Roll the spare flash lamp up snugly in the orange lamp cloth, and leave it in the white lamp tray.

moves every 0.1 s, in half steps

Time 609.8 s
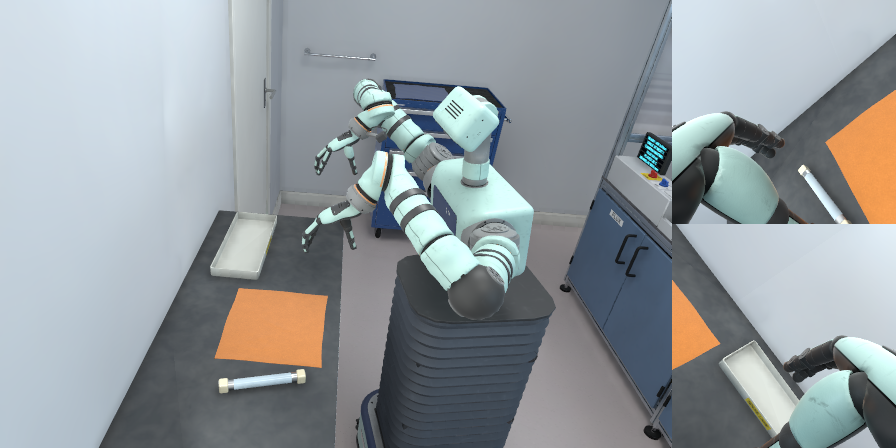C529 R507636560500600500401500487080t513490603i518589604m503590605e530602638 L503640473500600500599500512081t513510603i518411604m503411605e564621416

R502498501 L502496501
Rm500499500
Ri498500500m500484499
Ri496500500m500463488
Ri496500500m501453468
Ri497500500m502465463
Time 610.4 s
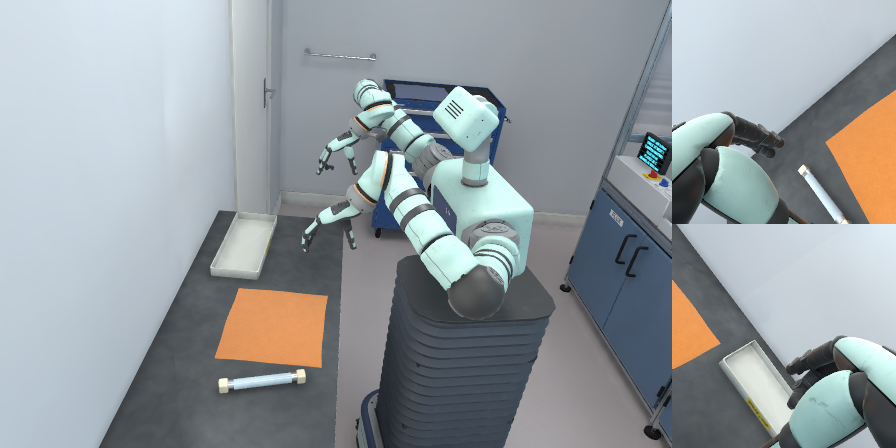C529 R507636560500600500401500487064t513490603i514589604m504545584e530602638 L503640473500600500599500512081t513510603i518411604m503411605e564621416

hold
hold
Rm500499494
Rm500500496 Lm500501500
R495518494500502500500t500506501i500495501 L495510496500510500500t500494501i500506501m500506500
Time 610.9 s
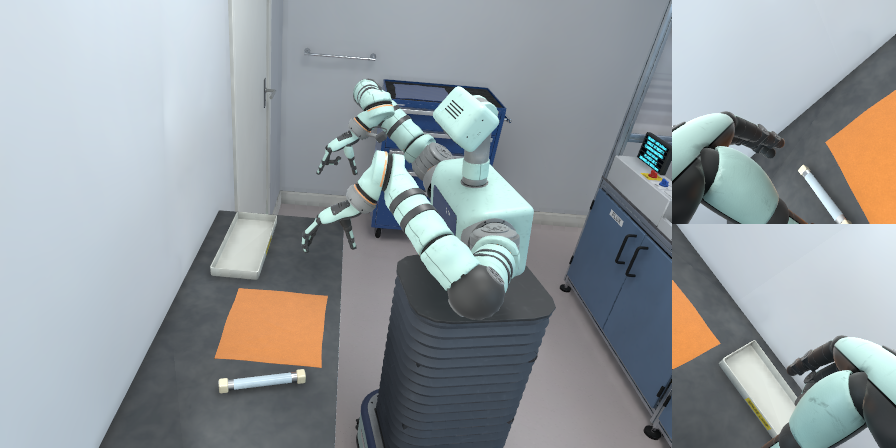C529 R507636560500600500401500487060t513490603i513588604m505536563e530602638 L503640472500600500599500511081t513510603i518411604m503411605e564621416

R480552483500506500500t500511501i500489501 L485528487500524500500t500489501i500511501m500512500
R470572476500510500500t500512501i500487501 L477538480500532500500t500488501i500513501m500512500
R469576473499510502500t500512500i500487500 L474542477500534500500t500491500i500508500m500507500
R470576474499508502500t500502500i500498500m500500499 L476540478500536500500t500491500i500504500m500502500
R472576476499508502500t500511500i500490500m500500498 L478538478499536502500t500499500i500501500m500502500
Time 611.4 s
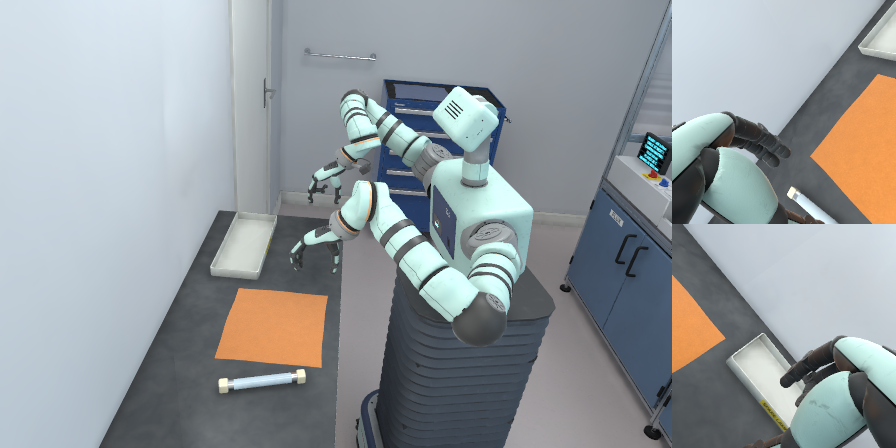C529 R499657553500600500400500495039t513504605i513573605m505536562e521609631 L496651467501600500598499480058t513494605i518425606m503423605e566632412

R471576478499510502500t500503500i500497500m500500499 L478538478499534502500t500495500i500502500
R471576478500510500500t500504500 L477540480500534500500t501485499i500510500m500506500
R470576476500510500500t500506500i500494500 L475542480500534500500t500499500i500501500m500502500
R468576475499508502500t500501500i500501500m500500501 L475540480499534502500i500499500m500502500
R478556483497506501500 L474540481499536502500
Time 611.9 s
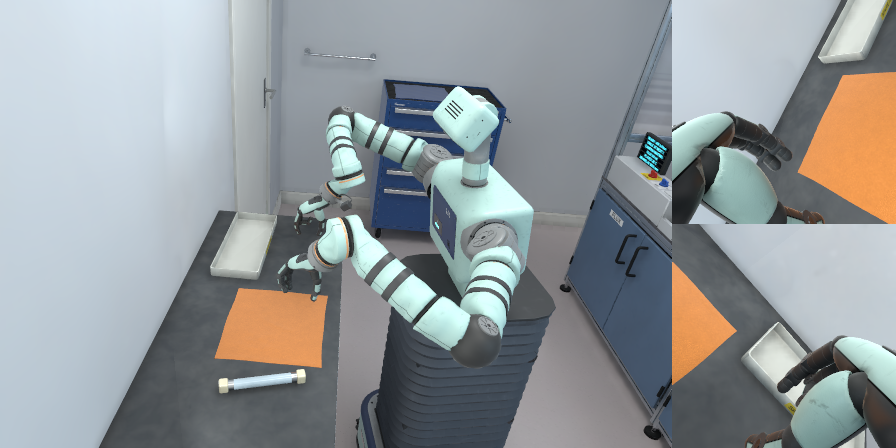C529 R490678546501600501400501504028t513511605i513567605m505536562e512619620 L489663460500600500586500449051t513491605i518428606m504427605e567644411

R494522494 L477540480500536500500
L479538481500534500500t500502500
R503496503499500502500t500499500 L476536482497534501500e471544518
L476540482497536501500
L475540480500536500500
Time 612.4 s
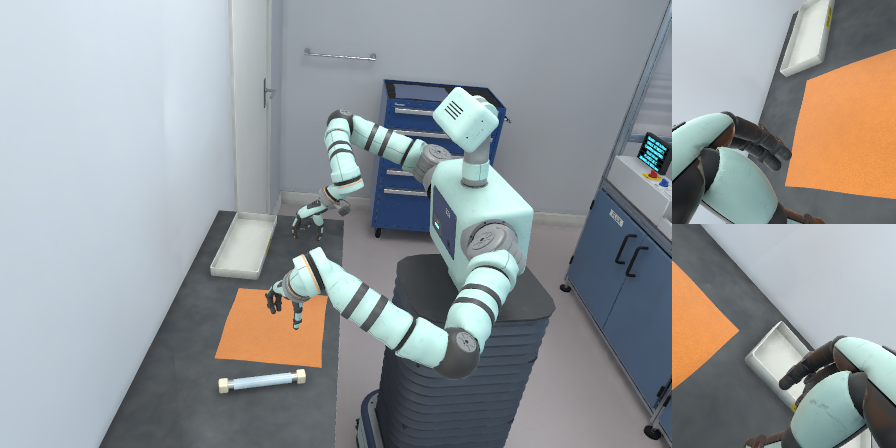C529 R490680546500600500400500505031t513509605i513570605m505536562e511621619 L482675454500600501564500423054t513494605i518428606m504428605e561655415

L475538480500534500500
L474538481497534501500
L476538482497534501500
L476540482497534501500
L478542483499534502500
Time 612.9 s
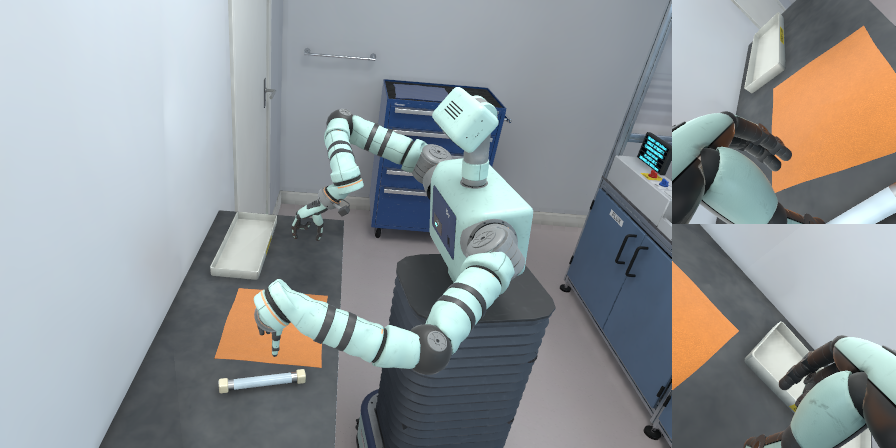C529 R490679546500600500400500505031t513509605i513570605m505536562e511621619 L474687448500600501535501406054t513494605i518428606m504428605e551661422

R501498503 L483546486499532502500
L488552490497522501500
L493558496
L499544497
L502516501
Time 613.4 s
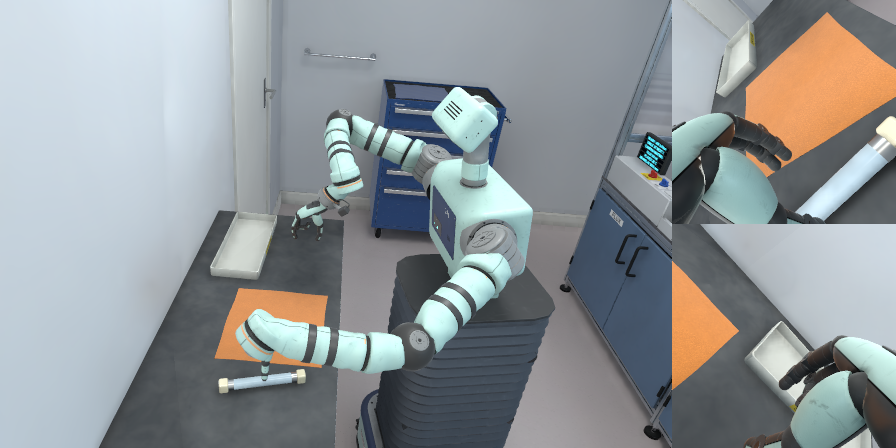C529 R489680546500600500400500505031t513509605i513570605m505536562e511621619 L471701446500600500522500402054t513494605i518428606m504428605e545665429

hold
hold
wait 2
R501496503
R503494503 L503492503
hold
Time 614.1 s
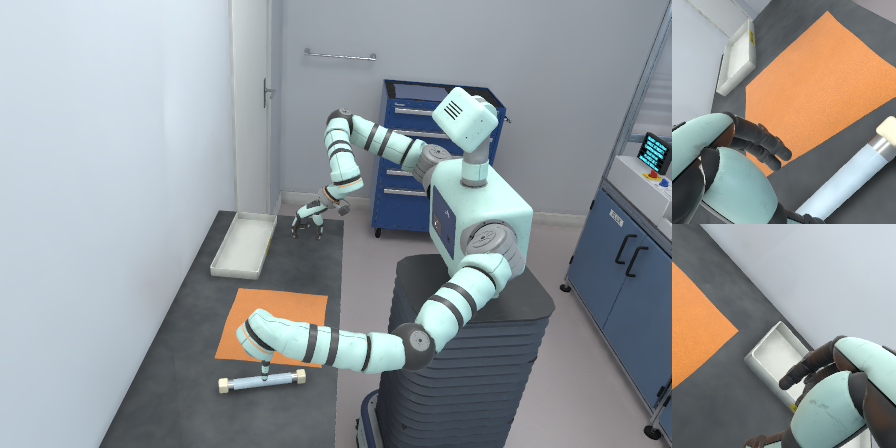C529 R490679546500600500400500505031t513509605i513570605m505536562e511621619 L471700446500600500522500403054t513494605i518428606m504428605e545666429

hold
hold
L501516503t500496500i500503500m500505500
L501534504
L501536504t500496500i500504500m500505500
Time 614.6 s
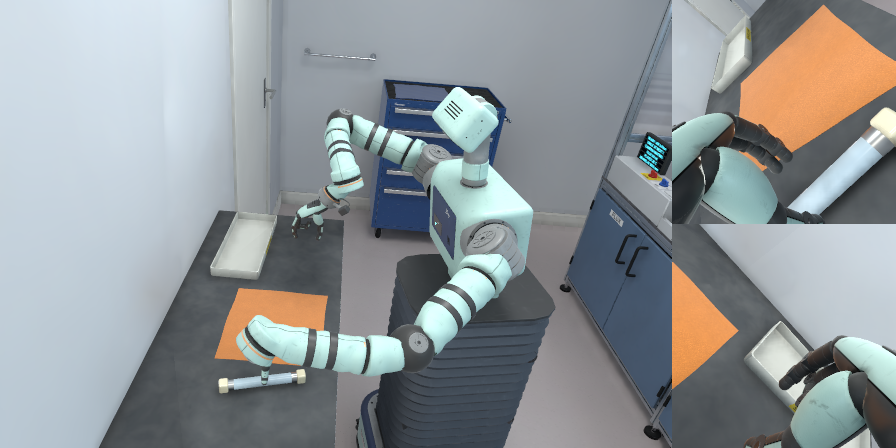C529 R490679546500600500400500505031t513509605i513570605m505536562e511621619 L471706446500600500522500402048t513491605i518430606m504432605e545667430

L501532503t500496500i500504500m500505500
L502530501t500496500i500504500m500505500
L503526503t500496500i500505500m500505500
L503514503t500496500i500505500m500505500
Lt500496500i500506500m500505500
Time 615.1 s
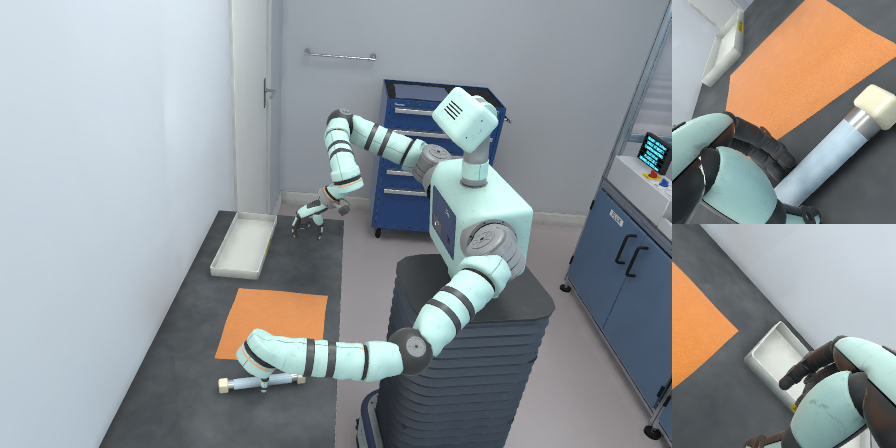C529 R490679546500600500400500505031t513509605i513570605m505536562e511621619 L471713446500600500522500403035t513486605i518437606m504439605e545671431

Lt500495500i500506500m500505500
Lt500495500i500506500m500505500
Lt500495500i500507500m500505500
Lt500495500i500507500m500505500
Lt500495500i500507500m500500499
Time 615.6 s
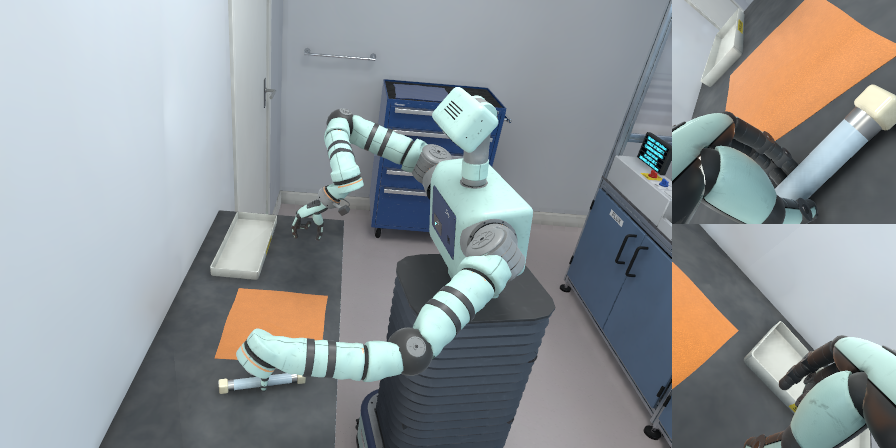C529 R490679546500600500400500505031t513509605i513570605m505536562e511621619 L471713446500600500522500403022t513480605i518446606m504445606e545671431

Lt500496499i500503499m500501499
Lt500491498i500506498m500503499
Lt501486496i499509497m500505499
Lt501485496i499509497
Lt501485496i499511496m500506498
L503492503
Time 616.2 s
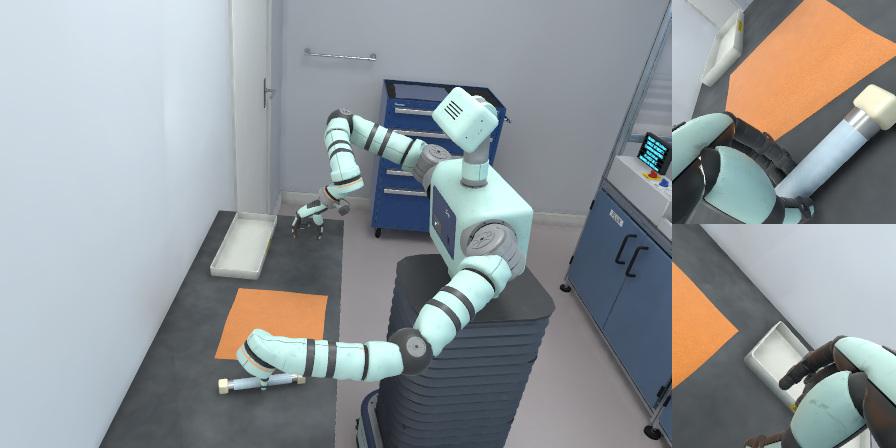C529 R490679546500600500400500505031t513509605i513570605m505536562e511621619 L471713446500600500522500403020t513479605i517447606m503446605e545671431

L502470507
L503448509t501485496
L505448516500494500500
L505460525500486500500
L505476531500476500500
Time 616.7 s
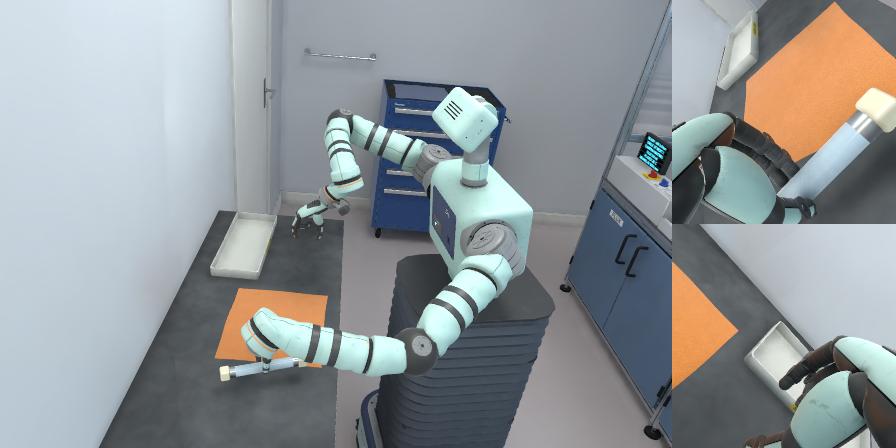C529 R490679546500600500400500505031t513509605i513570605m505536562e511621619 L471703450500600499530500404020t513479605i517447605m503446605e547668428

L507488538500470500500
L508494540502466501500
L508496542502466501500
L508496540500466500500
L508498540500466500500
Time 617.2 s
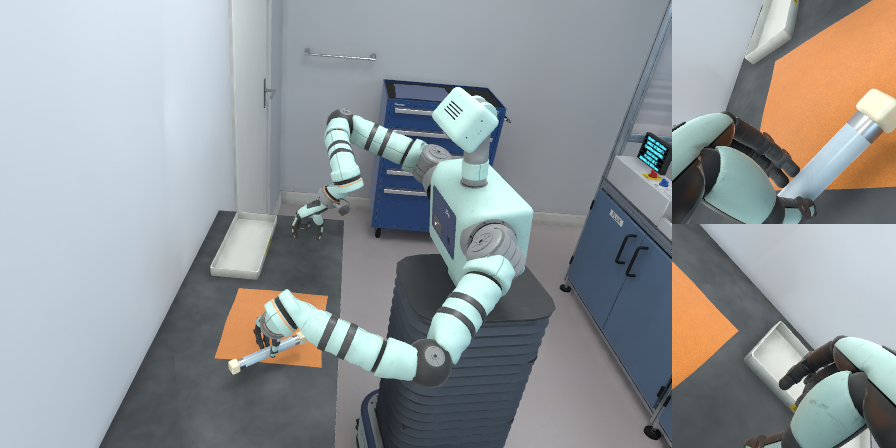C529 R490679546500600500400500505031t513509605i513570605m505536562e511621619 L473702461500600499559499419020t513479605i517447605m503446605e553671424

L508498542502468501500
L508496542502468501500
L508496540500466500500
L508496542500466500500
L508496542502468501500
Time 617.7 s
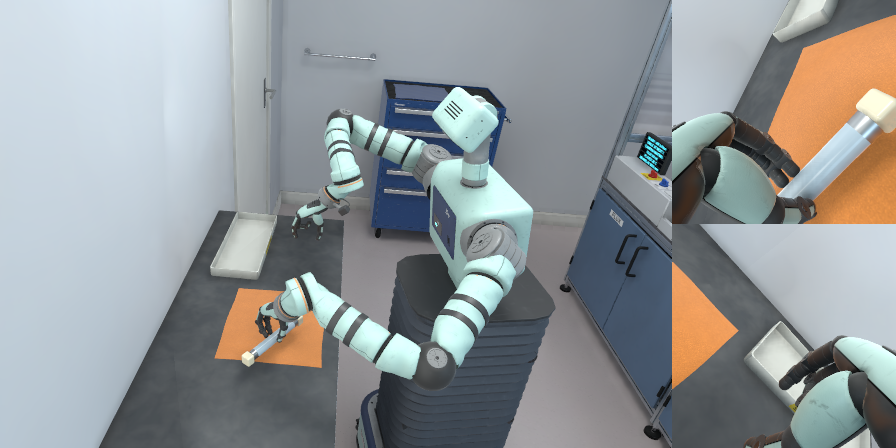C529 R490679546500600500400500505031t513509605i513570605m505536562e511621619 L474702472500600500581500442020t513479605i517447605m503446605e555672423

L508496542502468501500
L508496542500466500500
L508496540500466500500
L508496542500466500500
L508498542500466500500
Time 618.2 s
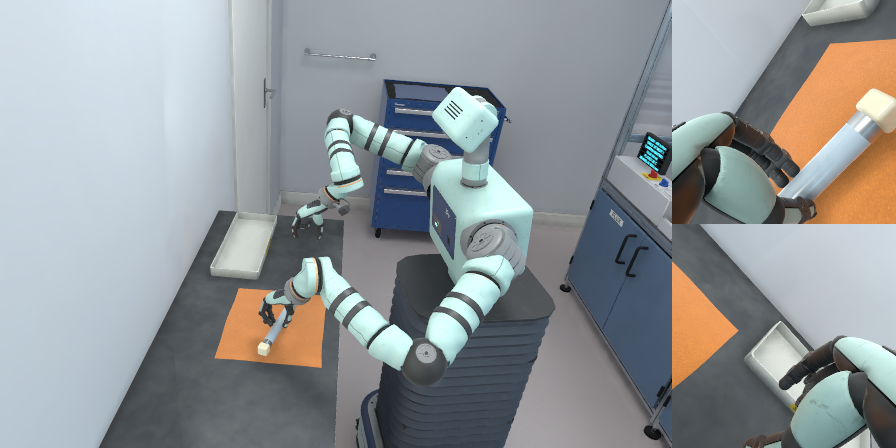C529 R490679546500600500400500505031t513509605i513570605m505536562e511621619 L476702483500600500596500471020t513479605i517447605m503446605e552673426

L506496540500466500500
L506498540500468500500
L507506538500474500500
L508516534500480500500
L506524527
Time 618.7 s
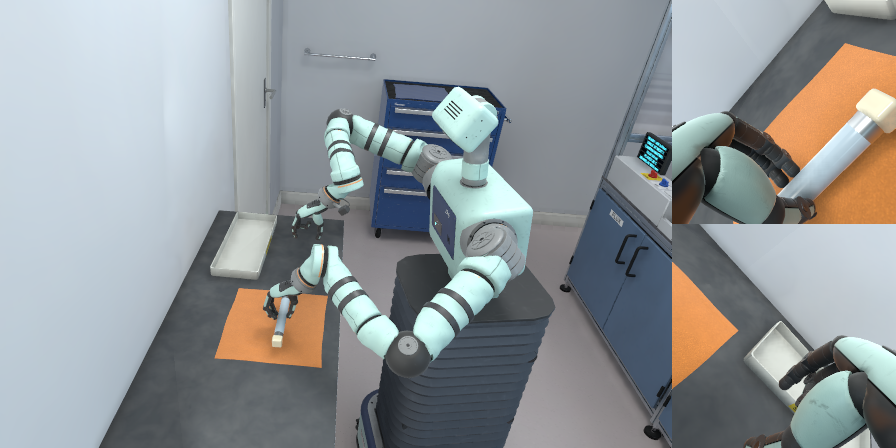C529 R490679546500600500400500505031t513509605i513570605m505536562e511621619 L477705493500600500600500495020t513479605i517447605m503446605e546675434

L504530520
L504530514500500500500
L504526508
L503512503
L504504501
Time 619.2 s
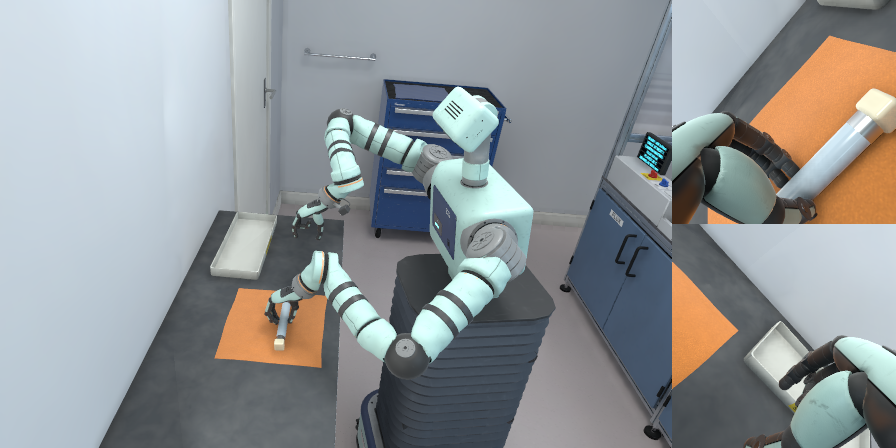C529 R490679546500600500400500505031t513509605i513570605m505536562e511621619 L478712496500600500600500496020t513480605i517448605m503447605e546680436

Lt500484496i500509498m500504499
L500502500500500500500
hold
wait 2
L500498500
hold
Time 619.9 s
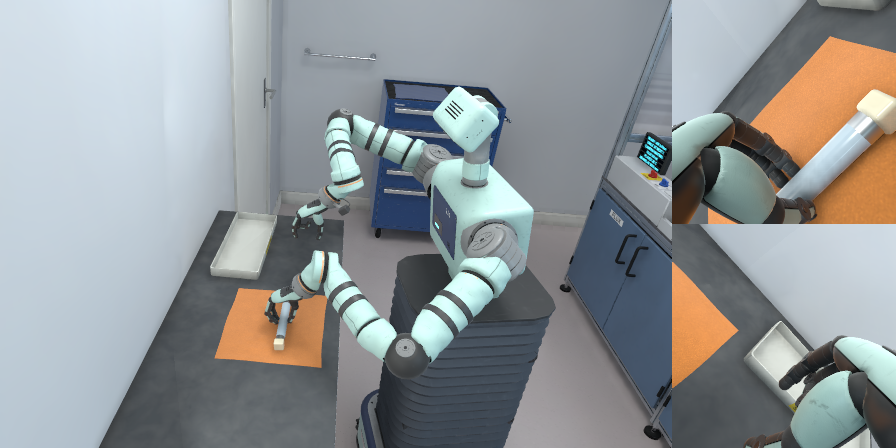C529 R490679546500600500400500505031t513509605i513570605m505536562e511621619 L477711496500600500600500496020t512480605i517448606m503447605e546680436

L502498501
hold
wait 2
L502496501
hold
hold
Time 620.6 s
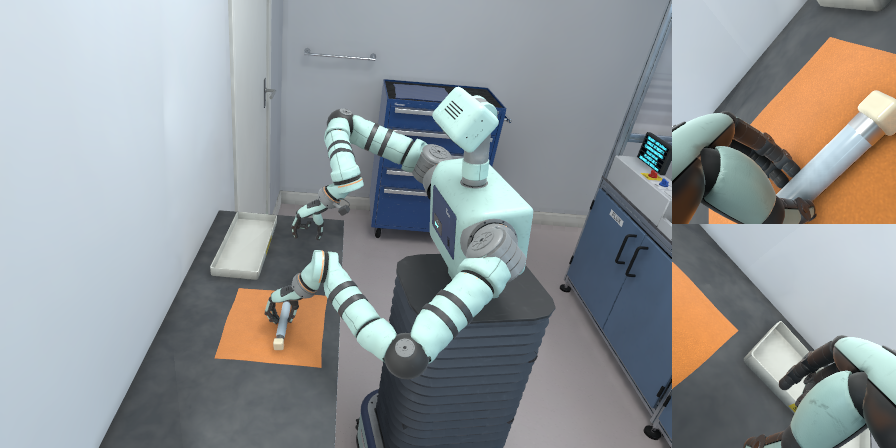C529 R490679546500600500400500505031t513509605i513570605m505536562e511621619 L477711496500600500600500496020t512480605i517447606m503447605e546679436

hold
hold
L502498501t501489498i500506498m500503499
Lt500497500i500501500m500501500
Lt500501500i500499500m500499500
Lt500501500i500498500m500498500
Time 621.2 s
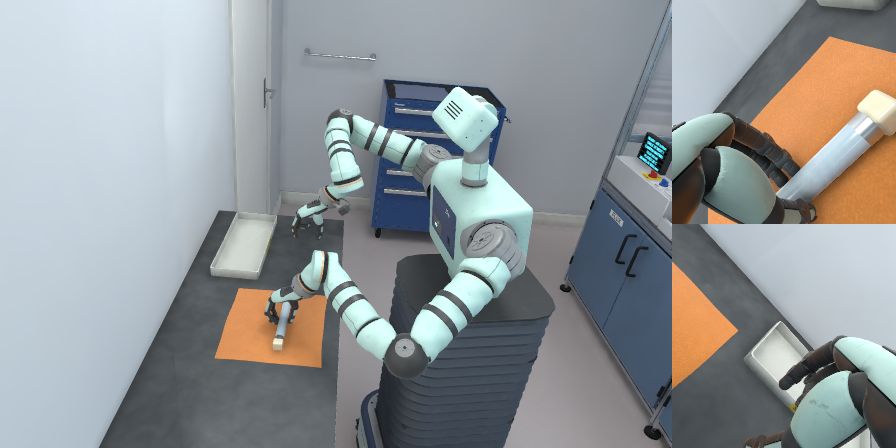C529 R490679546500600500400500505031t513509605i513570605m505536562e511621619 L477711496500600500600500496022t512481605i517446606m503446606e546680436

Lt500502500i500498500m500498500
Lt500502500i500498500m500497500
Lt500506500i500492500m500493500
Lt501510499i500487499m500488499
Li500487499m500489499
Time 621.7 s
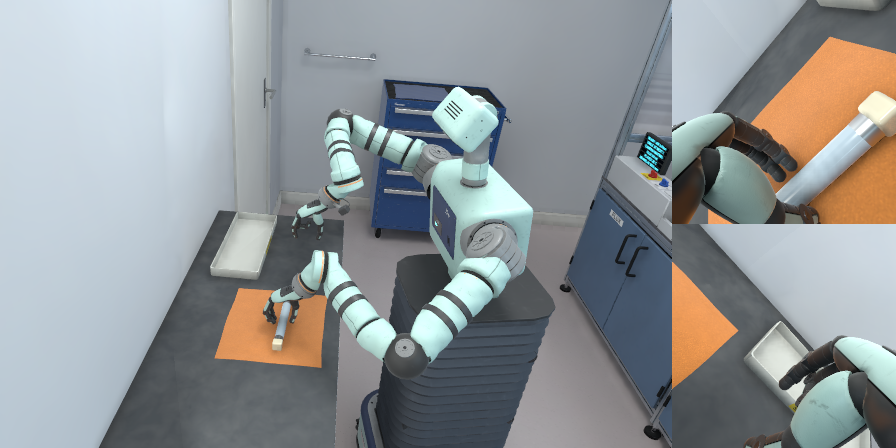C529 R490679546500600500400500505031t513509605i513570605m505536562e511621619 L477711496500600500600500496037t512487605i517438606m503438605e546679436

Lt501504500
Lt500501500i500497500m500497500
hold
L502490501
L504474499
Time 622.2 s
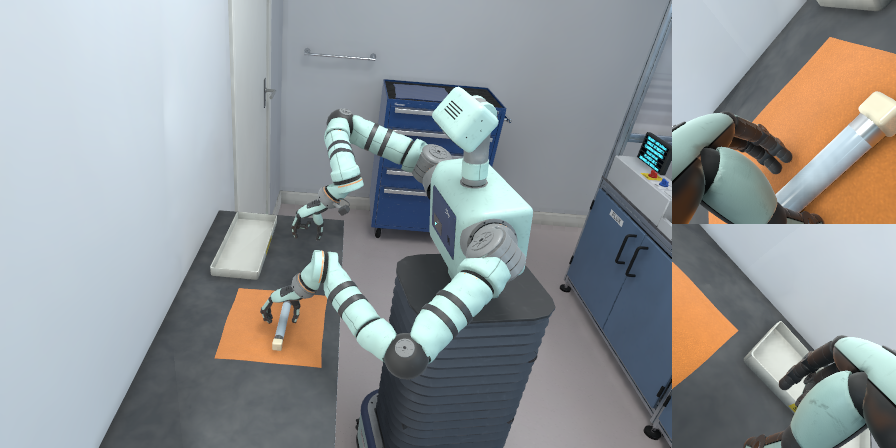C529 R490679546500600500400500505031t513509605i513570605m505536562e511621619 L477711496500600500600500496048t513491605i517430605m503431605e546679436

R504504495 L508460494
R510522474 L519460481
R518540455 L532468466
R521546448e484510438 L543480451
R519546445e489496434 L550490442
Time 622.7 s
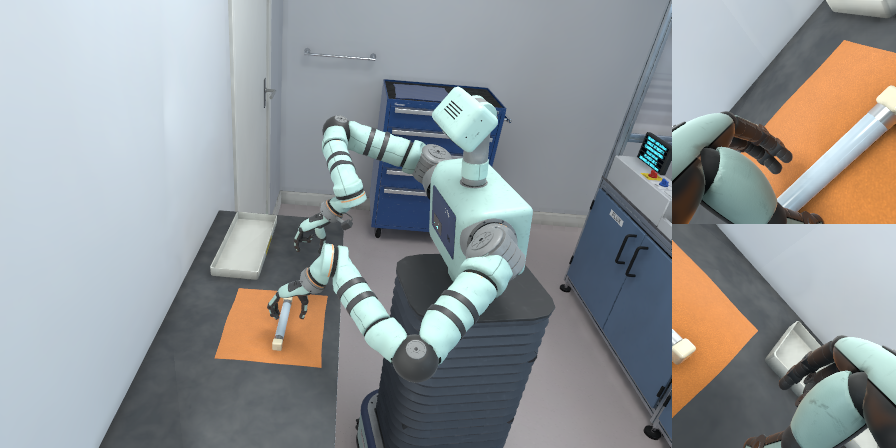C529 R492687538500600500400500505031t513509605i513570605m505536562e508624609 L484703489500600500600500495048t513491604i517430605m503431605e550674428

R521544448e492504432 L552502441
R520544450e494510431 L553510443
R519546452500498500500e496516432 L551516445
R518546451e501514431 L542516453
R518546451e505516432 L522508476
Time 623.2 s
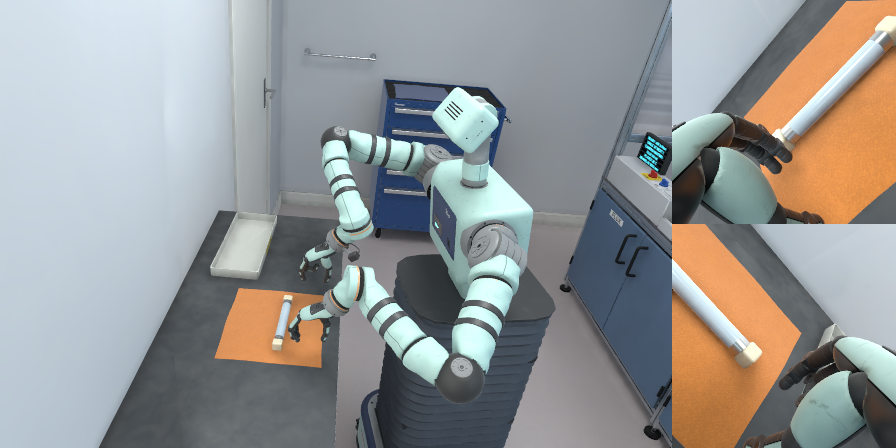C529 R497701523500600501400500504031t513509605i513570605m505536562e507626589 L497706473500600500600500495048t513491604i517430605m503431605e568671416

R518538457e506518441 L508500494
R511520478e504512468
Re500504492
hold
hold
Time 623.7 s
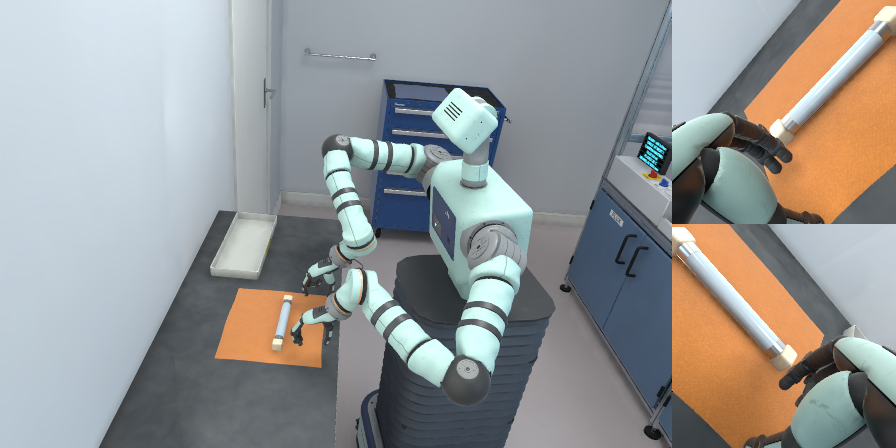C529 R499707517500600501400500504031t513509605i513570605m505536562e508628581 L498706472500600500600500495048t513491604i517430605m503431605e569671415

hold
hold
L502498501
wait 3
Lt500501500i500498500m500501500
Lt500506501i499493501m501513494
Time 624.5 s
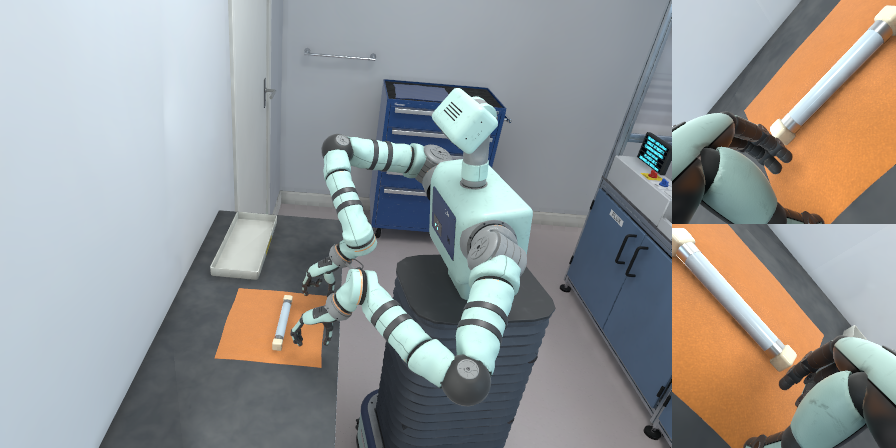C529 R499706517500600500400500504031t513509605i513570605m505536562e508627581 L498706472500600500600500496048t513491605i517430605m503431605e569671415

Lt500513500i497487500m501525481
Lt500516499i496487499m502529469
Lt500513498i496488498m501519468
Li498493498
hold
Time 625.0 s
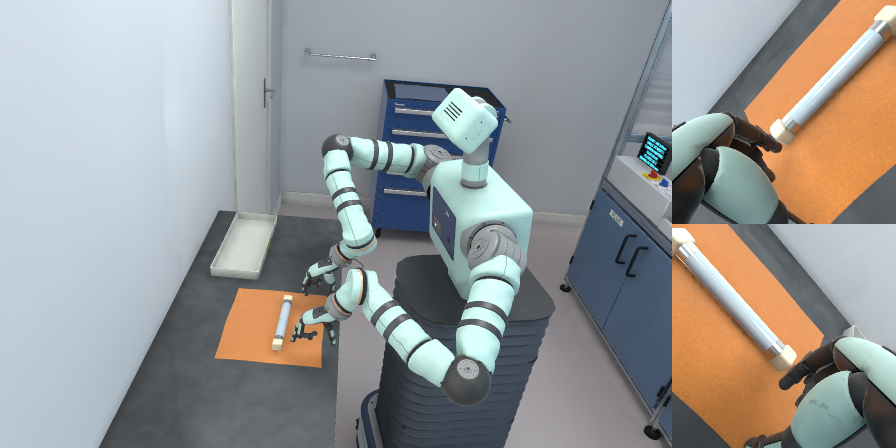C529 R499706517500600500400500504031t513509605i513570605m505536562e508627581 L498706472500600500600500496059t512509604i513412604m505463568e569671415

Lm500500495
hold
hold
Lm500500499
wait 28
R504500501 L500500500t500491501i500510501
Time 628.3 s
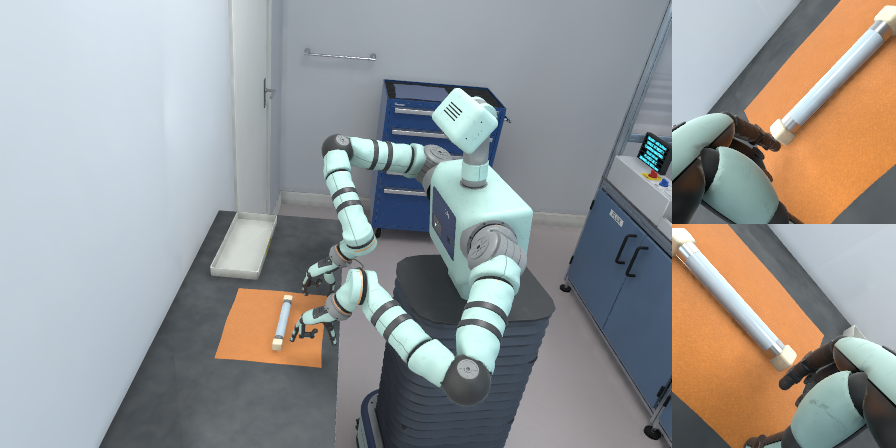C529 R500707517500600500400500504031t513509605i513570605m505536562e508627581 L498706472500600500600500495060t513510603i513412604m505463563e569671415

R506508500497500501500 L500506500t500485501i500516501
R506514500 L500508500t500485501i500516501
R504514501 L502506501t500489500i500507500
R501514503 L501506503i500505500
R501514503 L501506503t500494500i500507500m500500499
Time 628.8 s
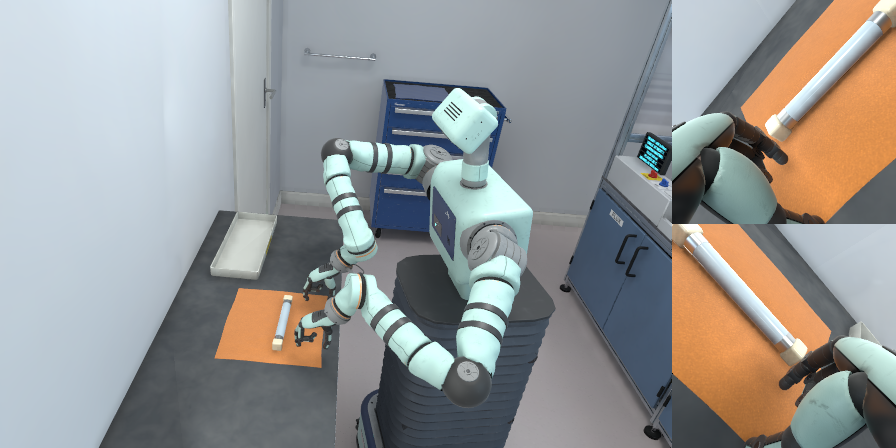C529 R500711517500600500400500504031t513509605i513570605m505536562e508630580 L497709472500600500600500495033t513492604i513430605m505463563e570673415

R502512501 L501506503t500499500i500502500
R502508501 L503506503
R501504503 L504504501t500501500
R501504503 L502504501
R501504503 L501504503m500500501
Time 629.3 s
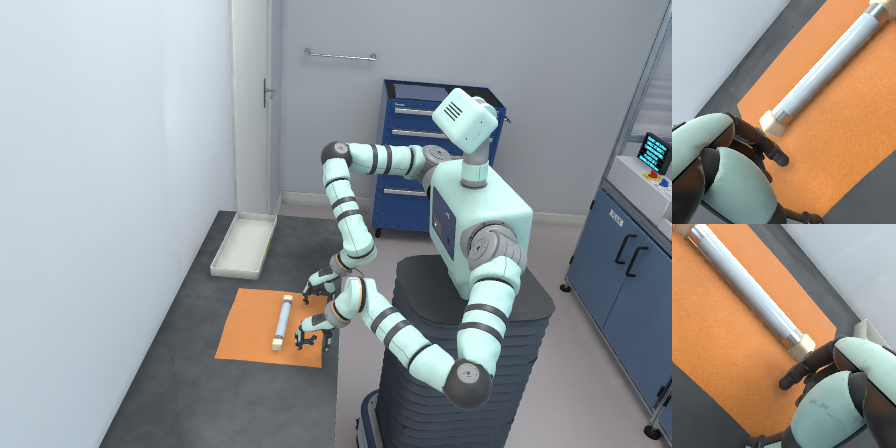C529 R500714517500600499400500504031t513509605i513570605m505536562e508632579 L497712472500600500600500496032t513491605i513431605m505463562e571674415

L501500503
L501496503
hold
R501500503 L501498503
hold
hold
Ri499500500 L501498503
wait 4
R503502503 L502498501
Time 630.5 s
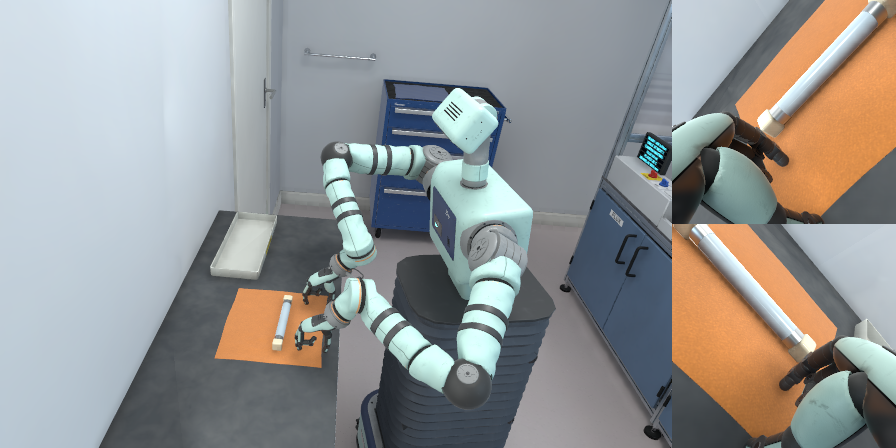C529 R500714517500600499400500504031t513509605i512570605m505536562e508632579 L497712472500600500600500496032t513491605i513431605m505463563e570675416

hold
R503500503t500500499 L501498503
L501498503
hold
Ri500499500
Rt500500501
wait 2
L501498503
hold
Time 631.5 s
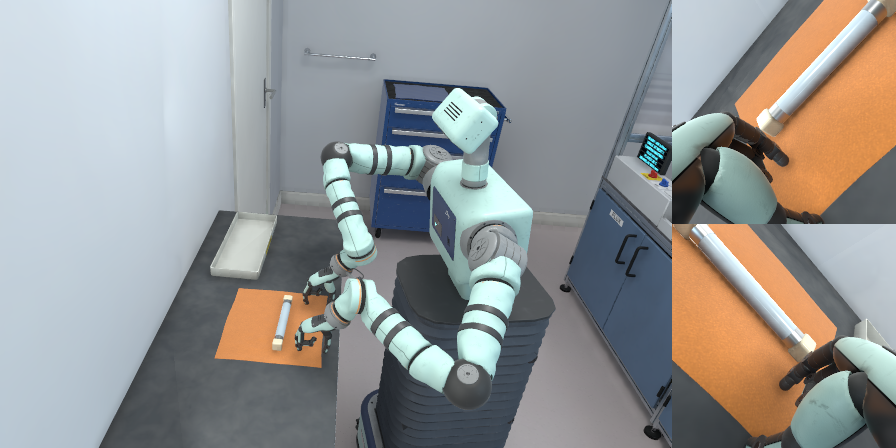C529 R500714517500600499400500504031t513509605i512570605m505536562e508632579 L497712472500600500600500496032t513491605i513431605m505463563e571675416

L501498503
hold
L502498501
hold
Rt500499500
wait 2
Ri501499500 L501498503
hold
L501498503
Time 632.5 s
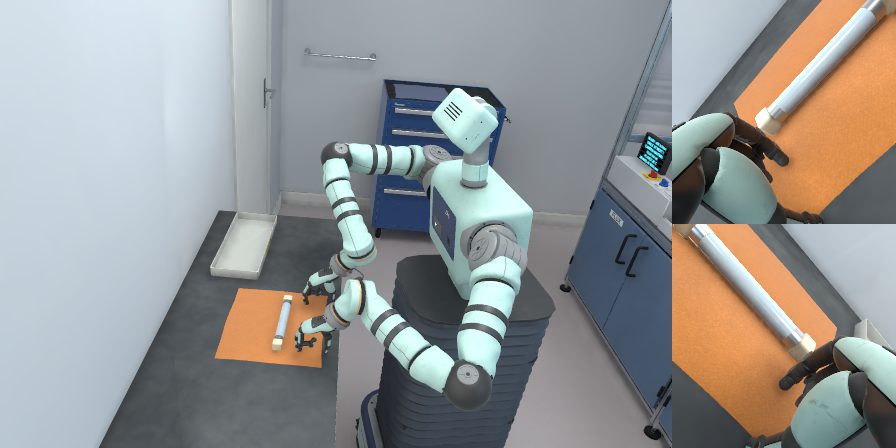C529 R500714517500600499400500504031t513509605i513570605m505536562e508632579 L497713472500600500600500495032t513491605i513431605m505463563e571675416

R501500503
Ri500499500
hold
hold
Rt500500499 L501498503
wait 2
L501498503
Rt500500501
L504498501
R503500503501500498500
hold
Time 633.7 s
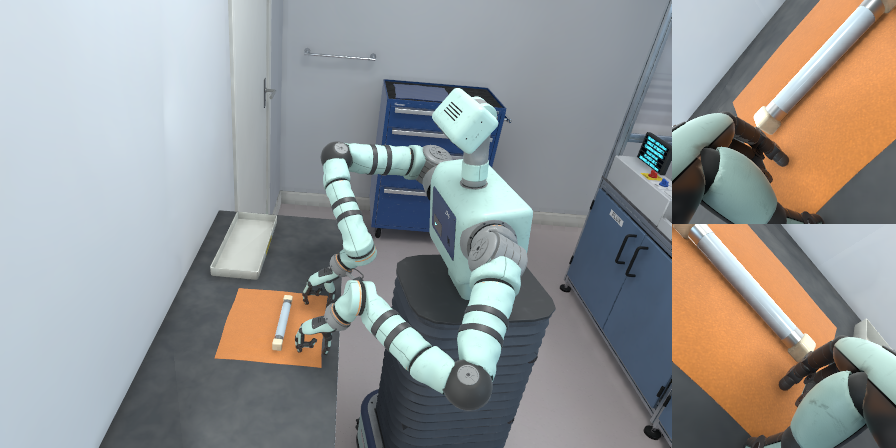C529 R500714517500600500400500504031t513509605i513569605m505536562e508632579 L498713472500600500600500496032t513491605i513431605m505463563e571675416

Ri499500501
R501500503t500505500i500495500 L499498502t500495500i500505500
R499502504t500510500i500489500 L497500503t500489500i500511500
R495502503t500511500 L495500503t500488500i500512500
R495502503t500511500i500488500 L495500503t500489500i500511500
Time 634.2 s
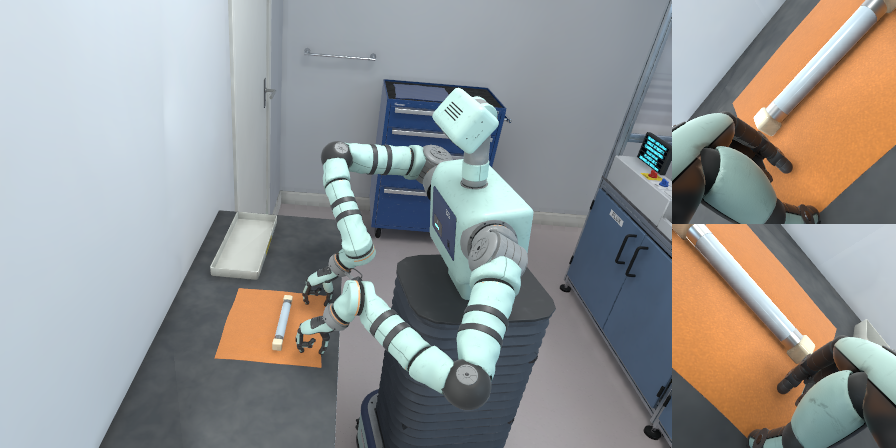C529 R499713517500600500400500504022t513516605i513565606m505536562e508632579 L497714472500600500600500495019t512484605i513441605m505463563e571676416

R497502503t500511500i501487500 L495502503t500489499i500510500
R495502503t500504499i501493499 L493502502t501489499i500505500
R495502503t501512497i502483496m500500498 L493502502500498500500t501493499i500505500
R497502503t501519493i503476492m500500497 L496500501t500495500
R497502503t501520493i503476492 L496500501t500495500
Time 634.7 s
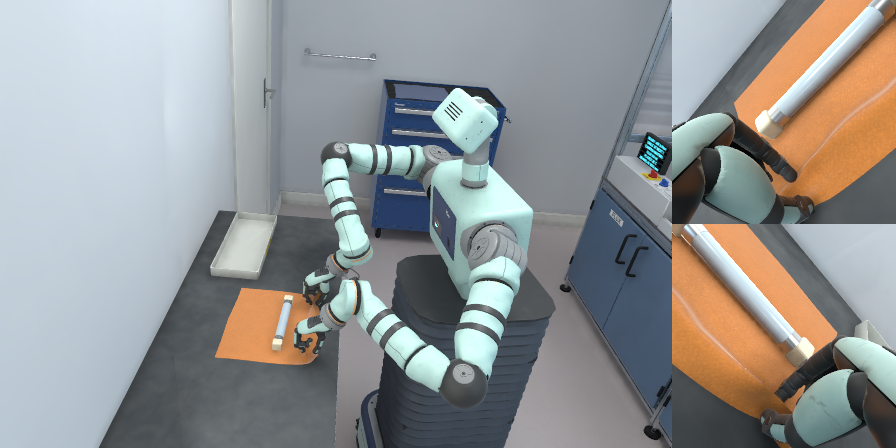C529 R498714517500600500400500504000t514533602i514546602m505536560e508633580 L495714472501600500600499496008t512477605i513449605m505463563e569676417

R495498503t501513495m500500497 L495500503t500495500
R495496503 L496500501t501491498i501507498m500500499
R497500501t501513495i502488495m500500497 Lt502483495i503514495m500500497
Ri502487495 L497500501t501483494i502514495
Rm500500497 Lt501492497i501506498m500500497
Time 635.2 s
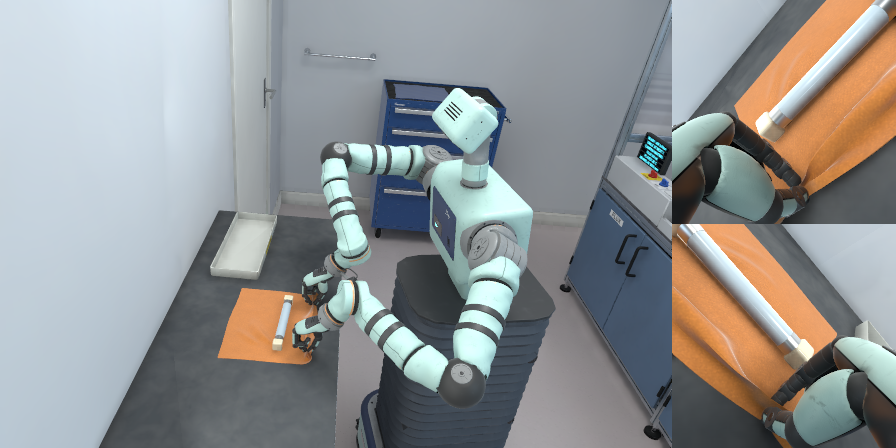C529 R497714517500600500400500504000t513533602i514545603m505537557e507633580 L494714472501600500600499496000t513469603i514457603m505463560e568676417

Ri502488495 Lt500496499i500503500m500500497
Rt501511496i502490496m500500498 Lt500498499i500501500
Rt501508497i502492497m500500498 Lt500499500i500500501m500500497
Rt500507498i501494498m500501498
Rt500505499i500496499 Lt500500501i500499500
Rt500504499 Li500499500m500500501
Rt500503500i500497500 Lm500500502
Rt500502500i500498500 Lt500501500i500499501m500500503
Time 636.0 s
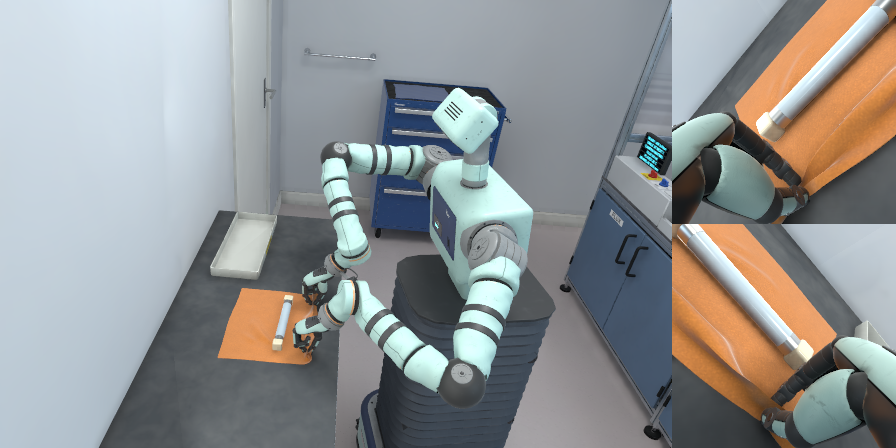C529 R497714517500600500400500504000t513533603i514545604m505538553e507633580 L494714472500600500600500496000t513469604i514456605m505463558e569676417

Rt500501500i500499500m500500501
Ri500500501m500500502 Lm500500502
Rt500500501i500501500m500499503
Rt500501500i500500499m500499504 Lt500499500i500501500m500500501
R501500503t501506498i501496498m500500502 Lt500494498i500504498
R501500503499500502500t500508497i501492497m500500499e504490493 Lt501490497i501508496m500500498
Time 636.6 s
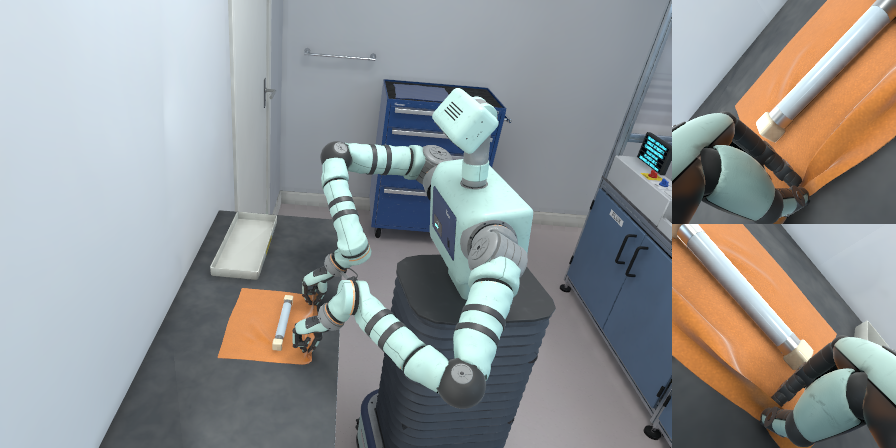C529 R497714517500600500400500504000t513533603i514546604m505537557e507633580 L494714472500600500600500496000t513469604i514457605m505463560e568676417

R501498503i501492498e506484489 L502496501499500502500i502509496
R501496503m500500498e504486493 Lm500500497
R503494503m500500498e501494498 L501494503i501509497m500500497
R501494503 L501492503
R499488502499500496500t501509497m500501498 L499486504499500496500m500500498
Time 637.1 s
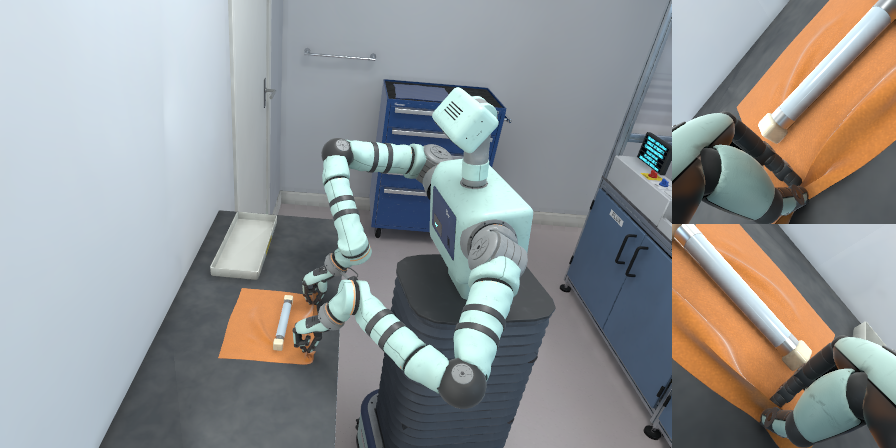C529 R497713517500600499400500504000t513533604i514545604m505537554e508630579 L494713472500600500600500496000t513469604i514457605m505463556e569676417

R497480503500500492500 L497480503499500491500t501490497m500500498
R492476504500500487500 L492476504500500487500m500500498
R489476503498500485500 L489474503500500485500
R491484501 L493482502499500489500m500499498
R499494502499500497500
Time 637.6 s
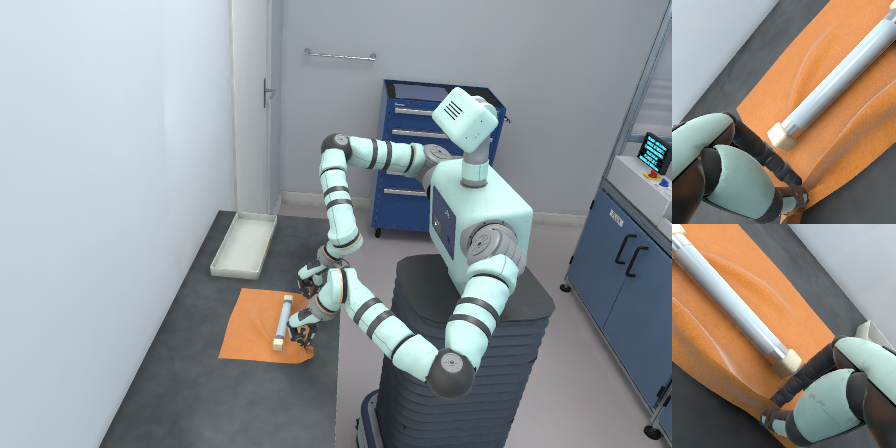C529 R495709517510600499401510504000t513533604i514545604m505538553e508628583 L492708472510599499599490496000t513469604i514457605m505462553e563671418

hold
hold
hold
hold
hold
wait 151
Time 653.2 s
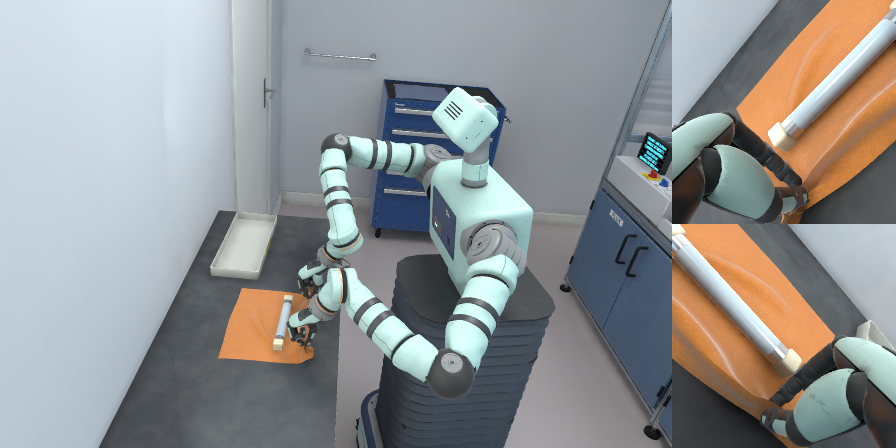C529 R495709517510600499401510504000t513533604i514545605m505538553e508628583 L492708472510599500599490496000t513469604i514457605m505462553e562671418

R476488503500500492500 L478488504500500494500
R453480504500500485500 L453480504498500485500
R441482507498500479500 L442482505498500479500
R439486506497500476500 L441486507499500477500
R441492507498500474500 L444490505498500474500
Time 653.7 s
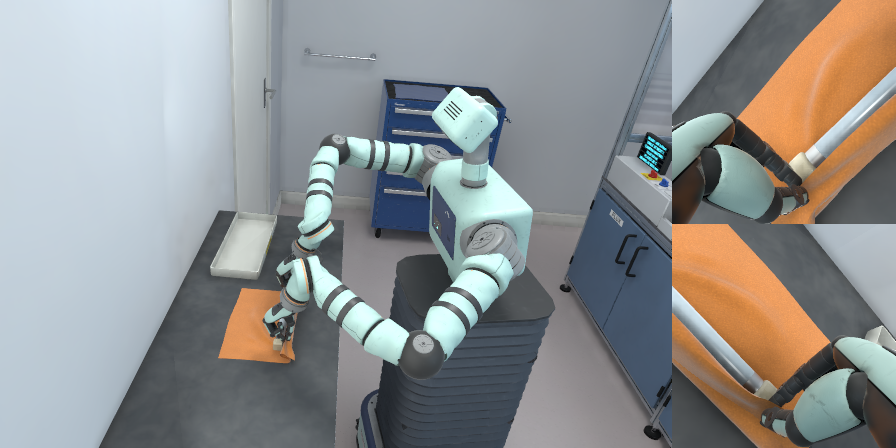C529 R481705518527596499404527504000t513533604i514545605m505538553e507630587 L479705473528596499596472496000t513469604i514457605m505462553e549667426

R448498505498500472500 L448496505498500474500
R456504505498500474500 L455502505499500477500
R463508503497500476500 L463508503499500477500
R472514504497500482500 L474512504497500482500
R480516504499500489500 L482514503497500489500
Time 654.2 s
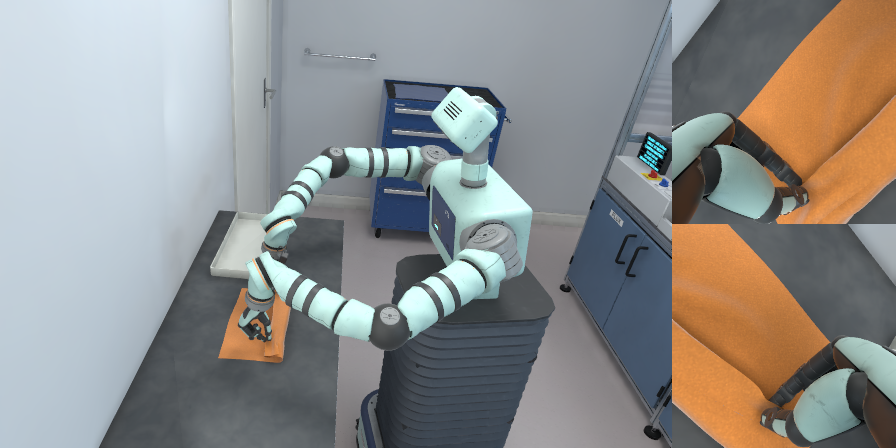C529 R471708518548588497413548504000t513533604i514545605m505538553e507638583 L468708473549587498587451497000t513469604i514457605m505462553e535664440

R492508504500500494500 L491508501
L499500502500500500500
R504496501499500502500
hold
R501498503
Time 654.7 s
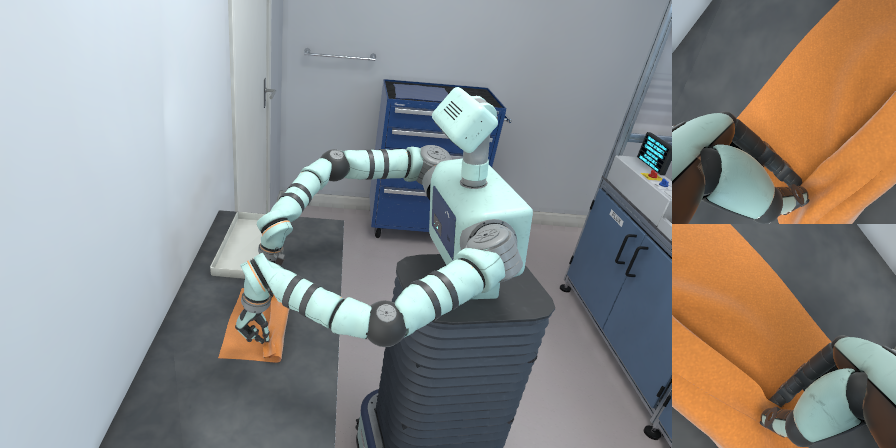C529 R470709518550587497413550504000t513533604i514545605m505538553e507639581 L468709473550587498587450497000t513469604i514457605m505462553e534664442

hold
hold
hold
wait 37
R501496503t501506498i501495498m500500501 L501496503t501493498i501506498m500500501
R499494502t500494500i500507500m500500502 L497494501t500504500i499493501m500502503
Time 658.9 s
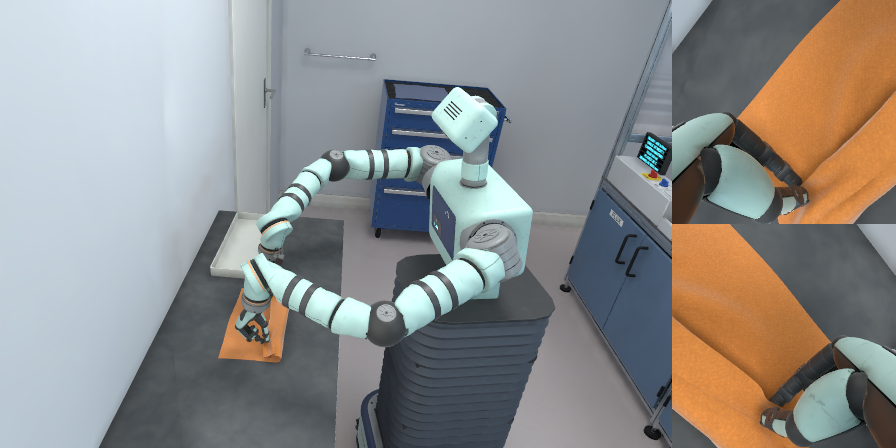C529 R470709518549587497413550504000t513533604i514545605m505538553e507640581 L468709473550587498587450497000t513469604i514457605m505462553e534664443

R497492501t500481501i499520501m500500505 L496492501t500517501i499480501m500500505
R495490503499500502500t500477501i499524501m500499505 L495490503499500502500t500522500i499476500m500501505
R489484503500500513500 L489484503500500515500t500518500i499480500
R482480503500500525500m500500505 L482478503500500527500m500500502
R480478504502500532500m500500504 L478478504502500532500m500500504
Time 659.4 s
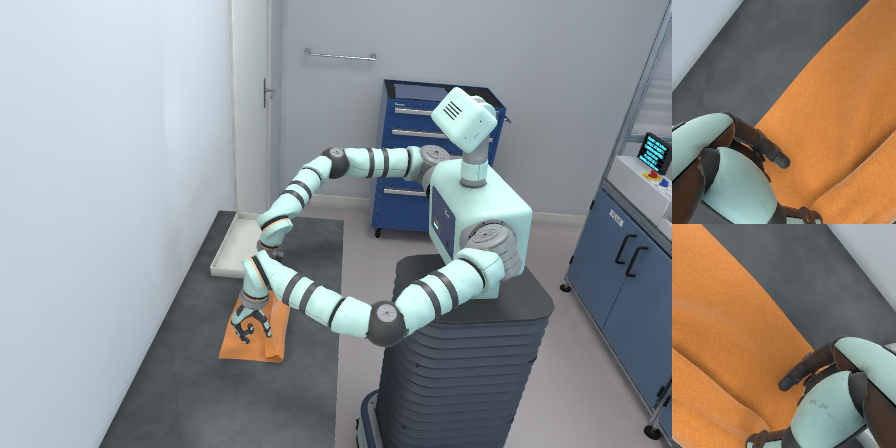C529 R466707518541591498409541504029t513511605i513569605m506537559e507637582 L464706473540591498591460497030t513490604i513432606m505463559e534663441

R477480505502500534500t500498500 L472480504502500534500
R475488505501500536500 L465488506501500536500
R477496507501500536500 L462498507501500536500
R477498505501500536500 L460502506502500534500
R480500504502500532500 L462500507502500532500
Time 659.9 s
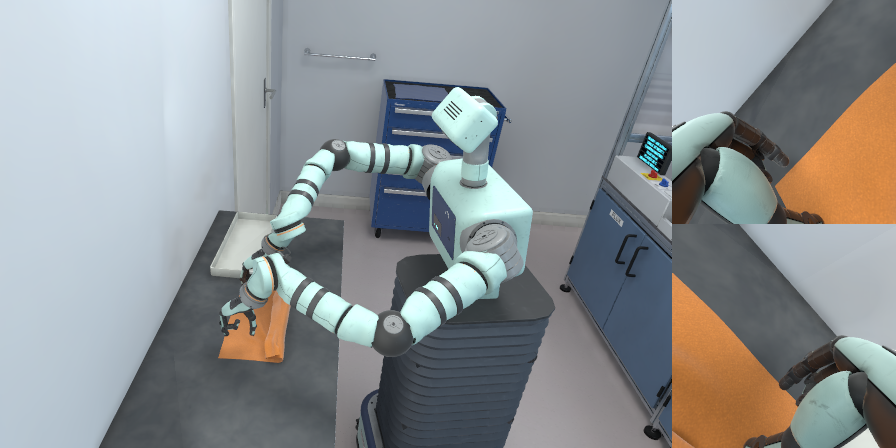C529 R458705519508600499400508504032t513509604i513570605m505537562e507632584 L452705474509600499600491496032t513491604i512431606m505463562e537668439

R490500505502500520500 L477500505502500521500
hold
R502496501499500502500
hold
R499500502 L504500501
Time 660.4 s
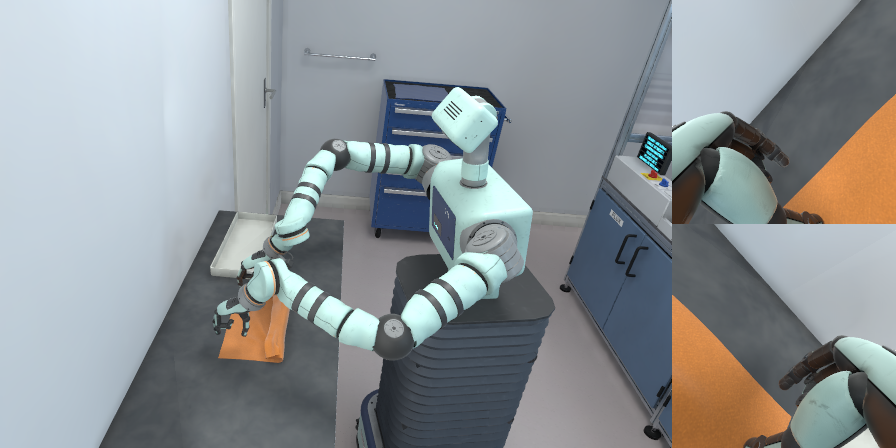C529 R456705519499600500400499504032t513509604i513570605m505537562e507632583 L449705475500600500600500496032t513491604i512431606m505463562e538670439

R482520505501500498500 L504518501499500497500
R467538504499500496500 L506534502499502497500
R475538505 L504528501
R492522504 L503512503
R501500503 L503498503
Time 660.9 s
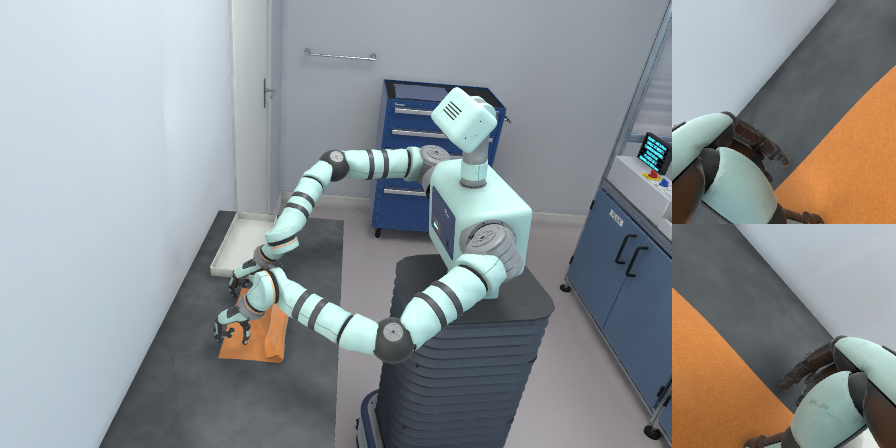C529 R451713520502600500400502504032t513509604i513570605m505537562e507639581 L449712475501600500600499495032t513491604i512431606m505463562e539672440

R504492501 L503492503
R503494503 L503494503
R503500503
L502500501
L502500501
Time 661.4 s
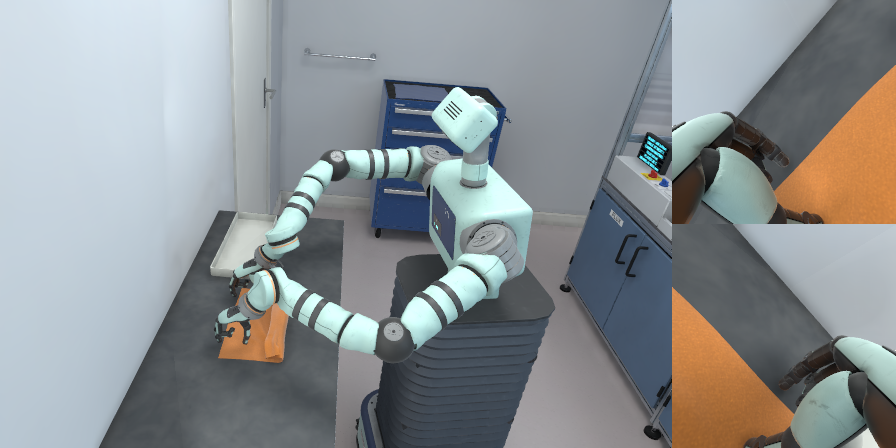C529 R451713520501600499400501504032t513509604i513570605m505537562e507639581 L449711475501600500600499495032t513491604i512431606m505463562e539672440

hold
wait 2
R501498503
R501500503 L503498503
L503500503
hold
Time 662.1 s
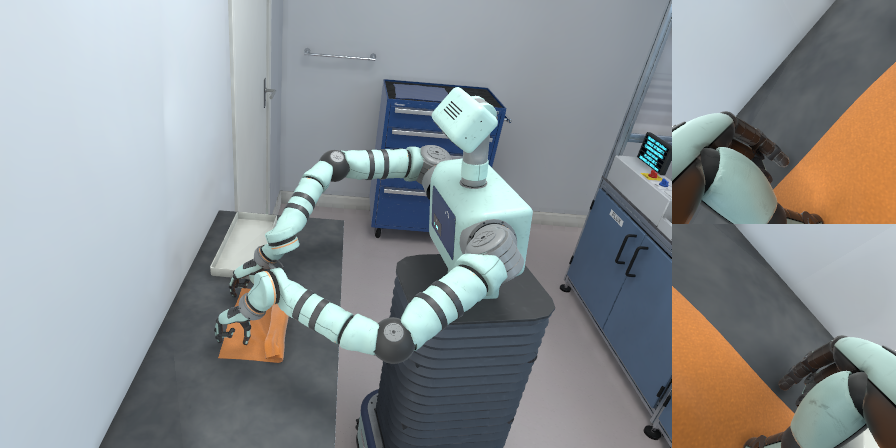C529 R451713520501600499400501504032t513509604i513570605m505537562e507640581 L449712475501600500600499495032t513491604i512431606m505463562e539673440

R504498501
hold
R501498503 L502496501
hold
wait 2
R503498503 L503498503
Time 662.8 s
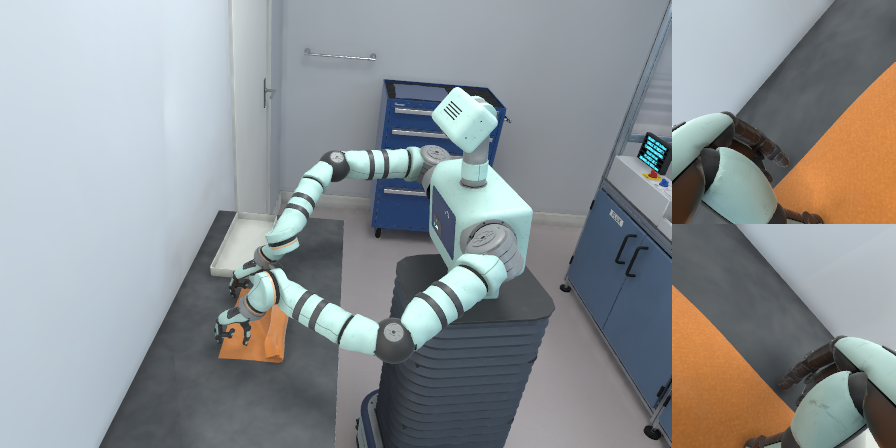C529 R451713520501600499400501504032t513509604i513570605m505537562e507640581 L449712475501600500600499495032t513491604i512431606m505463562e539673440

R503500503
hold
hold
L502498501
hold
R502500501 L501498503
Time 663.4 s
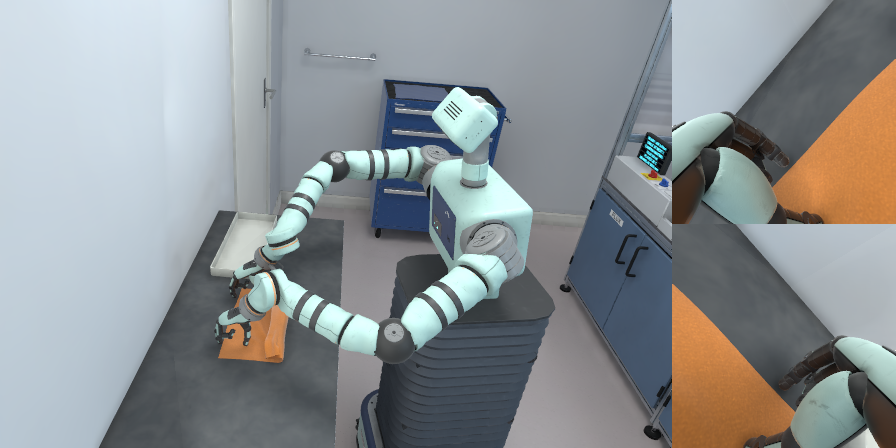C529 R451714520501600499400501504032t513509604i513570605m505537562e507640581 L449713475501600500600499495032t513491604i512431606m505463562e539673440

L501498503
hold
Ri500499500
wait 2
R503500503
L502498501
hold
L501498503
hold
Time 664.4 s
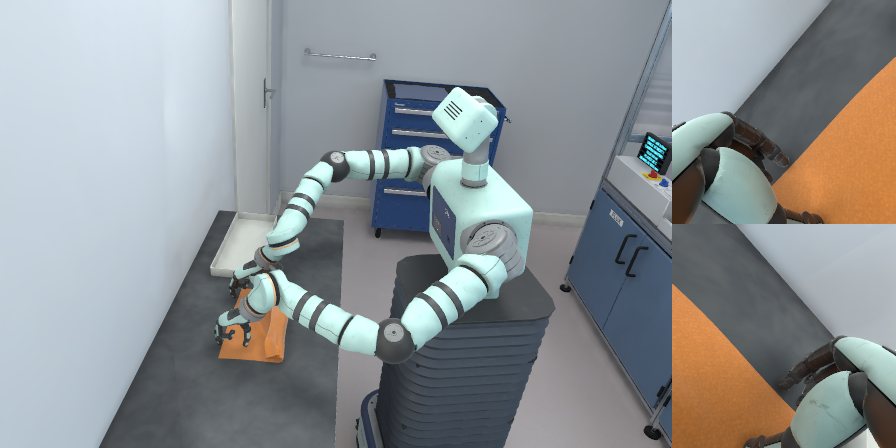C529 R451714520501600499400501504032t513509604i513570605m505537562e507640581 L449713475501600500600499495032t513491604i512431606m505463562e539673440

hold
Ri500499501
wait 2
Rt500506500i500494500 L504498501t500493500i500505500
R506502502t500511500i500491499 L506502502t500487500i500510500
R510502503t500512500i500490499 L508500502t500487500i500512500
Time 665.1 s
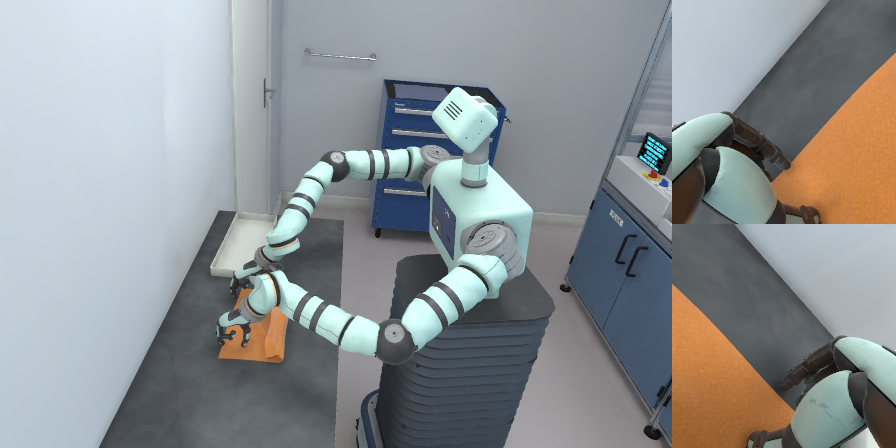C529 R451714520501600499400501504024t513516605i512568606m505537562e507640581 L450714475501600500600499495021t513483605i512436606m505463562e539673440

R512502502t500511500i501489500 L510498503t500489500i501513500
R512500502t500511500i501488500 L510498501t500495500i501508500
R510500503t500507500i501487500 L508500500t500495499i501509498
R508502502i501491499 L508500500t501487496i502515495m500500498
R510502503t500502500i501491499 L508500500t502480493i503522492m500500497
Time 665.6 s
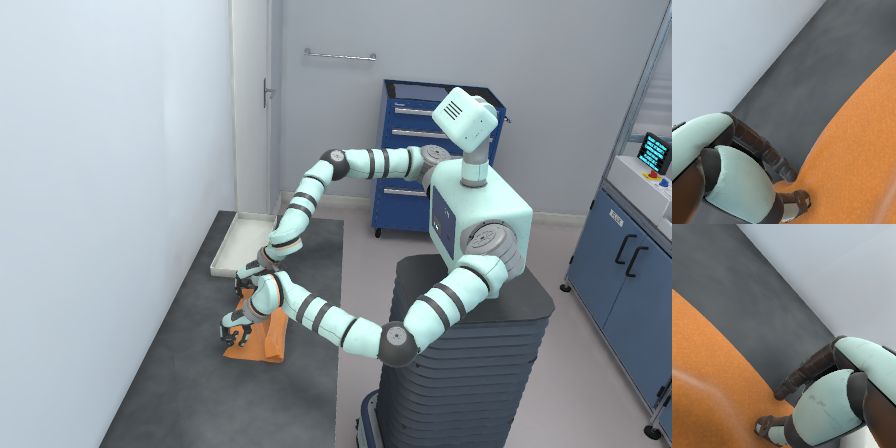C529 R453713520501600499400501504009t513526605i512558606m506537562e507639581 L452714475501600500600499495000t513469603i514454603m505463561e540674439

R512502502t500508498i501487497 L508498500i503517493
R512502502t501516495i503480494m500500497 L508496500t501487495m500500497
Rt502520492i504477491 L508498500i502512495
Rt501512495i502488495 Lt501487495m500500497
Rt500509497i501491497m500500497 Lt501489496
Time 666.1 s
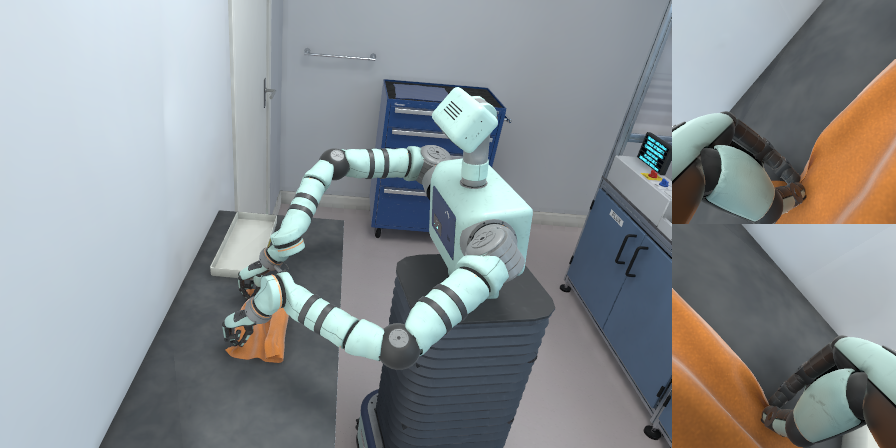C529 R454714520501600499400501504000t513534603i514546604m506537559e507639581 L453714474501600500600499495000t513466602i515456603m505463557e541674438

Rt500507498i501493498 Lt501491497i501510496m500500497
Rt500504499i501496499m500500497 Lt501494498i501506498
Rt500502499i500497499 Lt501497499i501504499m500500498
Rt500501500i500499500m500500498 Lt500499500i500502500m500499498
Rt499500500i500500501 Lt500500501i499500501m500499500
Rt500499500i500501500m500500501 Lt500501501i499499501m500500501
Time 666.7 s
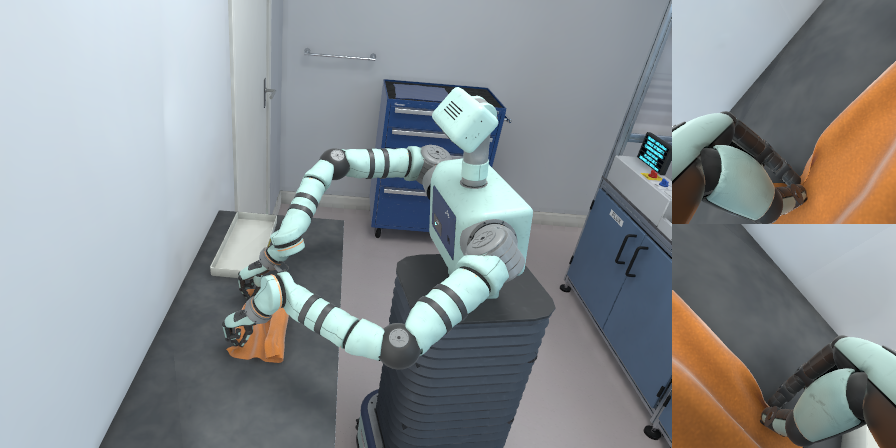C529 R454714520501600499400501504000t513533603i514546605m506537555e507639581 L453714475501600500600499495000t513467603i514456604m505462554e541674438

Rt500499500i500501500m500499502 Lm500501503
Rm500499503 Lm500501504
Rt500499501i500501501m500500503 Li500498501
Lm500500503
Rt500503499i500497499 L502496501t500497499i500502499
R501498503501500503500t501508498i501493498m500500499 L500492500499500502500t501492498i501506498m500500499
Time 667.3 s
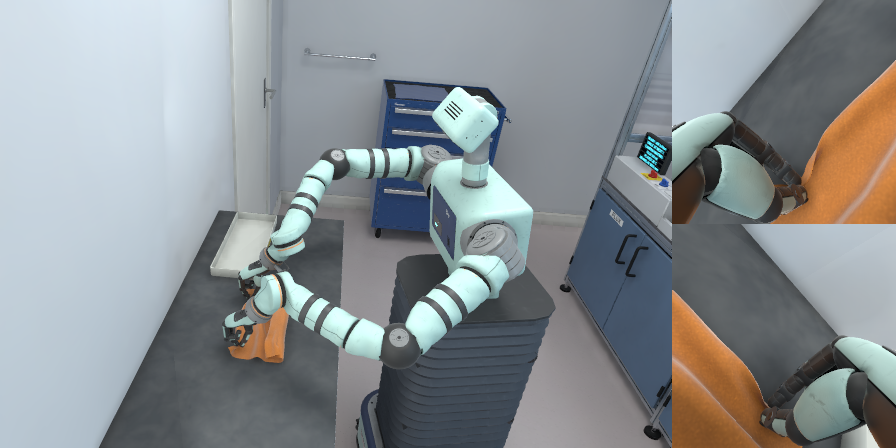C529 R454714520501600499400501504000t513533604i514546605m506537559e507639581 L453714474501600500600499495000t513468603i514456605m505464559e541674438

Rt500509497i501492497m500500497 L500490500i501508497m500500497
R502496501499500502500 Lt501493498
R501494503m500500497 L501492503i501507497m500500497
Rt501509497 L501492503t501493497
R503490503m500500498 L503488503m500500498
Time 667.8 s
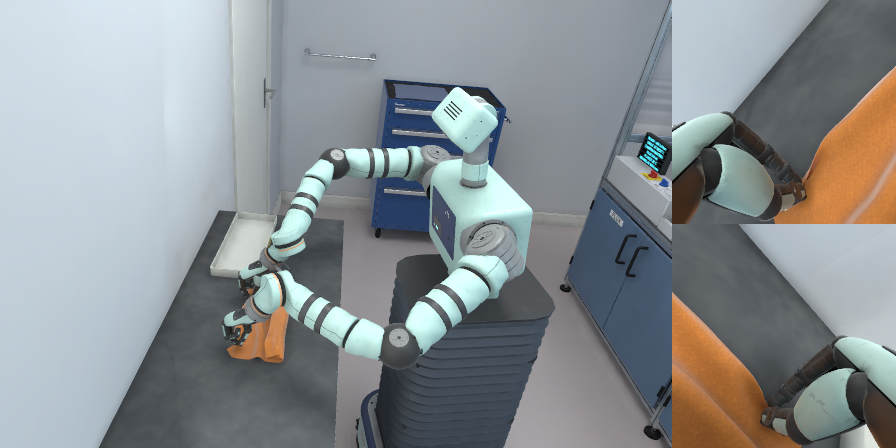C529 R454713520500600500400500504000t513533604i514545604m506537555e507638581 L453713474500600500600500495000t513466603i514458604m505463555e541674437

R506482502m500500498 L506482502m500499498
R508478500 L510480501t500501501i500499501m500500508
R508486500m500501498 L508486502t500499501i500500501
Li500502500
Lt500497500i500504499
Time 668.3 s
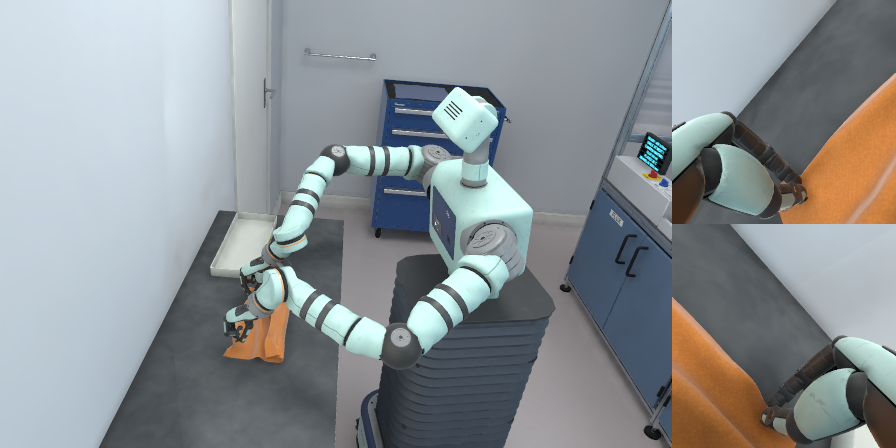C529 R455710520500600500400500504000t513534604i514546605m506538553e507636582 L454710474500600500600500495000t513466604i514456605m505464562e541673437

Li500503499
Lt501496499i501504499m500500498
Lm500500497
hold
Lt500496499i500504499m500500497
hold
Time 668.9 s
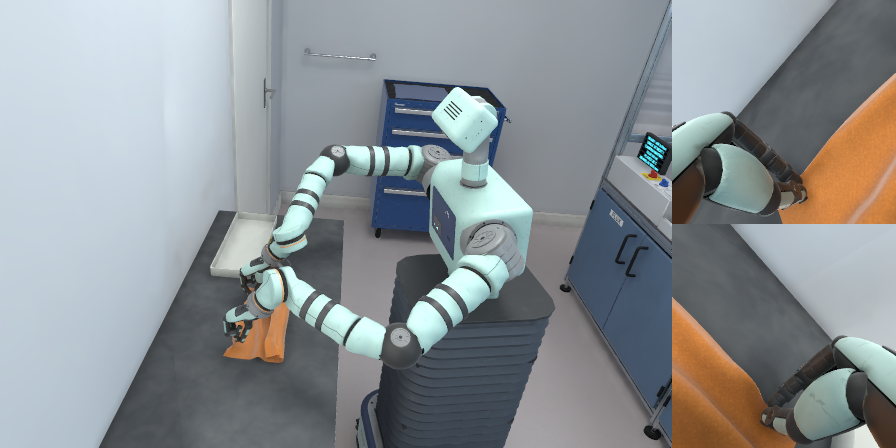C529 R455711520500600500400500504000t513534604i514546605m506538553e507636582 L454710474500600500600500495000t512466605i514457606m505463559e541673437

Li501505498
Lt501495498
hold
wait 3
Lt500496499i500504499
hold
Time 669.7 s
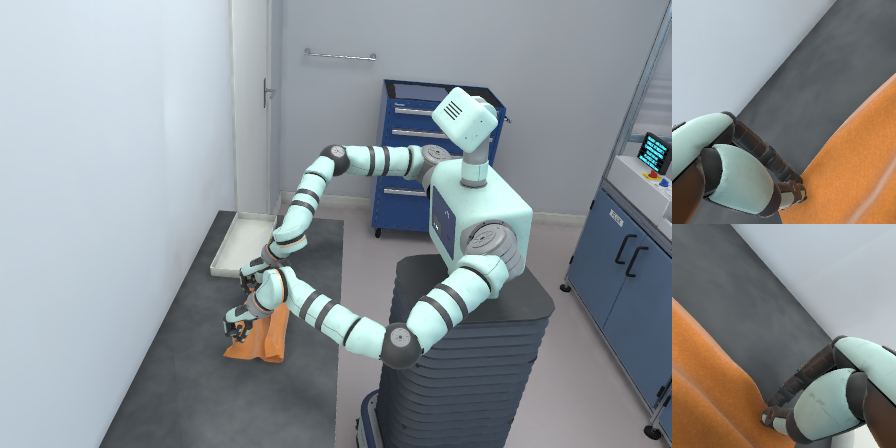C529 R455711520500600500400500504000t513534604i514546605m506538553e507636582 L454710474500600500600500495000t512466604i514457605m505463558e541673437

hold
hold
hold
hold
Li501503499
Lt501496498
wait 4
Lt501496499
hold
hold
Lt500496498
Li500501499
hold
hold
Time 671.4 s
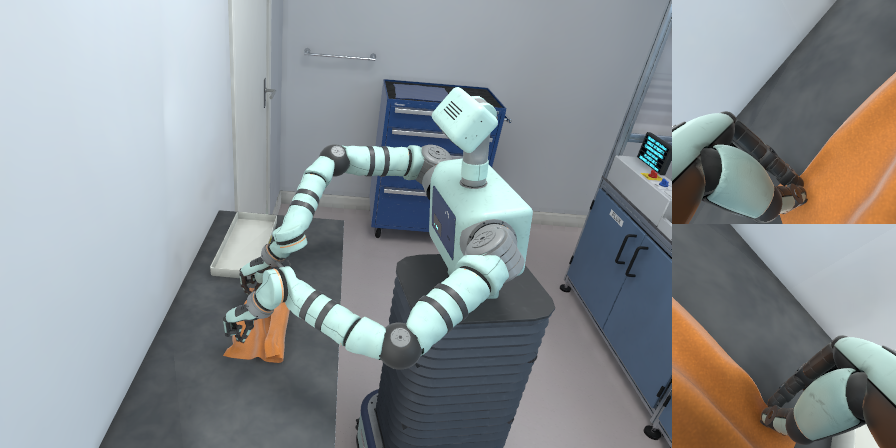C529 R455711520500600500400500504000t513534604i514546605m506538553e507636582 L454710474500600500600500495000t512468604i516459605m505463558e541673437

Li501500500
hold
hold
hold
hold
Lt501496499
hold
hold
Lt500496499
hold
hold
hold
Li500499499
hold
hold
hold
Lt500497498
hold
hold
hold
hold
Li500499500
hold
hold
Li500499500
hold
hold
Li500499500
hold
hold
hold
hold
hold
hold
hold
hold
hold
hold
hold
hold
hold
hold
hold
hold
hold
hold
hold
hold
hold
Li500499500
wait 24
Li500499500
hold
hold
hold
hold
hold
hold
hold
hold
hold
hold
hold
hold
hold
hold
hold
hold
hold
hold
R499498502 L499506502
R497500503 L497516503
R495502503 L497518503i500499500
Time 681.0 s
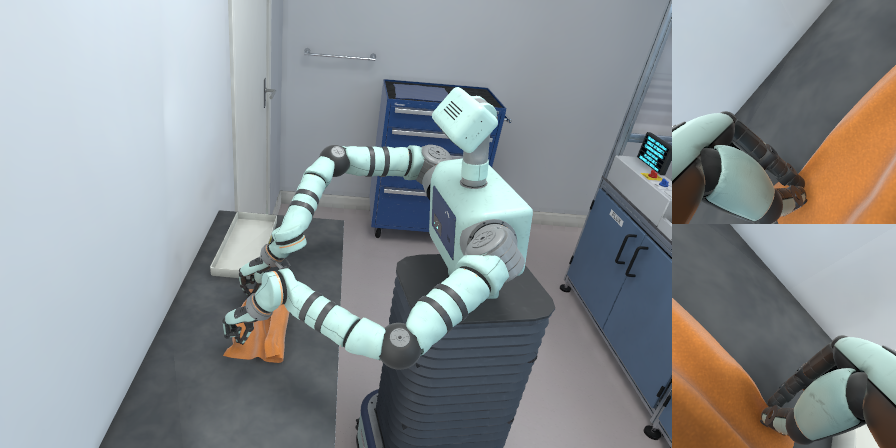C529 R454711520500600500400500504000t513534604i514546605m506538553e507636582 L453712474500600500600500495000t512468603i516460605m505463558e541674437

R493502502 L499514504
R493500502 L501508503
R492500504 Lt501494499i500501499
R491500503 L496500501t502489497i501506497m500500499
R487500502 L487500502t502488497i501507497m500500498
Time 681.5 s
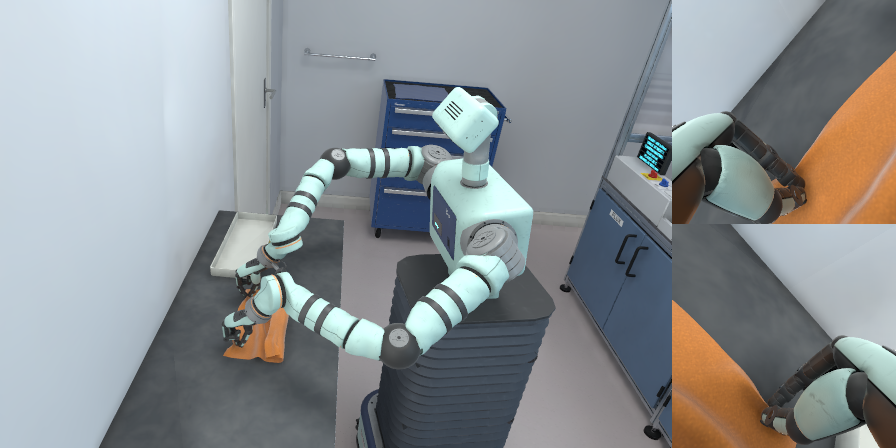C529 R452712520500600500400500504000t513534604i514546605m506538553e507638581 L452714475500600500600500495000t512468604i516461604m505463558e541674438

R487500502 L485502502m500500497
R489500503 L485502502t502487496
R493500502 L487502502i499505497m500500498
R496498501 L491502501t503487496m500499498
L496500501t504487496i499505497
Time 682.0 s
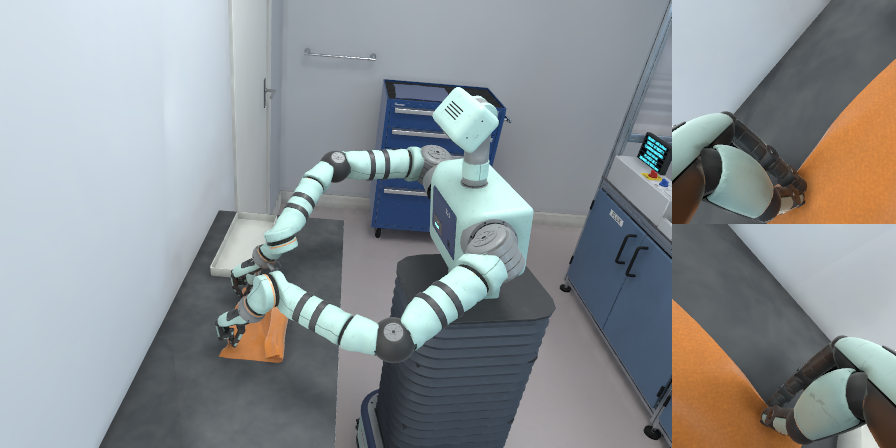C529 R449712520500600500400500504000t513534604i514546605m506538553e507640580 L449714475500600500600500495000t510467604i517463604m505463554e538674441

Lt504486496i500506497
R499496502 Li500509496
hold
Li498509496
R501498503
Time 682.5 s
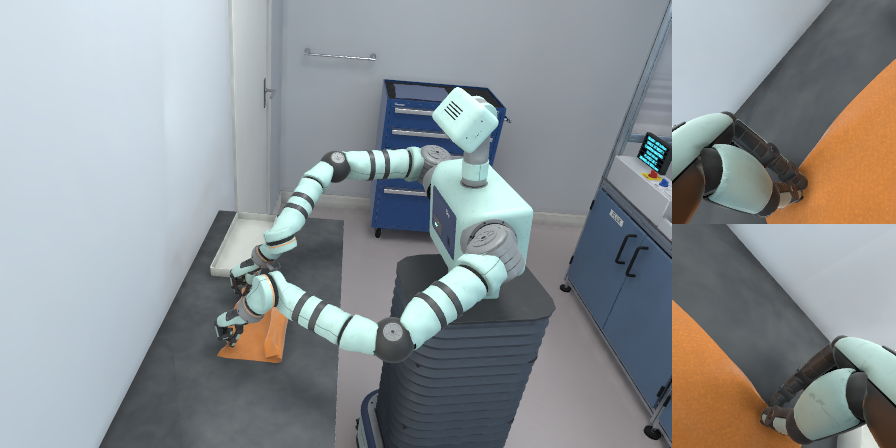C529 R449712520500600500400500504000t513534604i514546605m506538553e507640580 L448714475500600500600500495000t510464604i517461604m505462553e538674441

hold
hold
Lt505489497
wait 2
Lt505488497
Li502510495
hold
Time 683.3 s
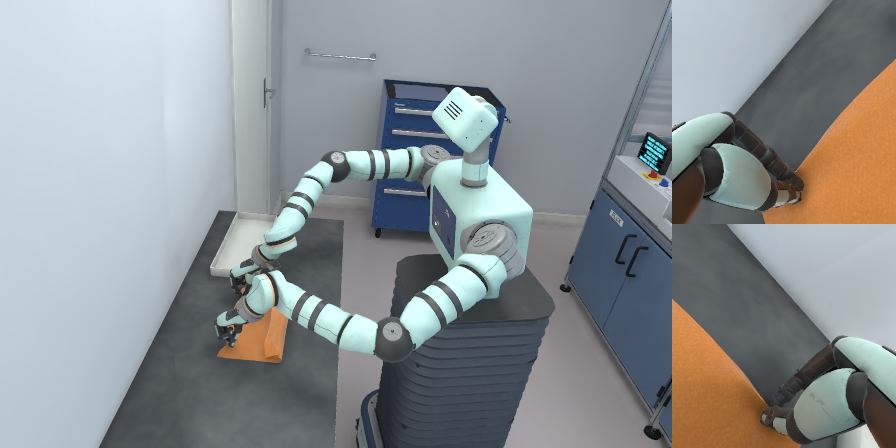C529 R449712520500600500400500504000t513534604i514546605m506538553e507640580 L448714475500600500600500495000t508463604i515461604m505462553e538674441

Lt506488496
Li502510496
hold
hold
Lt506488496i502511495
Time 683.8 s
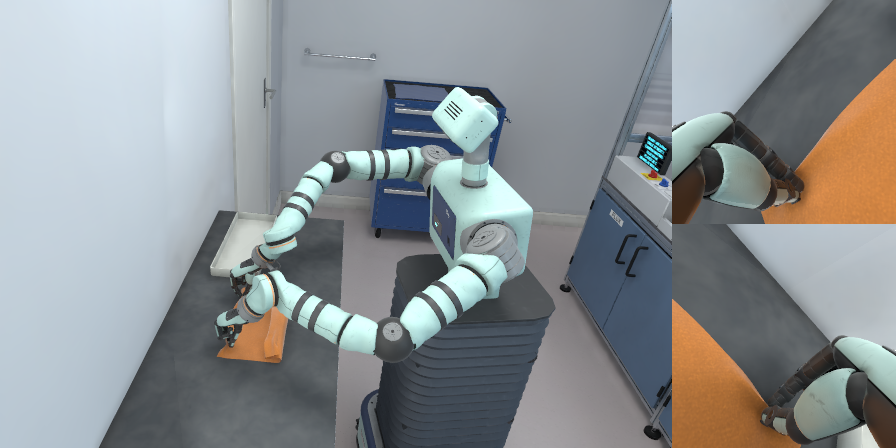C529 R449712520500600500400500504000t513534604i514546605m506538553e507640580 L448714475500600500600500495000t508463604i515462604m505462553e538674441

Lt506487496
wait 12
L503490499t506489497i501509496
L504480499t505501500i499497500m500500502
L506476502t505518501i498479502m500501506
L508478502t504525500i498470501m500501508
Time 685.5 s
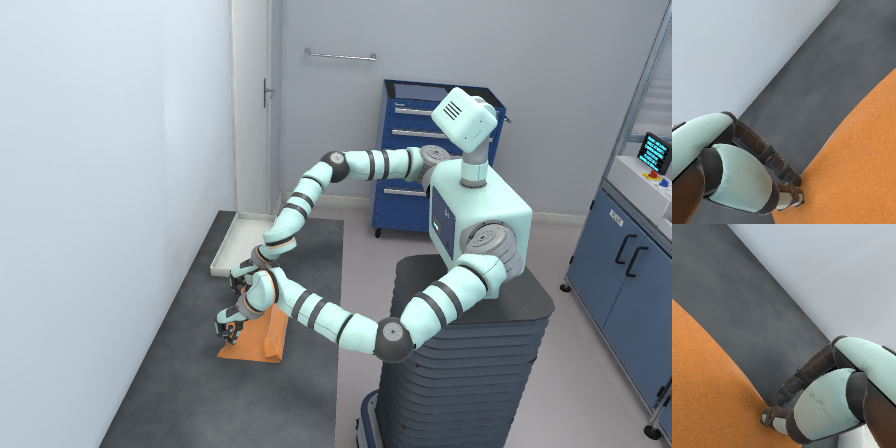C529 R448713520500600500400500504000t513534604i514546605m506538553e507640580 L449711475500600500600500495001t511470605i514450606m505463557e538672440

L510482503t504523500i499477501
L510486503t501516499i499486499m500500504
hold
L504496501
hold
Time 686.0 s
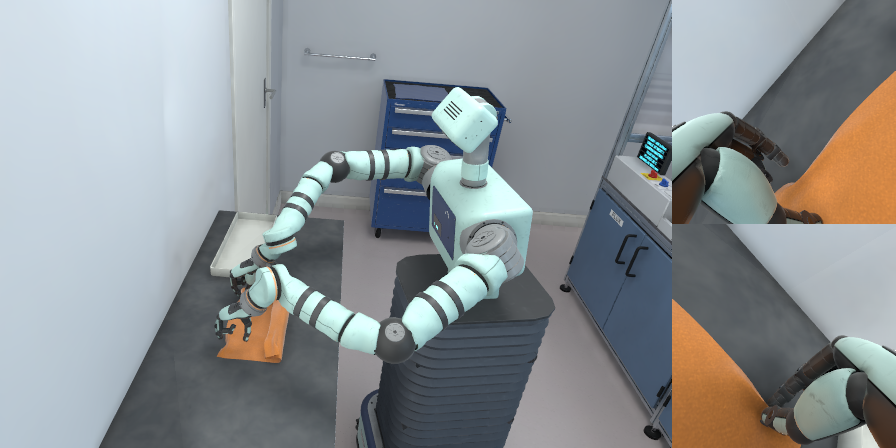C529 R448713520500600500400500504000t513534604i514546605m506538553e507640580 L450709475500600500600500495031t512491604i512430605m505463562e539672439

hold
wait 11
L503498503
L504508501
L506518502
L504520501
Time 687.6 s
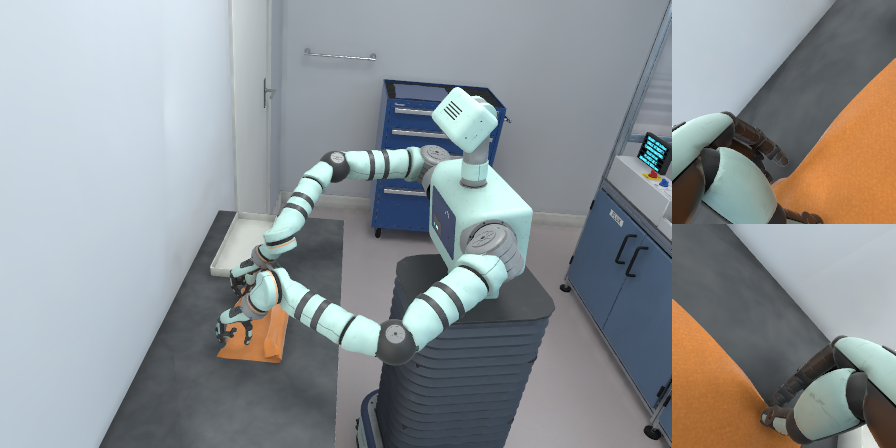C529 R449713520500600500400500504000t513534604i514546605m506538553e507640580 L450712475500600500600500495032t512491604i512430605m505463562e539673439

L503516503
L503508503
L502502501
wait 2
Lt501500500
hold
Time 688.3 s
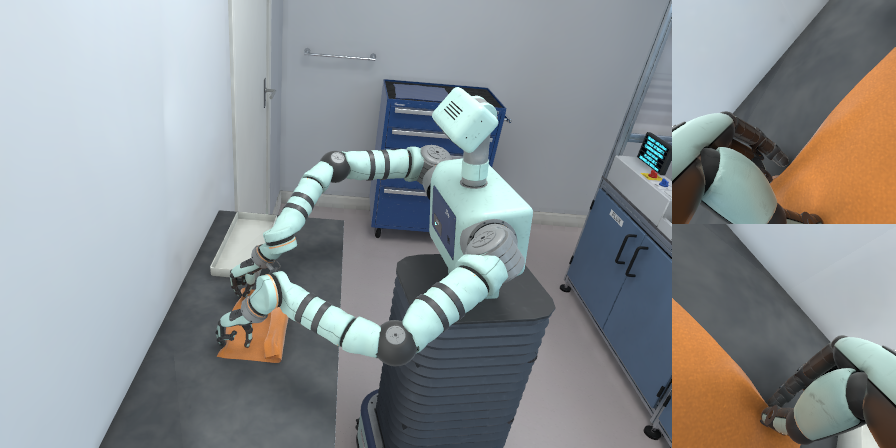C529 R449713520500600500400500504000t513534604i514546605m506538553e507640580 L450714475500600500600500495032t513491605i513430605m505463562e540674440

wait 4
Lt501500501
Li501500501
hold
hold
hold
Li500500499
hold
Lt500500499
hold
Li499502500
L506500502t500494500i499508500
L508500500t500488500i500512500
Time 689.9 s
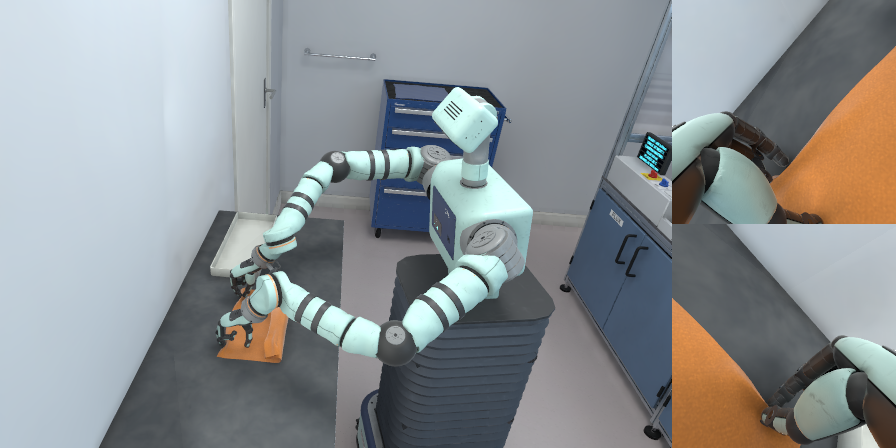C529 R449713520500600500400500504000t513534604i514546605m506538553e507640580 L450714475500600500600500495031t512490604i512431605m505463562e540674440

L508500500t500488500i500512500
L508502500t500492500i501512500
L508502500t501498500i501504500
L506502500t501489498i501509498m500500498
L508502500t502480495i503518494m500500497
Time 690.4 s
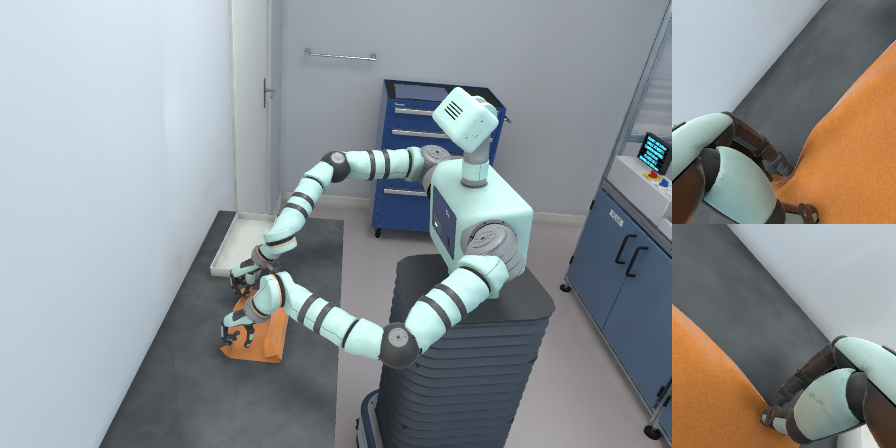C529 R449713520500600500400500504000t513534604i514546605m506538553e507640580 L452714475500600500600500495017t512483604i513443605m505463562e541674438

L510502501t502477494i503521493
L508502500t502480494i502514494m500500497
L506498500t501488496i501508497
L506498500i502509497m500500497
Lt501489496i502510496
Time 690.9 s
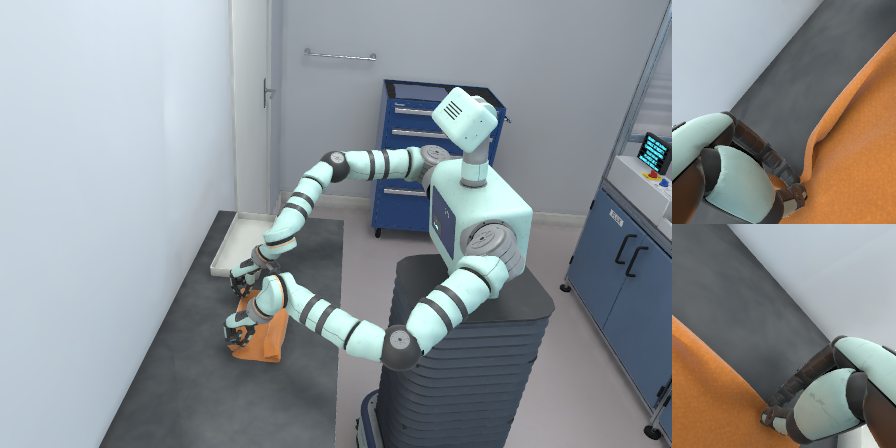C529 R448713520500600500400500504000t513534604i514546605m506538553e507640580 L454714475500600500600500495000t514466601i515459601m506463558e542675437

Lt501490496i502510496m500500497
Lt501490497
Lt501492498i501508497m500500498
Lt501493498i501506498m500499498
Lt501496499i500503499
Lt501499500i500501500
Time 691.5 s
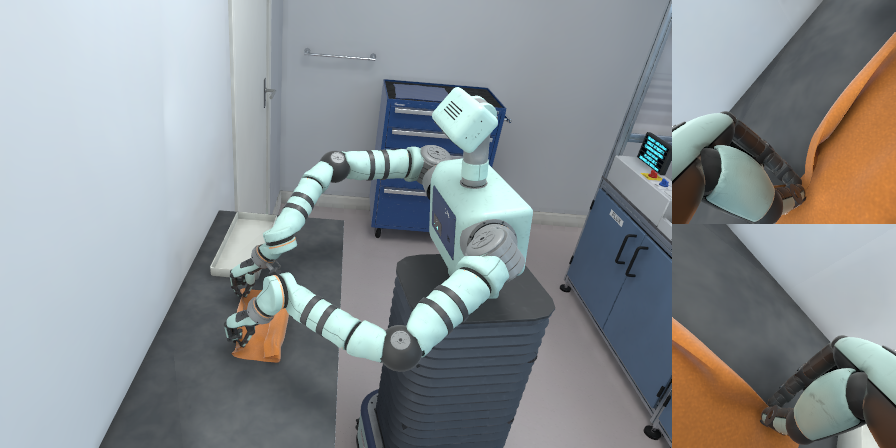C529 R449712520500600500400500504000t513534604i514546605m506538553e507640580 L454714474500600500600500495000t512468603i515459603m506462553e542675437

Lt501500501i500499501
Lt501501501i500498502m500500501
Lt500502501i499497502m500501502
Lt501500500i500499501m500501503
Lt501495499i500503499
L501500503t501492498i501506498m500499500
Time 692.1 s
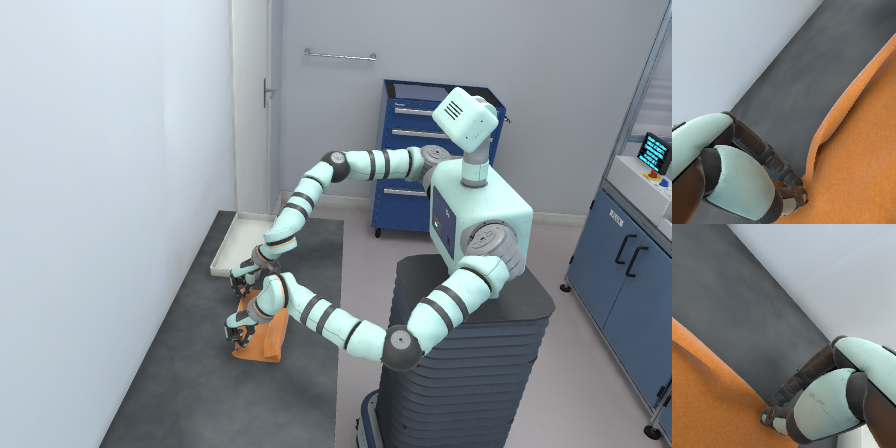C529 R449712520500600500400500504000t513534604i514546605m506538553e507640580 L454714474500600500600500495000t513468603i515460603m506463556e542675437

L501498503m500499498
L502496501t501493498
L502494501i501506498m500500498
Lt502492497
L503488503
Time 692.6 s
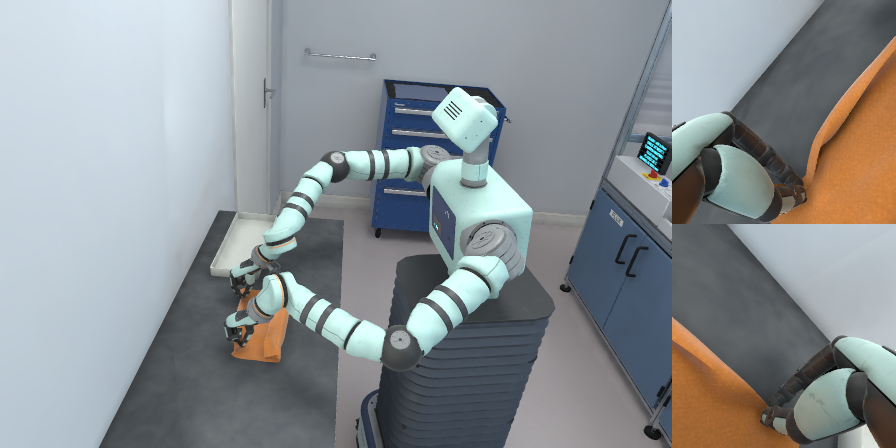C529 R448713520500600500400500504000t513534604i514546605m506538553e507640580 L454713474500600500600500495000t512467603i515459604m506462553e542675437

L508480502i501507497
L510476501
L508482500
hold
Lt501500501i500498501m500501509
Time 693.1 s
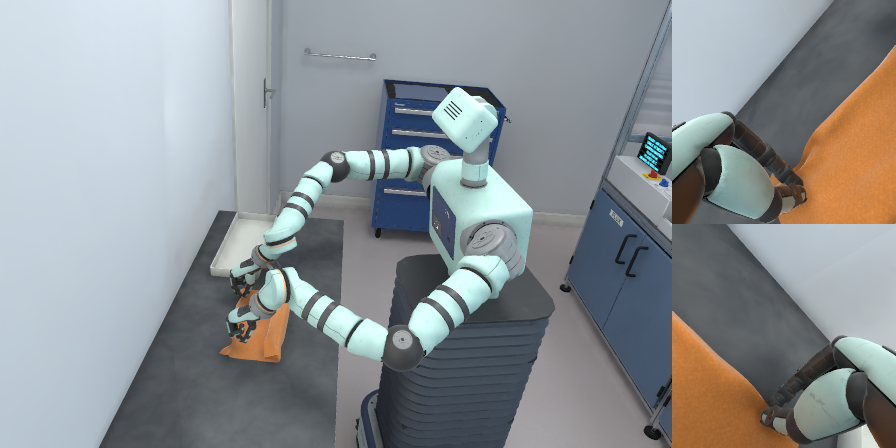C529 R449712520500600500400500504000t513534604i514546605m506538553e507640580 L455710474500600500600500495000t512467603i514459604m506463553e542673436

Lt501498501i500499501
hold
Lt501495500
Lt501496499i501504499
L501494503t501500499i500501499
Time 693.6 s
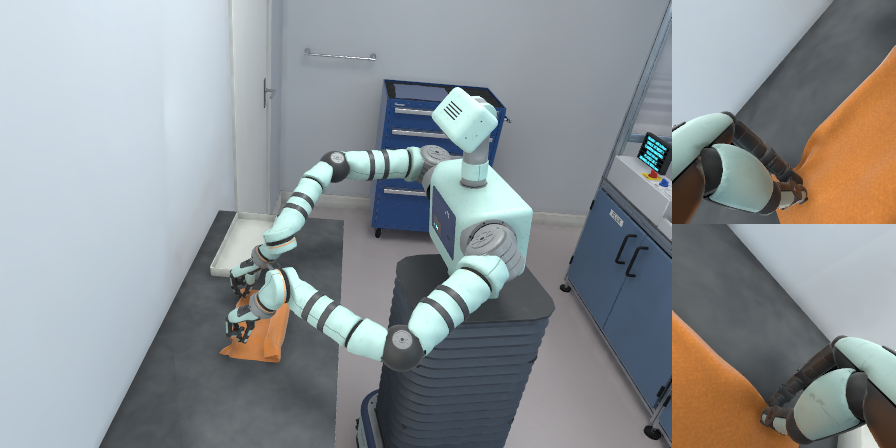C529 R449713520500600500400500504000t513534604i514546605m506538553e507640580 L455710474500600500600500495000t512467605i515457605m506463562e542673436

L501490503t500511500i498489501
L499488502t500520500i498476501
L499488504t500522500i498473500
L499490504i500482498
L497492503
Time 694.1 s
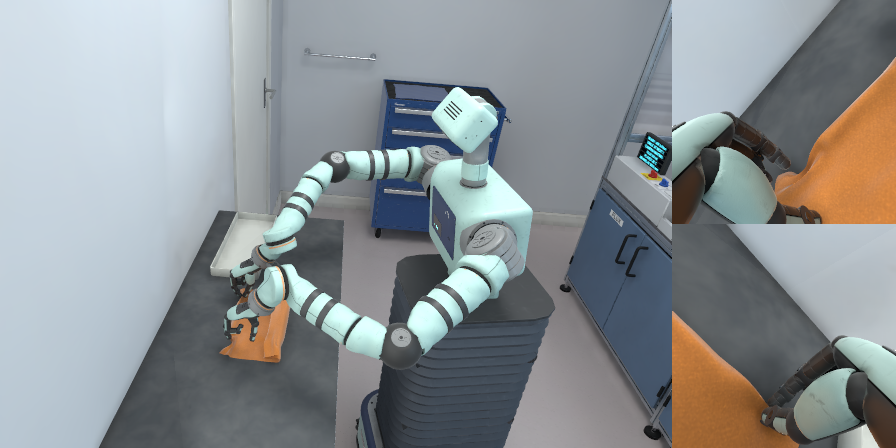C529 R449713520500600500400500504000t513534604i514546605m506538553e507640580 L454708474500600500600500495029t512489605i513433606m506463562e542672436

L497494503
L497494503
L497492503i500499500
L497492503
L497494503
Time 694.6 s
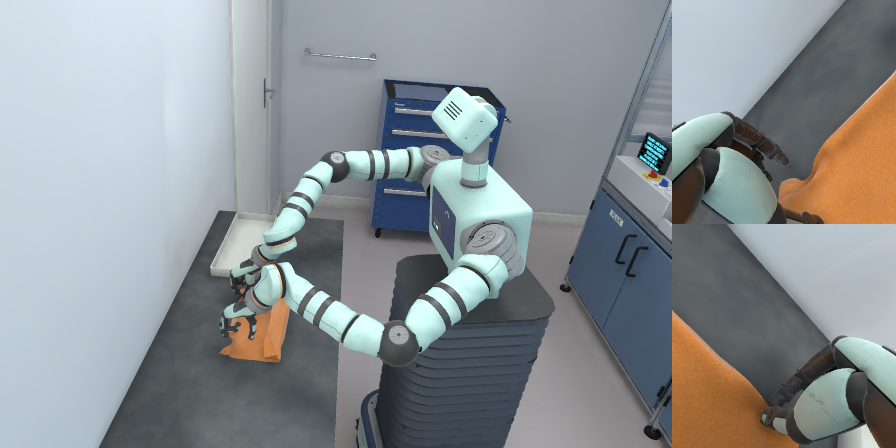C529 R449713520500600500400500504000t513534604i514546605m506538553e507640580 L453707475500600500600500495032t512492605i513431605m506463562e540672437

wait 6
L503496503
hold
hold
L501498503i500501500
L499506504t501495500i500505500
L499516504501500498500
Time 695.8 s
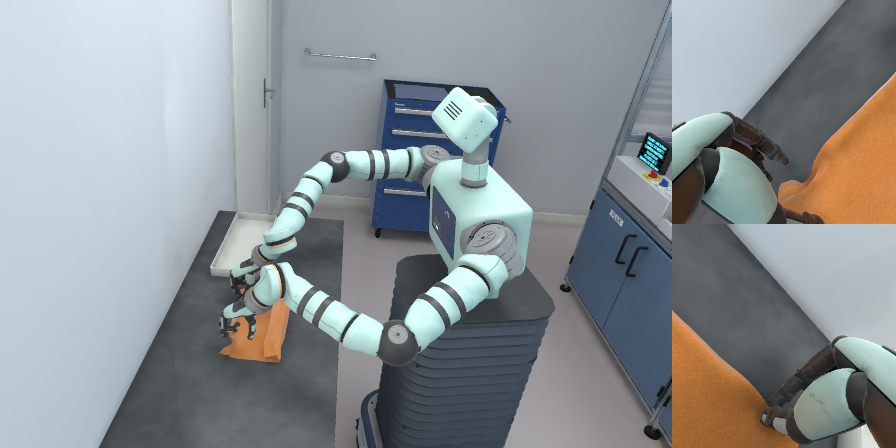C529 R449713520500600500400500504000t513534604i514546605m506538553e507640580 L452708475500600500600500495031t512491605i513432605m506463562e540672438

L499520504t500495500i500505500
L501518503t500500499i500501500
L504514501t500493499i500508499m500500499
L502512501t500499500i500501500m499500500
L501508503t500495500i500505500
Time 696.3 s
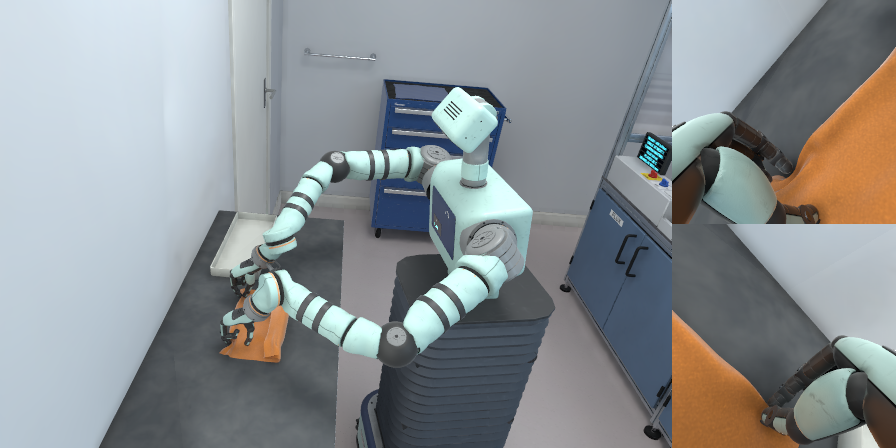C529 R449713520500600500400500504000t513534604i514546605m506538553e507640580 L452714475501600500600499495020t513484604i513440605m505463562e540674439

Lt500501500i500497500m500500501
hold
Li500496500
Li500496501
Lt500501501
Li500495501
hold
L501502503i500495501
Li500495501
hold
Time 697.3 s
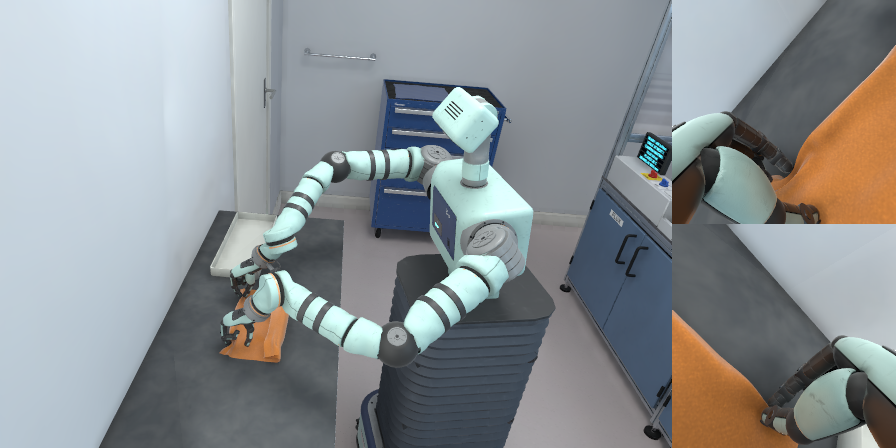C529 R449712520500600500400500504000t513534604i514546605m506538553e507640580 L452714475501600500600499495021t513484605i513438606m505463562e540674439

Li500494500
Lt500500499
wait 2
Li499495501
Lt500497501i500501501
Lt500491500i500508500
Lt500489500i500512500
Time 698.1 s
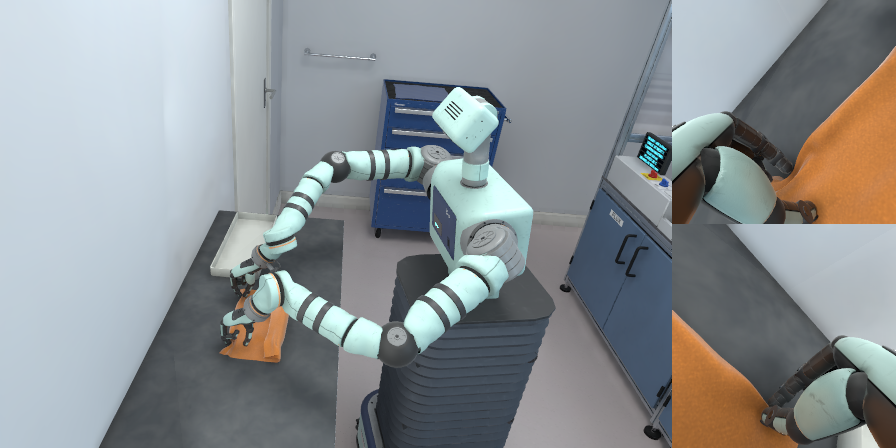C529 R449713520500600500400500504000t513534604i514546605m506538553e507640580 L452714476500600500600500495016t513479604i512439606m505463563e540675439

Lt500497499i500505499
Lt501490497i502515496m500500498
Lt502482494i504524492m500500497
Lt502479492i505526490
Lt501485494i503515493m500500497
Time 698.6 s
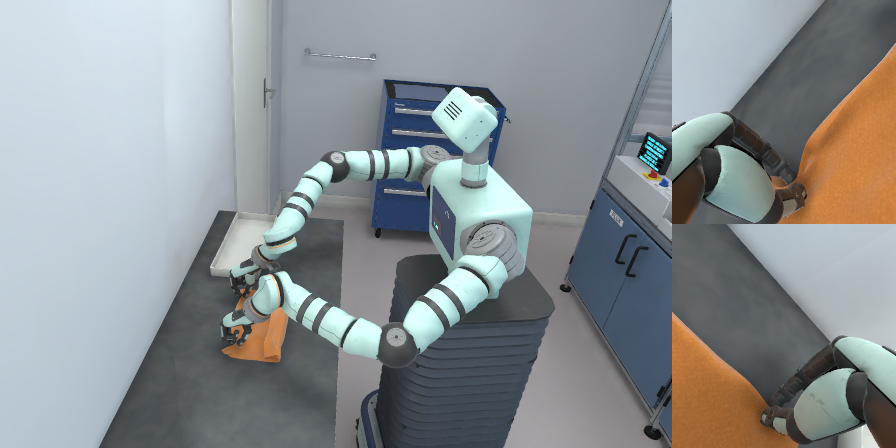C529 R448713520500600500400500504000t513534604i514546605m506538553e507640580 L452714475501600500600499495000t514467601i514455602m505463560e540675439

Li502514494
Lm500500497
Lt501487495
Li494507496m500500497
hold
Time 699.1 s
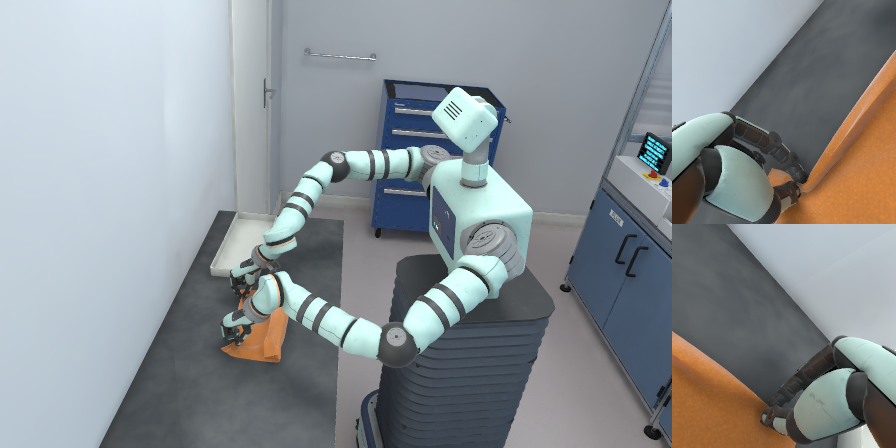C529 R449712520500600500400500504000t513534604i514546605m506538553e507640580 L452714475501600500600499495000t509463600i519458602m506463556e540675439

Lt504489496i495509496m500500498
Li499512495m500500498
Lt508493498i501510496m500499498
Lt508496500i501507498
Lt508499501i501503499
Lt508501502i500501500
Lt507502502i499499501m500500501
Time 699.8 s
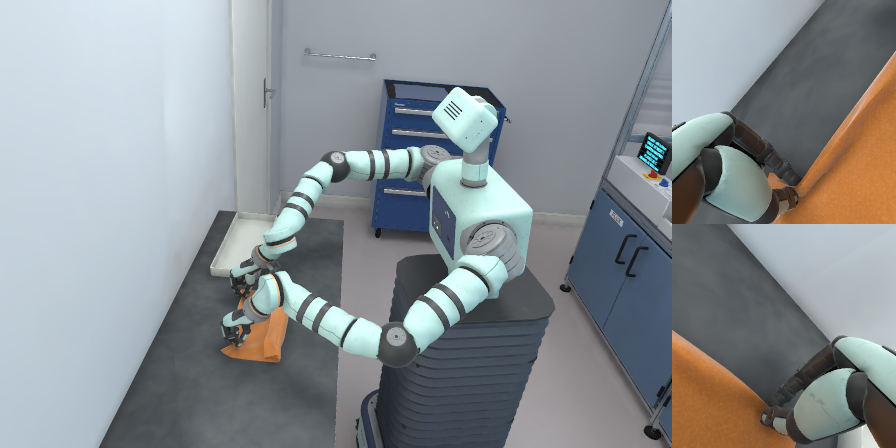C529 R449713520500600500400500504000t513534604i514546605m506538553e507640580 L452714475501600500600499495000t507466602i515457603m506462553e540675439

Lt506502502i499498501m500500502
Lm500501503
Lt505501501m500501504
Li500498501
Lm500500503
Lt504502501m500500503
hold
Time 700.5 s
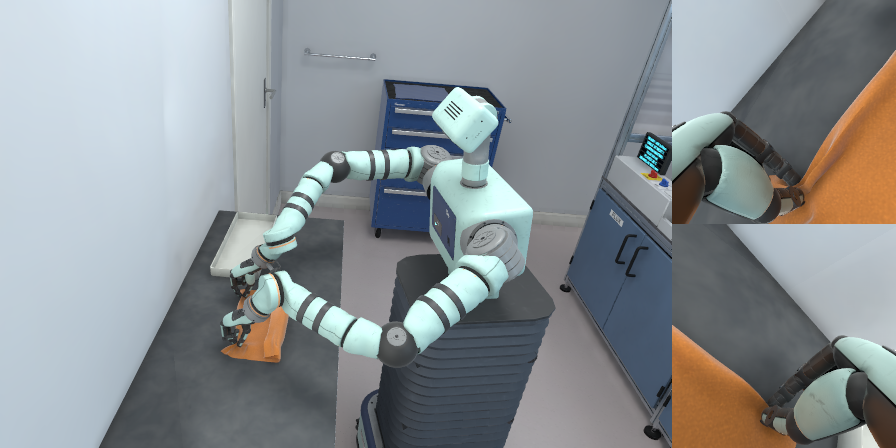C529 R449712520500600500400500504000t513534604i514546605m506538553e507640580 L452714475501600500600499495000t510468604i514456604m506463559e540674439

hold
Li499498501m500500501
hold
Lm500500501
hold
Lt503500500
Lt503499500i500499500
Lt503495499i501504499m500500499
L503498503499498502500t503491497i501507497m500500497
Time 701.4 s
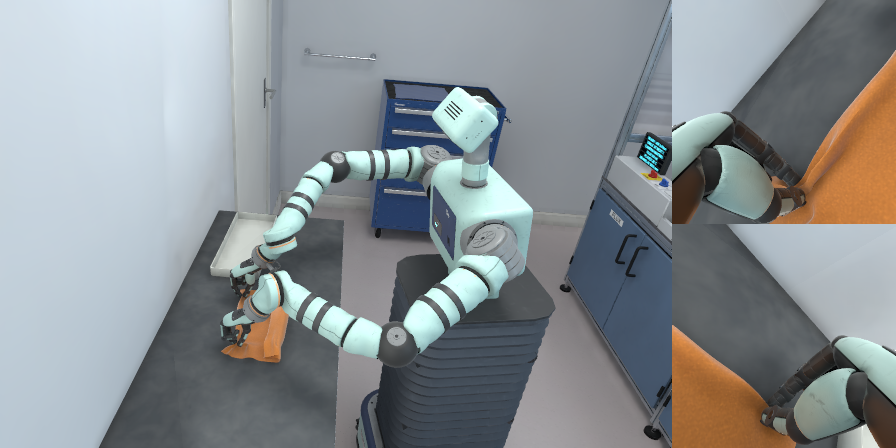C529 R449712520500600500400500504000t513534604i514546605m506538553e507640580 L452714475501600500600499495000t510468604i514456605m506463561e540674439

Lt503490497i501508497
L501496504m500500497
Lm500500497
L503492503
L506486502m500500497
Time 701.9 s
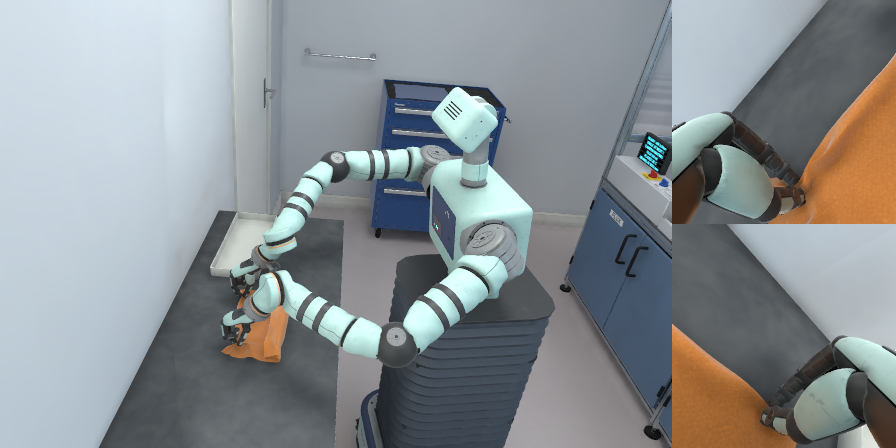C529 R448713520500600500400500504000t513534604i514546605m506538553e507640580 L452713476500600500600500496000t510468604i514456605m506463556e540674439

L508480502t503490497
L510476501m500500498
L513476500m500499498
L510482501i501509497
hold
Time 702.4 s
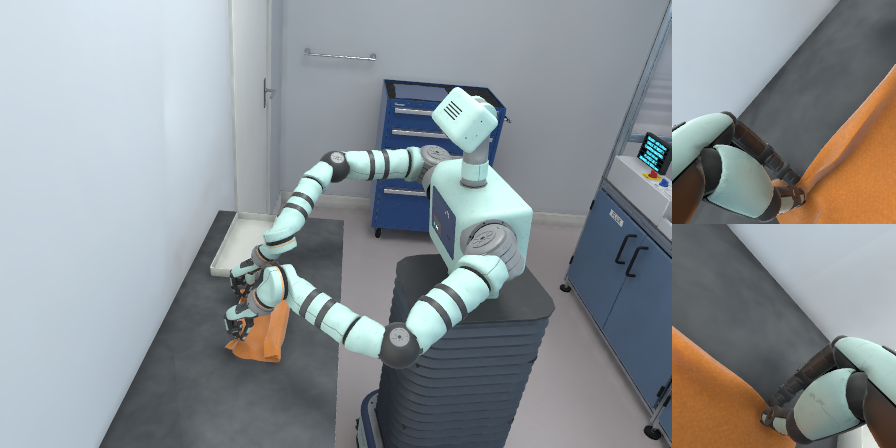C529 R449712520500600500400500504000t513534604i514546605m506538553e507640580 L454709475500600500600500496000t510468604i514456605m506462553e541673437

Li502509496
Lt504489496i502509496
Lt503489496
hold
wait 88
R518474502 L510488501
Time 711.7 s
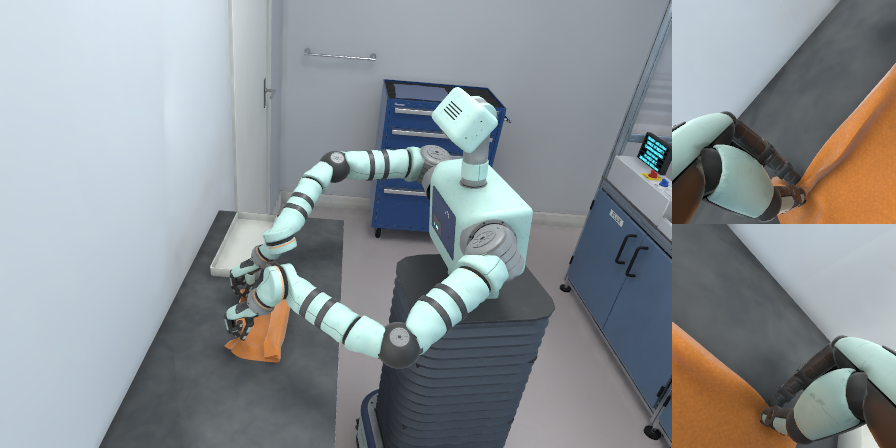C529 R449713520500600500400500504000t513534604i514546605m506538553e507640580 L454709475500600500600500496000t511468604i515456605m506462553e541673437

R533452502 L518480502
R542446501 L523476501
R544450499 L525476501
R548454500499500502500 L532476499501502503500
R552460500501500504500 L538476499500500506500
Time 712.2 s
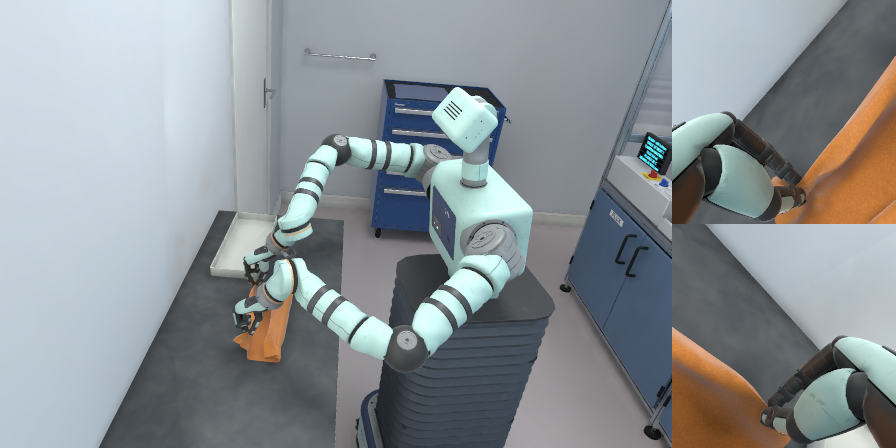C529 R459700519498600499400498504000t513534604i514546605m506538553e507627584 L460703475499600500600501496000t511468604i515456605m506462553e544671432

R559468500502500507500 L544478499500500506500
R563478499502500507500 L546482500502500507500
R565488500500500506500 L548490500501500509500
R565498500500500508500 L546496500500500508500
R559510500501500509500 L540502500500500506500
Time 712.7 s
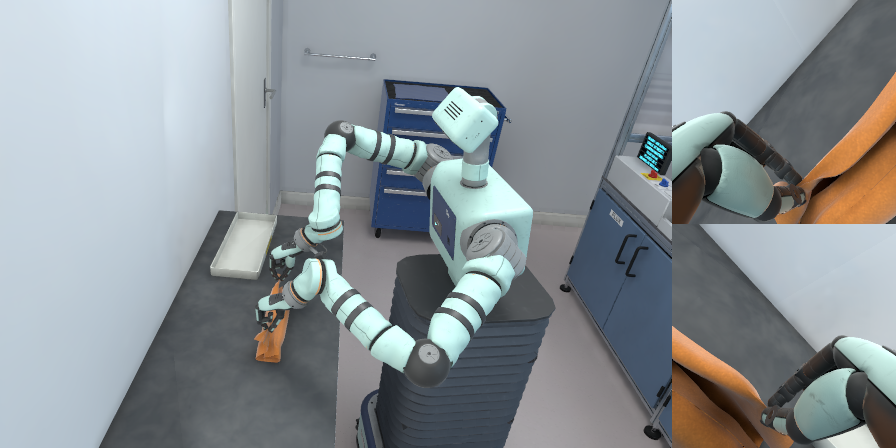C529 R474696519492600499400492504000t513534604i514546605m506538553e510618584 L471700475491600500600509496000t511467604i515456605m506462553e554672424

R551520499502502507500 L534506500500500506500
R540530500500502506500 L527512500500500506500
R534534500500500506500 L523514501500500506500
R531532501500500506500 L522514503500500506500
R529530501501500504500 L523514501500500506500
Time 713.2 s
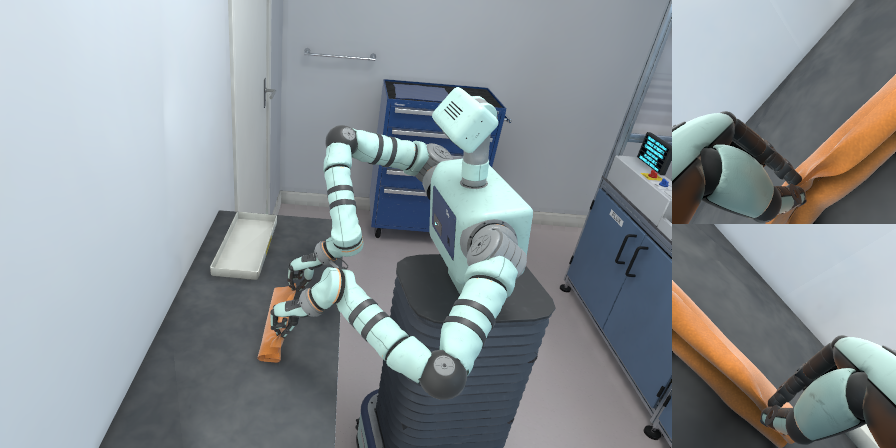C529 R486704518484599500401484504000t513534604i514546605m506538553e511620577 L479704474484599501599516496000t511467604i515456605m506462553e561675421

R527524500e507506473 L523514501
R525516501 L523514501
R516508503 L516508501
hold
hold
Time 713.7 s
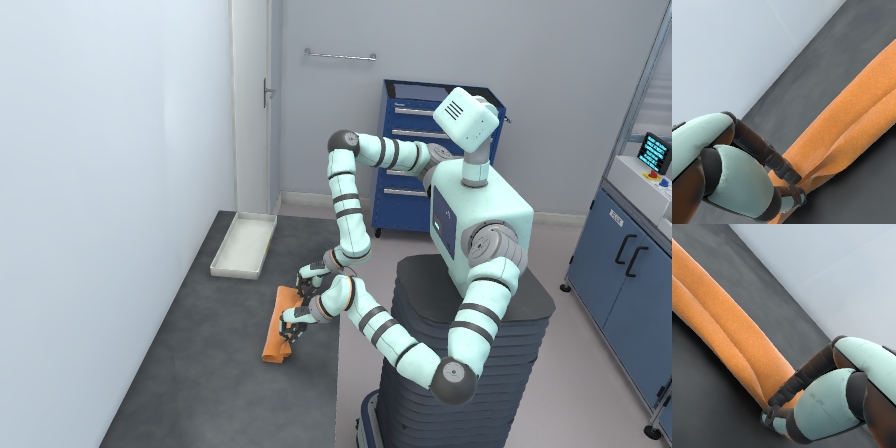C529 R490709518483599500402483504000t513534604i514546605m506538553e512621573 L483708474483598501598518496000t511467604i515456605m506462553e565677420

hold
hold
R502496501
hold
L501496503
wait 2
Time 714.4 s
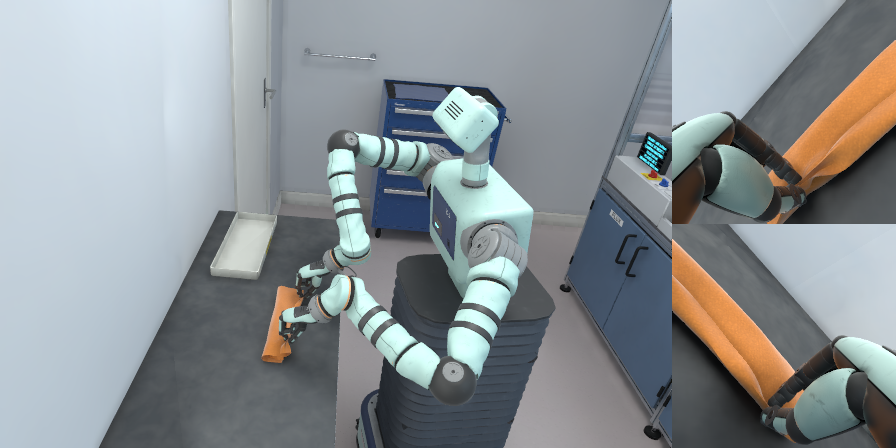C529 R490709518483599500402483504000t513534604i514546605m506538553e512621573 L483708474483598501598517496000t511467604i515456605m506462553e565677420

hold
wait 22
R506496502 L506496502
R508494502t501504498i501496498m500499501 L508494502t502494498i500505498m500500501
R510492501t499489501i499510501m500498503 L510494501t502508501i499491501m500501505
R515490500t500475501i499523501m500498506 L510492501t502520501i498478501m500501507
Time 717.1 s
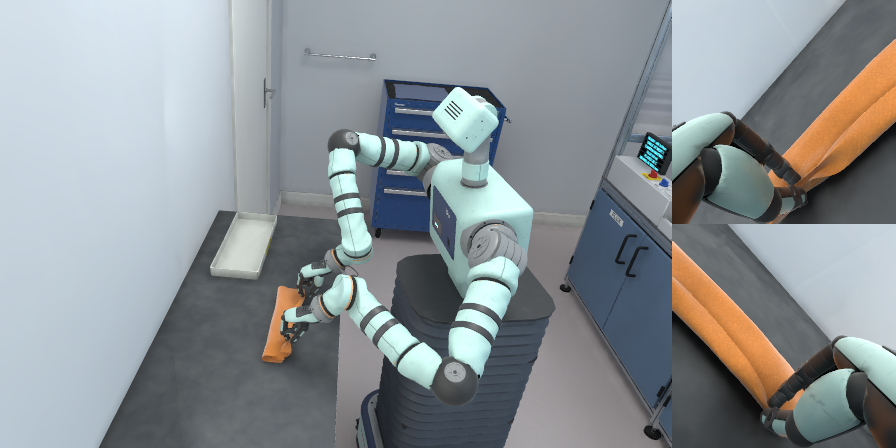C529 R492708518483599500402483504001t513530604i513550605m506537555e512621573 L484707474483598501598517496000t512470604i514452605m506463556e566677419

R517484499499500491500t500473501i499526501 L515484500498500493500t501523501i498476501m500501507
R516476497499500483500t500481500m499500504 L520476496498500485500
R502478488499500483500m499501505 L514470481498500485500t500508499m500500503
R486480477499500489500 L505466464500500487500i500497499
R475484467500500494500 L495464442501500490500
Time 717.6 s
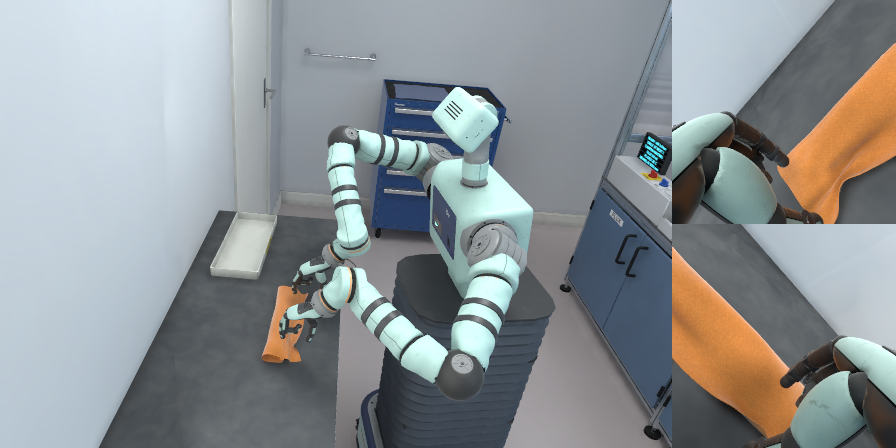C529 R492703514494600500400494504036t513506605i513573605m505537562e512619575 L487701468494600500600506496031t512490604i512431605m506464562e566669416

R465488464 L487462427500500492500
R461488463499500497500 L485462422
R461488463499500497500 L483462421499500496500
R463488465499500497500 L482462423497500495500
R463488465499500497500 L484464430499500496500
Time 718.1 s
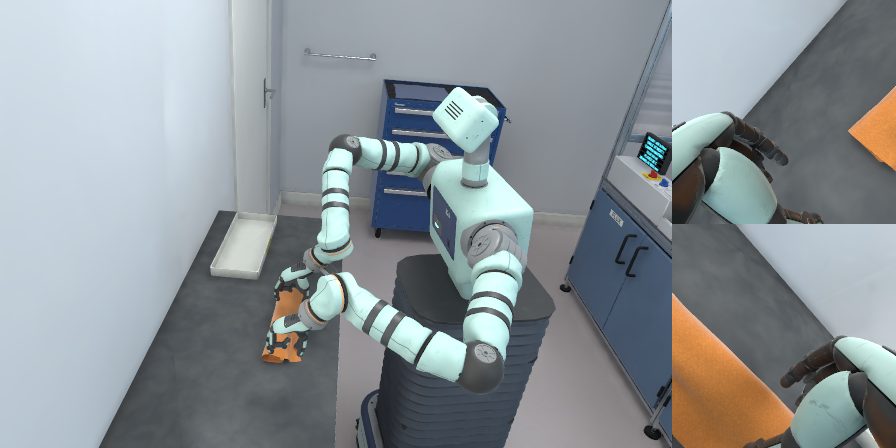C529 R481701503498600500400498505036t513506605i513573605m505537563e513623569 L483691446499600500600501496031t512491604i512430605m506464562e571658411

R461488463499498497500 L492478458
R465488466499498497500 L500490487
R481492481 L502496501498500499500
R495494494 L501496503
hold
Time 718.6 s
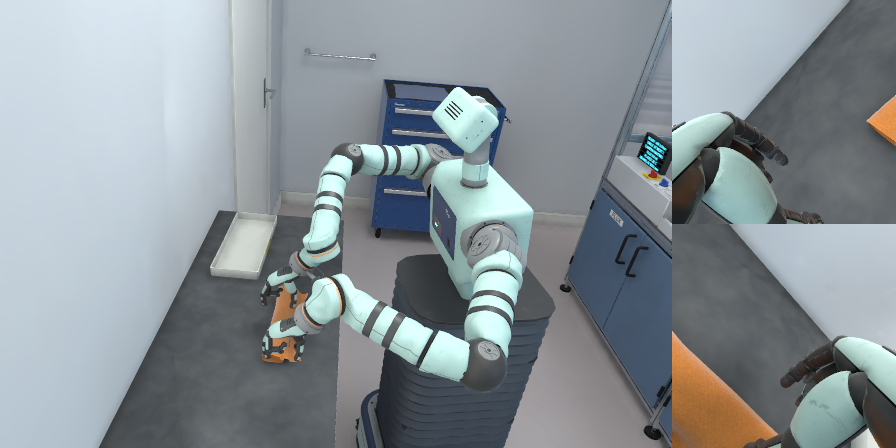C529 R475700496500600500400500504036t513506605i513573605m505537563e514627564 L482690442500600500600500496031t512491604i512430605m506464562e572656410

hold
hold
Rt500499500i500502500m500500503
Rt500494500i502508500m500501517
Rt500488500i504513500m499519535
Rt500486499i504513499m498546537
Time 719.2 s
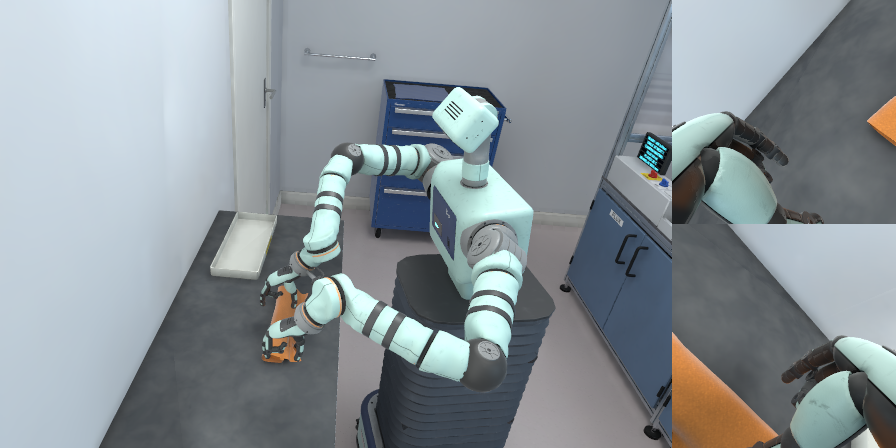C529 R475700496500600500400500504048t513500605i515581606m504539582e514627564 L482690442500600500600500496031t512491604i512430605m506464562e572656410

Ri503508499m499545524
Rt500495499m500533508
Rm500516500
Rm500508499
R501500503t500503501i500497501m500498499
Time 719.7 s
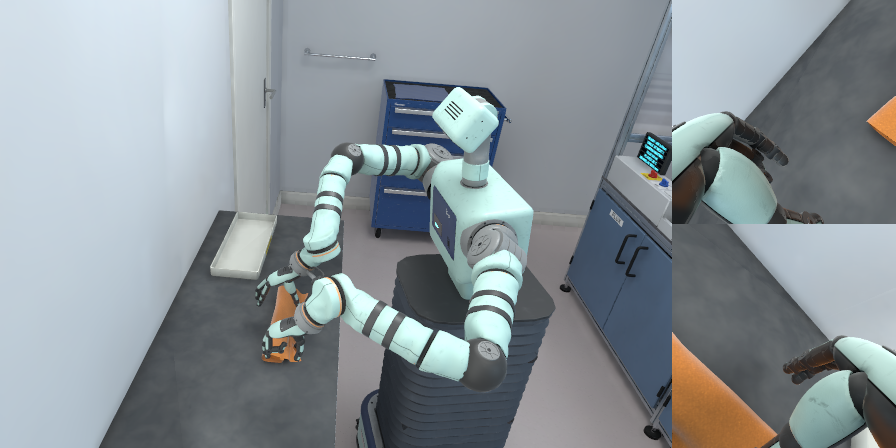C529 R475700496500600500400500504080t512490603i517588605m503588606e514627564 L482690442500600500600500496031t512491604i512430605m506464562e572656410

R499518502t500509501i500492501m500490500
R497536501t500514501i500489500m500488500
R500538500t500513500m500488500
R501534503t500510500i500495498m500488500
R501532503t500511500i500494499m500488500
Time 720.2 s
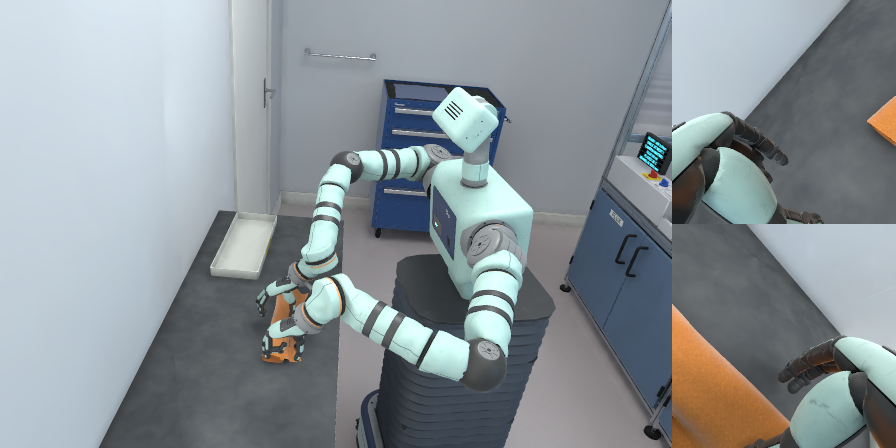C529 R474708496500600500400500504056t513505605i517575605m503573605e514633562 L482690442500600500600500496031t512491604i512430605m506464562e572656410

R503528503t500513500i500489500m500488500
R501514503t500512500i500488500m500488500
R501504503t500510500i500488500m500488500
Rt500510500i500488500m500495500
Rt501504500i500495500m500497500
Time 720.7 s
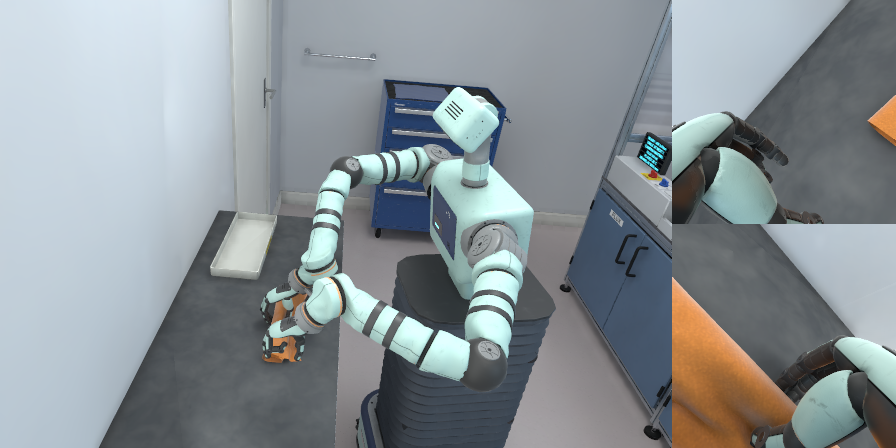C529 R475713496500600500400500504026t512518605i517558605m503557606e514636561 L482689442500600500600500496031t512491604i512430605m506464562e572656410

Rt501506499m500496499
Rt501511497i500495498m500493498
Rt502514497i500493498m500492498
hold
hold
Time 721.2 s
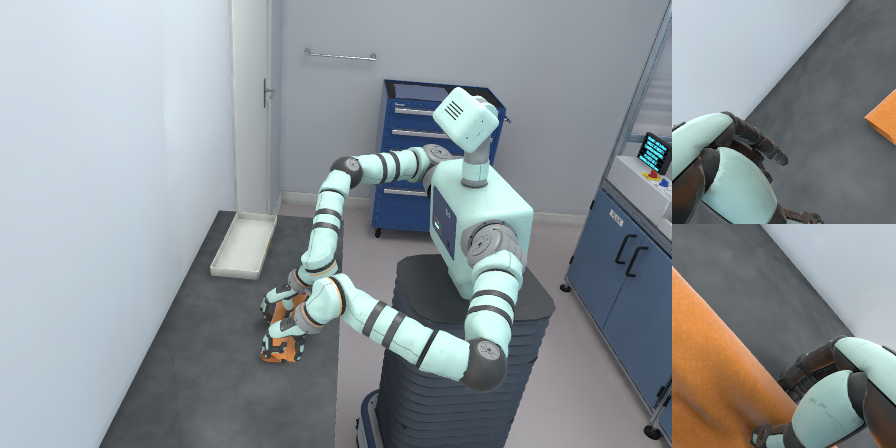C529 R474713496500600500400500504025t512519605i517556605m503556606e514636561 L482690442500600500600500496031t512491604i512430605m506464562e572656410

hold
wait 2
Rt501514497
hold
hold
R499462510
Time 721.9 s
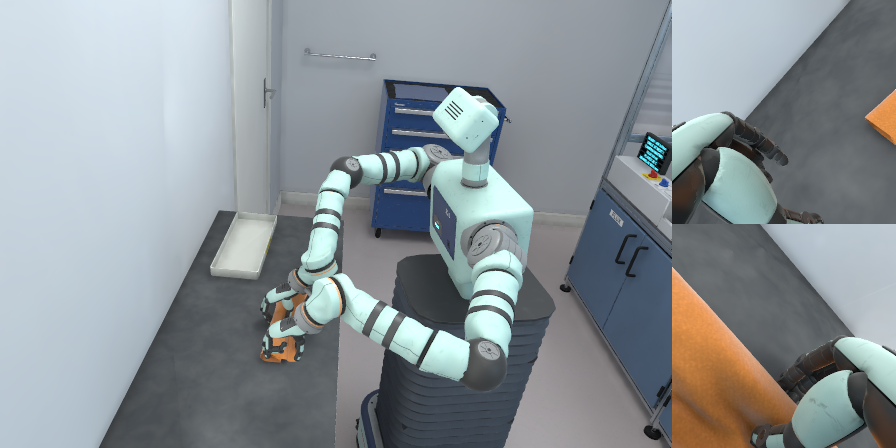C529 R474713496500600500400500504025t512519605i517556605m503556606e514636561 L482690442500600500600500496031t512491604i512430605m506464562e572656410

R494430519
R487424529
R483434541e489462543
R477446552e486472552
R469460564
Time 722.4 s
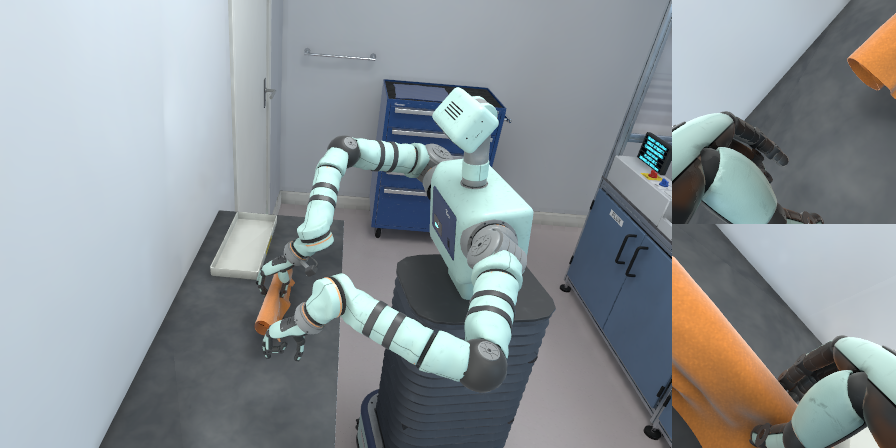C529 R470696505499600500400499504024t513519605i517556605m503556606e511624572 L482690442500600500600500496031t512491604i512430605m506464562e572656410

R463476577
R458486585
R456492593
R455494595
R453494594
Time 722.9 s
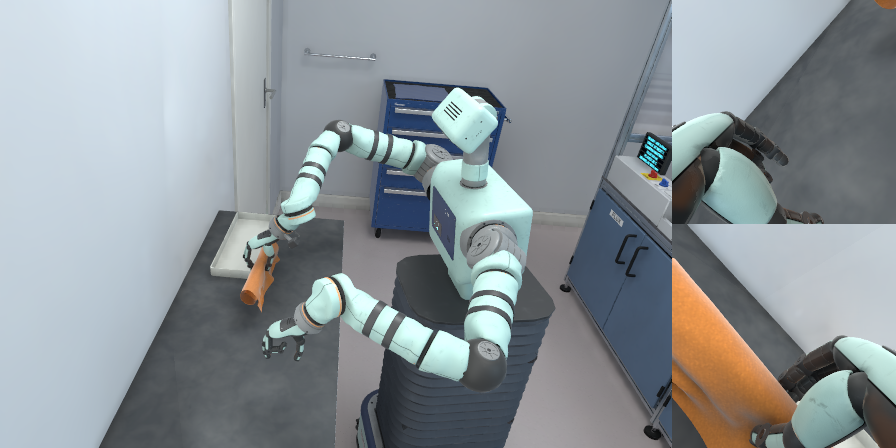C529 R458693528499600500400499504024t513519605i517556605m503556606e508620592 L482690442500600500600500496031t512491604i512430605m506464562e572656410

R453496594501502498500
R455496597
R455496597
R453496594
R453494594
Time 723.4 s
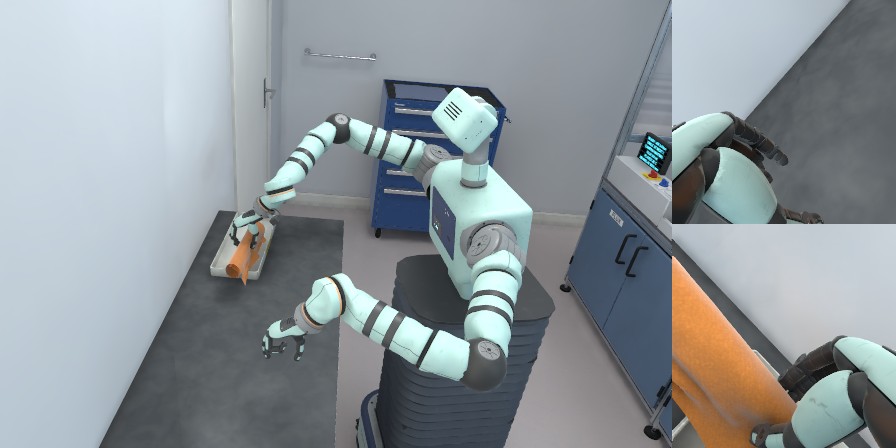C529 R444693554500600500400500504024t513519605i517556605m503556606e509621610 L482690442500600500600500496031t512491604i512430605m506464562e572656410

R455494595499502502500
R455496595
R453496594500502500500
R458496587
R476496555
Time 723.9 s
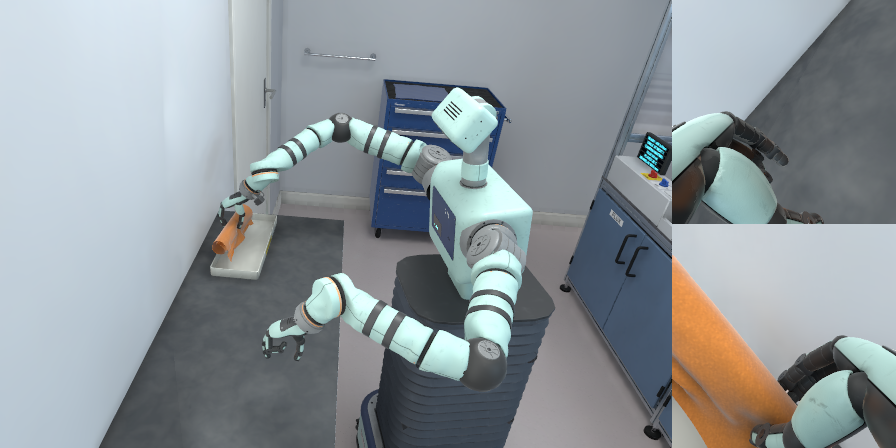C529 R431692579500600499400500506024t513519605i517556605m503556606e511625622 L482689442500600500600500496031t512491604i512430605m506464562e572656410

hold
hold
R503496499
hold
hold
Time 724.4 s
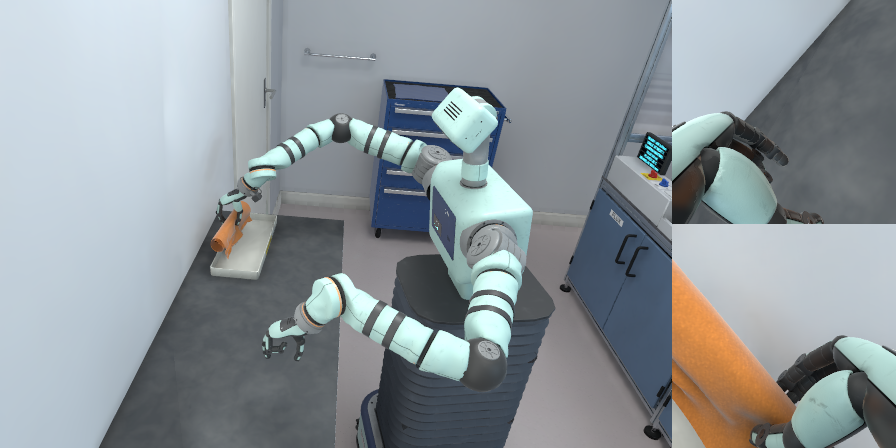C529 R430692581500600500400500506024t513519605i517556605m503556606e511626623 L482690442500600500600500496031t512491604i512430605m506464562e572656410

hold
hold
R504496501
hold
hold
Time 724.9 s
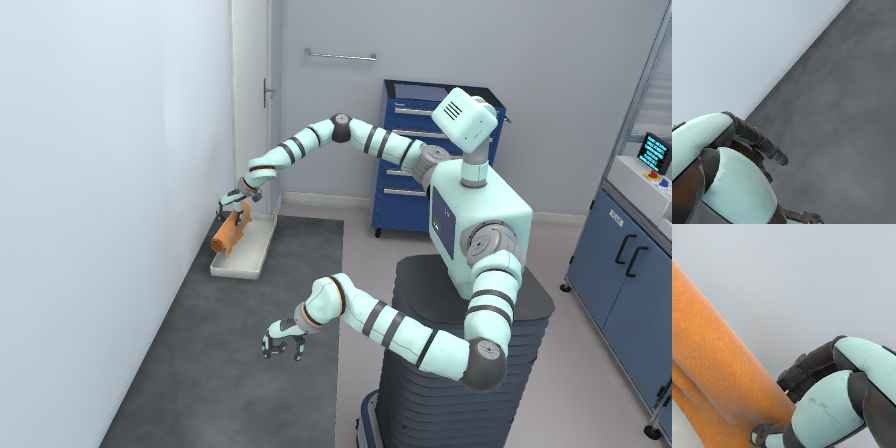C529 R430692581500600500400500506024t513519605i517556605m503556606e511626623 L482690442500600500600500496031t512491604i512430605m506464562e572656410

hold
hold
hold
hold
hold
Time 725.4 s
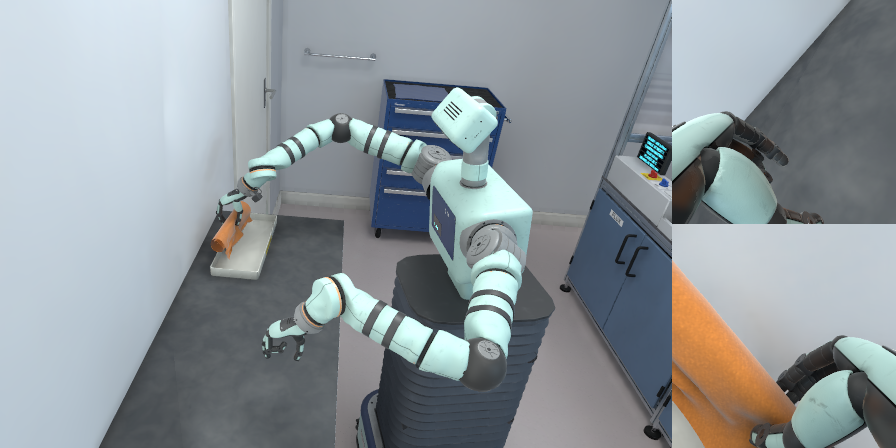C529 R430692581500600500400500506024t513519605i517556605m503556606e511626623 L482690442500600500600500496031t512491604i512430605m506464562e572656410

hold
hold
hold
hold
hold
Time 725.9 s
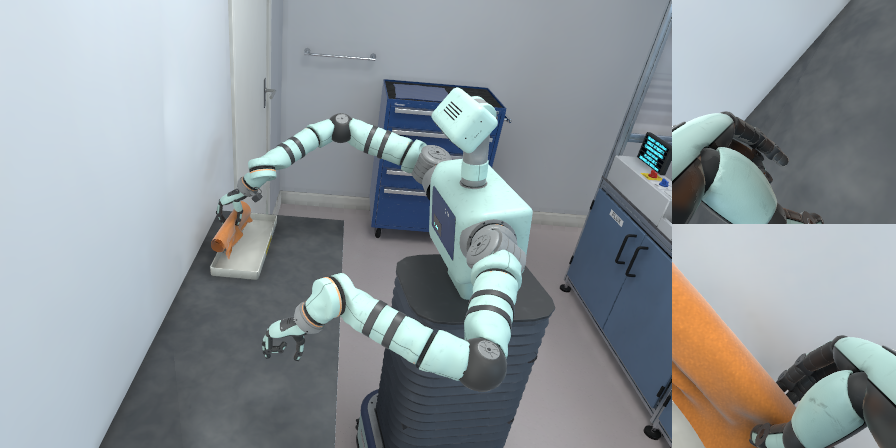C529 R430692581500600500400500506024t513519605i517556605m503556606e511626623 L482690442500600500600500496031t512491604i512430605m506464562e572656410

hold
hold
hold
hold
hold
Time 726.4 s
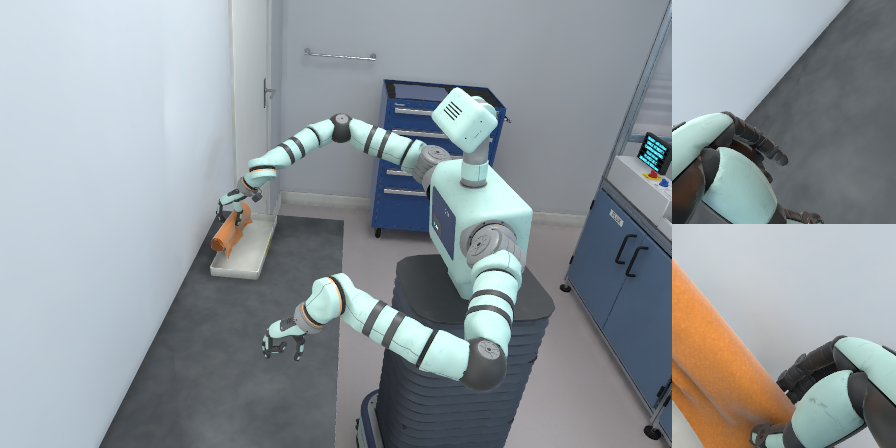C529 R430692581500600500400500506024t513519605i517556605m503556606e511626623 L482690442500600500600500496031t512491604i512430605m506464562e572656410

hold
hold
hold
hold
hold
hold
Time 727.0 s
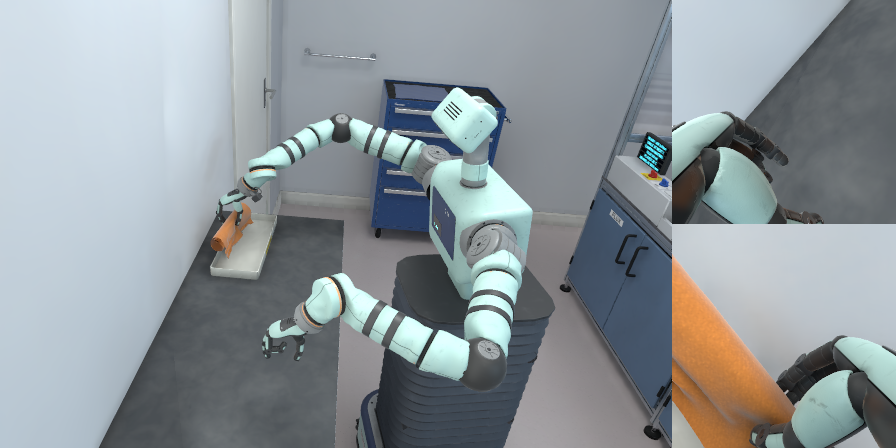C529 R430692581500600500400500506024t513519605i517556605m503556606e511626623 L482690442500600500600500496031t512491604i512430605m506464562e572656410

hold
hold
hold
hold
hold
hold
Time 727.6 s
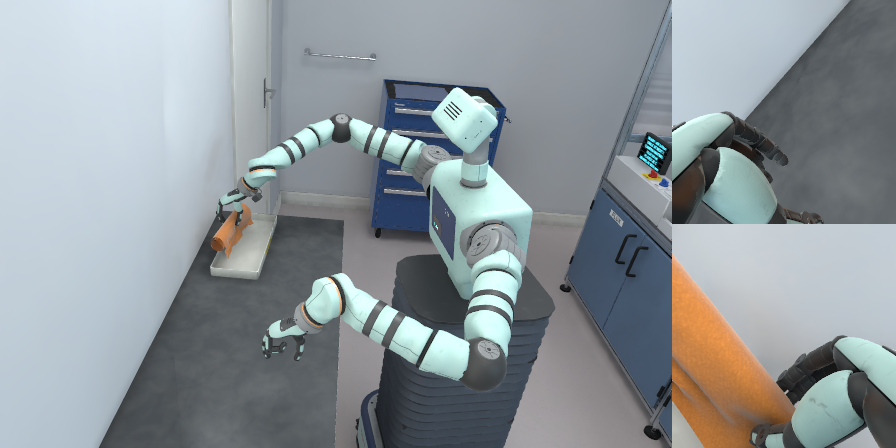C529 R430692581500600500400500506024t513519605i517556605m503556606e511626623 L482690442500600500600500496031t512491604i512430605m506464562e572656410

hold
hold
hold
hold
hold
hold
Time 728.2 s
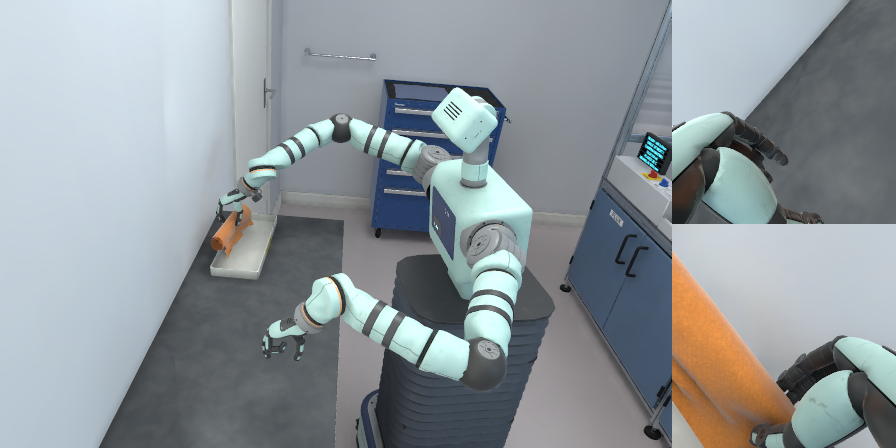C529 R430692581500600500400500506024t513519605i517556605m503556606e511626623 L482690442500600500600500496031t512491604i512430605m506464562e572656410

hold
hold
hold
hold
hold
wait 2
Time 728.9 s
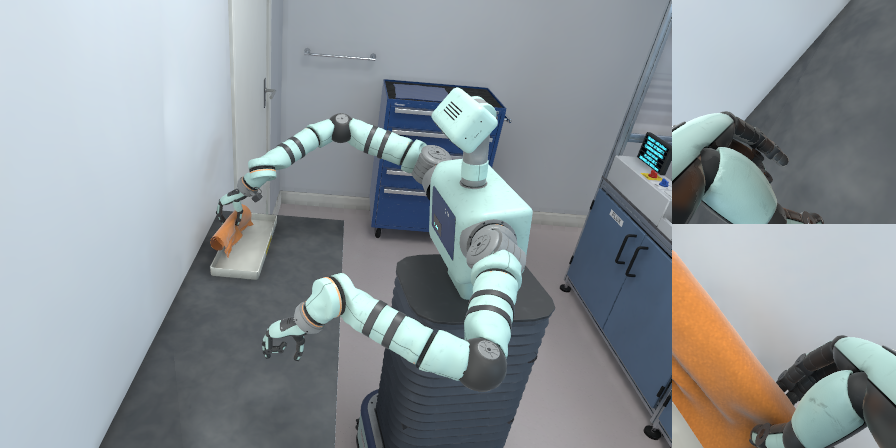C529 R430692581500600500400500506024t513519605i517556605m503556606e511626623 L482690442500600500600500496031t512491604i512430605m506464562e572656410

hold
hold
hold
hold
hold
hold
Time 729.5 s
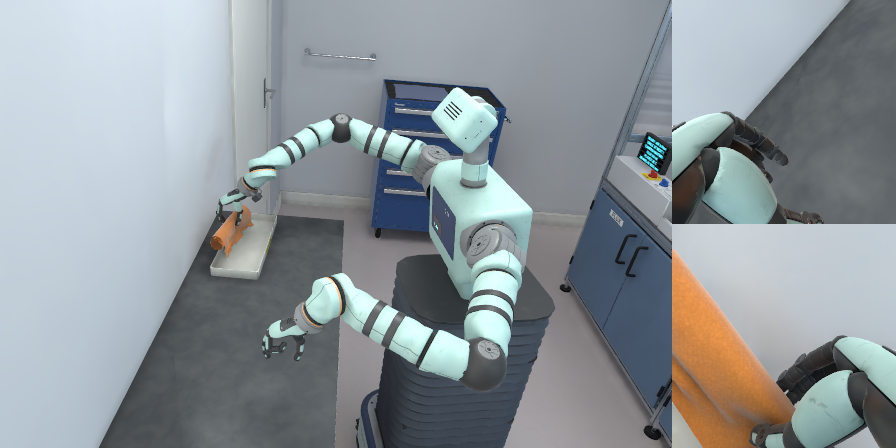C529 R430692581500600500400500506024t513519605i517556605m503556606e511626623 L482690442500600500600500496031t512491604i512430605m506464562e572656410

hold
hold
hold
hold
hold
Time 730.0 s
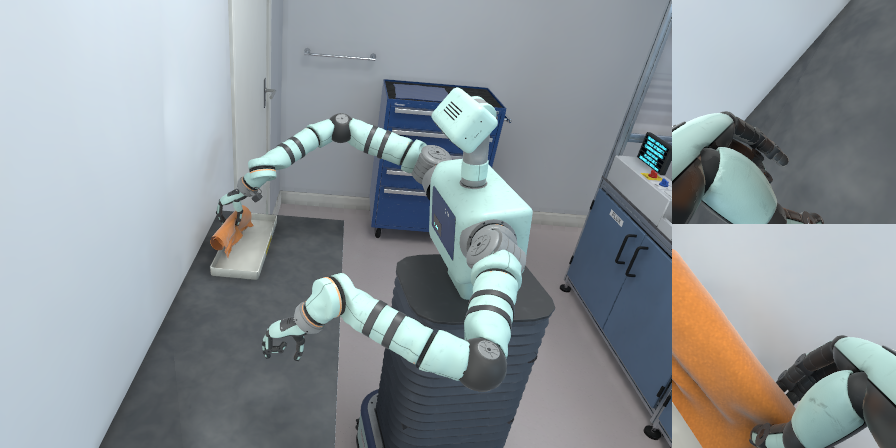C529 R430692581500600500400500506024t513519605i517556605m503556606e511626623 L482690442500600500600500496031t512491604i512430605m506464562e572656410

hold
hold
hold
hold
hold
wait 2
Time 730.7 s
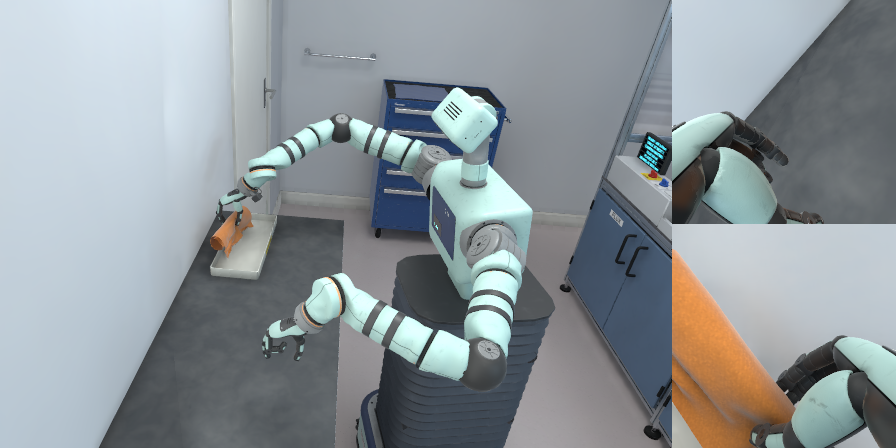C529 R430692581500600500400500506024t513519605i517556605m503556606e511626623 L482690442500600500600500496031t512491604i512430605m506464562e572656410

hold
hold
hold
hold
hold
hold
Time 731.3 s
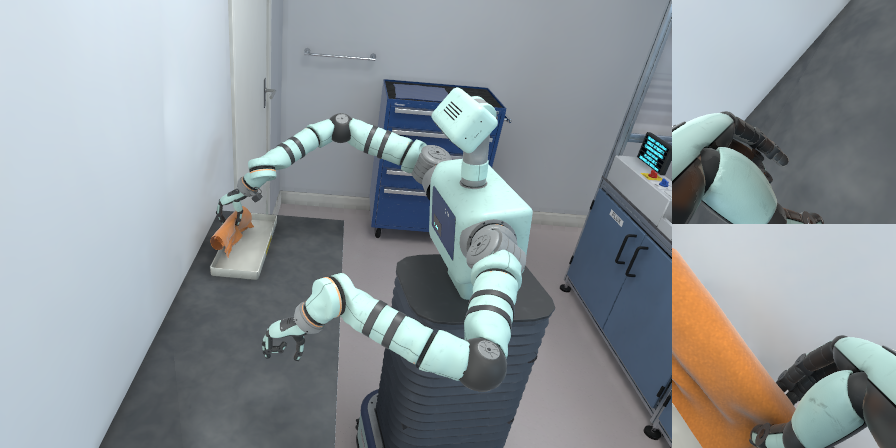C529 R430692581500600500400500506024t513519605i517556605m503556606e511626623 L482690442500600500600500496031t512491604i512430605m506464562e572656410

R503522503
R505546506
R511552506
R520544504
R533530502
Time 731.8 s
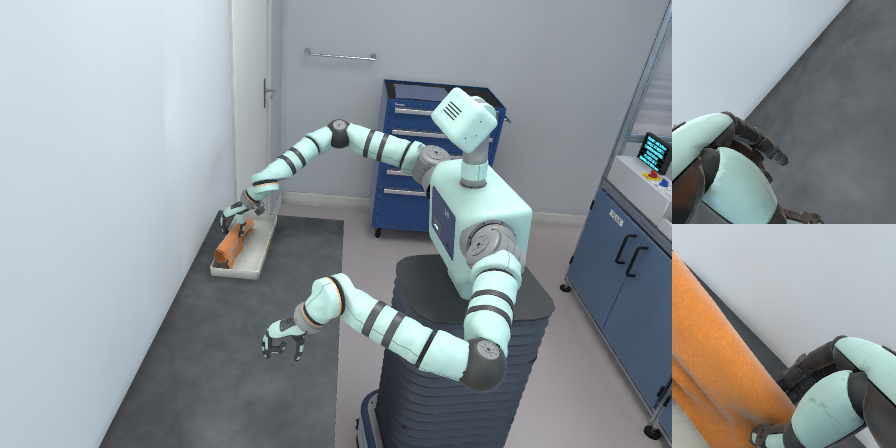C529 R432704582500600500400500506024t513519605i517556605m503556606e510631623 L482690442500600500600500496031t512491604i512430605m506464562e572656410

R542518501 L504496501
R542512499
R542510499
R536510499
R528512498
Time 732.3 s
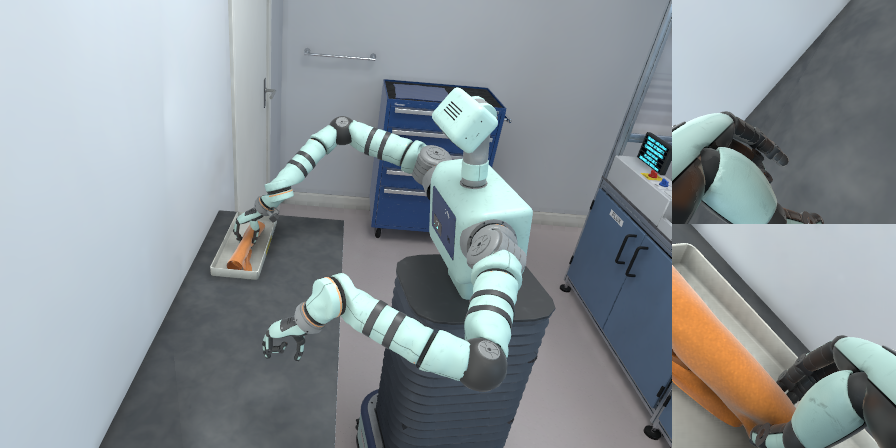C529 R443708581500600500400500506024t513519605i517556605m503556606e513630628 L482690442500600500600500496031t512491604i512430605m506464562e572656410

R519514500
R512514502
R506508502
hold
hold
hold
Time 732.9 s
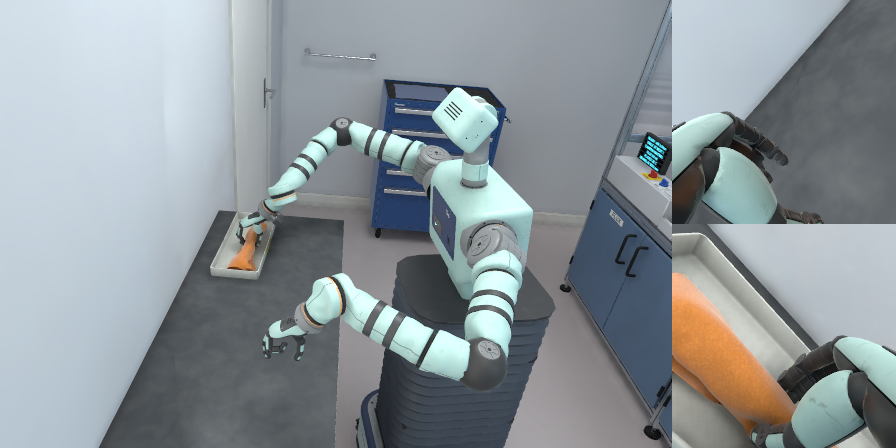C529 R445711581500600500400500506024t513519605i517556605m503556606e513631629 L482690442500600500600500496031t512491604i512430605m506464562e572656410

R502498501
hold
hold
hold
hold
Rt500507499i500500501m501499499
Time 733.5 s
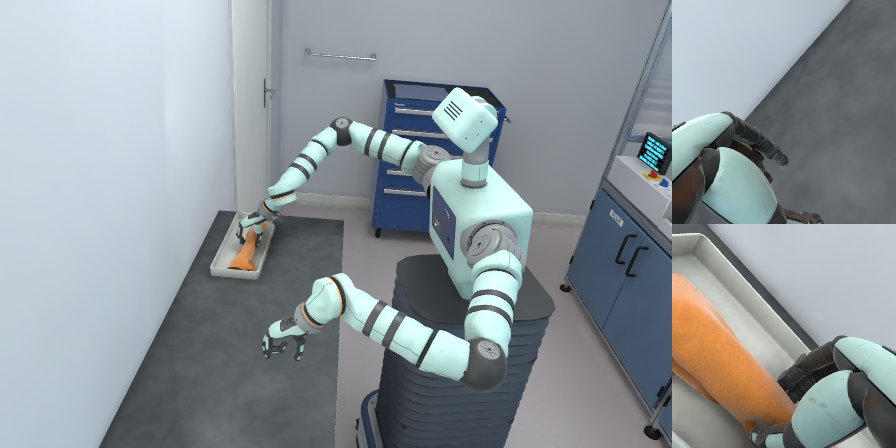C529 R445711581500600500400500506024t513519605i517556605m503556606e513631629 L482690442500600500600500496031t512491604i512430605m506464562e572656410

Rt500490502i500514503m501515501
Rt500478500i500527500m501523500
Rt500473499i500524499m500526499
Ri500517497m500518498
hold
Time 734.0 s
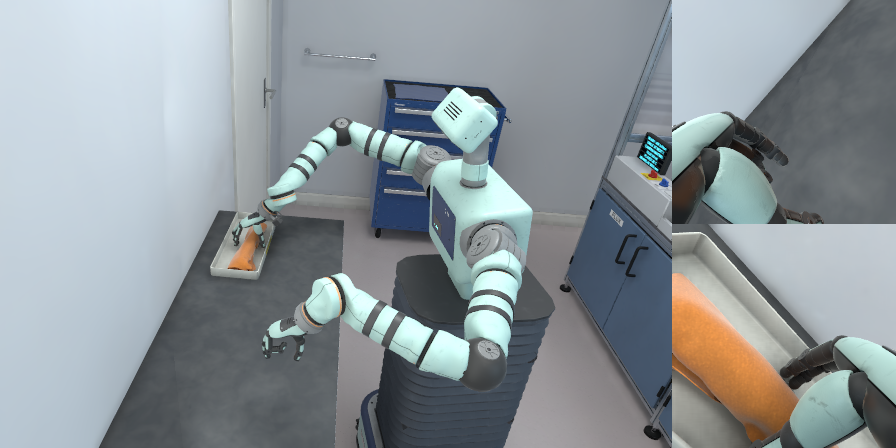C529 R444711581500600500400500506076t513495605i517583606m504583606e513631629 L482690442500600500600500496031t512491604i512430605m506464562e572656410

hold
R501494503i500501500
R502480501
R503462499
R502458486
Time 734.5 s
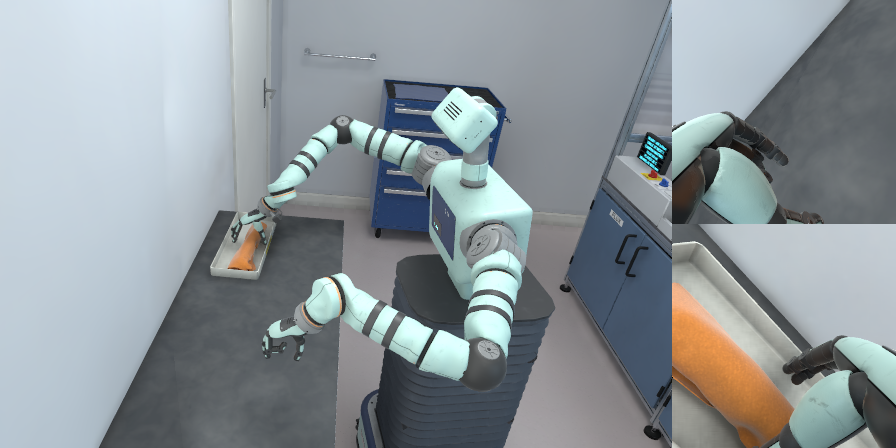C529 R444707581500600500400500506080t513492604i518587605m504586605e513628629 L482690442500600500600500496031t512491604i512430605m506464562e572656410

R499464468
R495476448
R494488431
R494496427
R493502429
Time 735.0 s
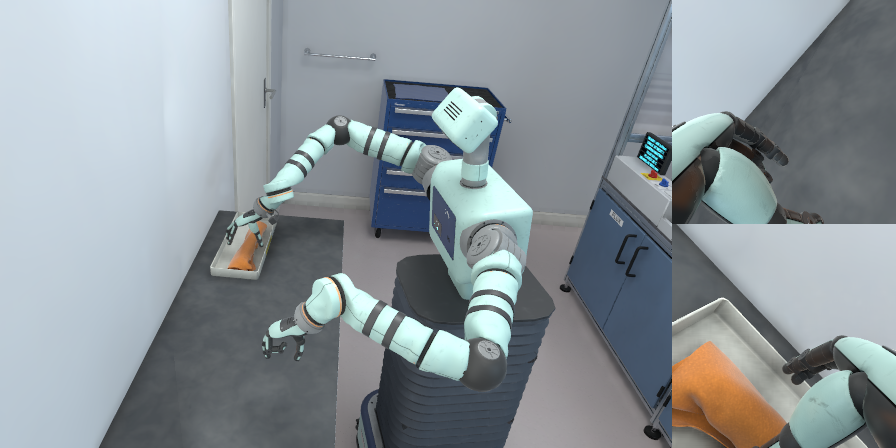C529 R443702566500600500400500506080t513492604i518587605m504586605e509627619 L482690442500600500600500496031t512491604i512430605m506464562e572656410

R496508440
R499514451
R501510471
R500502492
hold
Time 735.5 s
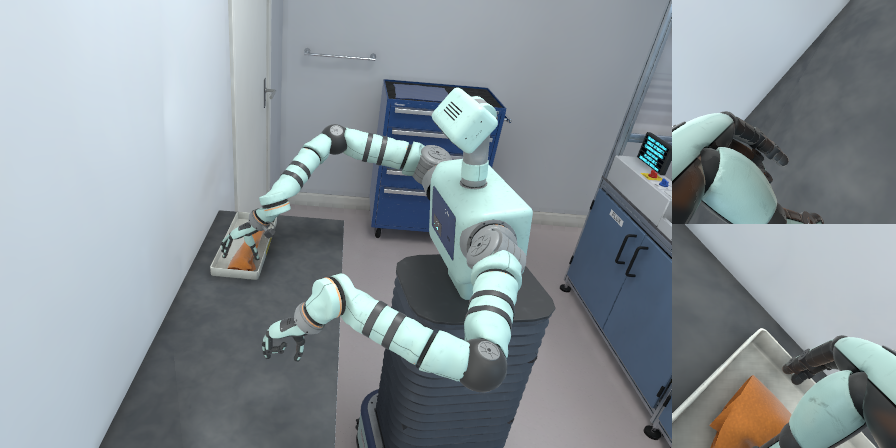C529 R442705555500600500400500506080t513492604i518587605m504586605e507630609 L482690442500600500600500496031t512491604i512430605m506464562e572656410

R503498503
hold
hold
R499512502t500503500i500499500m500498500
R497528501t500509500i500493500m500493500
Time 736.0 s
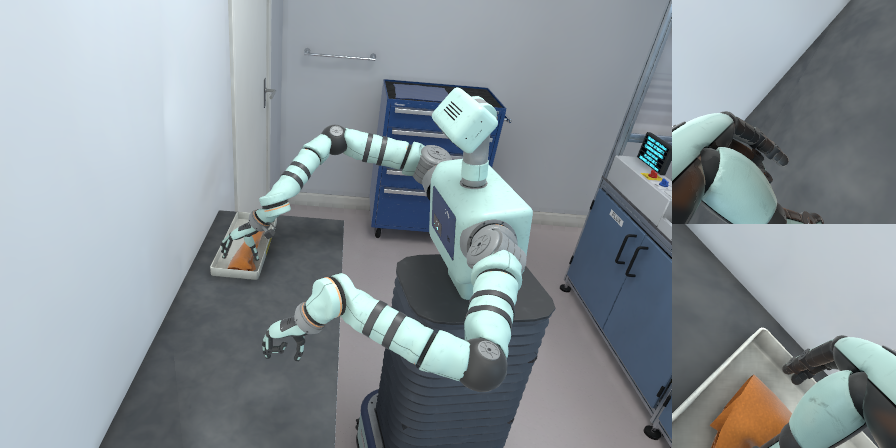C529 R442706555500600500400500506080t513493604i518586605m504586605e507631609 L482690442500600500600500496031t512491604i512430605m506464562e572656410

R499532502t500514500i500488500m500488500
R502528501t500513500i500488500m500488500
R504514501t500513500i500489500m500488500
Rt500513500i500488500m500488500
R503498503t500512500i500488500m500488500
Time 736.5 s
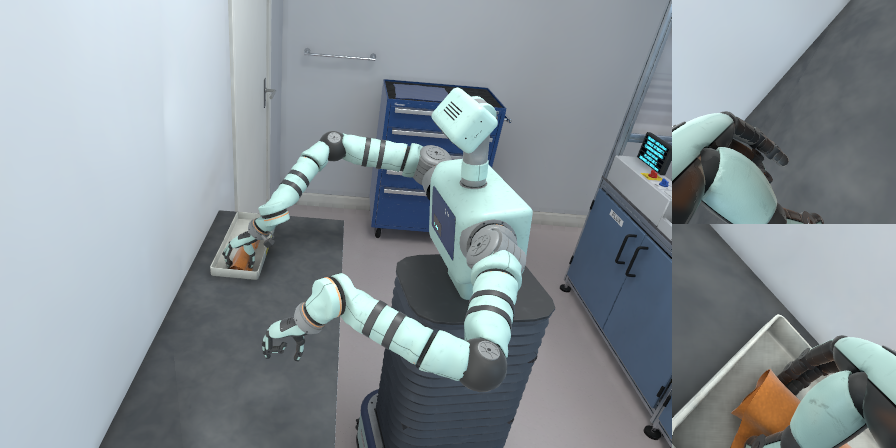C529 R441713555500600500400500506044t513512604i517568605m504568605e506635607 L482690442500600500600500496031t512491604i512430605m506464562e572656410

Rt500501500i500499500m500499500
Rt500505499i500497499m500499499
Rt500509498i500495499m500497499
Rt500511498i500492499m500495499
hold
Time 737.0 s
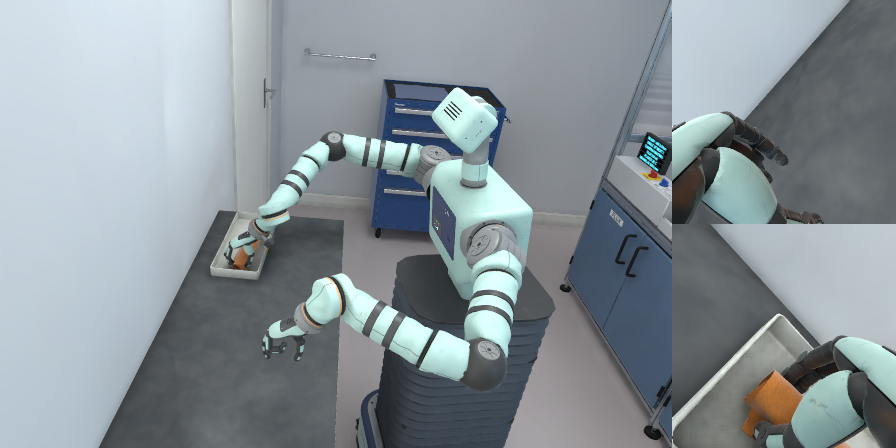C529 R441713555500600500400500506024t513523603i517559605m504561605e506635607 L482690442500600500600500496031t512491604i512430605m506464562e572656410

Rt500506499i500496499m500496499
Rt500504500i500496500m500496500
Rt500503500i500497500
Rt500503500i500497500m500497500
Rt500500501i500499500m500498500
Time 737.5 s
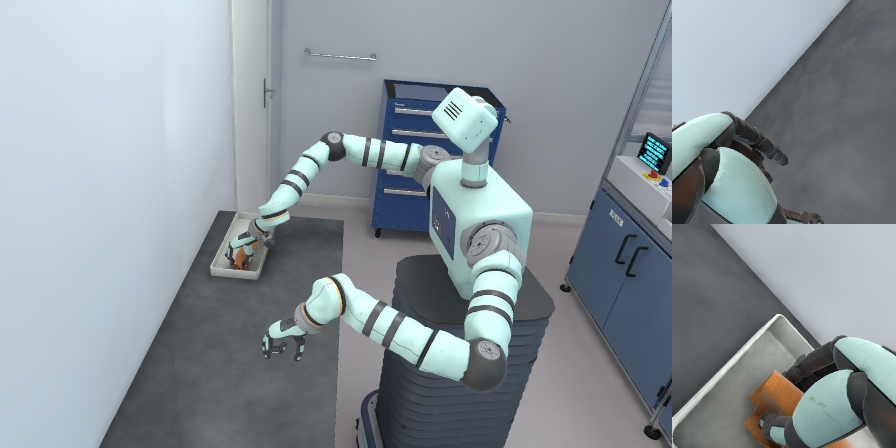C529 R441713555500600500400500506012t513530603i517553604m504556604e506635607 L482690442500600500600500496031t512491604i512430605m506464562e572656410

Rt500499501
Rt500497501i500501501
Rm500499501
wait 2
Rt500499501
Rt500498501
Rt500494501i500505500m500504500
Rt500486501i500512501m500511501
Rt500482500i500516500m500515500
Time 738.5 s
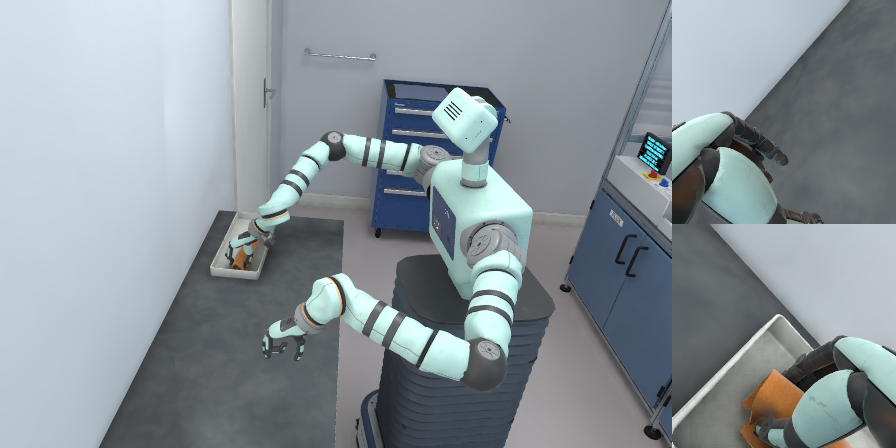C529 R441712555500600500400500506024t513522605i517559605m504559606e506635607 L482690442500600500600500496031t512491604i512430605m506464562e572656410

Rt500483500i500513500m500513500
Rt500487499
Rt500491499m500504500
Rt500495500m500503500
R501494503t500501500
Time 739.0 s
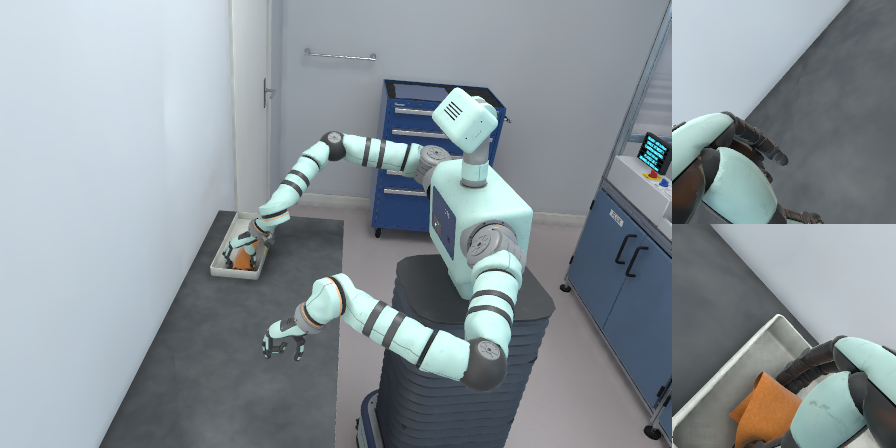C529 R442713555500600500400500506056t513503604i517572606m504572605e506635607 L482690442500600500600500496031t512491604i512430605m506464562e572656410

R501478503
R504458501t500504500m500500499
R508448500m500499500
R512444502
R520442502
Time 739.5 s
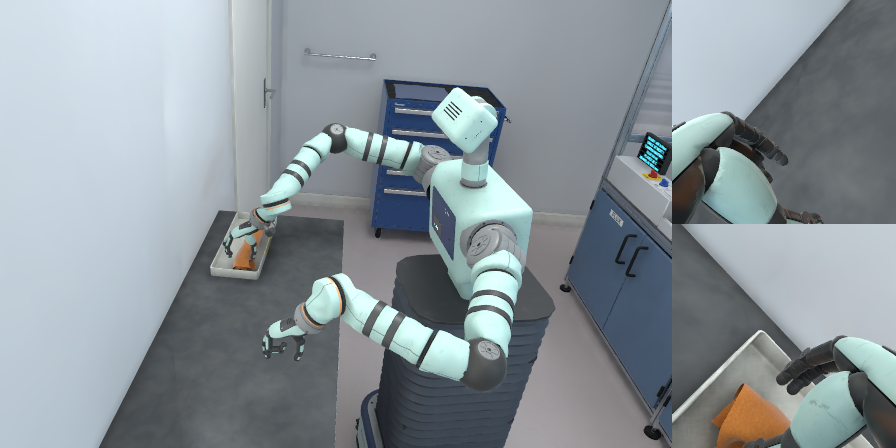C529 R443702555500600500400500506053t513507604i517572605m504572605e507628609 L482690442500600500600500496031t512491604i512430605m506464562e572656410

R532440499
R538438499500498500500
R540436500
R542436501
R540440500501498498500
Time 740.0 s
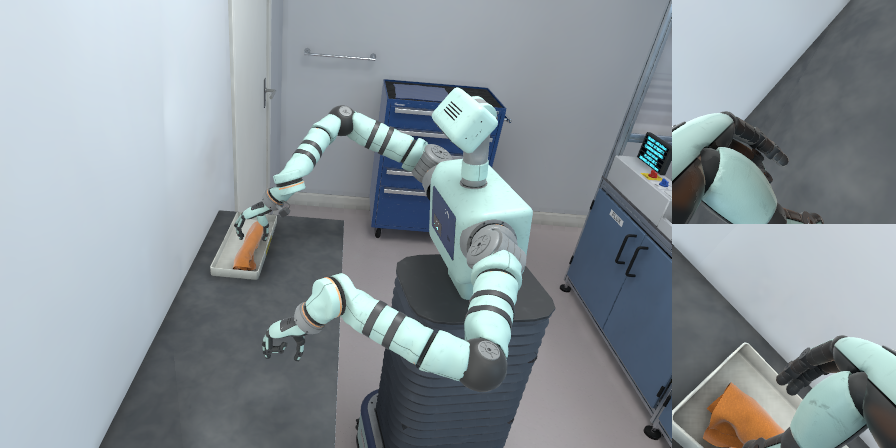C529 R452686554499600499400499505052t513507604i517572605m504572605e512616615 L482690442500600500600500496031t512491604i512430605m506464562e572656410

R527462502
hold
hold
hold
hold
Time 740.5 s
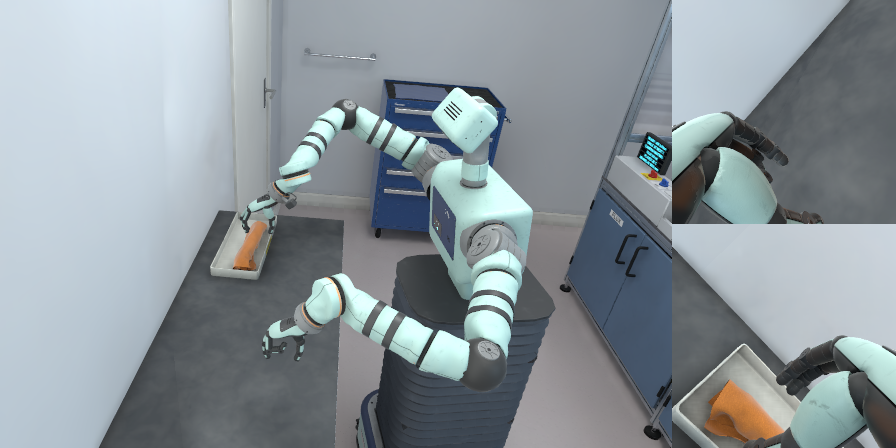C529 R455682554500600500400500504052t513507604i517572605m504572605e513613616 L482690442500600500600500496031t512491604i512430605m506464562e572656410

hold
hold
hold
hold
hold
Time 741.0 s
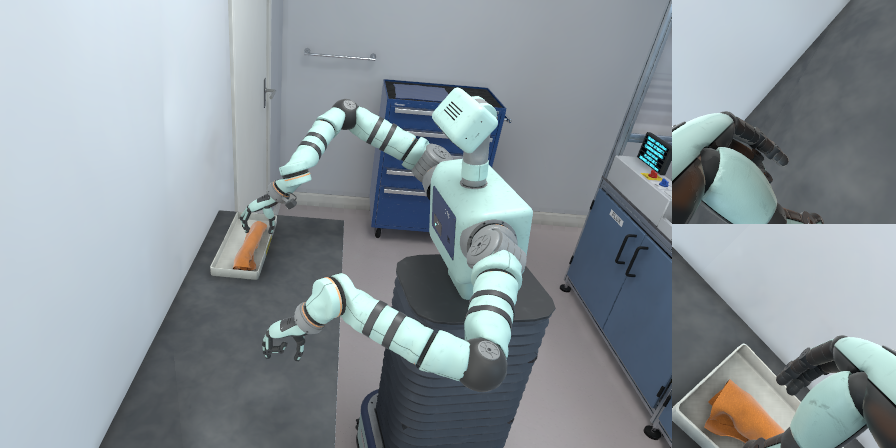C529 R455681554500600500400500504052t513507604i517572605m504572605e513613616 L482690442500600500600500496031t512491604i512430605m506464562e572656410

hold
hold
hold
hold
hold
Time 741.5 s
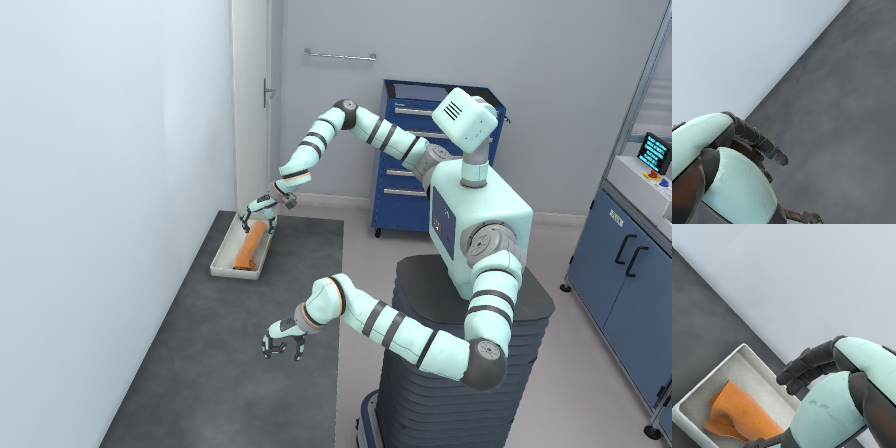C529 R455682554500600500400500504052t513507604i517572605m504572605e513613616 L482690442500600500600500496031t512491604i512430605m506464562e572656410

done
